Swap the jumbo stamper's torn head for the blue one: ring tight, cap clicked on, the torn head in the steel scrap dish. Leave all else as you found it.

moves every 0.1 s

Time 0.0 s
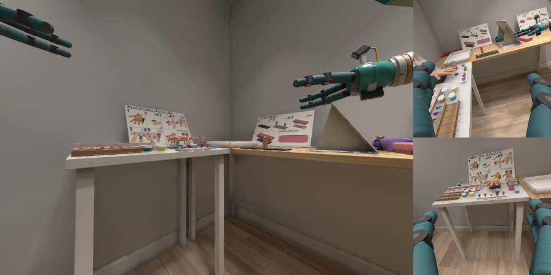C499 R565468342422508562562511577126t500425646i512574647m488574647e618526267 L423449317578509562557528423126t500575645i512426647m488426647e358482220 E489499

hold
R500498500 L500498500
R500495500e502494498 L500495499e501501503
R500490499e503488496 L500490499e501499505
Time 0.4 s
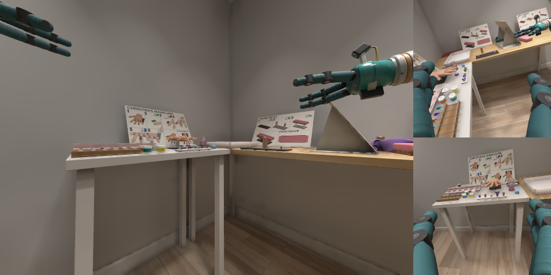C499 R565466342422508562562511577126t500425646i512574647m488574647e618526267 L423447317578509562557528423126t500575645i512426647m488426647e358483220 E489499

R500486499e503483495 L501486499e501494505
R501482500e503480496 L500482500e502490504
R500478500e503477497 L500478500e502486505
R500475500501500500500e504474499 L500474500501500500500e502483505
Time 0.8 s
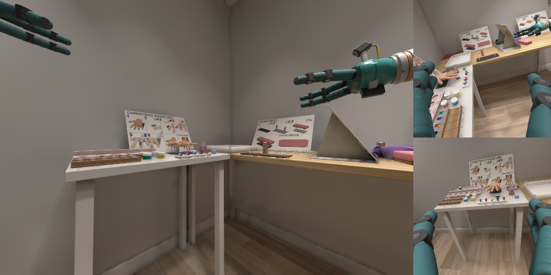C499 R566465344422508562562511577126t500425646i512574647m488574647e621524267 L424445318578508562558528423126t500575645i512426647m488426647e360486224 E489499

R500475500e504475499 L500475500e501482504
R500479500e502478499 L500480500e501484503
R500481500e501480498 L500480500e501484503
R500480500e501479499 L500480500e501484503
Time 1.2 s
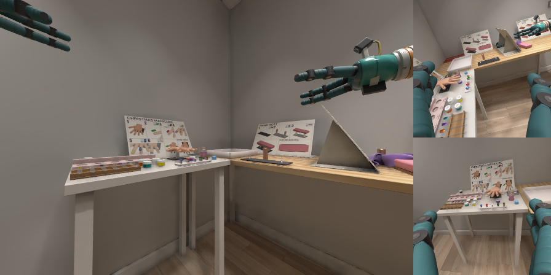C498 R567464342423508563563510577126t500425646i512574647m488574647e622523264 L424445318579508561557529423126t500575645i512426647m488426647e360488226 E489499

R500479500e502478499 L500479500e501483503
R500480500e501479499 L500480500e501483503
R500481499e500480498 L500481499e502484502
R500480499e500479498 L500480499e502483502
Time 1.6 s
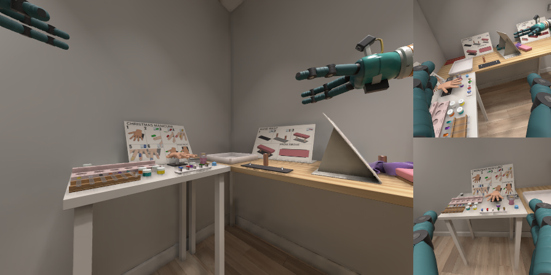C499 R565464342423508563563510577126t500425646i512574647m488574647e621523264 L422446317579508561557529423126t500575645i512426647m488426647e359490227 E489499

R500478500e501477499 L500477500e502481503
R500477500e501476499 L500476500e502480503
R500476500e501476498 L500477500e502480502
R500476500e501476498 L500477499501500501500e502480501
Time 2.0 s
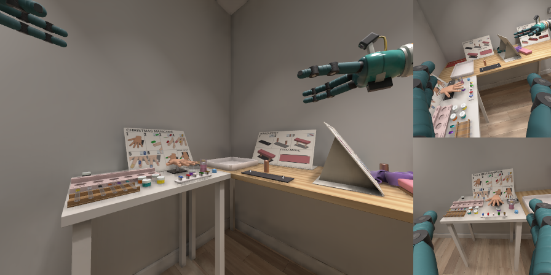C499 R567461338422508562562510578126t500425646i512574647m488574647e624519260 L425442311578508562558529424126t500575645i512426647m488426647e363488221 E489499

R500479499501500500500e500479497 L501479499e502482501
R501479499e500479496 L500479499e503482501
R501480500e500478496 L500479499e503481500
R500479499e499477496 L500479499e503481500
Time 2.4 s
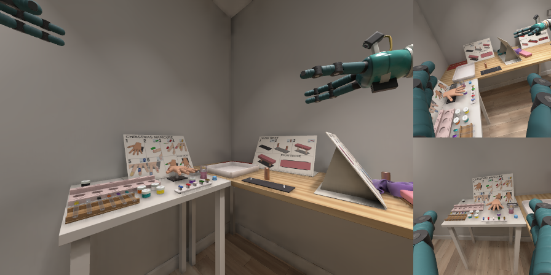C499 R568463337424507564564510576126t500425646i512574647m488574647e622521257 L425444315580508560555530422126t500575645i512426647m488426647e362492228 E489499

R500479499e499477496 L500479500500500500500e504481500
R500479500e500477495 L500479500e505481500
R500480500e500476494 L500480500e505481499
R500480499e500476493 L500481500e506481499
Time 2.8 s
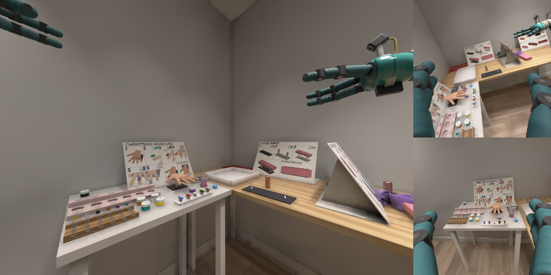C499 R564464337422507562562510578126t500425646i512574647m488574647e620521257 L421445311578508562557530424126t500575645i512426647m488426647e363494222 E489499

R500482500e500476492 L500482500e507482499
R500487501e499478492 L500486501e509485498
R500492502499500500500e498482491 L500492502499500500500e509488498
R499497502498500500500e500487493 L500498503498500500500e507493500
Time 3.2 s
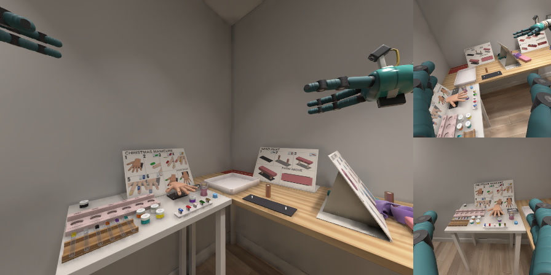C499 R566474339422507562562510578126t500425646i512574647m488574647e622528255 L423456312578508562557529423126t500575645i512426647m488426647e369503223 E489499

R499503503e502494496 L499503504e504500502
R500504502 L500504503
L500498500500500500500
hold
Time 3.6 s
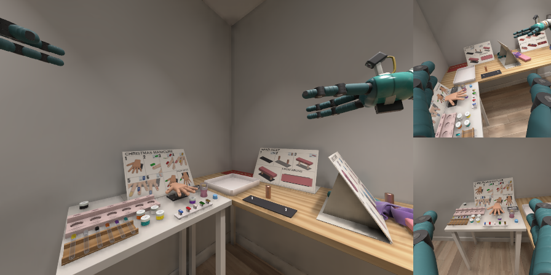C499 R566478340422508562562511578126t500425646i512574647m488574647e622528254 L423459314578509562557528423126t500575645i512426647m488426647e370505223 E489499

R500497499500500500500
hold
B504498503
B512494509
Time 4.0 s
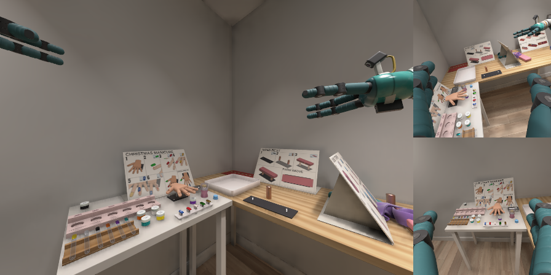C499 R565477340421508561562511578126t500425646i512574647m488574647e622528254 L423458314578509562558528423126t500575645i512426647m488426647e370505224 E489499

B522489516
B531485523
B539481529
B546478534
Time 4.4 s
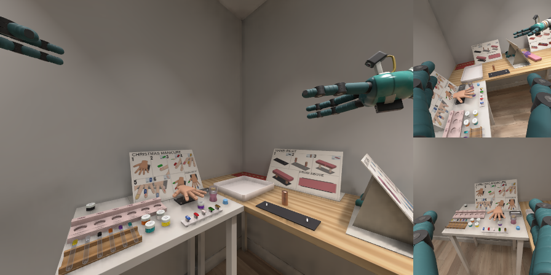C499 R568476339422508562563511577126t500425646i512574647m488574647e624526249 L425457314578509561557528423126t500575645i512426647m488426647e371503223 E489499

B551476538
L500500502 B555474542
B558473544
B560472545
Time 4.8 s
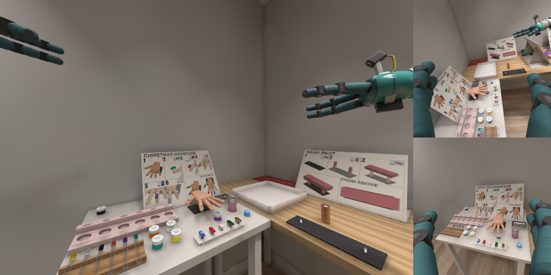C499 R568476343421508561561511578126t500425646i512574647m488574647e625526253 L426457315577509563559528424126t500575645i512426647m488426647e373503223 E489499

B560472545
B559473544
B556474542
B551476538
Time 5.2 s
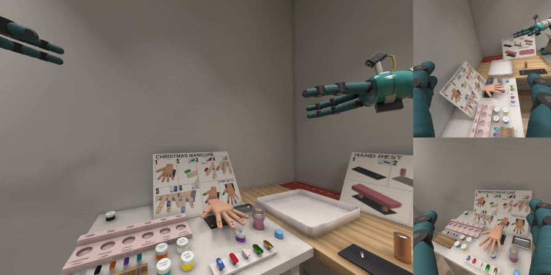C499 R565475345421508561562511578126t500425646i512574647m488574647e622525255 L423456318578509562558528424126t500575645i512426647m488426647e370502226 E489499

B546478534
B539481529
B530485524
B522489517
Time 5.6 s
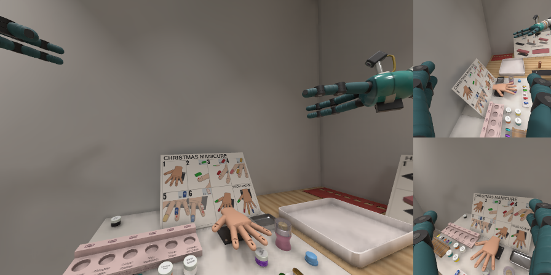C499 R567477338421508561562512578126t500425646i512574647m488574647e624526250 L425457311578509562558528423126t500575645i512426647m488426647e372503219 E489499

B513494510
B505497503
B503496500
B506490500
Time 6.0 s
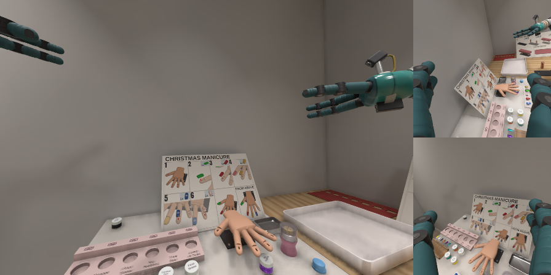C499 R564478333422508563563511577126t500425646i512574647m488574647e620528247 L421459309579509561556528422126t500575645i512426647m488426647e367505220 E489499

B511482500
B515476500
B518472500
B520468500
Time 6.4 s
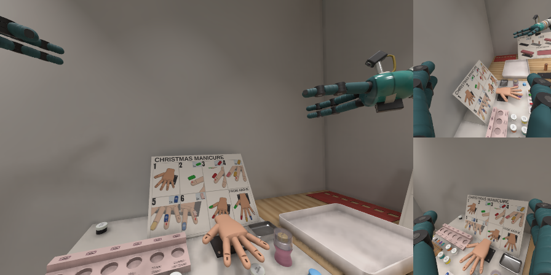C500 R570476340422508562563511577126t500425646i512574647m488574647e625526252 L427457315579509561557528423126t500575645i512426647m488426647e372503224 E489499

B522466500
B522466500
B521468500
B519470500
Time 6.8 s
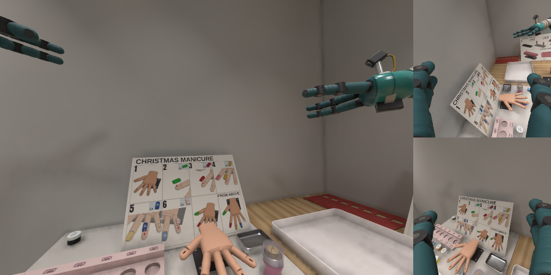C499 R566477336422508561562511578126t500425646i512574647m488574647e622527249 L424458310578509562558528423126t500575645i512426647m488426647e369504218 E489499

B517473500
B514478500
B511484500
B507490500
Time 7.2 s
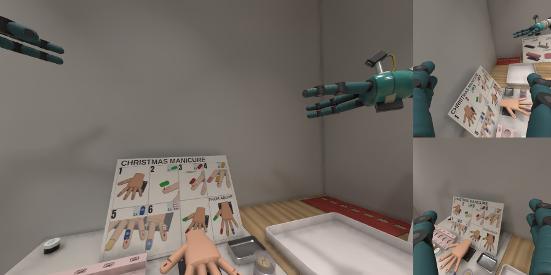C499 R564477336422508562563512577126t500425646i512574647m488574647e619527249 L421458311579509561557528423126t500575645i512426647m488426647e367504220 E489499

hold
hold
B500500500
E494510
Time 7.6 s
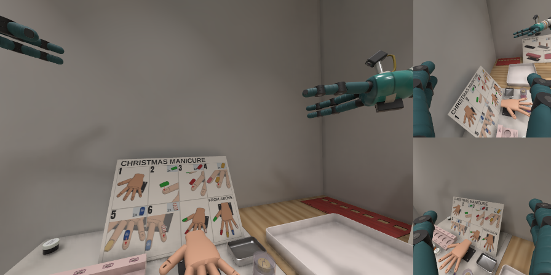C498 R564477336422508562563511577126t500425646i512574647m488574647e620527250 L421458311579509561557528423126t500575645i512426647m488426647e368504221 E489499

E479535
E459568
E442597
E434610
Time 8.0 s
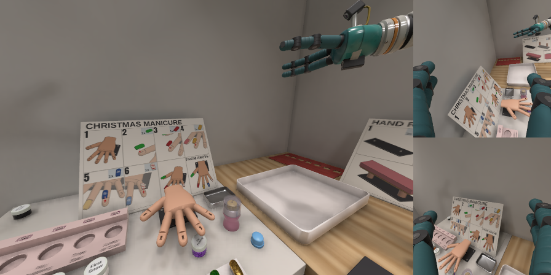C513 R553471344414508551551511585126t500425646i512574647m488574647e621521267 L416452300569509571567528431126t500575645i512426647m488426647e375498204 E478516

E437604
E452580
hold
hold
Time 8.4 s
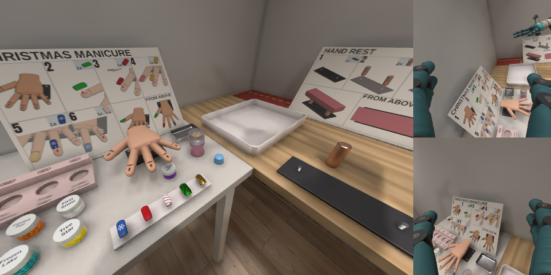C534 R522459356405508529530511595126t500425646i512574647m488574647e606509297 L398440281551509586581528449126t500575645i512426647m488426647e381486178 E467535

hold
hold
hold
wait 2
R495503497499499495500t500507500i500494500m500494500 L506508504t500493500i500507500m500507500
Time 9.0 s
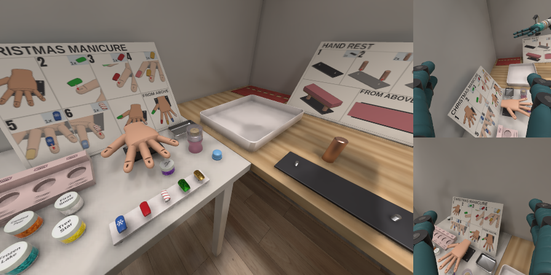C535 R521460354404508528529511595126t500425646i512574647m488574647e605511296 L398441278550509586582528450126t500575645i512426647m488426647e381488174 E467536

R489506494498499489500t500512500i500488500m500488500 L513517508500501499500t500488500i500512500m500512500
R484508492498499485500t500511500i500489500m500489500 L520527513499501499500t500489500i500512500m500512500
R481510491498498483500t500509499i500490499m500490499 L526535516499501499500t500491500i500511500m500511500
R480511490497498482500t500507500i500489500m500489500 L529538518499502498500t500493500i500511500m500511500
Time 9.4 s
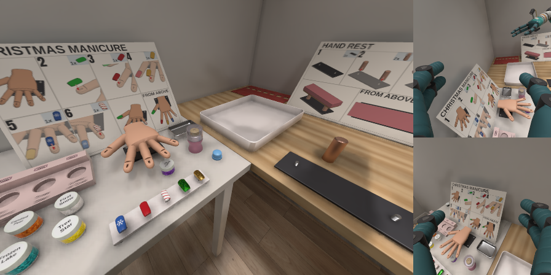C535 R514464351408529526529508595106t500438646i512561647m488561647e607500300 L406453283551509585581527448106t500562646i512440647m488440647e383494175 E467536

R479513488497498482500t500506500i500489500m500489500 L530539518498502498500t500494500i500511500m500511500
R479521486498498482500t500506500i500488500m500488500 L531539517498502498500t500494500i500511500m500511500
R479530485498498483500t500506500i500489500m500489500 L531539517499502498500t500494500i500511500m500511500
R480537485498498484500t500507500i500496500m500496500 L531539517498502497500t500493500i500510500m500510500
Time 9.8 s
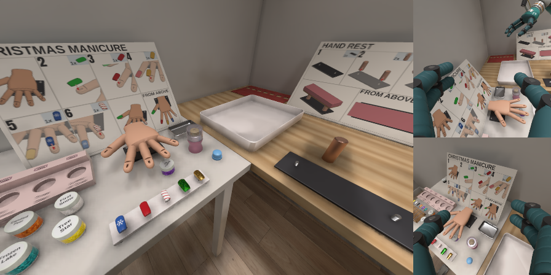C535 R505474345418553522528504596084t500446646i512547647m488547647e606489306 L420470291554509583580523445085t500555646i512453647m488453647e388504178 E467536

R483542485498498486500t500508500i500496500m500496500 L531539517498503497500t500492500i500504500m500504500
R486546486498499488500t500509500 L532539516498503497500t500491500i500503500m500503500
R488547487498499490500t500501500i500496500m500496500 L532538516498503497500t500495500i500500499m500500499
R489547488498499491500t500512499i500486499m500486499e490515501 L532538516498503497500t500495499i500508499m500508499
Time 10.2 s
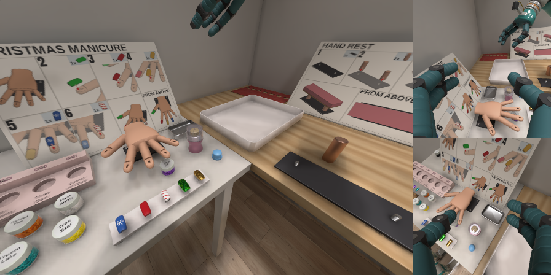C535 R498494339429569518527502596072t500454646i512543647m488543647e602490308 L434487298558509581579517441070t500546646i512458647m488458647e394514184 E467536

R489548489499499492500t500502500i500499500m500499500e489518500 L532539516497503497500t500500499i500501500m500501500
R490548489499499492500t500509499i500496499m500496499e490517499 L531538516497503497500t500499499i500501500m500501500
R491548489499499492500t500497500i500506500m500506500e491517498 L532538515497503497500t500498500i500498500m500498500
R492547490499499493500e491518497 L532538515497503497500
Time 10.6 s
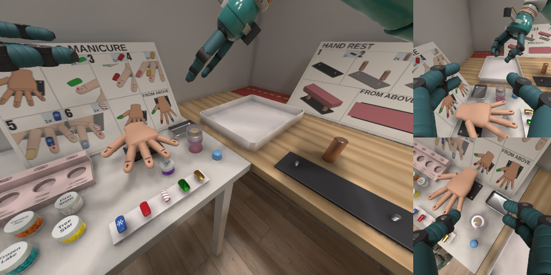C535 R494516334438577516526500597060t500460645i512538646m488538646e598497308 L448504305563509577577511437066t500544645i512461646m488461646e402523190 E467536

R493547491499499494500t500496500e491519496 L533539516497503497500i500499500m500499500
R495543493499499495500e493518494 L533538516497504497500
R496539495 L532538515497504496500
R498532497500500499500 L531537514498503496500
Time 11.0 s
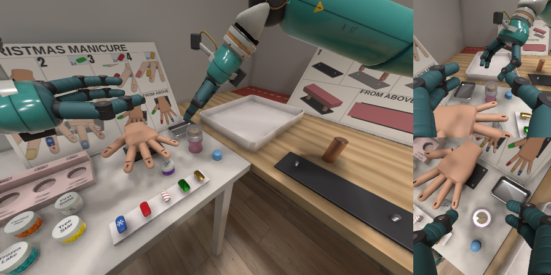C535 R491536331444582514524500597068t500457645i512542646m488542646e595505305 L463522312568509573573504432065t500542645i512460646m488460646e413531197 E467536

R500524498 L528536512498503497500
R501512500 L519529508498502498500
L509522504
L503512501
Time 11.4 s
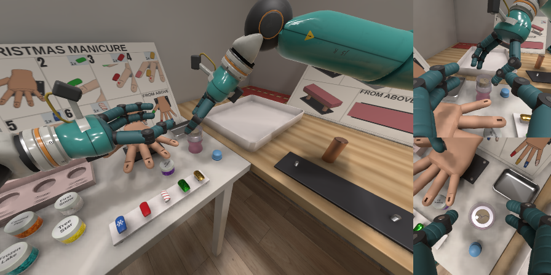C535 R491542331444582514524500597068t500457645i512542646m488542646e595508304 L472535316570508571571500430065t500542645i512460646m488460646e423536200 E467536

hold
hold
hold
R500505500t500505500i500495500m500495500
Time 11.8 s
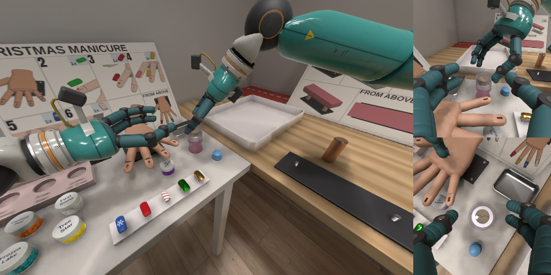C535 R491542331444582514524500597068t500457645i512542646m488542646e595508304 L472536316570508571571500430065t500542645i512460646m488460646e423536200 E467536

R500510500500500499500
R500513499t500505500i500495500m500495500
R500514499t500505500i500495500m500495500
R501514500t500505500i500495500m500495500
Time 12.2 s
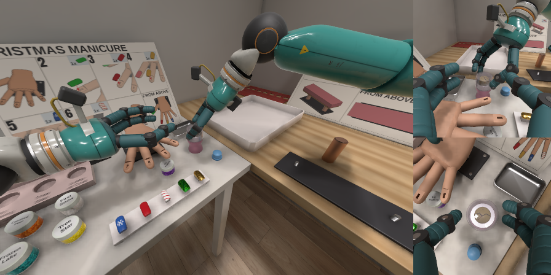C535 R491548331445582514524500597056t500463645i512536646m488536646e595510302 L472536316570508571571500430065t500542645i512460646m488460646e423536200 E467536

R501511500t500505500i500495500m500495500
R500506500t500505500i500495500m500495500
Rt500505500i500495500m500495500
Rt500505500i500495500m500495500
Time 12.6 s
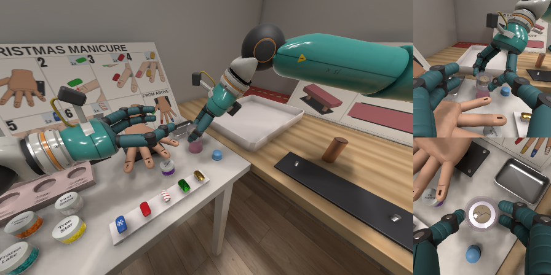C535 R491551331445582514524500597045t500468646i512530647m488530647e595511302 L472536316570508571571500430065t500542645i512460646m488460646e423536200 E467536

Rt500501500i500495500m500495500
R500500500t500499500i500495500m500499500
Rt500508498i500496499m500495499
Rt500522493i500487496m500486496
Rt500533487i500478492m500477492
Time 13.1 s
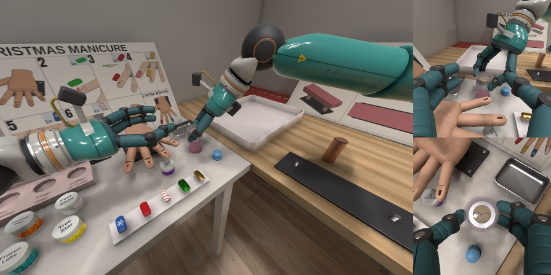C535 R491551331445582514524500597040t500470645i512528647m488528646e595511302 L472536316570508571571500430065t500542645i512460646m488460646e423536200 E467536

Rt500534485i500474491m500474491
Ri500474491m500473491
R500498500
R500492500
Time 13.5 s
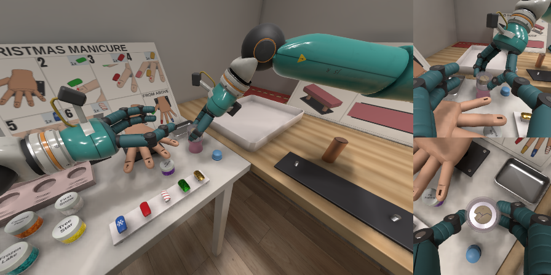C535 R491551331445582514524500597038t500472644i512527646m488528646e595511302 L472536316570508571571500430065t500542645i512460646m488460646e423536200 E467536

R500484500
R499474500
R499466501
R499460500500502500500
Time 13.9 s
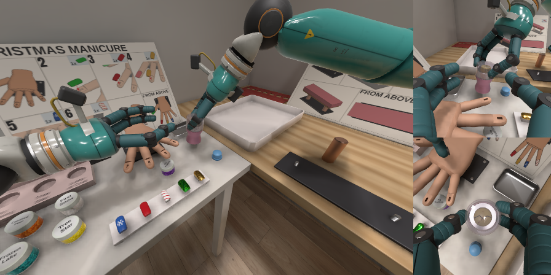C535 R491540331445582514525500597038t500473644i512526646m488528646e595507305 L472536316570508571571500430065t500542645i512460646m488460646e423536200 E467536

R498460499500505500500
R495467497499509499500
R492475495499514499500e481498510
R491485494500517499500
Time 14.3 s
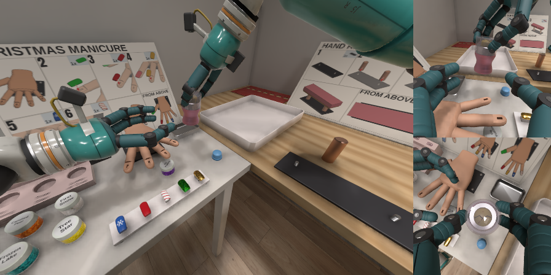C535 R489525330448583521538500593038t500473644i512526646m488528646e590502310 L472536316570508571571500430065t500542645i512460646m488460646e423536200 E467536

R491492494500517499500
R490496493499517499500
R489498491499516498500
R485498487500515498500
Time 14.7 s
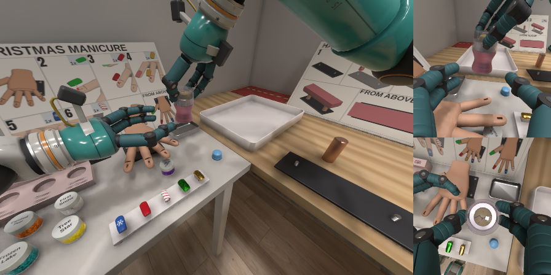C535 R485523327457584532560500580038t500473644i512526646m488528646e579504313 L472536316570508571571500430065t500542645i512460646m488460646e423536200 E467536

R481498484500513499500t500532487m500472490
R481499482500508500500e469500505
R483499483500503500500e478492507
R486499486e484487508
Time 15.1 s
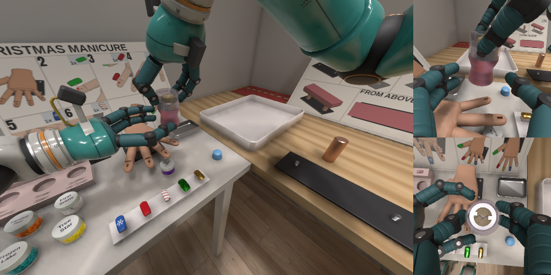C535 R477523320462584538570499571038t500473644i512526646m488528646e566504315 L472536316570508571571500430065t500542645i512460646m488460646e423536200 E467536

R489499489500500500500e489486507
R494501494e494492504
R498500498e499497501 L500500500
hold
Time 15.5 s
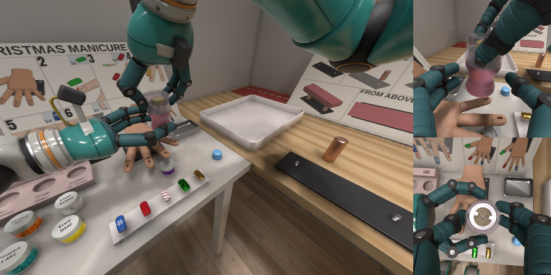C535 R474523317462584538570499571038t500473644i512526646m488528646e562500317 L472536316570509571571500430065t500542645i512460646m488460646e423536200 E467536

hold
hold
hold
R499500501498500497500 L499498501t500497500i500503500m500503500
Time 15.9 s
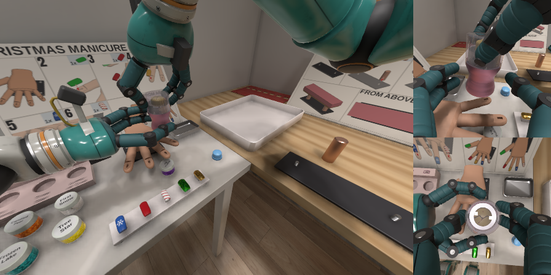C535 R474523317462584538570499571038t500473644i512526646m488528646e563500317 L472536316570508571571500430065t500542645i512460646m488460646e423536200 E467536

R498499502496500494500e490488505 L499497501500499500500t500489500i500511500m500511500
L499498501t500488500i500512500m500512500
R499499500 Lt500488500i500512500m500512500
Lt500488500i500512500m500512500
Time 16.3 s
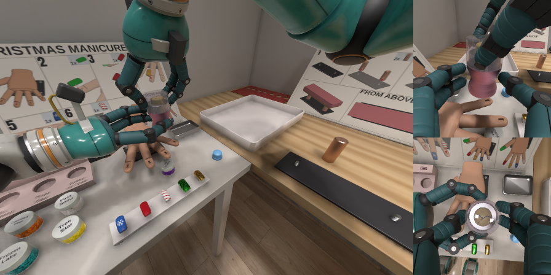C535 R474523317467588535570498571038t500473644i512526646m488528646e560497318 L471535316569509572572500430042t500530645i512471646m488471646e423536200 E467536

Lt500488500i500512500m500512500
Lt500499500i500501500m500505500
Lt500487495i500509497m500508497
Lt500474489i500519493m500517493
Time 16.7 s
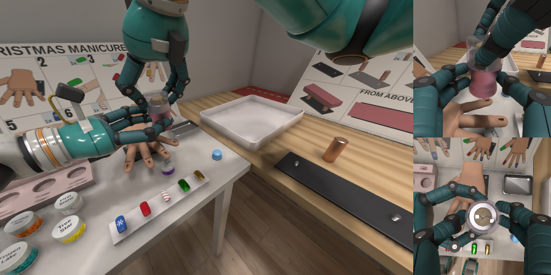C535 R474523317467588535570498571038t500473644i512526646m488528646e560497318 L471535316569508572572500430035t500527646i512474647m488476647e423536200 E467536

Lt500465483i500527490m500525490
Lt500467484i500526490m500525490
Lt500467484i500527489m500526490
R500499500
R500492500
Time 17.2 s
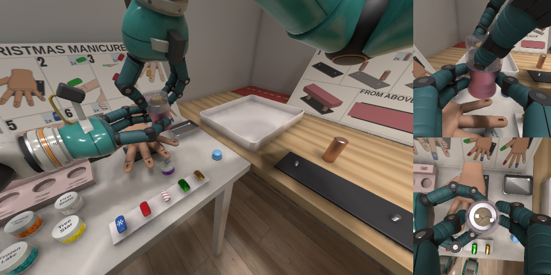C535 R474523317467588535570498571038t500473644i512526646m488528646e560497318 L472535316569508572572500430033t500525645i512475646m488476646e423536200 E467536

R501484501e499483506
R505479503e504474509
R511480507500501499500e510478507
R522489514
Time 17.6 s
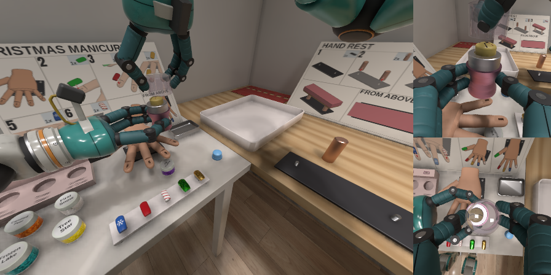C535 R477514319467588535571498571038t500473644i512526646m488528646e562489321 L471535316569508572572500430033t500525645i512475646m488476646e423536200 E467536

R532500520500502500500
R535514522499503500500
R533524520499503500500
R525534516500502500500
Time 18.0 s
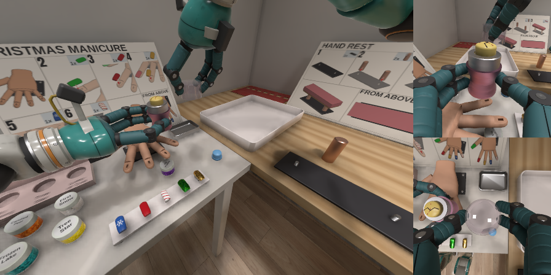C535 R491522328469588536573499568038t500473644i512526646m488528646e579488319 L471535316569509572572500430033t500525645i512475646m488476646e423536200 E467536

R517542511501502500500
R510547506500503500500
R505547502500503500500
R503545500500502500500
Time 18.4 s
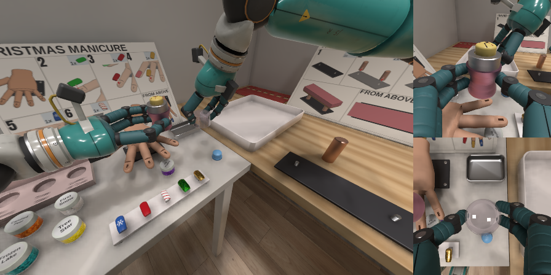C535 R495542331470588537576498565038t500473644i512526646m488528646e587497313 L471535316569509572572500430033t500525645i512475646m488476646e423536200 E467536

R502543500500502500500 L500500500
R502540501501502500500
R501536500
R501526500t500531488i500475491
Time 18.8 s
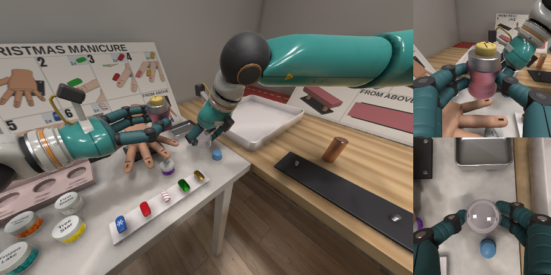C535 R496559331471588538577498564038t500473644i512526646m488528646e588505309 L471535316569509572572500430033t500525645i512475646m488476646e423536200 E467536

R500517499
R500508499
hold
hold
Rt500524492i500481494m500478493
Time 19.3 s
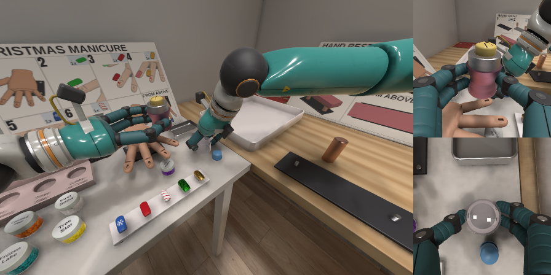C535 R496562331471588538577498564038t500472645i512526646m488528646e588507308 L471535316569508572572500430033t500525645i512475646m488476646e423536200 E467536

R500501501500499500500t500508498i500493498m500492498
Rt500499500i500501500m500501500
R500499500t500498500i500502500m500502500
R500491500t500497500i500503500m500503500
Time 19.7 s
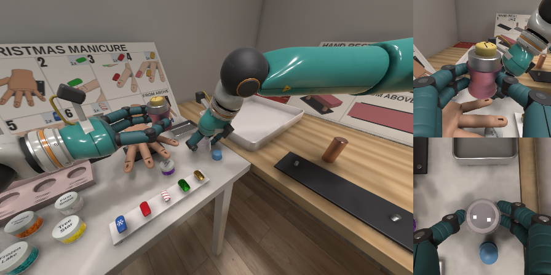C535 R496561331471588538577498564043t500470645i512529646m488530646e588507308 L471535316569508572572500430033t500525645i512475646m488476646e423536200 E467536

R500480501499502499500t500497500i500504500m500504500
R499465501496504498500t500492500i500509500m500507500
R497454500493504496500i500507500
R496448500491505494500
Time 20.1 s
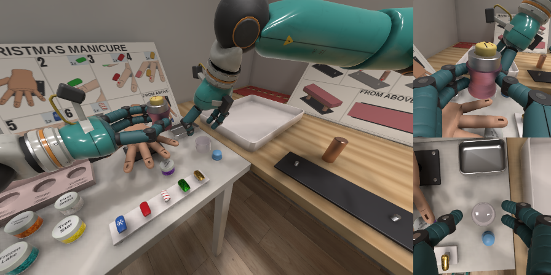C535 R495545331476591533580499560056t500463645i512536646m488536646e585500313 L471535316569508572572500430033t500525645i512475646m488476646e423536200 E467536

R496447499490506494500
R495447499489506493500
R492448497489506493500e469470517
R483454491489506493500e463462516
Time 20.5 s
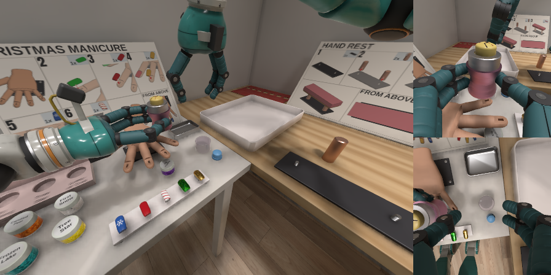C535 R493522329487597519585501553058t500461645i512537646m488537646e574488320 L472535316569509572572500430033t500525645i512475646m488476646e423536200 E467536

R473463485489507493500e457456514
R464477479489507493500e452459508
R461494476489506493500e451469503
R468509480492504495500e463483499
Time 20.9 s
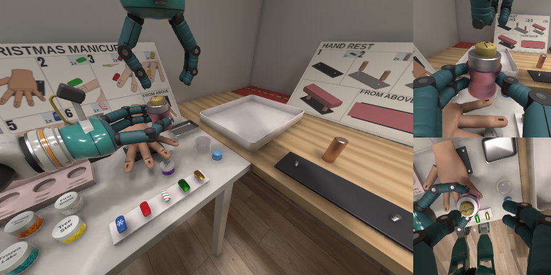C535 R477515320499600504590499544058t500461645i512537646m488537646e553471324 L471535316569508572572500430033t500525645i512475646m488476646e423536200 E467536

R480522487495503498500e478502498
R490523494
R498520498500500500500
R500510500
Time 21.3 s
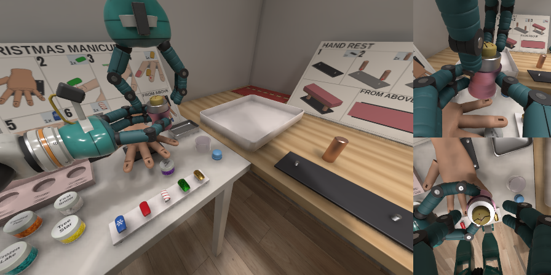C535 R474523317500600501590499543058t500461645i512537646m488537646e547473323 L471535316569508572572500430033t500525645i512475646m488476646e423536200 E467536

hold
hold
hold
R500500500501499501500t500504500i500496500m500496500
R499500500t500512500i500488500m500488500
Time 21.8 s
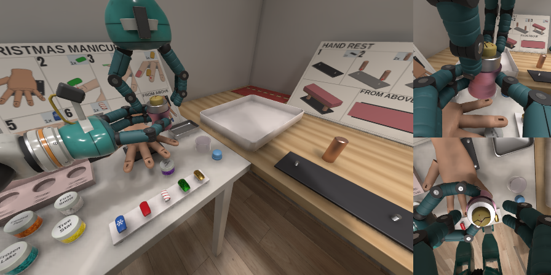C535 R474524317500600502590500544057t500462645i512536646m488537646e548474323 L471535316569509572572500430033t500525645i512475646m488476646e423536200 E467536

R499500500501499500500m500488500
Rt500511500i500488500m500488500
Rt500511500i500488500m500488500
Rt500498500i500489500m500492500
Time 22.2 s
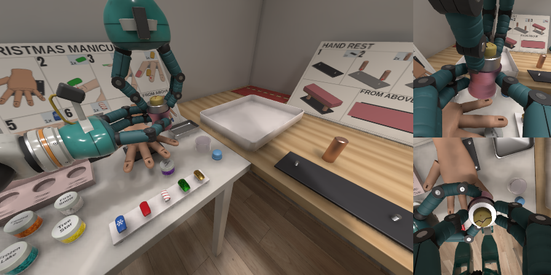C535 R473524317500600503590499544034t500473646i512524647m488525647e547474323 L472535316569509572572500430033t500525645i512475646m488476646e423536200 E467536

Rt500511496i500493497m500492497
R500501500500499500500t500525490i500485493m500483493
R500501499500495500500t500536483i500479490m500478490
R500500499500490500500t500533485i500478491m500477491
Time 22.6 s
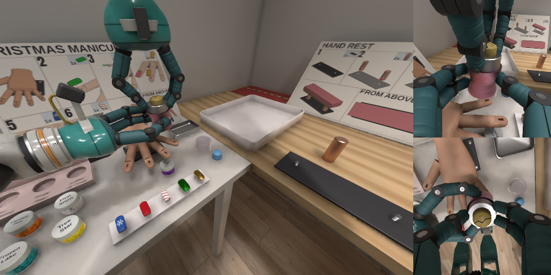C535 R473524317500600503588499547031t500474645i512522646m488523646e548474323 L472535316569508572572500430033t500525645i512475646m488476646e423536200 E467536

R500500500500484500500t500533485i500476491m500475490
R500500500500478499500m500474490
R501500500500471499500
R500499500500464499500
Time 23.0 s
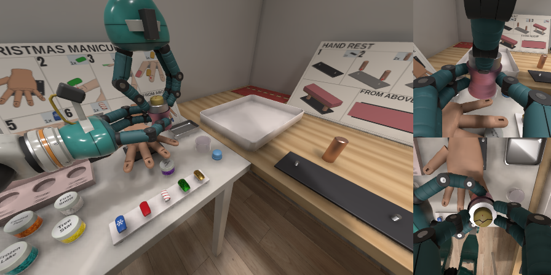C535 R473524317500600503569499572031t500475644i512523646m488523646e548473323 L471535316569508572572500431033t500525645i512475646m488476646e423536200 E467536

R500499500500458499500
R500499500500454499500
R500500500500452499500
R501500501500452499500 L500500500500500500500
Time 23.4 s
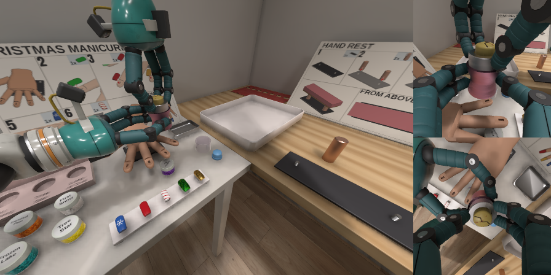C535 R473524317499600503509497600031t500475644i512523646m488523646e548472323 L471535316569509572572500431033t500525645i512475646m488476646e423536200 E467536

R501500501500452499500
R500499500500452498500
R500499500500452498500
R500500500500452499500
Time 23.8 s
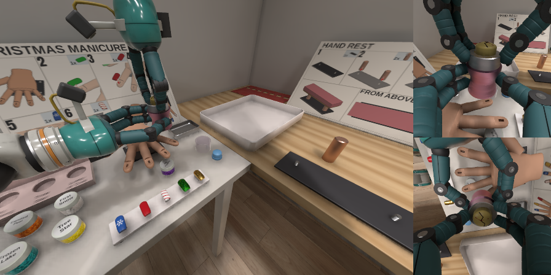C535 R474524317500600503440498580031t500475644i512523646m488523646e548470324 L471535317569509572572500431033t500525645i512475646m488476646e423536200 E467536

R500500500500452499500i500475490
R500500501500454499500
R500499501500461499500
R500500500500470499500
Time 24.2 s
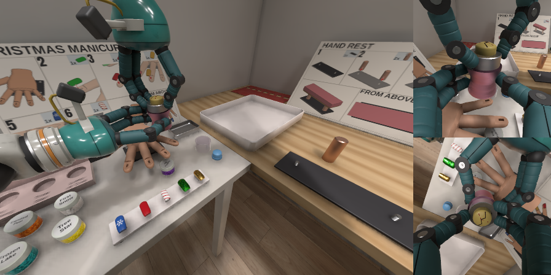C535 R474524317499600503403498525031t500475644i512523646m488523646e548469324 L471535316569509572572500431033t500525645i512475646m488476646e423536200 E467536

R500500500500483499500
hold
hold
R500500500500501500500t500524490i500480493m500480493
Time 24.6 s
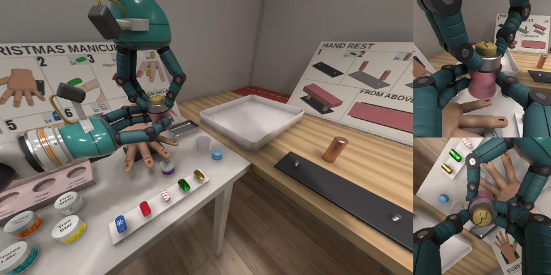C535 R474524317499600503401499510031t500475644i512523646m488523646e548469324 L471535316569509572572500431033t500525645i512475646m488476646e423536200 E467536

R500500500500502500500t500509497i500493498m500493498 Lt500468486i500527490m500527490
Rt500499500i500501500m500501500
R500500500500502500500t500498500i500502500m500502500
R500500500500512500500t500498500i500503500m500503500
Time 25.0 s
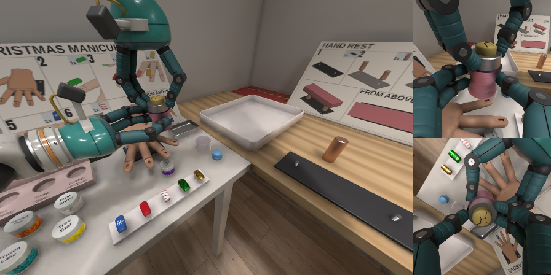C535 R474524317499600503401499513035t500472645i512525647m488525646e548469324 L472535316569509572572500431033t500525645i512475646m488476646e423536200 E467536

R500499500500524501500t500497500i500504500m500504500
R500499500500538501500t500496500i500506500m500505500
R500500500500548501500t500495501
R500501500500551501500t500498501i500503500
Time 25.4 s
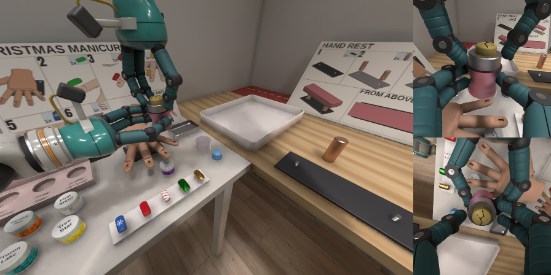C535 R474524317500600502421498562044t500468645i512530647m488530646e548470324 L472535316569509572572500431033t500525645i512475646m488476646e423536200 E467536

R500500500500553502500
R500500499500553502500
R500500499500553501500
R499500500500553501500
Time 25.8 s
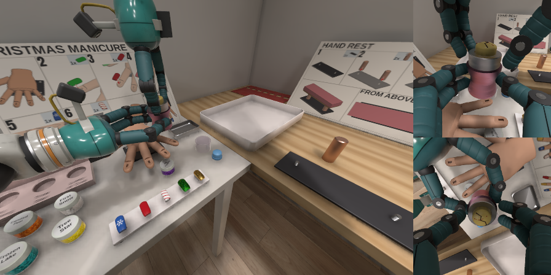C535 R474524317500600502490498599046t500468645i512531647m488531646e548471324 L472535316569509572572500431033t500525645i512475646m488476646e423536200 E467536

R499500500500553502500
R500500500500553502500
R500500500500553501500
R500500500500553501500
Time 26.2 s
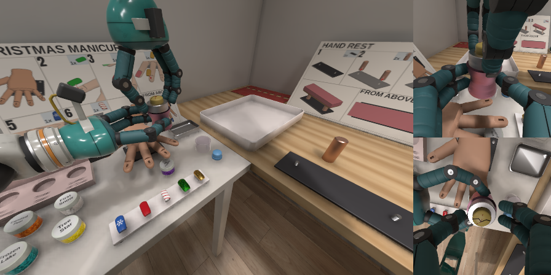C535 R473524317499600502565499576046t500468645i512531647m488531646e548472323 L472535316569509572572500431033t500525645i512475646m488476646e423536200 E467536

R500500500501553501500
R500500500501553501500
R500500500500553502500
R500500500500553502500
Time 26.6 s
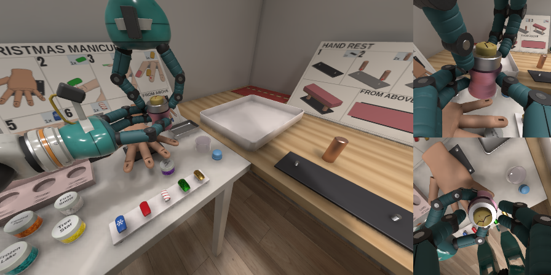C535 R473524317499600503600501505046t500468645i512531647m488531646e548474323 L471535316569508572572500431033t500525645i512475646m488476646e423536200 E467536

R500500500500553501500
R500500500500553501500
R500500500500553501500
R500500500500553502500
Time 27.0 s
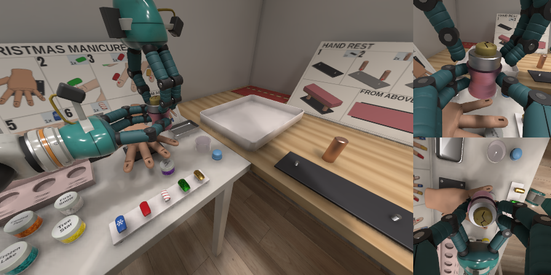C535 R473524317500600502573502431046t500468645i512531647m488531646e547475323 L472535316569508572572500431033t500525645i512475646m488476646e423536200 E467536

R500500500500553502500e500508498
R500500500500553501500
R500500500500553501500e500496501
R501500500500553501500
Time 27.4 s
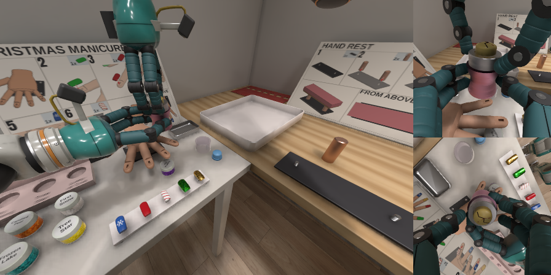C535 R473524317499600502501502400046t500468645i512531647m488531646e547477323 L472535316569508572572500431033t500525645i512475646m488476646e423536200 E467536

R501499500500553501500
R500500500500553502500
R500501500500552502500
R500500499500542501500e500500500
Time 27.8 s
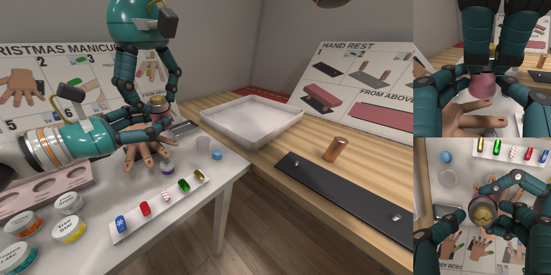C535 R474524317499600502429501430046t500468645i512531647m488531646e548478323 L472535316569508572572500431033t500525645i512475646m488476646e423536200 E467536

R500500500500530500500
R500500500500517500500
R500500500
hold
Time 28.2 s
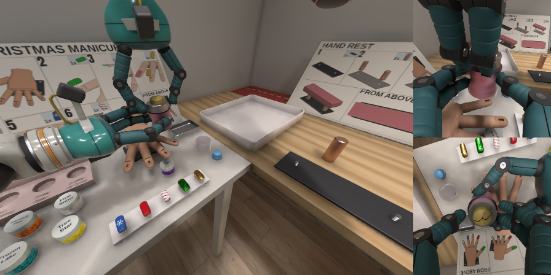C535 R474524317500600502412501453046t500468645i512531647m488531646e547478323 L471535316569509572572500431033t500525645i512475646m488476646e423536200 E467536

hold
R500499500500499500500t500508500i500492500m500492500
R500499500500498500500t500512500i500488500m500488500
Rt500512500i500488500m500488500
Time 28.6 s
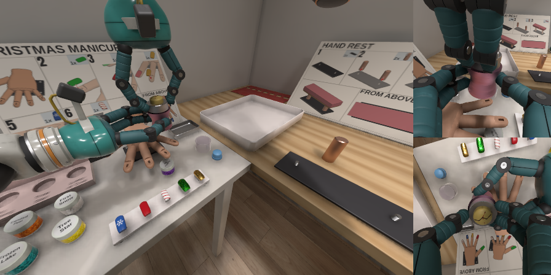C535 R474523317499600502412501452034t500474646i512525647m488525647e547477323 L471535316569509572572500431033t500525645i512475646m488476646e423536200 E467536

R500500499500498500500t500501500i500498500m500495500
R500501499500488500500t500513495i500491497m500492497
R500501500500476500500t500526488i500481492m500483493
R500500500500463499500t500535482i500474489m500476489
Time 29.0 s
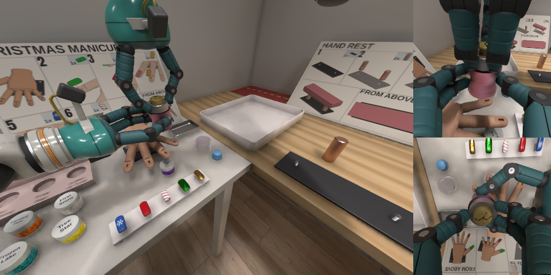C535 R474524317499600502428501431032t500475645i512524647m488524647e548477323 L471535316569508572572500431033t500525645i512475646m488476646e423536200 E467536

R500500500500452499500t500533484m500475490
R499500500500448499500t500533484i500473490m500474490
R499500500500447498500
R500500500500447498500
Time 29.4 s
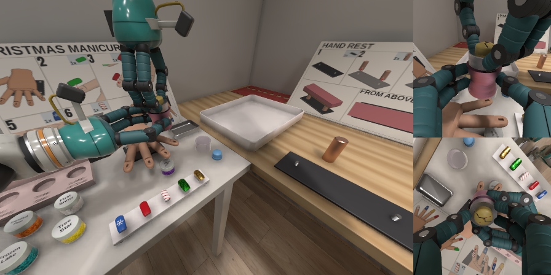C535 R473523317500600502498502400031t500476645i512524647m488524646e547475323 L471535316569509572572500431033t500525645i512475646m488476646e423536200 E467536

R500500499500447499500
R500500499500446499500
R500500500500447498500
R500500500500447498500
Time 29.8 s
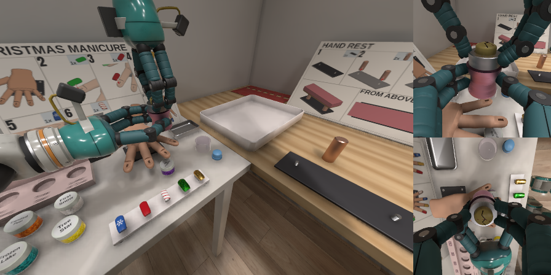C535 R473523317499600503571502430031t500476645i512524647m488524646e548473323 L472535316569508572572500431033t500525645i512475646m488476646e423536200 E467536

R500500500500447498500
R500500500500447498500
R500500500499447499500
R501500500499447499500
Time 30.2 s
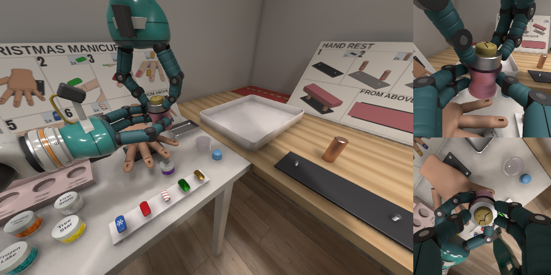C535 R473523317499600502600501502031t500476645i512524647m488524646e548472323 L472535316569508572572500431033t500525645i512475646m488476646e423536200 E467536

R501500500500447498500
R501500499501447498500
R500500500500447498500
R500500500500447498500
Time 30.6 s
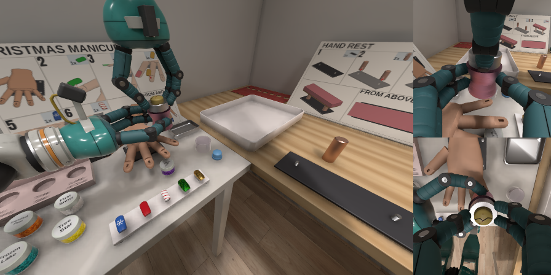C535 R473523317500600502568499574031t500476645i512524647m488524646e548470324 L472535317569508572572500431033t500525645i512475646m488476646e423536200 E467536

R500500500500447499500
R501500500500446499500
R501500501500447498500
R500500501500447498500
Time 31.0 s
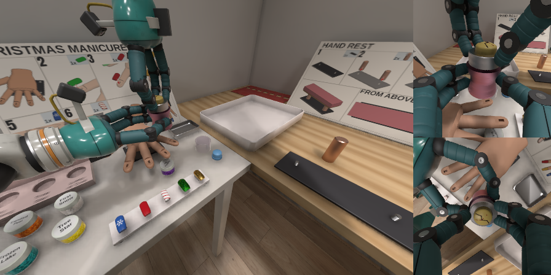C535 R474523317500600502493498600031t500476645i512524647m488524646e548469324 L471535317569508572572500431033t500525645i512475646m488476646e423536200 E467536

R500500501500447499500
R500500501500447499500
R500500500500447499500
R500500500500447499500
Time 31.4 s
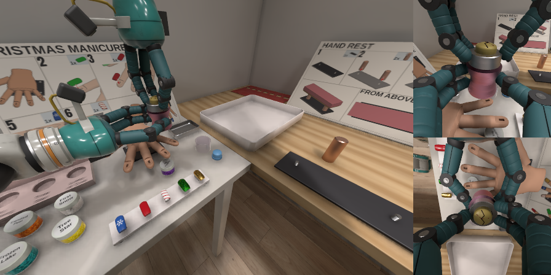C535 R474523317499600502423498564031t500476645i512524647m488524646e548468324 L471535317569509572572500431033t500525645i512475646m488476646e423536200 E467536

R500500500501448499500
R500500500501458499500
R500500501500470499500
R499500501500483500500
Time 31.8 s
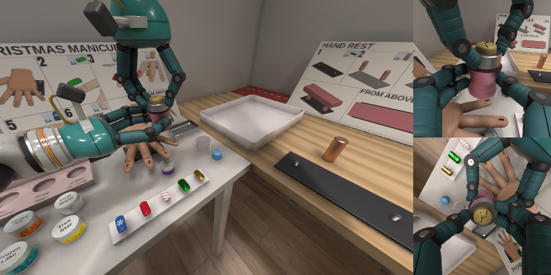C535 R474523317499600502401499513031t500476645i512524647m488524646e548468324 L471535316569509572572500431033t500525645i512475646m488476646e423536200 E467536

R499500500500494500500
hold
hold
R500500500500501500500t500517494i500486496m500486496
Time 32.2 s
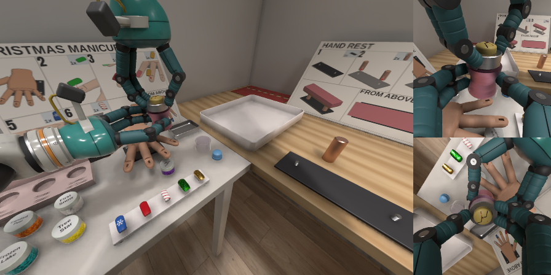C535 R474523317500600502401499511031t500476645i512524647m488524646e548468324 L471535316569509572572500431033t500525645i512475646m488476646e423536200 E467536

R500500500500502500500t500501500i500499500m500499500
Rt500499500i500501500m500501500
R500500500500502501500t500498500i500503500m500503500
R500500500500512501500t500498500i500504500m500504500
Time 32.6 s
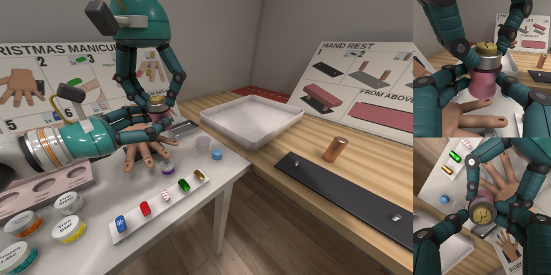C535 R474523317499600502401499516037t500473645i512527647m488526647e548468324 L472535316569509572572500431033t500525645i512475646m488476646e423536200 E467536

R500500500500524501500t500496500i500505500m500506500
R500500500500537501500t500495500m500504500
R500500499500548501500
R500500499500552501500t500498500
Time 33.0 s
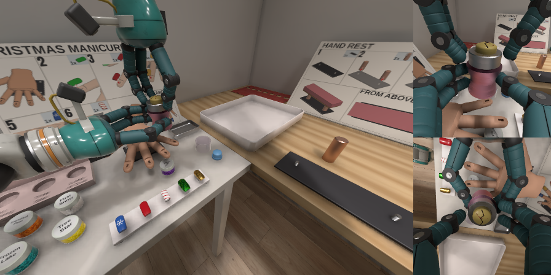C535 R474523317499600502428498569046t500468645i512531647m488530647e548468324 L472535316569508572572500431033t500525645i512475646m488476646e423536200 E467536

R500500500500553501500
R500500500500553502500
R500500500500553502500
R500500500500553501500
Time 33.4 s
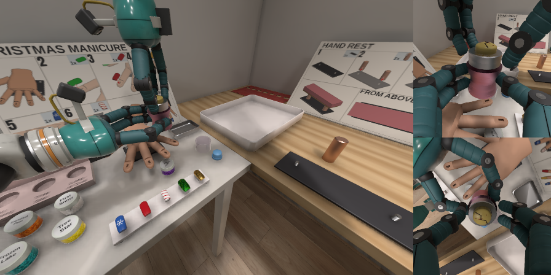C535 R474523317499600502500498600046t500468645i512531647m488531647e548469324 L472535316569508572572500431033t500525645i512475646m488476646e423536200 E467536

R499500500500553501500
R499500500500553501500
R500500500500553501500
R500500500501553502500
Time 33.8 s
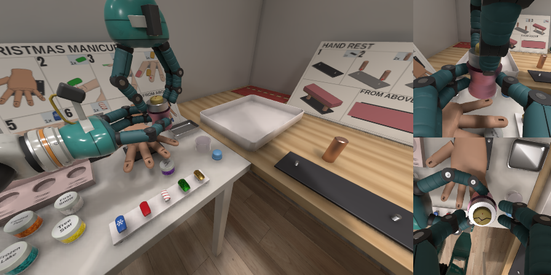C535 R473523317499600502572499569046t500468645i512531647m488531647e548470324 L472535316569508572572500431033t500525645i512475646m488476646e423536200 E467536

R500500500501553502500
R500500500500553501500
R500500500500554501500
R500500500500553501500
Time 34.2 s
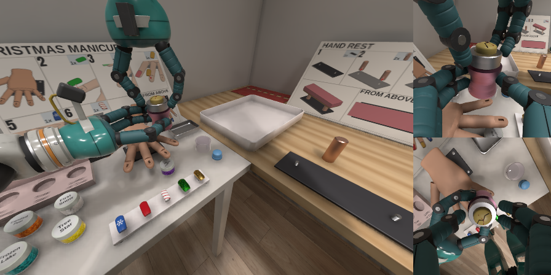C535 R473523317500600503600501495046t500468645i512531647m488531647e548471323 L471535316569509572572500431033t500525645i512475646m488476646e423536200 E467536

R500500500500553502500
R500500500500553502500
R500500500500553501500
R500500500500553501500
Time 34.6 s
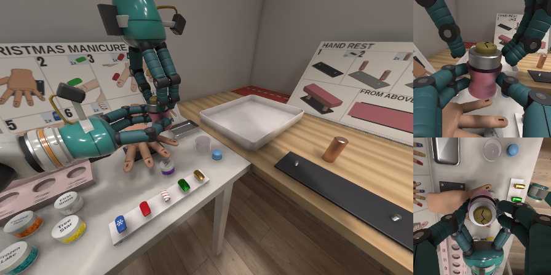C535 R473523317499600502566502425046t500468645i512531647m488531647e548473323 L471535316569509572572500431033t500525645i512475646m488476646e423536200 E467536

R500500500500553501500
R500500500500553502500
R500500500500553502500
R501500500500554501500
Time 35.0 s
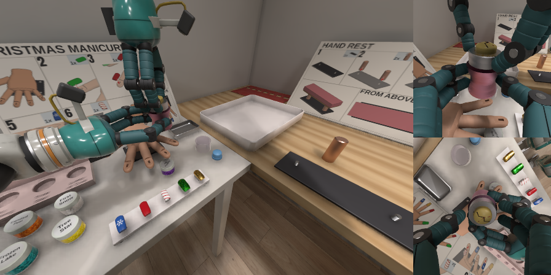C535 R474523317499600502491502400046t500468645i512531647m488531647e548475323 L472535316569509572572500431033t500525645i512475646m488476646e423536200 E467536

R500500500500553501500
R500500500500553501500
R500500500500551501500
R500500500500542501500
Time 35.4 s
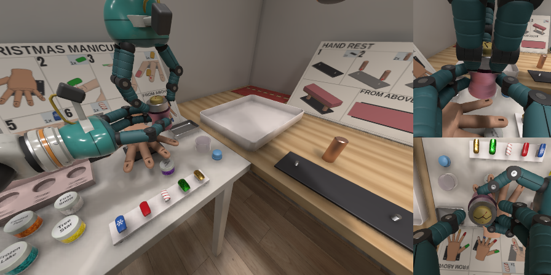C535 R474523317500600502424501436046t500468645i512531647m488531647e547476323 L472535316569509572572500431033t500525645i512475646m488476646e423536200 E467536

R500500500500531501500
R500500500500517501500
hold
hold
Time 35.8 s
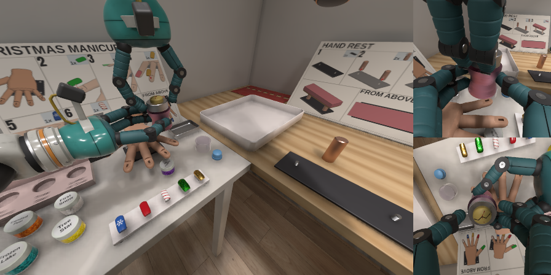C535 R474523317499600502411500453046t500468645i512531647m488531647e547477323 L472535316569509572572500431033t500525645i512475646m488476646e423536200 E467536

R501500499500499499500t500504500i500495500m500495500
R501501499500498499500t500512500i500487500m500488500
Rm500488500
R500500500500497500500t500512500i500488500m500488500
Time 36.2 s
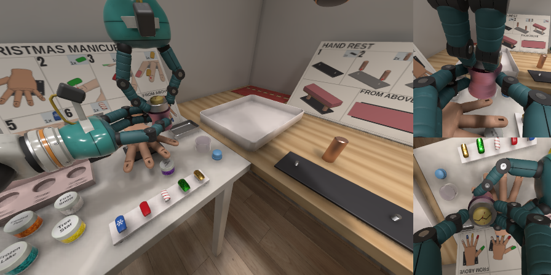C535 R474523317500600502413501452033t500473646i512524648m488524648e547477323 L472535316569509572572500431033t500525645i512475646m488476646e423536200 E467536

R500500500500488500500t500512496i500491497m500491497
R500500500500476499500t500524489i500482492m500482492
R500501500500463499500t500534482i500474488m500474488
R500500500499452499500
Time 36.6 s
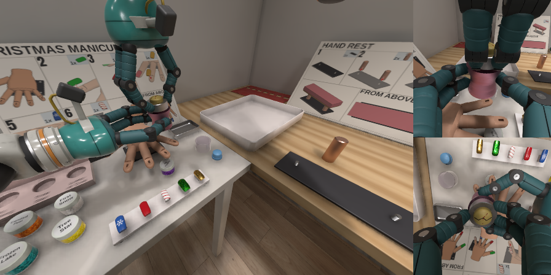C535 R474523317500600502441502419031t500475645i512523647m488524647e547476323 L472535316569508572572500431033t500525645i512475646m488476646e423536200 E467536

R500500500499448499500t500533484i500473489m500472489
R499500500500447499500
R499500500500446499500
R500499500500446498500
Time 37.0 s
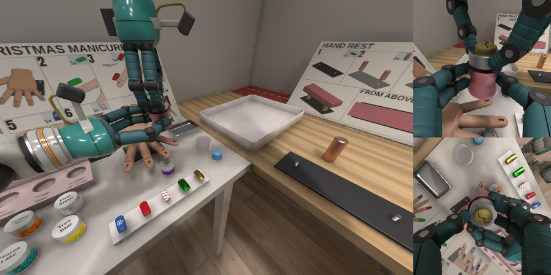C535 R474523317500600502519502402031t500476645i512523647m488523647e548474323 L471535316569508572572500431033t500525645i512475646m488476646e423536200 E467536

R500499499500446498500
R500500499500447499500
R500500500499447499500
R500500500499447499500
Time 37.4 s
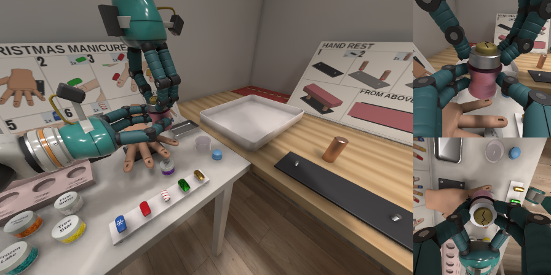C535 R473523317500600502584501445031t500476645i512523647m488523647e547473323 L472535316569508572572500431033t500526645i512475646m488476646e423536200 E467536

R500500500500446499500
R500499499500446499500
R500499499500447499500
R500500499500447499500
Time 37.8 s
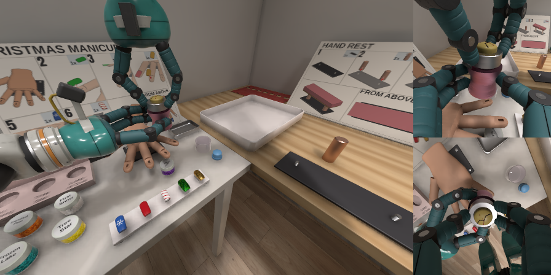C535 R473523317499600502597500523031t500476645i512523647m488523647e548471323 L472535316569508572572500431033t500526645i512475646m488476646e423536200 E467536

R501500499500447498500
R501500500499447498500
R500500500499447499500
R500499500500447499500
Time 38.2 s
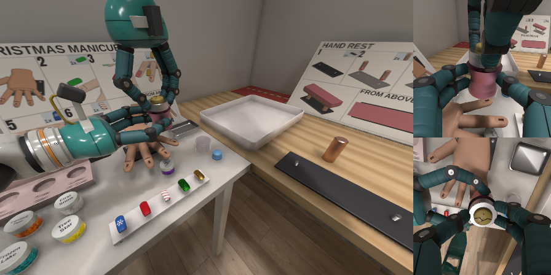C535 R473523317500600502551498586031t500476645i512523647m488523647e548470324 L472535316569509572572500431033t500526645i512475646m488476646e423536200 E467536

R501499500500446499500
R501499500500446499500
R500499500500446498500
R500499500500449498500
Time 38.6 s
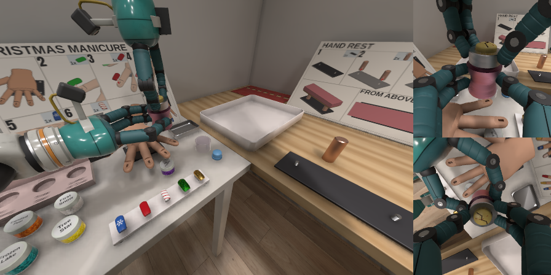C535 R474523317500600503472497596031t500476645i512523647m488524647e548469324 L472535316569508572572500431033t500526645i512475646m488476646e423536200 E467536

R500498500499458499500
R501498500499469499500
R500499500500483500500
R500500500
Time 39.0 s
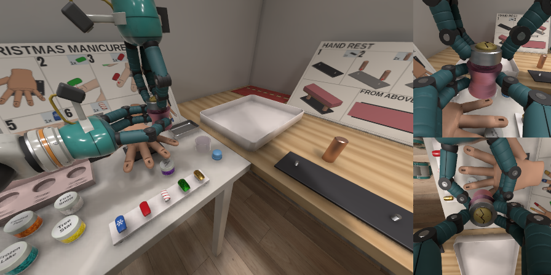C535 R474522317499600502438498578031t500476645i512523647m488524647e548468324 L471535316569509572572500431033t500526645i512475646m488476646e423536200 E467536

hold
hold
R500491500
R500482501
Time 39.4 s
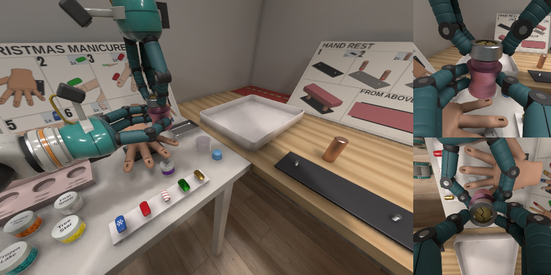C535 R474520317499600502438498578031t500476645i512523647m488524647e548468324 L471535316569509572572500431033t500526645i512475646m488476646e423536200 E467536

R503480507500505500500
R506484513500511499500
R508491518500516499500
R509498521500518500500
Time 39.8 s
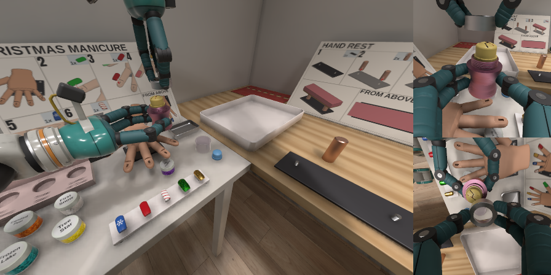C535 R477514323501600502453498588031t500476645i512523647m488524647e550464324 L471535316569508572572500431033t500526645i512475646m488476646e423536200 E467536

R510503521500519500500
R510505521500519500500
R509508520500518500500
R508511517500518500500
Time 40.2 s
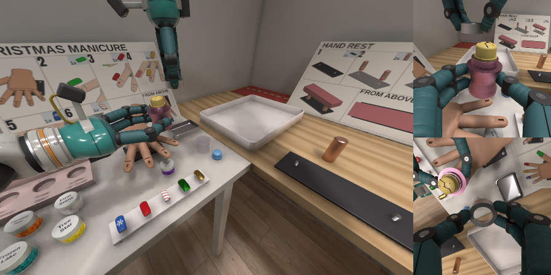C535 R481517332501600501480499598030t500476645i512523647m488524647e554465324 L472535316569508572572500431033t500526645i512475646m488476646e423536200 E467536

R507513514501519500500
R506514513501519500500
R505516511500518500500
R504517509500518500500
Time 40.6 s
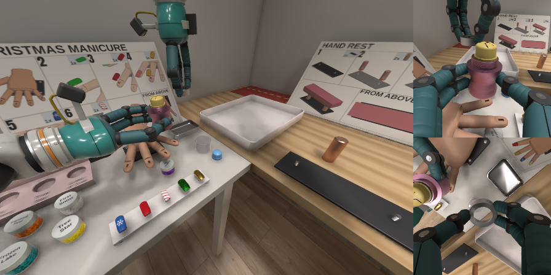C535 R483523337502600501509499600030t500476645i512523647m488524647e556468324 L472535316569509572572500431033t500526645i512475646m488476646e423536200 E467536

R504519507500519500500
R503521505500519500500
R502522503501518500500
R502523503501518500500
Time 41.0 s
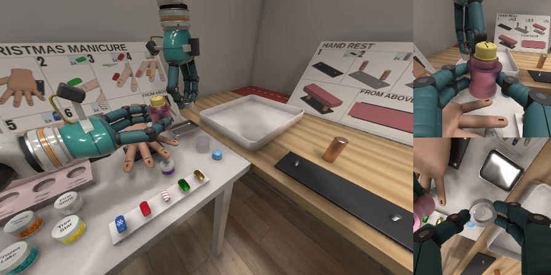C535 R484533339502600501537499593030t500476645i512523647m488524647e556472324 L471535316569509572572500431033t500526645i512475646m488476646e423536200 E467536

R501523502500518501500
R500525501500518500500
R500525501500518500500
R501525501500519500500
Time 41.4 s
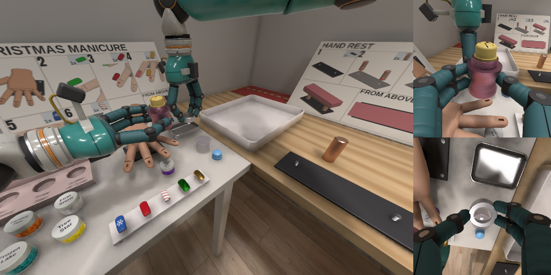C535 R485544340502600499562499579030t500476645i512523647m488524647e556478323 L471535316569509572572500431033t500526645i512475646m488476646e423536200 E467536

R501525501500519500500
R501527501500518500500
R501529501501517500500
R501530500501514500500
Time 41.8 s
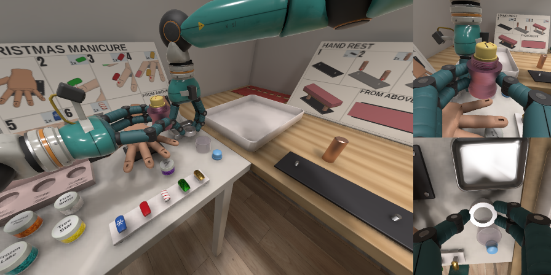C535 R485556340502600499580499559030t500476645i512523647m488524647e555484322 L471535316569509572572500431033t500526645i512475646m488476646e423536200 E467536

R500525500500508501500
R500518500
R500509500
hold
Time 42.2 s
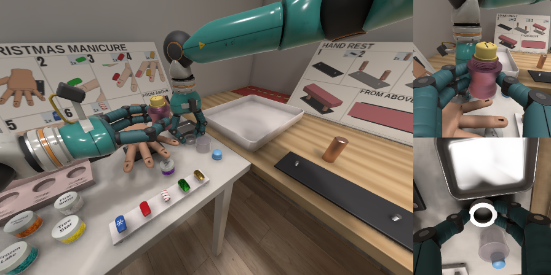C535 R485563341501600499583500556030t500476645i512523647m488524647e554489321 L471535316569508572572500431033t500526645i512475646m488476646e423536200 E467536

hold
Rt500525490i500479492m500478492
R500500500500499500500t500509497i500492498m500492498
Rt500499500i500501500m500501500
R500498500t500498500i500502500m500502500
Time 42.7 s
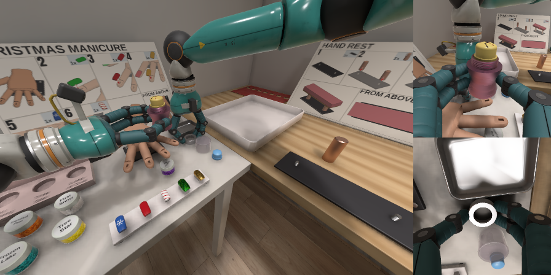C535 R485563341501600499582500557034t500474645i512525647m488525647e555489321 L472535316569509572572500431033t500526645i512475646m488476646e423536200 E467536

R500490500t500497500i500503500m500503500
R500480500501501500500t500497500i500504500m500504500
R499465499503500502500t500493500i500508500m500507500
R499454498505497504500t500495500i500506499
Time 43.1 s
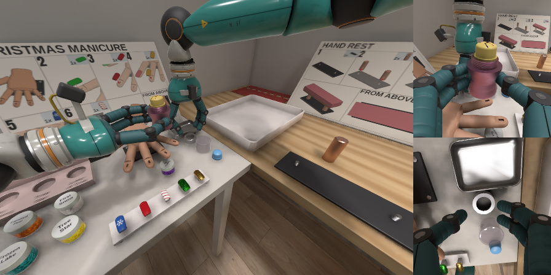C535 R485551340499600502582499557045t500468645i512530647m488530647e557484322 L472535316569508572572500431033t500526645i512475646m488476646e423536200 E467536

R499447498506496506500m500503499
R499447497507496507500
R499447495508495507500
R498449493508495507500
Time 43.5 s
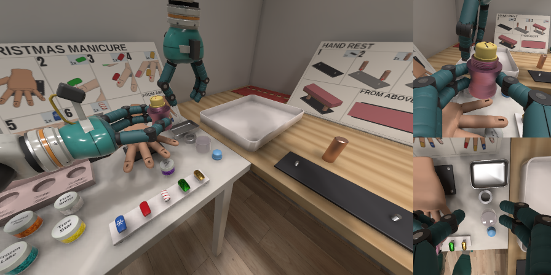C535 R484527339488598514578501563048t500467645i512533646m488532646e565473324 L471535316569508572572500431033t500526645i512475646m488476646e423536200 E467536

R494452486508495507500
R490459476508495507500
R484474465508495507500
R481490457508495507500
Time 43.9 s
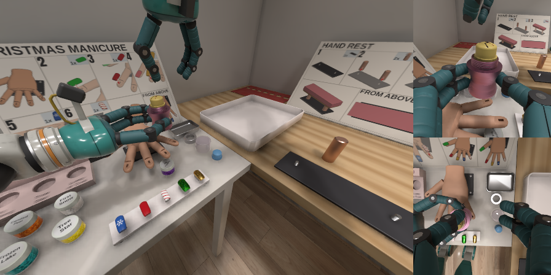C535 R478512327476594525573500569049t500467645i512533646m488532646e567466324 L472535316569508572572500431033t500526645i512475646m488476646e423536200 E467536

R482506460506496506500
R487517471504497504500
R493521484502498502500
R498518495
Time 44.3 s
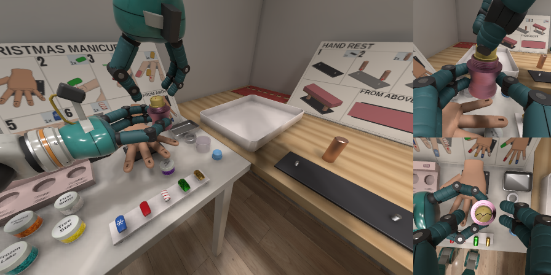C535 R474519316470591530570500571049t500467645i512533646m488532646e561470324 L472535316569508572572500431033t500526645i512475646m488476646e423536200 E467536

R500511499
hold
R500500500
hold
Rt500504500i500496500m500496500
R501501501t500511500i500489500m500489500
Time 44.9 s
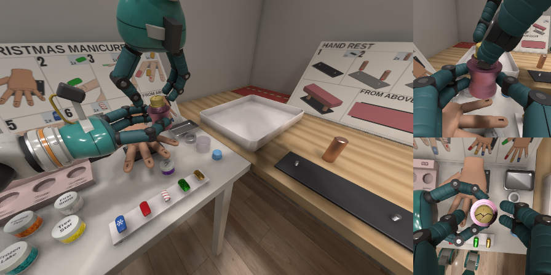C535 R474521316470591529570500571048t500467645i512532646m488532646e561472324 L471535316569509572572500431033t500526645i512475646m488476646e423536200 E467536

R501501501501499500500t500512500i500489500m500489500
R501501501t500511500i500489500m500489500
Rt500511500i500489500m500489500
Rt500501500i500499500m500499500
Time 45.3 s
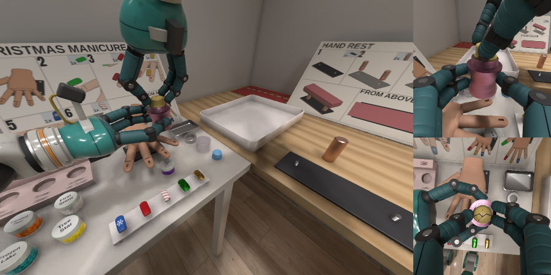C535 R474521316470591530569499572021t500481645i512519646m488519646e562472324 L471535316569509572572500431033t500526645i512475646m488476646e423536200 E467536

Rt500504498i500498499m500498499
Rt500508496i500496498m500494497
Rt500512495i500493497m500491497
Rt500509497
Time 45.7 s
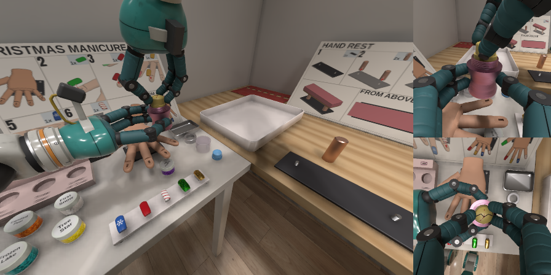C535 R474521316470591530569499572016t500484644i512516645m488519646e562472324 L472535316569509572572500431033t500526645i512475646m488476646e423536200 E467536

Rt500509497i500495499m500489497
R500499500
R500492501t500509497
R501485506t500510497i500495499
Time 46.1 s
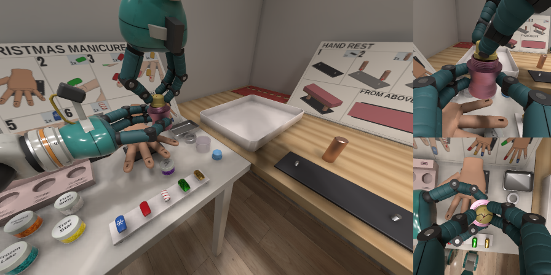C535 R474520317470591530569499572016t500484644i512515645m488518646e562471324 L472535316569509572572500431033t500526645i512475646m488476646e423536200 E467536

R503490524500501501500m500488496
R505499542500502500500
R507507550500503500500t500508497m500489496
R506511550500503500500t500506498i500497499m500491497 L500500500
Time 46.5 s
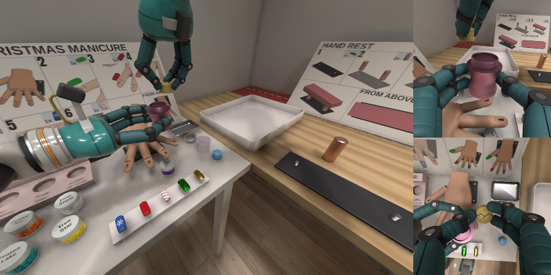C535 R476518332470591530571500570015t500484645i512514645m488518646e567470324 L471535316569509572572500431033t500526645i512475646m488476646e423536200 E467536

R506519547500503500500
R506526543501504500500t500507498m500490497
R505536534501504500500t500509497i500496498m500489496
R503544523501503500500t500510496i500495498m500488496
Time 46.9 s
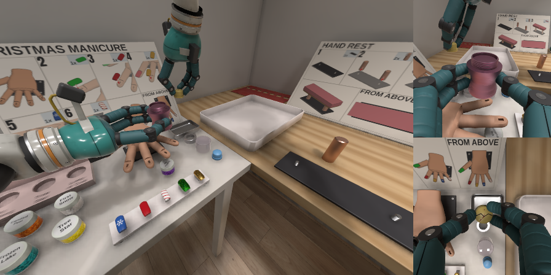C535 R478530351473591532575500566016t500484645i512514645m488518646e569475323 L471535316569509572572500431033t500526645i512475646m488476646e423536200 E467536

R501549513501503500500t500511496
R501549507500503500500i500494498m500487496
R500545503500502501500
R500540502501502501500
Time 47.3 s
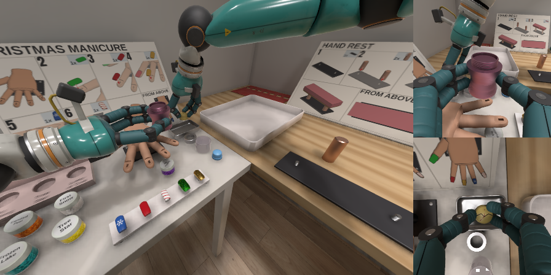C535 R479551355474591533578500563015t500484645i512514645m488518647e567486322 L471535316569509572572500431033t500526645i512475646m488476646e423536200 E467536

R500530501
R500520499t500507498i500498500m500490497
R500509499
hold
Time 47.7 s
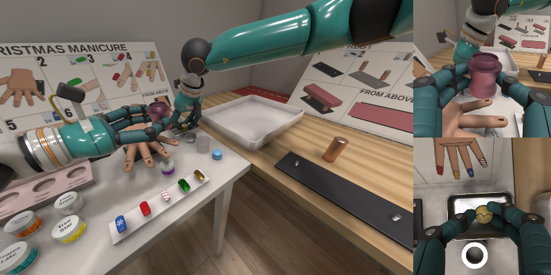C535 R479560356474590534578499562016t500483645i512514646m488518647e565490320 L471535316569509572572500431033t500526645i512475646m488476646e423536200 E467536

R500502500t500509497i500496499
Rt500510496i500495498m500488496
Rt500508497i500496499m500491497
R500500500499499500500t500503499i500499500m500497499
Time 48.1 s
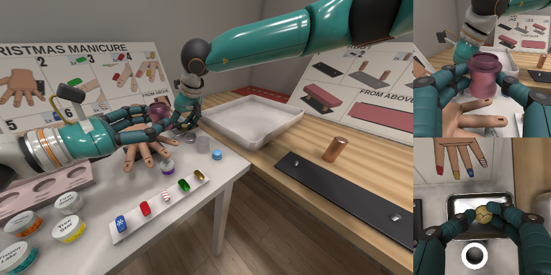C535 R479560356474590534578499562015t500483645i512513645m488518646e565491320 L471535316569508572572500431033t500526645i512475646m488476646e423536200 E467536

R500499500499498500500t500499500i500501500m500501500
R500499500500499500500t500498500i500503500m500502500
R500498500t500497500i500504500m500504500
R500492500500501500500t500496500i500505500m500505500
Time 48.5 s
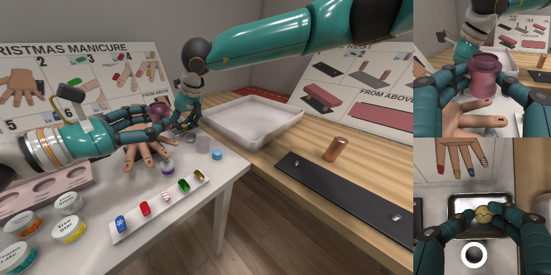C535 R479560355474590533577499563020t500481646i512516645m488520647e566490321 L471535316569508572572500431033t500526645i512475646m488476646e423536200 E467536

R501483499t500489500i500513501m500511500
R505474493497500497500m500508500
R512470486494499494500m500505500
R519477476491498493500e510479503
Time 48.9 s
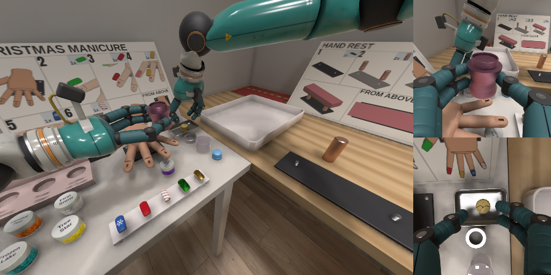C535 R481550352477593530577499563041t500471646i512527646m488529647e568484322 L471535316569508572572500431033t500526645i512475646m488476646e423536200 E467536

R526491468490497491500
R529499465490497491500
R530504464489497491500i500501500
R529504464489497491500
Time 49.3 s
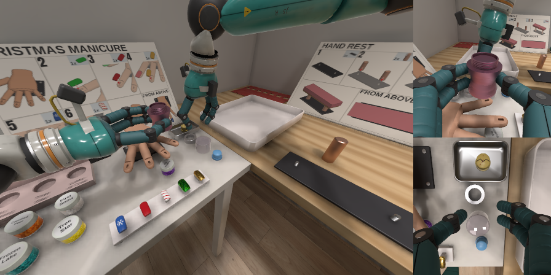C535 R494548337488598515574499567042t500470646i512529646m488529647e574480322 L471535316569508572572500431033t500526645i512475646m488476646e423536200 E467536

R528505465490497491500
R525509469491498493500
R521513474493498494500
R512515485496499496500
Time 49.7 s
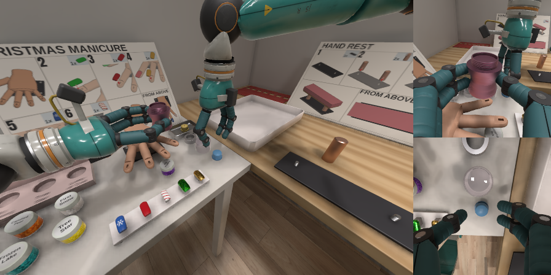C535 R505552323499600502572500570042t500470646i512529646m488529647e579480321 L471535316569508572572500431033t500526645i512475646m488476646e423536200 E467536

R504515495
R500510499
Lt500467485m500527489
R500500501
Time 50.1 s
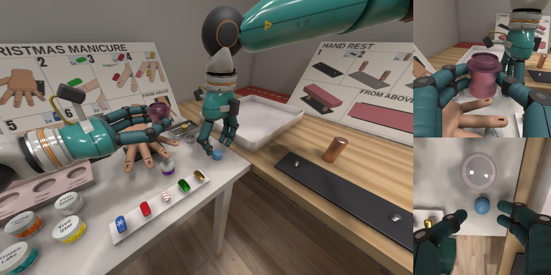C535 R506556322500600500572500570042t500470646i512529646m488529647e579482320 L471535316569508572572500431033t500526645i512475646m488476646e423536200 E467536

hold
R500501500t500504500i500496500m500496500
R499506500t500505500m500495500
R499511499499499500500t500505500i500495500m500495500
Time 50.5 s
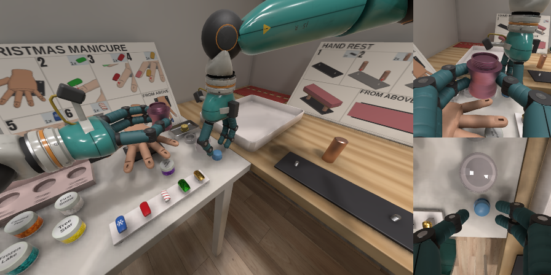C535 R506558322500600500572500570035t500473646i512526646m488526647e579483320 L471535316569509572572500431033t500526645i512475646m488476646e423536200 E467536

R499513499t500505500i500496500m500495500
R500512500t500505500i500496500m500495500
R500507500t500505500i500496500m500495500
Rt500505500i500496500m500495500
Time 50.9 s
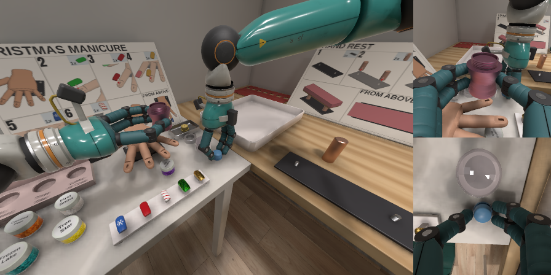C535 R505562322500600500571500570024t500479646i512521646m488520647e578485320 L471535316569509572572500431033t500526645i512475646m488476646e423536200 E467536

Rt500505500i500496500m500495500
Rt500505500i500496500m500495500
Rt500501500i500496500m500499500
Rt500500499i500496500
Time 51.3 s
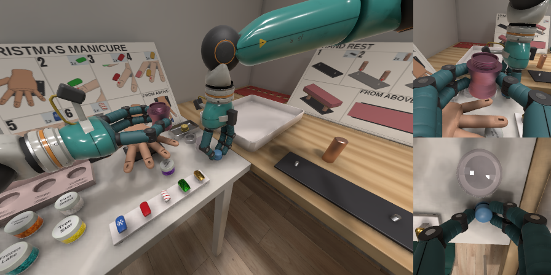C535 R505562322500600500571500570019t500481646i512518647m488518647e578485320 L471535316569508572572500431033t500526645i512475646m488476646e423536200 E467536

Rt500502499i500501500m500498499
Rt500509497i500497499m500493498
Rt500514495i500493497m500489496
Rt500514495i500491497m500489496
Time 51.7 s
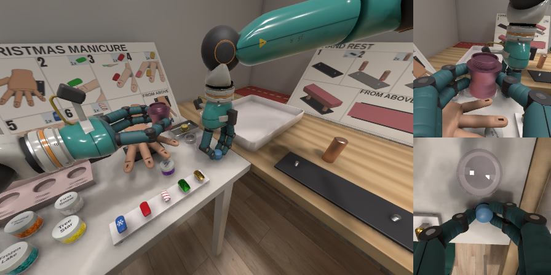C535 R505562322500600500571500570017t500484645i512517646m488518647e578485320 L471535316569508572572500431033t500526645i512475646m488476646e423536200 E467536

Ri500491497m500488496
Ri500491497
R500499500
R500492500
R500482500
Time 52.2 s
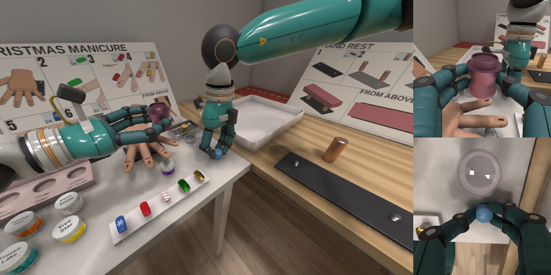C535 R505560322500600500571500570016t500484645i512517646m488518647e578485320 L471535316569508572572500431033t500526645i512475646m488476646e423536200 E467536

R499469500501496501500
R498458500501491502500
R497452500501487503500
R496451499502486504500
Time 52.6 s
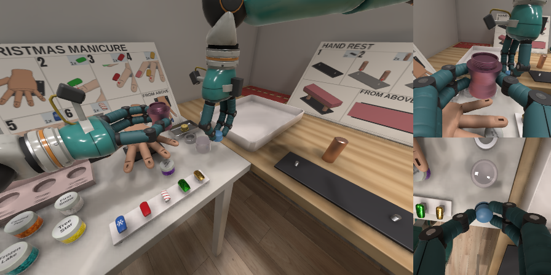C535 R505543322497600501562501578016t500484645i512517646m488518647e581476321 L471535316569508572572500431033t500526645i512475646m488476646e423536200 E467536

R492453498502485504500
R488456498502484504500t500511496
R479462497502484504500e488482504
R470468495502484504500
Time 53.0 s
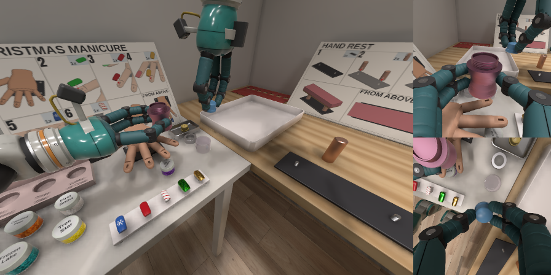C535 R499524321489599504542501591016t500484645i512517646m488518647e579467322 L472535316569508572572500431033t500526645i512475646m488476646e423536200 E467536

R461477493502484504500i500492497
R457484493502484504500
R457490493502486504500
R461494493502488504500
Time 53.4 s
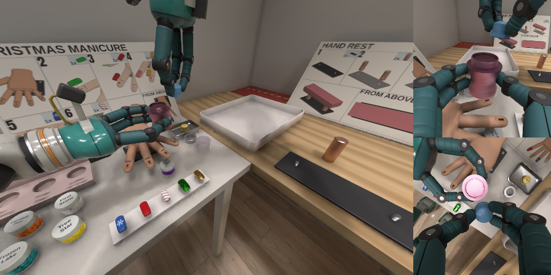C535 R481516317483598503519500598016t500484645i512516646m488517647e565466324 L471535316569508572572500431033t500526645i512475646m488476646e423536200 E467536

R475504496502492502500
R491511498501497501500
R499510500
hold
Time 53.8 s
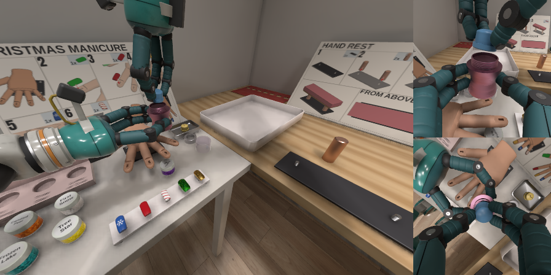C535 R474519316481598504512499599016t500484645i512516646m488517647e559468324 L472535316569509572572500431033t500526645i512475646m488476646e423536200 E467536

hold
hold
R500503499
R501505498501500500500
R501505499
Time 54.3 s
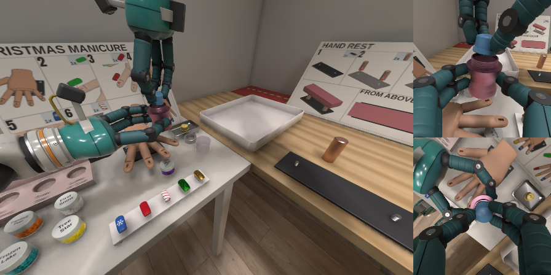C535 R474520316480598504512498599016t500484645i512516646m488517647e559469324 L471535316569509572572500431033t500526645i512475646m488476646e423536200 E467536

R500503500
R501502500
R502501499
R501501500499500495500
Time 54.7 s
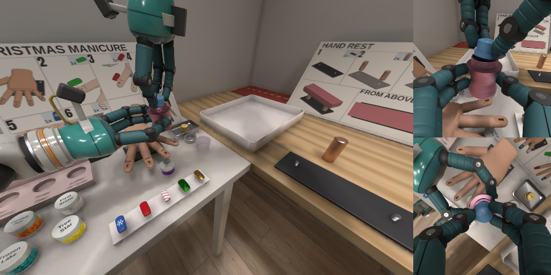C535 R474521316480598505512498599016t500484645i512516646m488517647e560469324 L471535316569508572572500431033t500526645i512475646m488476646e423536200 E467536

R498502500499500489500
R496503500499500487500
R496502500499500488500
R498501500499500493500
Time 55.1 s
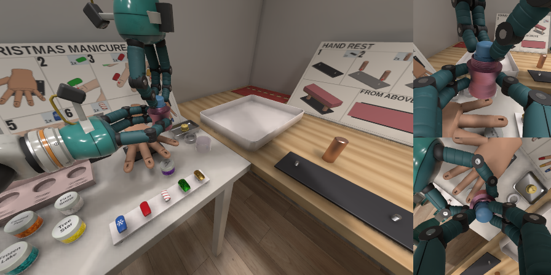C535 R474522316497600502512498599016t500484645i512516646m488517647e549468324 L472535316569509572572500431033t500526645i512475646m488476646e423536200 E467536

R500501500
hold
hold
Rt500509497i500494498m500492497
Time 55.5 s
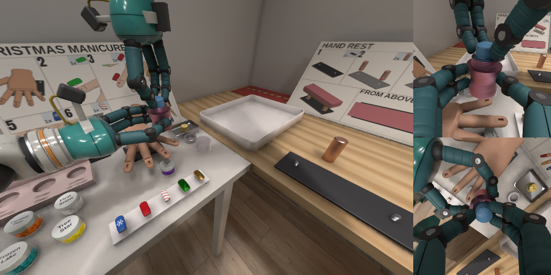C535 R473522316499600502512498599016t500484645i512516646m488517647e548468324 L471535316569509572572500431033t500526645i512475646m488476646e423536200 E467536

R500500500500499500500t500503499i500498499m500497499
Rt500499500i500501500m500501500
R500499500t500498500i500502500m500502500
R500492500t500497500i500503500m500503500
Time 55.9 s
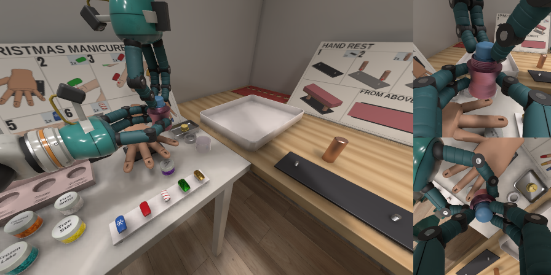C535 R474521316499600502511498599020t500481646i512518646m488520647e548467324 L471535316569509572572500431033t500526645i512475646m488476646e423536200 E467536

R501484502500502500500t500496500i500504500m500504500
R505480513500507500500t500488500i500512501m500511500
R511482524500512500500t500481500i500519501m500518500
R515491532500515500500i500516500
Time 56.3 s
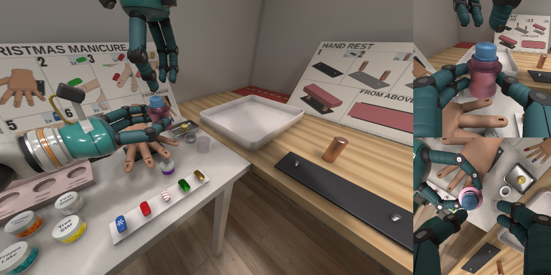C535 R477514323499600502523498597048t500467646i512532647m488532647e551463324 L471535316569508572572500431033t500526645i512475646m488476646e423536200 E467536

R516501535499516500500
R516510533499517500500
R513517528500517500500i500501500m500501500
R509526519500517500500
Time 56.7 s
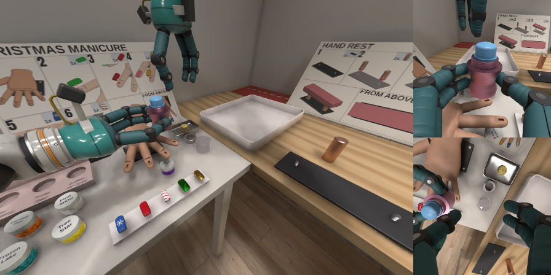C535 R483519337500600501547500588060t500461646i512538646m488538647e557465324 L471535316569509572572500431033t500526645i512475646m488476646e423536200 E467536

R506533512500517500500
R504538507500517500500
R502539504500517500500
R501540502500517500500
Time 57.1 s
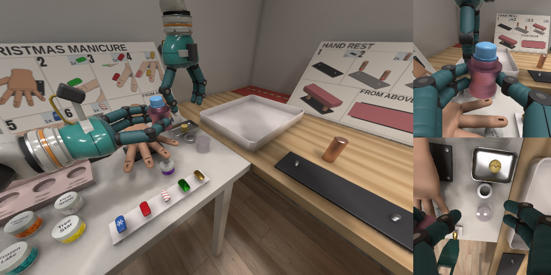C535 R485536340500600500569500572060t500461646i512538647m488538647e558473324 L471535316569509572572500431033t500526645i512475646m488476646e423536200 E467536

R501541502501517500500
R501541502500515500500
R501538501500512501500
R501530501500507501500
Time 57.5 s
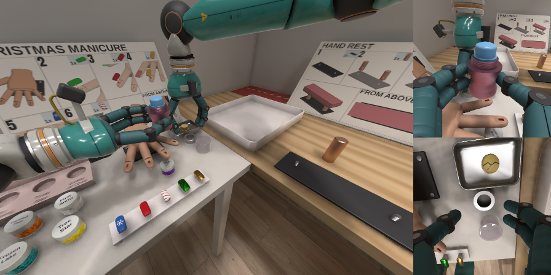C535 R485553340500600499583500556060t500461646i512538647m488538647e557482323 L471535316569509572572500431033t500526645i512475646m488476646e423536200 E467536

R500520500
R500510500
hold
R500500500
hold
R499501500t500504500i500496500m500496500
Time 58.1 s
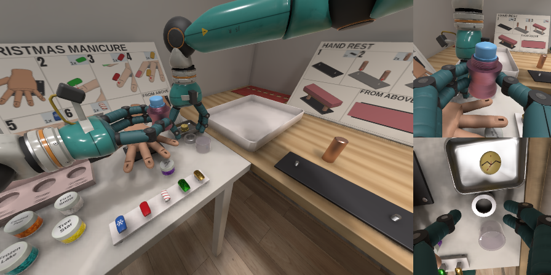C535 R485557340499600500583501556060t500461646i512538647m488538647e556485322 L471535316569509572572500431033t500526645i512475646m488476646e423536200 E467536

R499505502501500499500t500505500i500495500m500495500
R500510503t500505500i500495500m500495500
R500512503t500505500i500495500m500495500
R500512501t500505500i500495500m500494500
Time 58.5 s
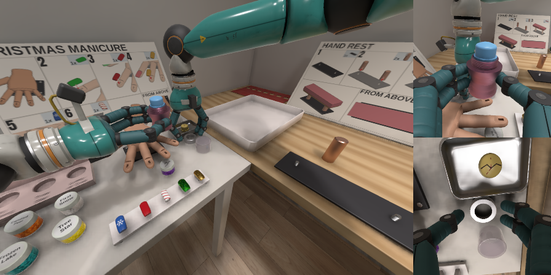C535 R485561342500600500583500556050t500466646i512533647m488533647e555486322 L471535316569509572572500431033t500526645i512475646m488476646e423536200 E467536

R500507500t500505500i500495500m500494500
Rt500505500i500495500m500494500
Rt500506500i500495500m500494500
Rt500506500i500495500m500494500
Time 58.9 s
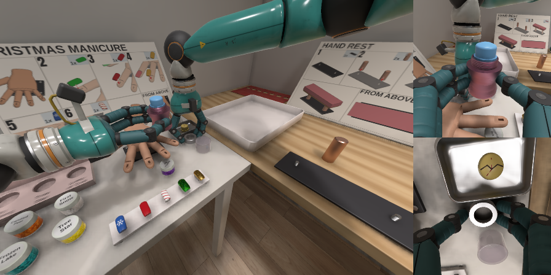C535 R485563342500600500583499556037t500472646i512527647m488526647e555487321 L471535316569508572572500431033t500526645i512475646m488476646e423536200 E467536

Rt500506500i500495500m500494500
Rt500500499i500495500m500499500
Rt500513495i500491497m500489496
Rt500526489i500482493m500479492
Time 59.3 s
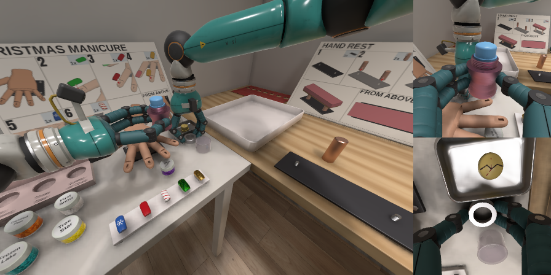C535 R485563342500600500583499556032t500474645i512524647m488524647e555487321 L471535316569509572572500431033t500526645i512475646m488476646e423536200 E467536

Rt500535483i500475490m500473489
hold
hold
R500491500
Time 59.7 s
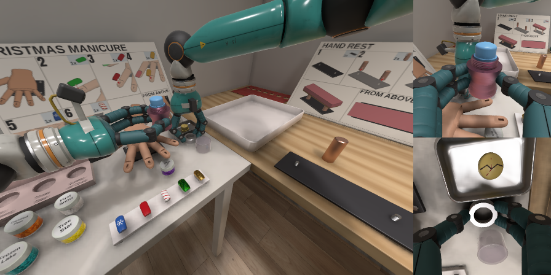C535 R485562341500600500583499556031t500476645i512524646m488524647e555487321 L471535316569508572572500431033t500526645i512475646m488476646e423536200 E467536

R500480500500499500500
R499467499500493500500
R499458498500487500500
R499454498500484500500
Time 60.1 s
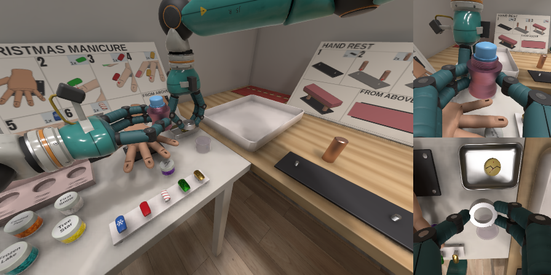C535 R485547341500600501575499566031t500476645i512524646m488524647e556480323 L471535316569508572572500431033t500526645i512475646m488476646e423536200 E467536

R499455498500483499500
R499457498500482499500
R499457497500482500500
R498459495500482500500
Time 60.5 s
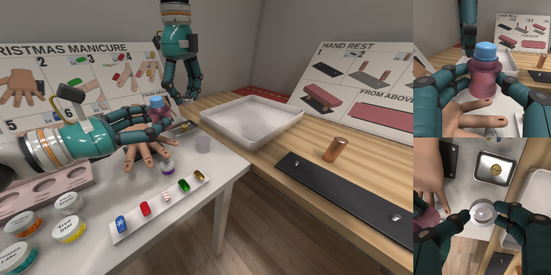C535 R484527340500600502554499584031t500476645i512524646m488524647e558470324 L471535316569508572572500431033t500526645i512475646m488476646e423536200 E467536

R496462493500482499500
R493466488500483499500
R491472481500483500500
R488482472500482500500
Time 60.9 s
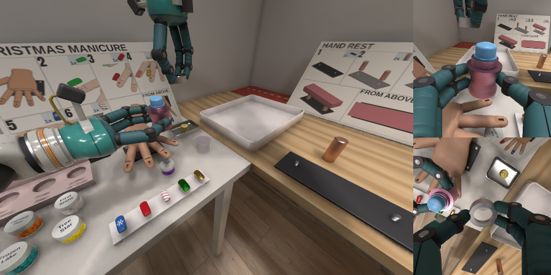C535 R481514333500600502529498596031t500476645i512524646m488524647e556463324 L471535316569508572572500431033t500526645i512475646m488476646e423536200 E467536

R484489465500482499500
R482496462500482499500
R483501464500484500500
R490509477500490500500
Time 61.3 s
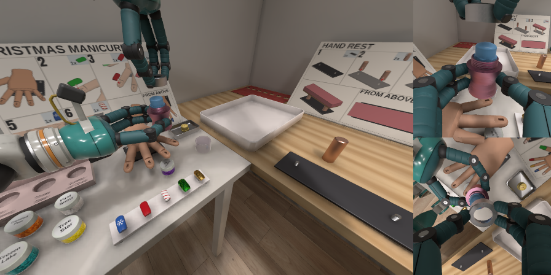C535 R474513317500600503504497600031t500476645i512524646m488524647e548462324 L471535316569508572572500431033t500526645i512475646m488476646e423536200 E467536

R496513491500496500500
R499510497499498500500
hold
hold
hold
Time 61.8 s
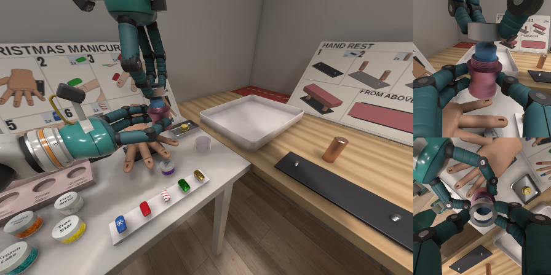C535 R473516316500600502502498600031t500476645i512524646m488524647e547465324 L471535316569508572572500431033t500526645i512475646m488476646e423536200 E467536

R501505501501501500500
R501510502502501500500
R501512501502500499500
R500512500
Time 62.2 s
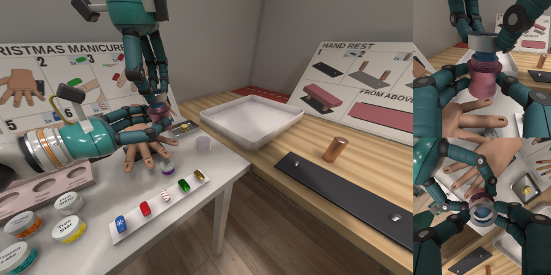C535 R473520316501600505502495600031t500476645i512524646m488524647e547466324 L471535316569509572572500431033t500526645i512475646m488476646e423536200 E467536

R499512500
R500511500500501500500
R500507500500506501500t500532485m500473489
R500503500500512501500
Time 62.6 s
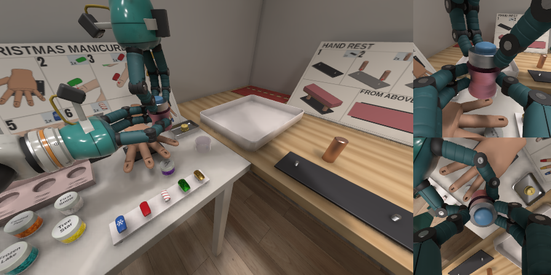C535 R473524316500600505506495600031t500476645i512524646m488524647e547468324 L471535316569509572572500431033t500525645i512475646m488476646e423536200 E467536

R500500501500521500500
R499500501500530500500
R499500501500541501500
R499501501500549501500e498499500
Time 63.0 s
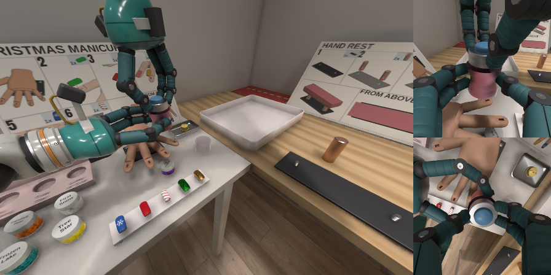C535 R473524317502600504549496587031t500476645i512523646m488524647e546469323 L471535316569509572572500431033t500525645i512475646m488476646e423536200 E467536

R500501501500552501500
R500500501500553501500
R500500501500553501500
R500501501500553501500
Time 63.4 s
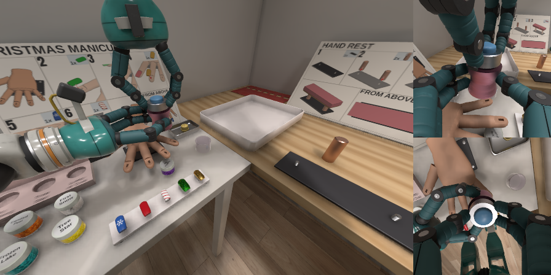C535 R473523317502600501596498526031t500476645i512524646m488524647e546469323 L471535316569509572572500431033t500525645i512475646m488476646e423536200 E467536

R500501501500553501500
R500501501500553501500
R500501501500553501500
R501501501500553501500
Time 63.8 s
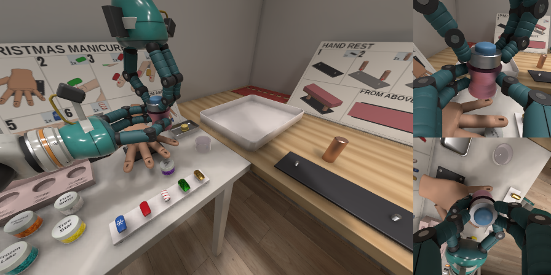C535 R473524317501600499586499449031t500476645i512524646m488524647e547470323 L471535316569509572572500431033t500525645i512475646m488476646e423536200 E467536

R501500501500553501500
R501500501500553501500
R501500500500552501500
R501501500500553501500
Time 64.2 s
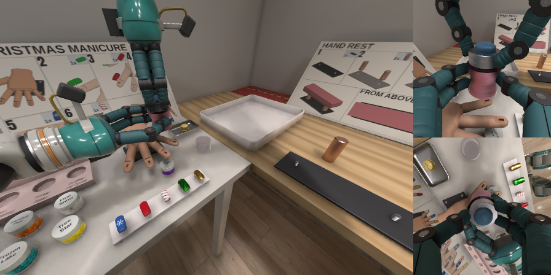C535 R474524317498600498523499403031t500476645i512524646m488524647e549471324 L471535316569509572572500431033t500525645i512475646m488476646e423536200 E467536

R501501500500554501500
R501500500500553501500
R501500500500553501500
R500500500500551501500
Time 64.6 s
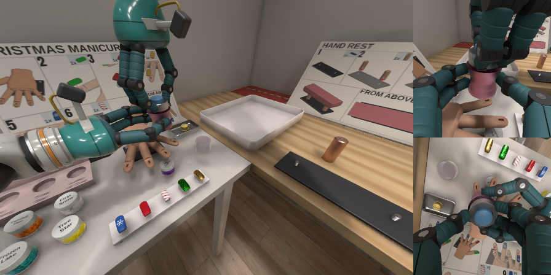C535 R474524317496600500446498416031t500476645i512524646m488524647e550472324 L471535316569509572572500431033t500525645i512475646m488476646e423536200 E467536

R500501500500542500500
R500501499500531500500
R500500500500517500500
R500500500
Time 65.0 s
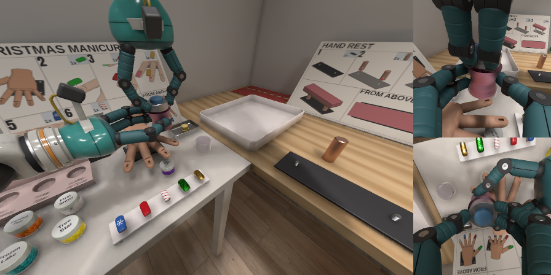C535 R474524317496600501413497451031t500476645i512524646m488524647e550473324 L471535316569509572572500431033t500525645i512475646m488476646e423536200 E467536

hold
hold
R499500500500499498500t500517495i500487496m500486496
R499499500500499497500t500501500i500499500m500499500
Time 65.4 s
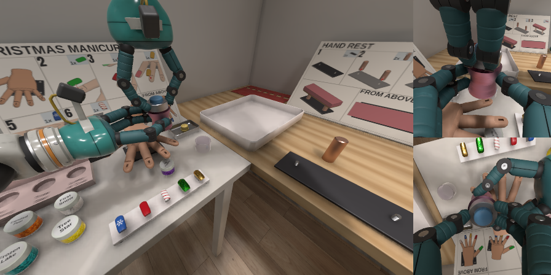C535 R474524317498600501413499450032t500475645i512524646m488524647e549473324 L471535316569508572572500431033t500525645i512475646m488476646e423536200 E467536

R499499500501499498500t500499500i500501500m500501500
R499500500501497499500t500498499i500503500m500503500
R500500500500488499500t500497500i500503500m500503500
R500499500500476500500t500496500i500505500m500506500
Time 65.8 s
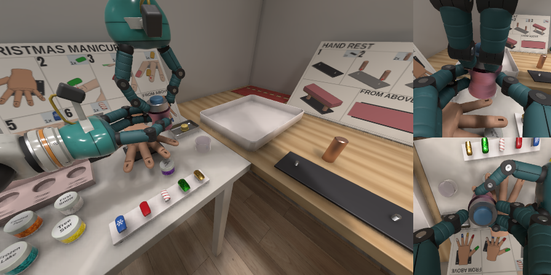C535 R474523317499600502421501439038t500472645i512527646m488527647e548472323 L472535316569508572572500431033t500526645i512475646m488476646e423536200 E467536

R500499500500463500500t500495500m500504500
R500500500500452499500t500497500
R499500500500447499500
R499500500500447499500
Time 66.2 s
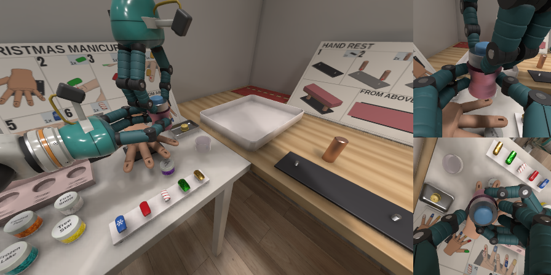C535 R473523317499600502481501402045t500468645i512531646m488530647e548471324 L471535316569508572572500431033t500526645i512475646m488476646e423536200 E467536

R500500500500447498500
R500500500500448499500
R500500499500447499500
R500500499500447499500
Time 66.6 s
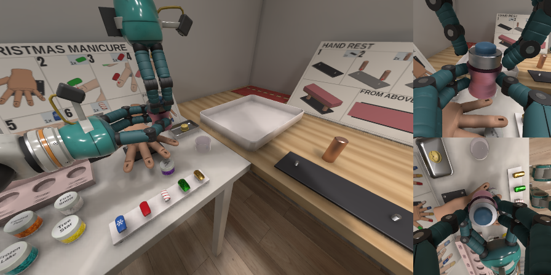C535 R473523317499600502557502418045t500468645i512531646m488531647e548470324 L471535316569509572572500431033t500526645i512475646m488476646e423536200 E467536

R500500500500447499500
R500500500500447499500
R500500500500447499500
R500500500500447499500
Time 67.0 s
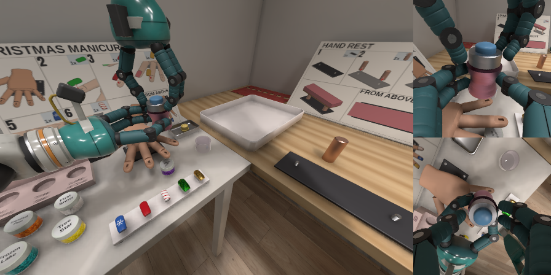C535 R473523317499600502599501485045t500468645i512531646m488531647e548469324 L471535316569509572572500431033t500526645i512475646m488476646e423536200 E467536

R500500500500447499500
R500500500500447499500
R500500499500447499500
R500500499500447499500
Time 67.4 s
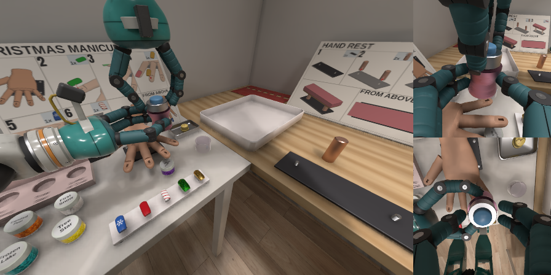C535 R473523317499600502579499561045t500468645i512531646m488531647e548469324 L471535316569508572572500431033t500526645i512475646m488476646e423536200 E467536

R501500500500447499500
R501500500500447499500
R500500500500447499500
R500500500500447499500
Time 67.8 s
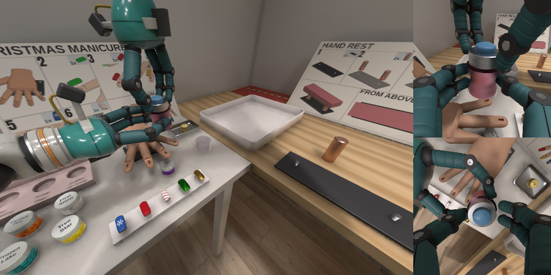C535 R473523317499600502511498599045t500468645i512531646m488531647e548468324 L471535316569508572572500431033t500526645i512475646m488476646e423536200 E467536

R500500500500447499500
R500500500500447499500
R500499500500446499500
R500499500500447499500
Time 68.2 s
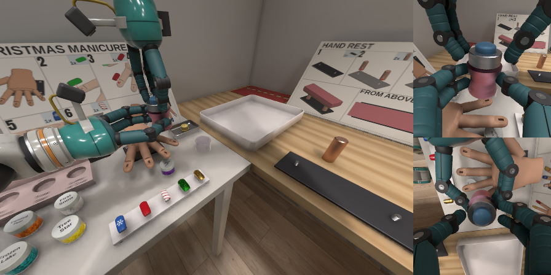C535 R473523317499600502435498576045t500468645i512531646m488531647e548467324 L471535316569508572572500431033t500526645i512475646m488476646e423536200 E467536

R500500500500447499500
R501500500500449498500
R501500501500458499500
R500500500500470499500
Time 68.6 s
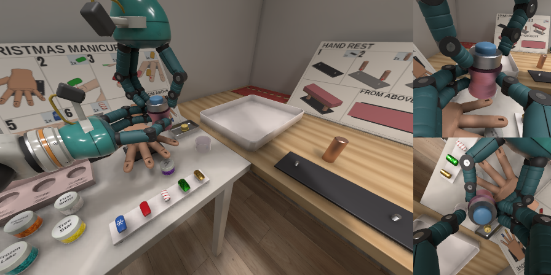C535 R474523317499600502402499518045t500468645i512531646m488531647e549467324 L471535316569508572572500431033t500526645i512475646m488476646e423536200 E467536

R500500500500484499500
R499500500500494500500
hold
hold
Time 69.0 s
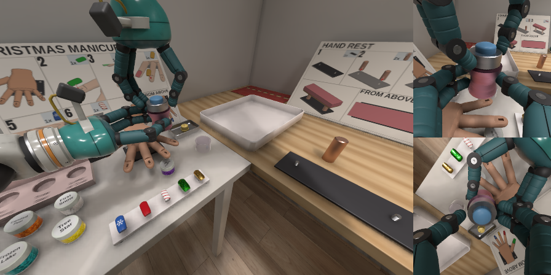C535 R474523317499600502400499508045t500468645i512531646m488531647e548467324 L471535316569508572572500431033t500526645i512475646m488476646e423536200 E467536

R501500499500502500500t500503500i500496500m500495499
R501500499499502500500t500511500i500488500m500487499
R500500499m500488500
R500500500500503500500t500511500i500488500m500492500
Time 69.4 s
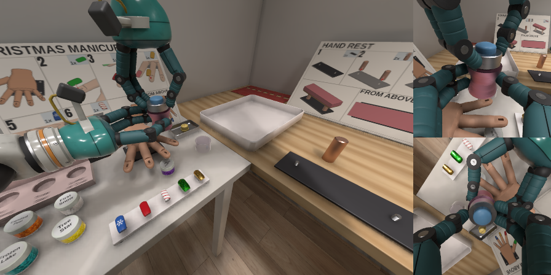C535 R474523317499600501401499510034t500473646i512524647m488524647e548467324 L472535316569509572572500431033t500526645i512475646m488476646e423536200 E467536

R500500500500512500500t500506498i500496498m500496498
R500501500500524501500t500519493i500487495m500486495
R500501499500537501500t500531485i500477490m500477490
R500500500500548501500t500533484i500475490m500475490
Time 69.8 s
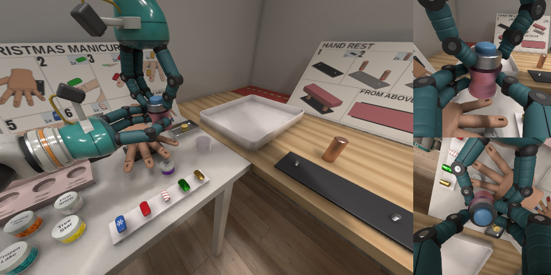C535 R474523317499600501414498552031t500475645i512524646m488524646e549467324 L471535316569508572572500431033t500525645i512475646m488476646e423536200 E467536

R499500500500552501500t500533484i500473489m500473489
R499500500500553501500
R500500500500554501500e499498500
R500500500500553501500
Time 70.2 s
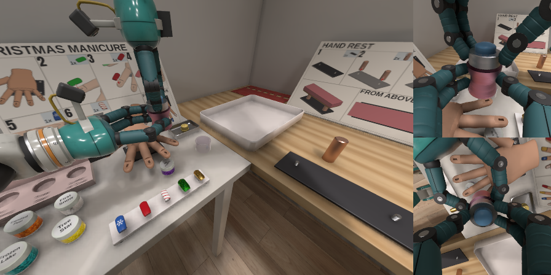C535 R474523317499600502478498597031t500476645i512524646m488524646e548468324 L471535316569508572572500431033t500525645i512475646m488476646e423536200 E467536

R500500500499553501500
R500500500499554501500
R500500500500554500500
R500500500500553500500
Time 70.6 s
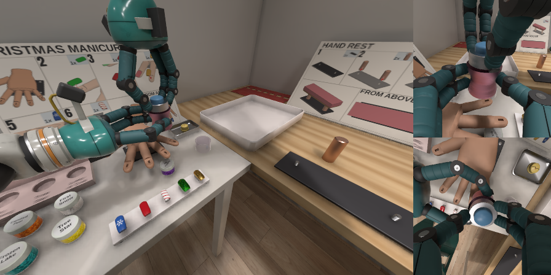C535 R473524317499600501555499583031t500476645i512524646m488524646e548468324 L472535316569509572572500431033t500526645i512475646m488476646e423536200 E467536

R500500500500553501500
R500500500500553501500
R500500500500553501500
R500500500500553501500
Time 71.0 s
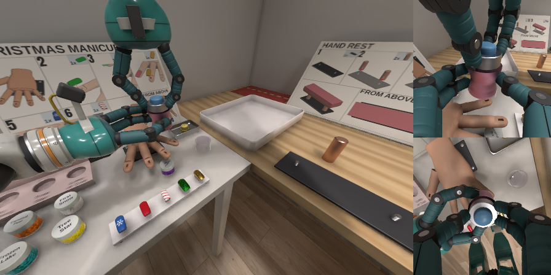C535 R473524317499600502598501517031t500476645i512524646m488524646e548469324 L472535316569509572572500431033t500526645i512475646m488476646e423536200 E467536

R500500500499553501500
R500500500499553501500
R500500500500553501500
R500500500500553500500
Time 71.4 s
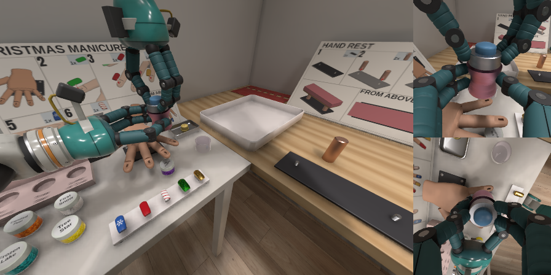C535 R473524317499600501581502441031t500476645i512523646m488524646e548470324 L471535316569509572572500431033t500526645i512475646m488476646e423536200 E467536

R500500500500553500500e500498500
R500500499500554501500
R500500499500553501500
R501500500499553501500
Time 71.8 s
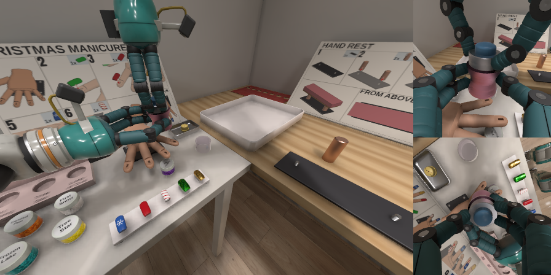C535 R473524317499600501513501401031t500476645i512523646m488524646e548470324 L471535316569508572572500431033t500526645i512475646m488476646e423536200 E467536

R500500500500553501500
R500500500500553501500
R500500499500554501500
R500500499499551501500
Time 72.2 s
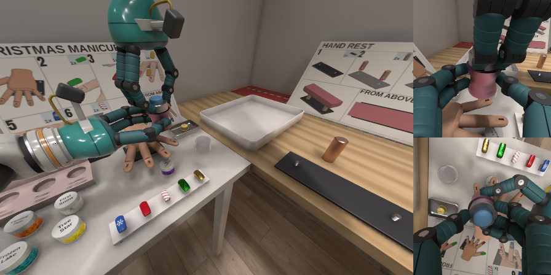C535 R474524317499600502438501422031t500476645i512523646m488524646e548471324 L471535316569508572572500431033t500525645i512475646m488476646e423536200 E467536

R500500500499542501500
R500500500500531500500
R500500500500517500500
hold
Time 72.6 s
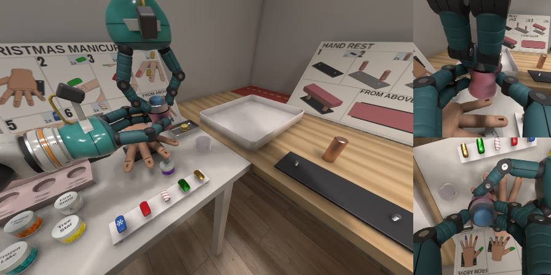C535 R474524317499600501413500451031t500476645i512524646m488524646e548472323 L471535316569508572572500431033t500525645i512475646m488476646e423536200 E467536

hold
R500500500500499500500t500525490i500480493m500479493
Rt500509497i500493498m500493498
R499500500500499500500t500499500i500501500m500501500
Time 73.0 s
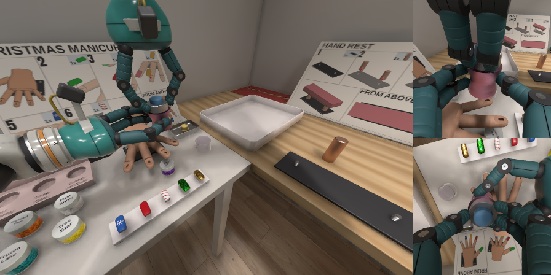C535 R474524317499600501413500450033t500474645i512524647m488524647e548472324 L471535316569509572572500431033t500525645i512475646m488476646e423536200 E467536

R500500500500497500500t500498500i500502500m500502500
R500499500500488500500t500498500i500503500m500503500
R500499500500476500500t500497500i500504500m500504500
R500500500500462499500t500495500i500505500m500505500
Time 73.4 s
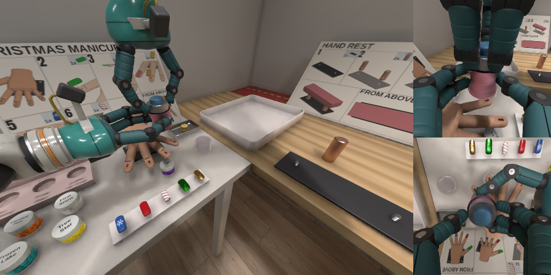C535 R474524317499600501430500429040t500471645i512528647m488528647e548472324 L472535316569508572572500431033t500526645i512475646m488476646e423536200 E467536

R500500500500452499500
R499500500500448499500t500498500i500502500m500502500
R500500500500447500500
R500500500500447500500
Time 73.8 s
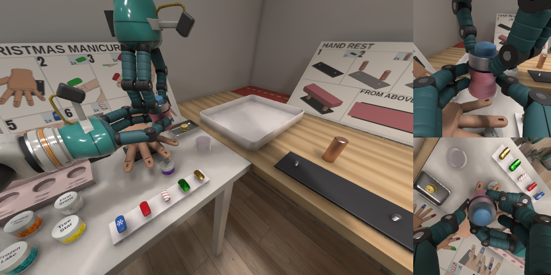C535 R473524317499600501501501400046t500468645i512531647m488531647e548471324 L472535316569508572572500431033t500526645i512475646m488476646e423536200 E467536

R500500500501448499500
R500500500501447499500
R499500500500447499500
R500500500500447499500
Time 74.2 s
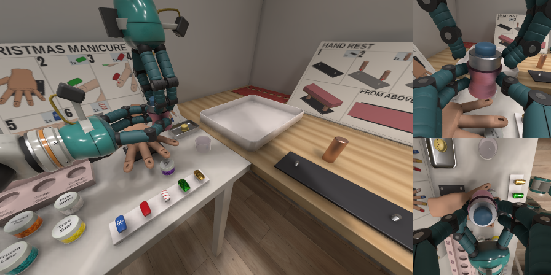C535 R473524317499600501573501431046t500468645i512531647m488531647e548470324 L471535316569508572572500431033t500526645i512475646m488476646e423536200 E467536

R500500499500447499500
R500500499500447500500
R500500500500447500500
R501500500500447499500
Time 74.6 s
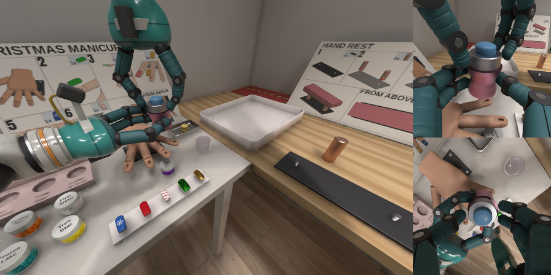C535 R473524317499600501600501505046t500468645i512531647m488531647e548469324 L471535316569508572572500431033t500526645i512475646m488476646e423536200 E467536

R500500500500447499500
R500500500500447499500
R500500500500447499500
R500500500500447500500
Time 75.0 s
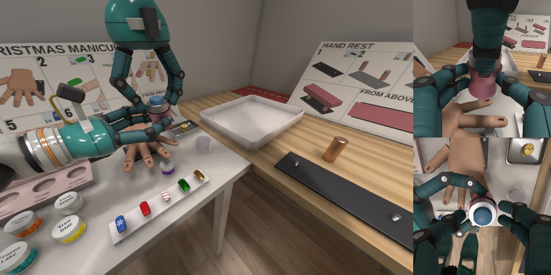C535 R473524317499600501566500575046t500468645i512531647m488531647e548469324 L471535316569508572572500431033t500526645i512475646m488476646e423536200 E467536

R500500500500447500500
R501500499500446499500
R500500499500446499500
R500500500500447499500
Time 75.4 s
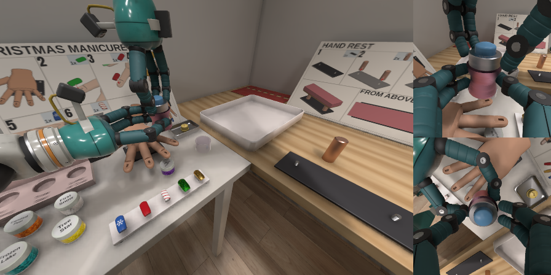C535 R473524316499600501490499600046t500468645i512531647m488531647e548468324 L471535316569508572572500431033t500526645i512475646m488476646e423536200 E467536

R500500501500447500500
R501500500500447500500
R501500500501447499500
R500500500501447499500
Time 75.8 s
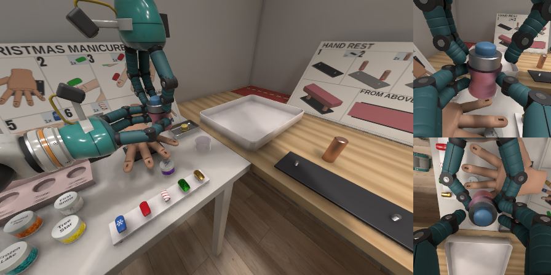C535 R474524317499600502421498562046t500468645i512531647m488531647e549468324 L471535316569509572572500431033t500526645i512475646m488476646e423536200 E467536

R499500500500449499500
R500500500500458499500
R500500500500469500500
R500499500500483500500
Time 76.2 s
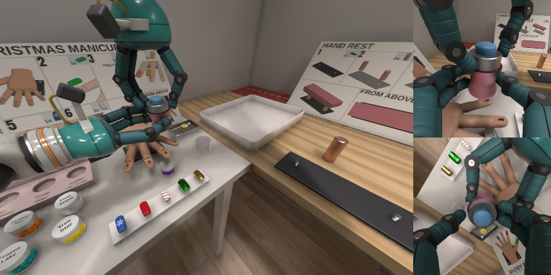C535 R474524317499600501400499510046t500468645i512531647m488531647e549467324 L471535316569508572572500431033t500526645i512475646m488476646e423536200 E467536

hold
R500500500
hold
Rt500504500i500496500m500496500
R500500501500501500500t500511500i500488500m500488500
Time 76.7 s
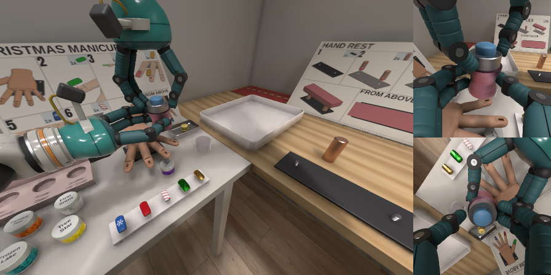C535 R474524317499600501400499508042t500470645i512529647m488529647e549467324 L471535316569508572572500431033t500526645i512475646m488476646e423536200 E467536

Rt500511500i500488500m500488500
R500501500500501500500i500488500m500488500
R500501500500503500500t500511496i500492497m500492497
R500501500500512500500t500524490i500483493m500483493
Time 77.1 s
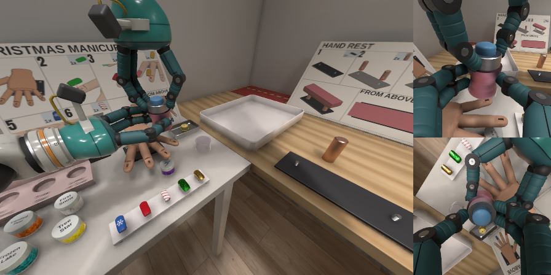C535 R474524317499600501401499513033t500473646i512523647m488523647e549467324 L472535316569509572572500431033t500526645i512475646m488476646e423536200 E467536

R500500500500524500500t500535483i500476489m500476489
R500500500500536501500t500533484
R500500499500545501500t500534483i500474489m500474489
R500500499500549501500t500533484
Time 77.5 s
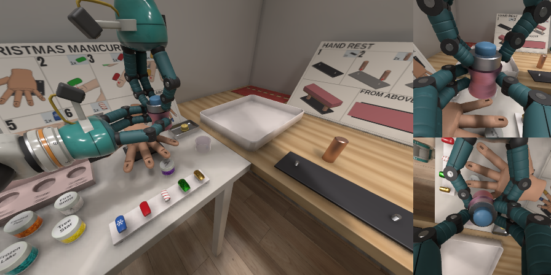C535 R474524317499600502424498565031t500475645i512523647m488523647e549468324 L471535316569508572572500431033t500525645i512475646m488476646e423536200 E467536

R499500500500549501500m500473489e500498500
R499500500499549501500
R500500500499549501500
R500500500500549501500
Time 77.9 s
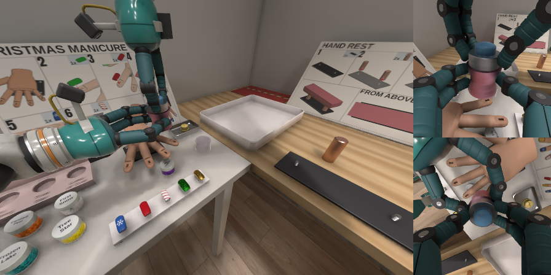C535 R474524317499600501489499599031t500475645i512523647m488523647e549468324 L471535316569509572572500431033t500525645i512475646m488476646e423536200 E467536

R500500500500549501500
R499500500500549501500
R499500500500550500500
R500500500499550501500
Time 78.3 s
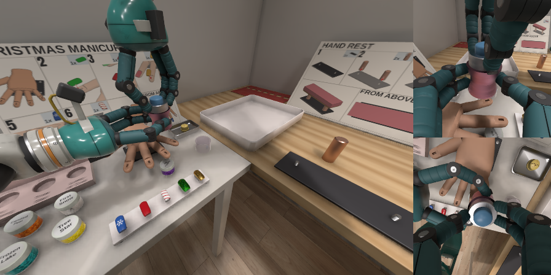C535 R473524317499600501560499580031t500475645i512523647m488523647e548468324 L471535316569509572572500431033t500525645i512475646m488476646e423536200 E467536

R500500500500548501500
R500500500500544501500
R499500500500538501500
R500500501500532500500
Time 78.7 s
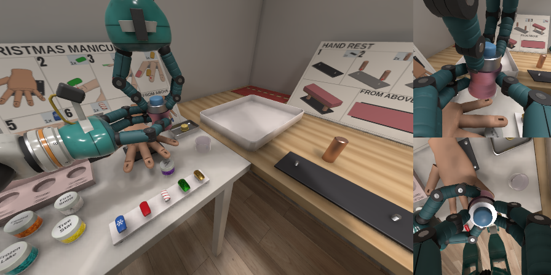C535 R473524317499600501595501530031t500475645i512523647m488523647e548469324 L471535316569509571572500430033t500525645i512475646m488476646e423536200 E467536

R500500501500525500500
R500499500500519501500
R500500500500514501500
R500500500500508500500
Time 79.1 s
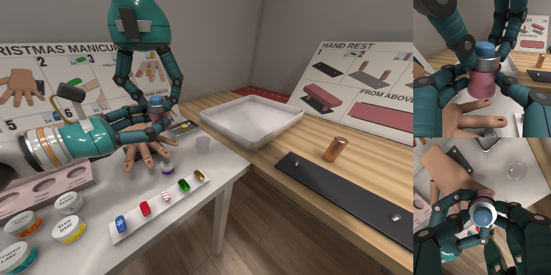C535 R473524317498600501600502506031t500475645i512523647m488523646e548470324 L472535316570509571571500430032t500524644i512474647m488475647e423536201 E467536

Lt500470487i500529489m500529487
hold
hold
Rt500518494i500486496m500486496
R500500500500500500500t500501500i500499500m500499500
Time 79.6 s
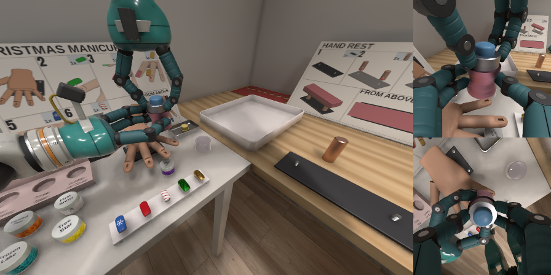C535 R473524317499600501600501505032t500475645i512524647m488523647e548470324 L472535316570509571571500430032t500524644i512474647m488475647e423536201 E467536

Rt500499500i500501500m500501500
R500499500t500498500i500502500m500502500
R500492500t500497500i500503500m500503500
R502484501500501500500t500493500i500508500m500509500
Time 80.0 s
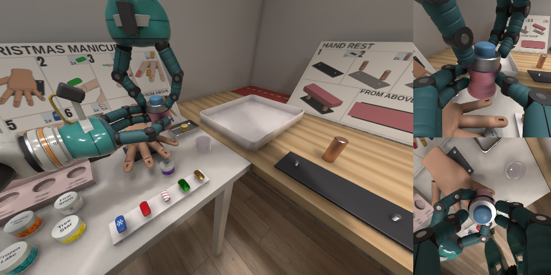C535 R473522317498600501600501505039t500471645i512527647m488526647e548469324 L471535316569509572572500430033t500525645i512474647m488476646e423536200 E467536

R510477505503498501500t500483500i500517500m500516500
R518476510506494502500t500487500i500515499
R526485515509491503500i500509499
R531497517510489504500
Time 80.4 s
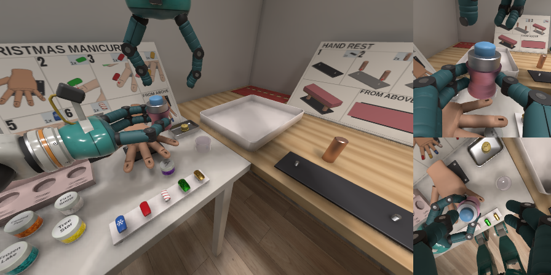C535 R482514322494599512599504516067t500457645i512542647m488541647e557464325 L471535316569508572572500431033t500525645i512474647m488476646e423536200 E467536

R531506517510488504500t500499500i500501500
R530512516511487504500
R523520512511487504500
R516526508511488504500
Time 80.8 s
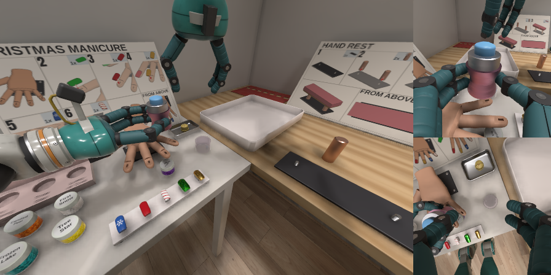C535 R493521329484595526593506535068t500457645i512542647m488541647e575465323 L471535316569508572572500431033t500525645i512474647m488476646e423536200 E467536

R510532505511488504500e522510495
R507535503511488504500
R505537501511488504500
R504539500512488505500
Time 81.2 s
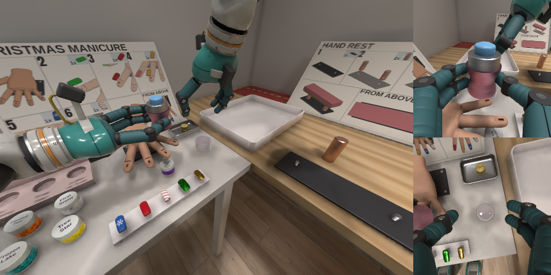C535 R496536330473588538585503552068t500457645i512542647m488542647e584471321 L471535316569509572572500431033t500525645i512474647m488476646e423536200 E467536

R503539500511488505500
R503537500510489504500
R502530499506493502500
R500521499
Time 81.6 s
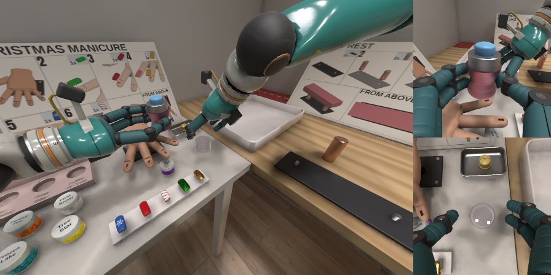C535 R497551330464582544577500563068t500457645i512542647m488542647e588481318 L471535316569509572572500431033t500525645i512474647m488476646e422536200 E467536

R499510500
hold
R501500500
hold
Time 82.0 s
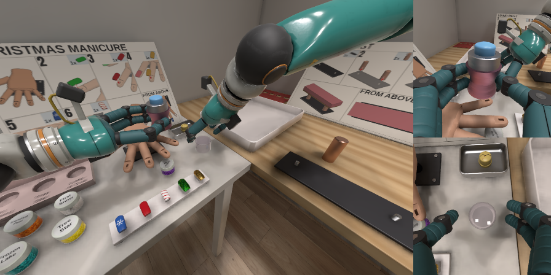C535 R497552330464582544578500563068t500457645i512542647m488542647e588482318 L471535316569509572572500431033t500525645i512474647m488476646e423536200 E467536

R500501500t500504500i500496500m500496500
R500505500t500505500i500495500m500495500
R500510500501500500500t500505500i500495500
R500514499t500505500i500495500m500495500
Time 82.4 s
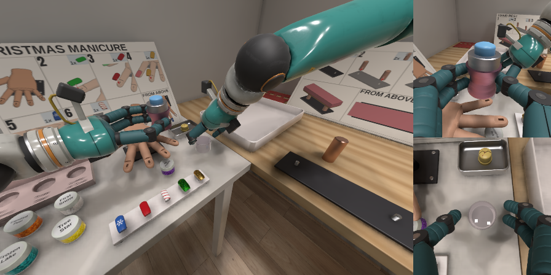C535 R497555330464582545577500563059t500462645i512538647m488537647e588484317 L471535316569509572572500431033t500525645i512474647m488476646e423536200 E467536

R500516499t500505500i500495500m500495500
R500514500t500505500i500495500m500495500
R500511500t500505500i500495500m500495500e498504499
R500507500t500505500i500495500m500494500e499501500
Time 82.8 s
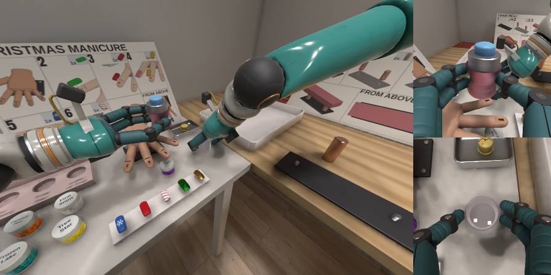C535 R497561330464582545578500563047t500467646i512532647m488532647e587488317 L471535316569508572572500431033t500525645i512474647m488476646e423536200 E467536

Rt500505500i500495500m500494500
Rt500505500i500495500m500494500
Rt500500499i500495500m500499500 Li500529488
Rt500506499i500496499m500494499
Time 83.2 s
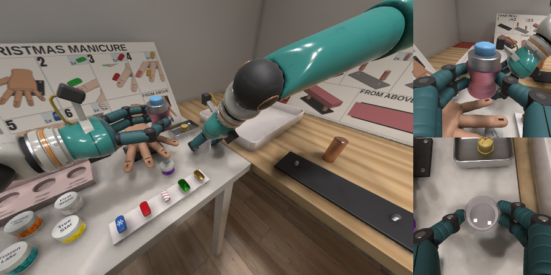C535 R497561330464582545578500563043t500469646i512528647m488529647e587488317 L471535316569509572572500431033t500525645i512475647m488476646e423536200 E467536

Rt500520494i500487496m500484495
Rt500532488i500478493m500475492
Rt500535485i500475491m500473490
Rt500534485i500474491m500472490
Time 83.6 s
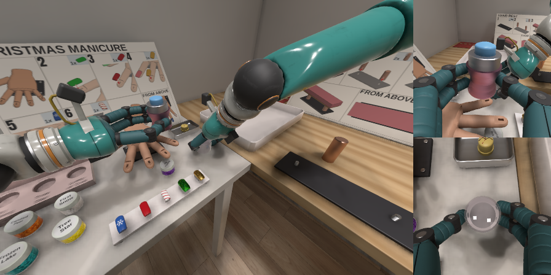C535 R497561330464582545578500563038t500472645i512527646m488528647e587488317 L471535316569508572572500431033t500525645i512475647m488476646e423536200 E467536

hold
R500499500
R500492500
R500482500
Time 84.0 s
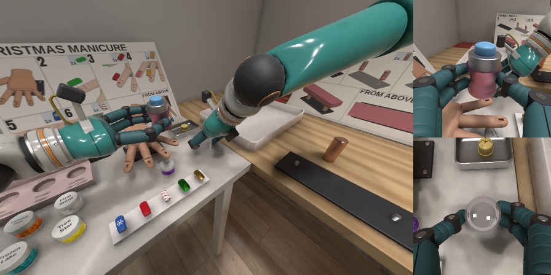C535 R497559330464582545578500563038t500472645i512527646m488528647e587487317 L471535316569509572572500431033t500525645i512475647m488476646e423536200 E467536

R499468500499499499500
R498458500498498498500
R498453500497498498500
R497451499497498497500e500465504
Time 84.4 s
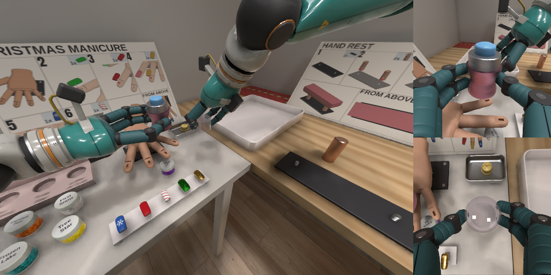C535 R496540330465584541576500565038t500472645i512527646m488528647e588476318 L471535316569508572572500431033t500525645i512475647m488476646e423536200 E467536

R496451498497498497500e496465504
R492451497496498497500
R486456493496497496500
R478458489496497496500
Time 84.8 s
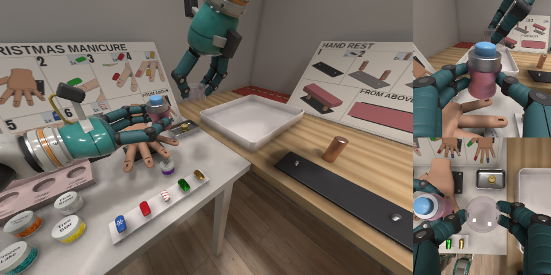C535 R491519327468588535573500568038t500472645i512527646m488528647e585463320 L471535316569508572572500431033t500525645i512475647m488476646e423536200 E467536

R469470484496497496500
R462480481496498497500
R463491480497498497500
R468499483498498498500
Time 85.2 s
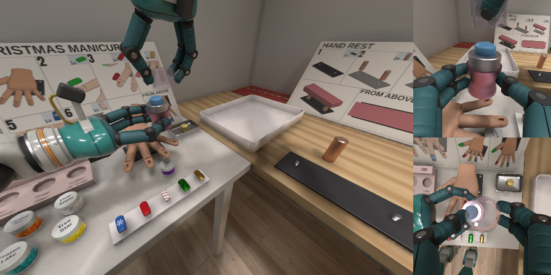C535 R476512319471591529571500571038t500472645i512527646m488528647e567460324 L471535316569508572572500431033t500525645i512475647m488476646e423536200 E467536

R481509490
R494514497
R501511500
R501503500
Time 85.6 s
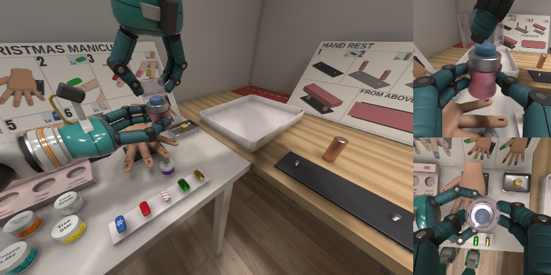C535 R473516317471591529570500571038t500472645i512527646m488528647e561463325 L472535316569509572572500431033t500525645i512475647m488476646e423536200 E467536

hold
hold
R499502500497500496500
R498505499494500494500
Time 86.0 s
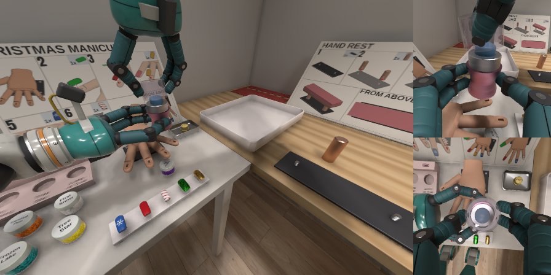C535 R473517317474593526570500571038t500472645i512527646m488528647e560463325 L471535316569509572572500431033t500525645i512475647m488476646e422536200 E467536

R498505500496500495500
R500504500
R501502499
R503502498501500501500e503497500
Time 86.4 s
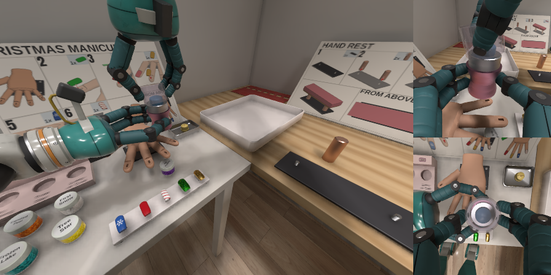C535 R473519317477594524570499571038t500472645i512527646m488528647e558464325 L471535316569509572572500431033t500525645i512475647m488476646e423536200 E467536

R503503498504500505500
R502505497507500508500
R502507498508500508500
R502508498507500507500
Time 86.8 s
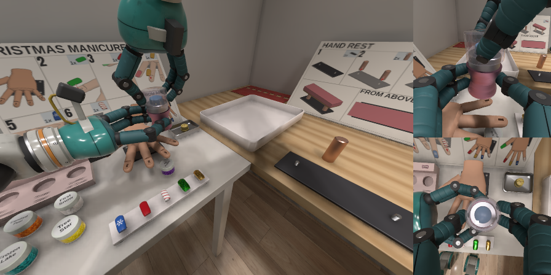C535 R474521316467588533570499571038t500472645i512527646m488528647e562465325 L471535316569508572572500431033t500525645i512475647m488476646e423536200 E467536

R501510499
R500511500
R500511499
R500512499
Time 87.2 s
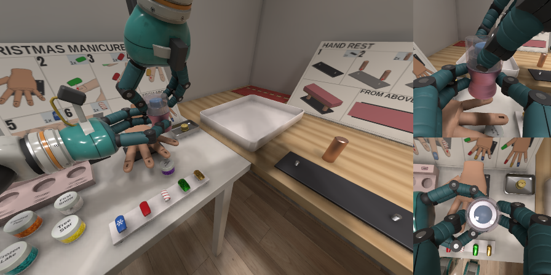C535 R474524316465587535570500571038t500473645i512527646m488528647e563468324 L471536316569509572572500431033t500525645i512475647m488476646e423536200 E467536

R501511499
hold
hold
R501500500 L501493501501499500500t500476492i500522492m500521492
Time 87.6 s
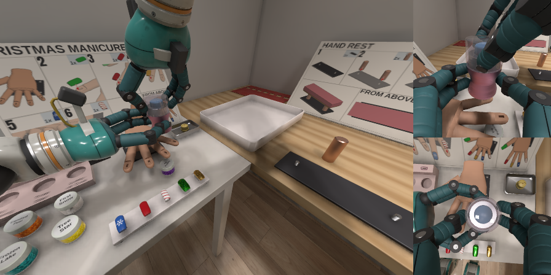C535 R474524316465587536571499571038t500473644i512527646m488528647e563469324 L471536316569509572572500431033t500525645i512475647m488476646e423536200 E467536

R501494500 Lt500492498i500508498m500507498
R500496499 L501497500t500501500i500499500m500499500
L500501499500499500500t500502500i500498500m500498500
Lt500503500i500497500m500497500
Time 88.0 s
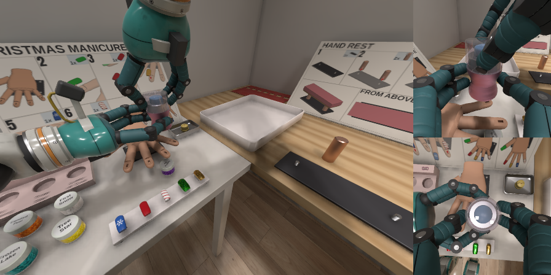C535 R474523316466587535570499571038t500473645i512527646m488528647e563467324 L472534316568508573573500432038t500529646i512472647m488475646e422536200 E467536

R501501500 Lt500503500i500497500m500496500
R505500505 Lt500512499i500488499m500488500
R511499511500499500500 L499502499t500516499i500487499m500486500
R518499517500497500500 L494500494500501500500t500512500i500490500
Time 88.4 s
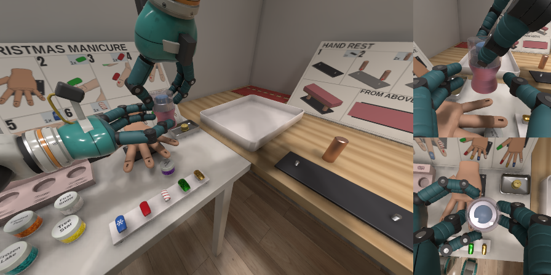C535 R477523319465587534570500572038t500473645i512527646m488528647e566467324 L471534316568508573573500432062t500542645i512461646m488463646e422536199 E467536

R522500521500494500500 L488497488500502500500t500504500
R521500519500489500500 L483495483
R518501515499485500500 L481494481
R514501511499483500500 L483494482
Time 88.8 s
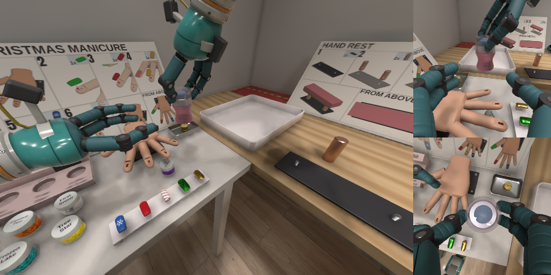C535 R486523327460587527555500583038t500473645i512527646m488528647e581464322 L464532308569509572572500431067t500543645i512459647m488459646e418535193 E467536

R512502509500482499500 L486495486
R510506508500482499500 L492497493
R510512507500483500500 L498499498
R509524505500486500500e509504496
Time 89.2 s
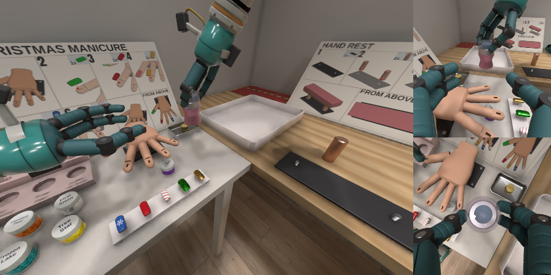C535 R490528330454588516532499595038t500473645i512527646m488528647e589463319 L461531306569509572572500431067t500543645i512459647m488459646e416535189 E467536

R507535504500489500500e503510499
R503538502500494500500t500532487i500473490m500471489
R501537500500498500500
R500529500
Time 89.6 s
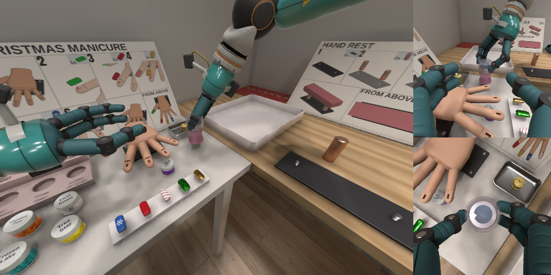C535 R491544330453588512524500597038t500472645i512527646m488528647e590469319 L461531306569509572572500431067t500543645i512459647m488459646e416534189 E467536

R500524499
R500517499
R500511500
R501506500
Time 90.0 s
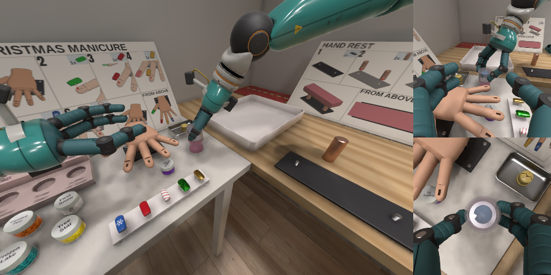C535 R491550330453587512524499597038t500472645i512527646m488528647e588474319 L461531306569508572572500431067t500543645i512459647m488459646e416534190 E467536

hold
hold
hold
R500500500500500500500
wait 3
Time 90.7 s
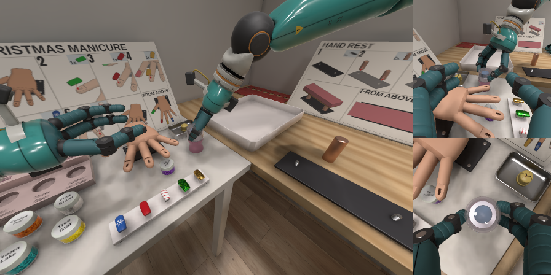C535 R491550330453587513524499597038t500472645i512527646m488528647e589474319 L461531306569508572572500431067t500543645i512459647m488459646e416535190 E467536

R500500500
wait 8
R500501500500499500500t500519494i500485496m500483495
R500502500499498499500t500502500i500498500m500498500
Rt500499500i500501500m500501500
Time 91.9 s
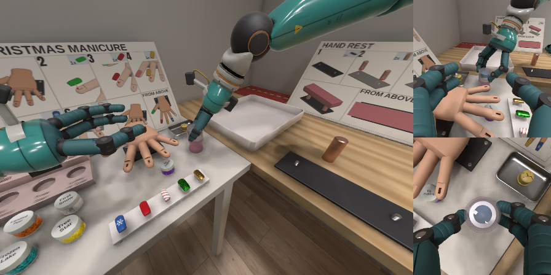C535 R491550330453588511523500597041t500471645i512528646m488529647e588474319 L461531306569508572572500431067t500543645i512459647m488459646e416535190 E467536

Rt500498500i500502500m500502500
R499502500500500500500t500497500i500503500m500503500
R499500500t500493500i500507500m500507500
R500491500500501500500t500486500i500514500m500515499
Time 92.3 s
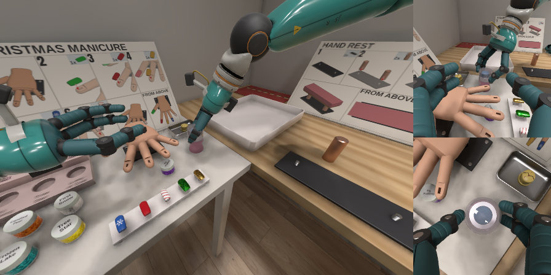C535 R491550330454588511523500597051t500465645i512533646m488534647e588474319 L461531306569508572572500431067t500543645i512459647m488459646e416535189 E467536

R501480501500502500500t500488500i500512500m500512499
R505469499500501501500m500507500
R511461497501500503500
R521459495501500505500
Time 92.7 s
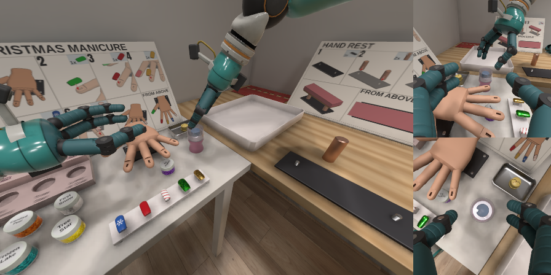C535 R495535329451586513524499597070t500456645i512543646m488543647e593466317 L461531306569508572572500431067t500543645i512459647m488459646e416535189 E467536

R528464493500500506500
R525473494500500505500
R518482496501500504500
R509491498
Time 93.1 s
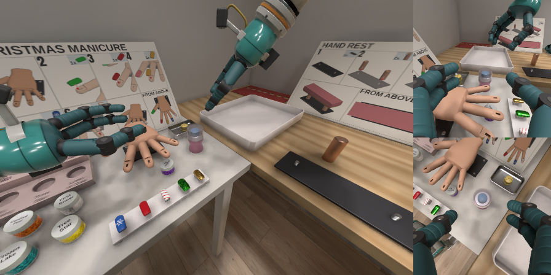C535 R504525327445582514525500597071t500455645i512543646m488543647e606456309 L461531306569508572572500431067t500543645i512459647m488459646e416535190 E467536

hold
hold
hold
hold
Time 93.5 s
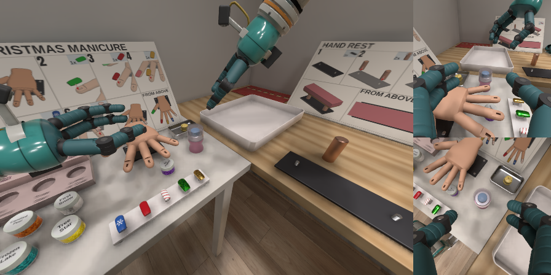C535 R504525327445582514525500597071t500455645i512543646m488543647e607456308 L461531306569508572572500431067t500543645i512459647m488459646e416535190 E467536

hold
hold
hold
hold
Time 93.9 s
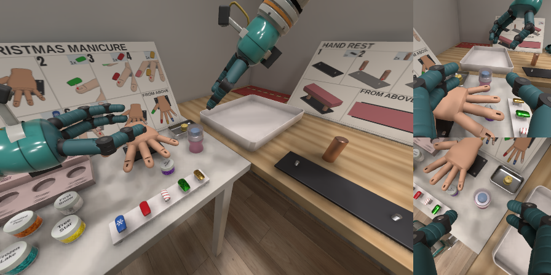C535 R504525327445582514525500597071t500455645i512543646m488543647e607456308 L461531306569508572572500431067t500543645i512459647m488459646e416535190 E467536

hold
hold
hold
hold
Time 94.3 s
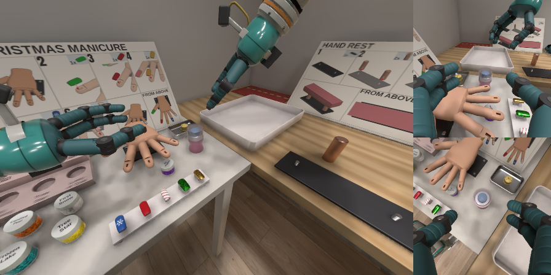C535 R504525327445582514524500597071t500455645i512543646m488543647e607456308 L461531306569508572572500431067t500543645i512459647m488459646e416535190 E467536

done
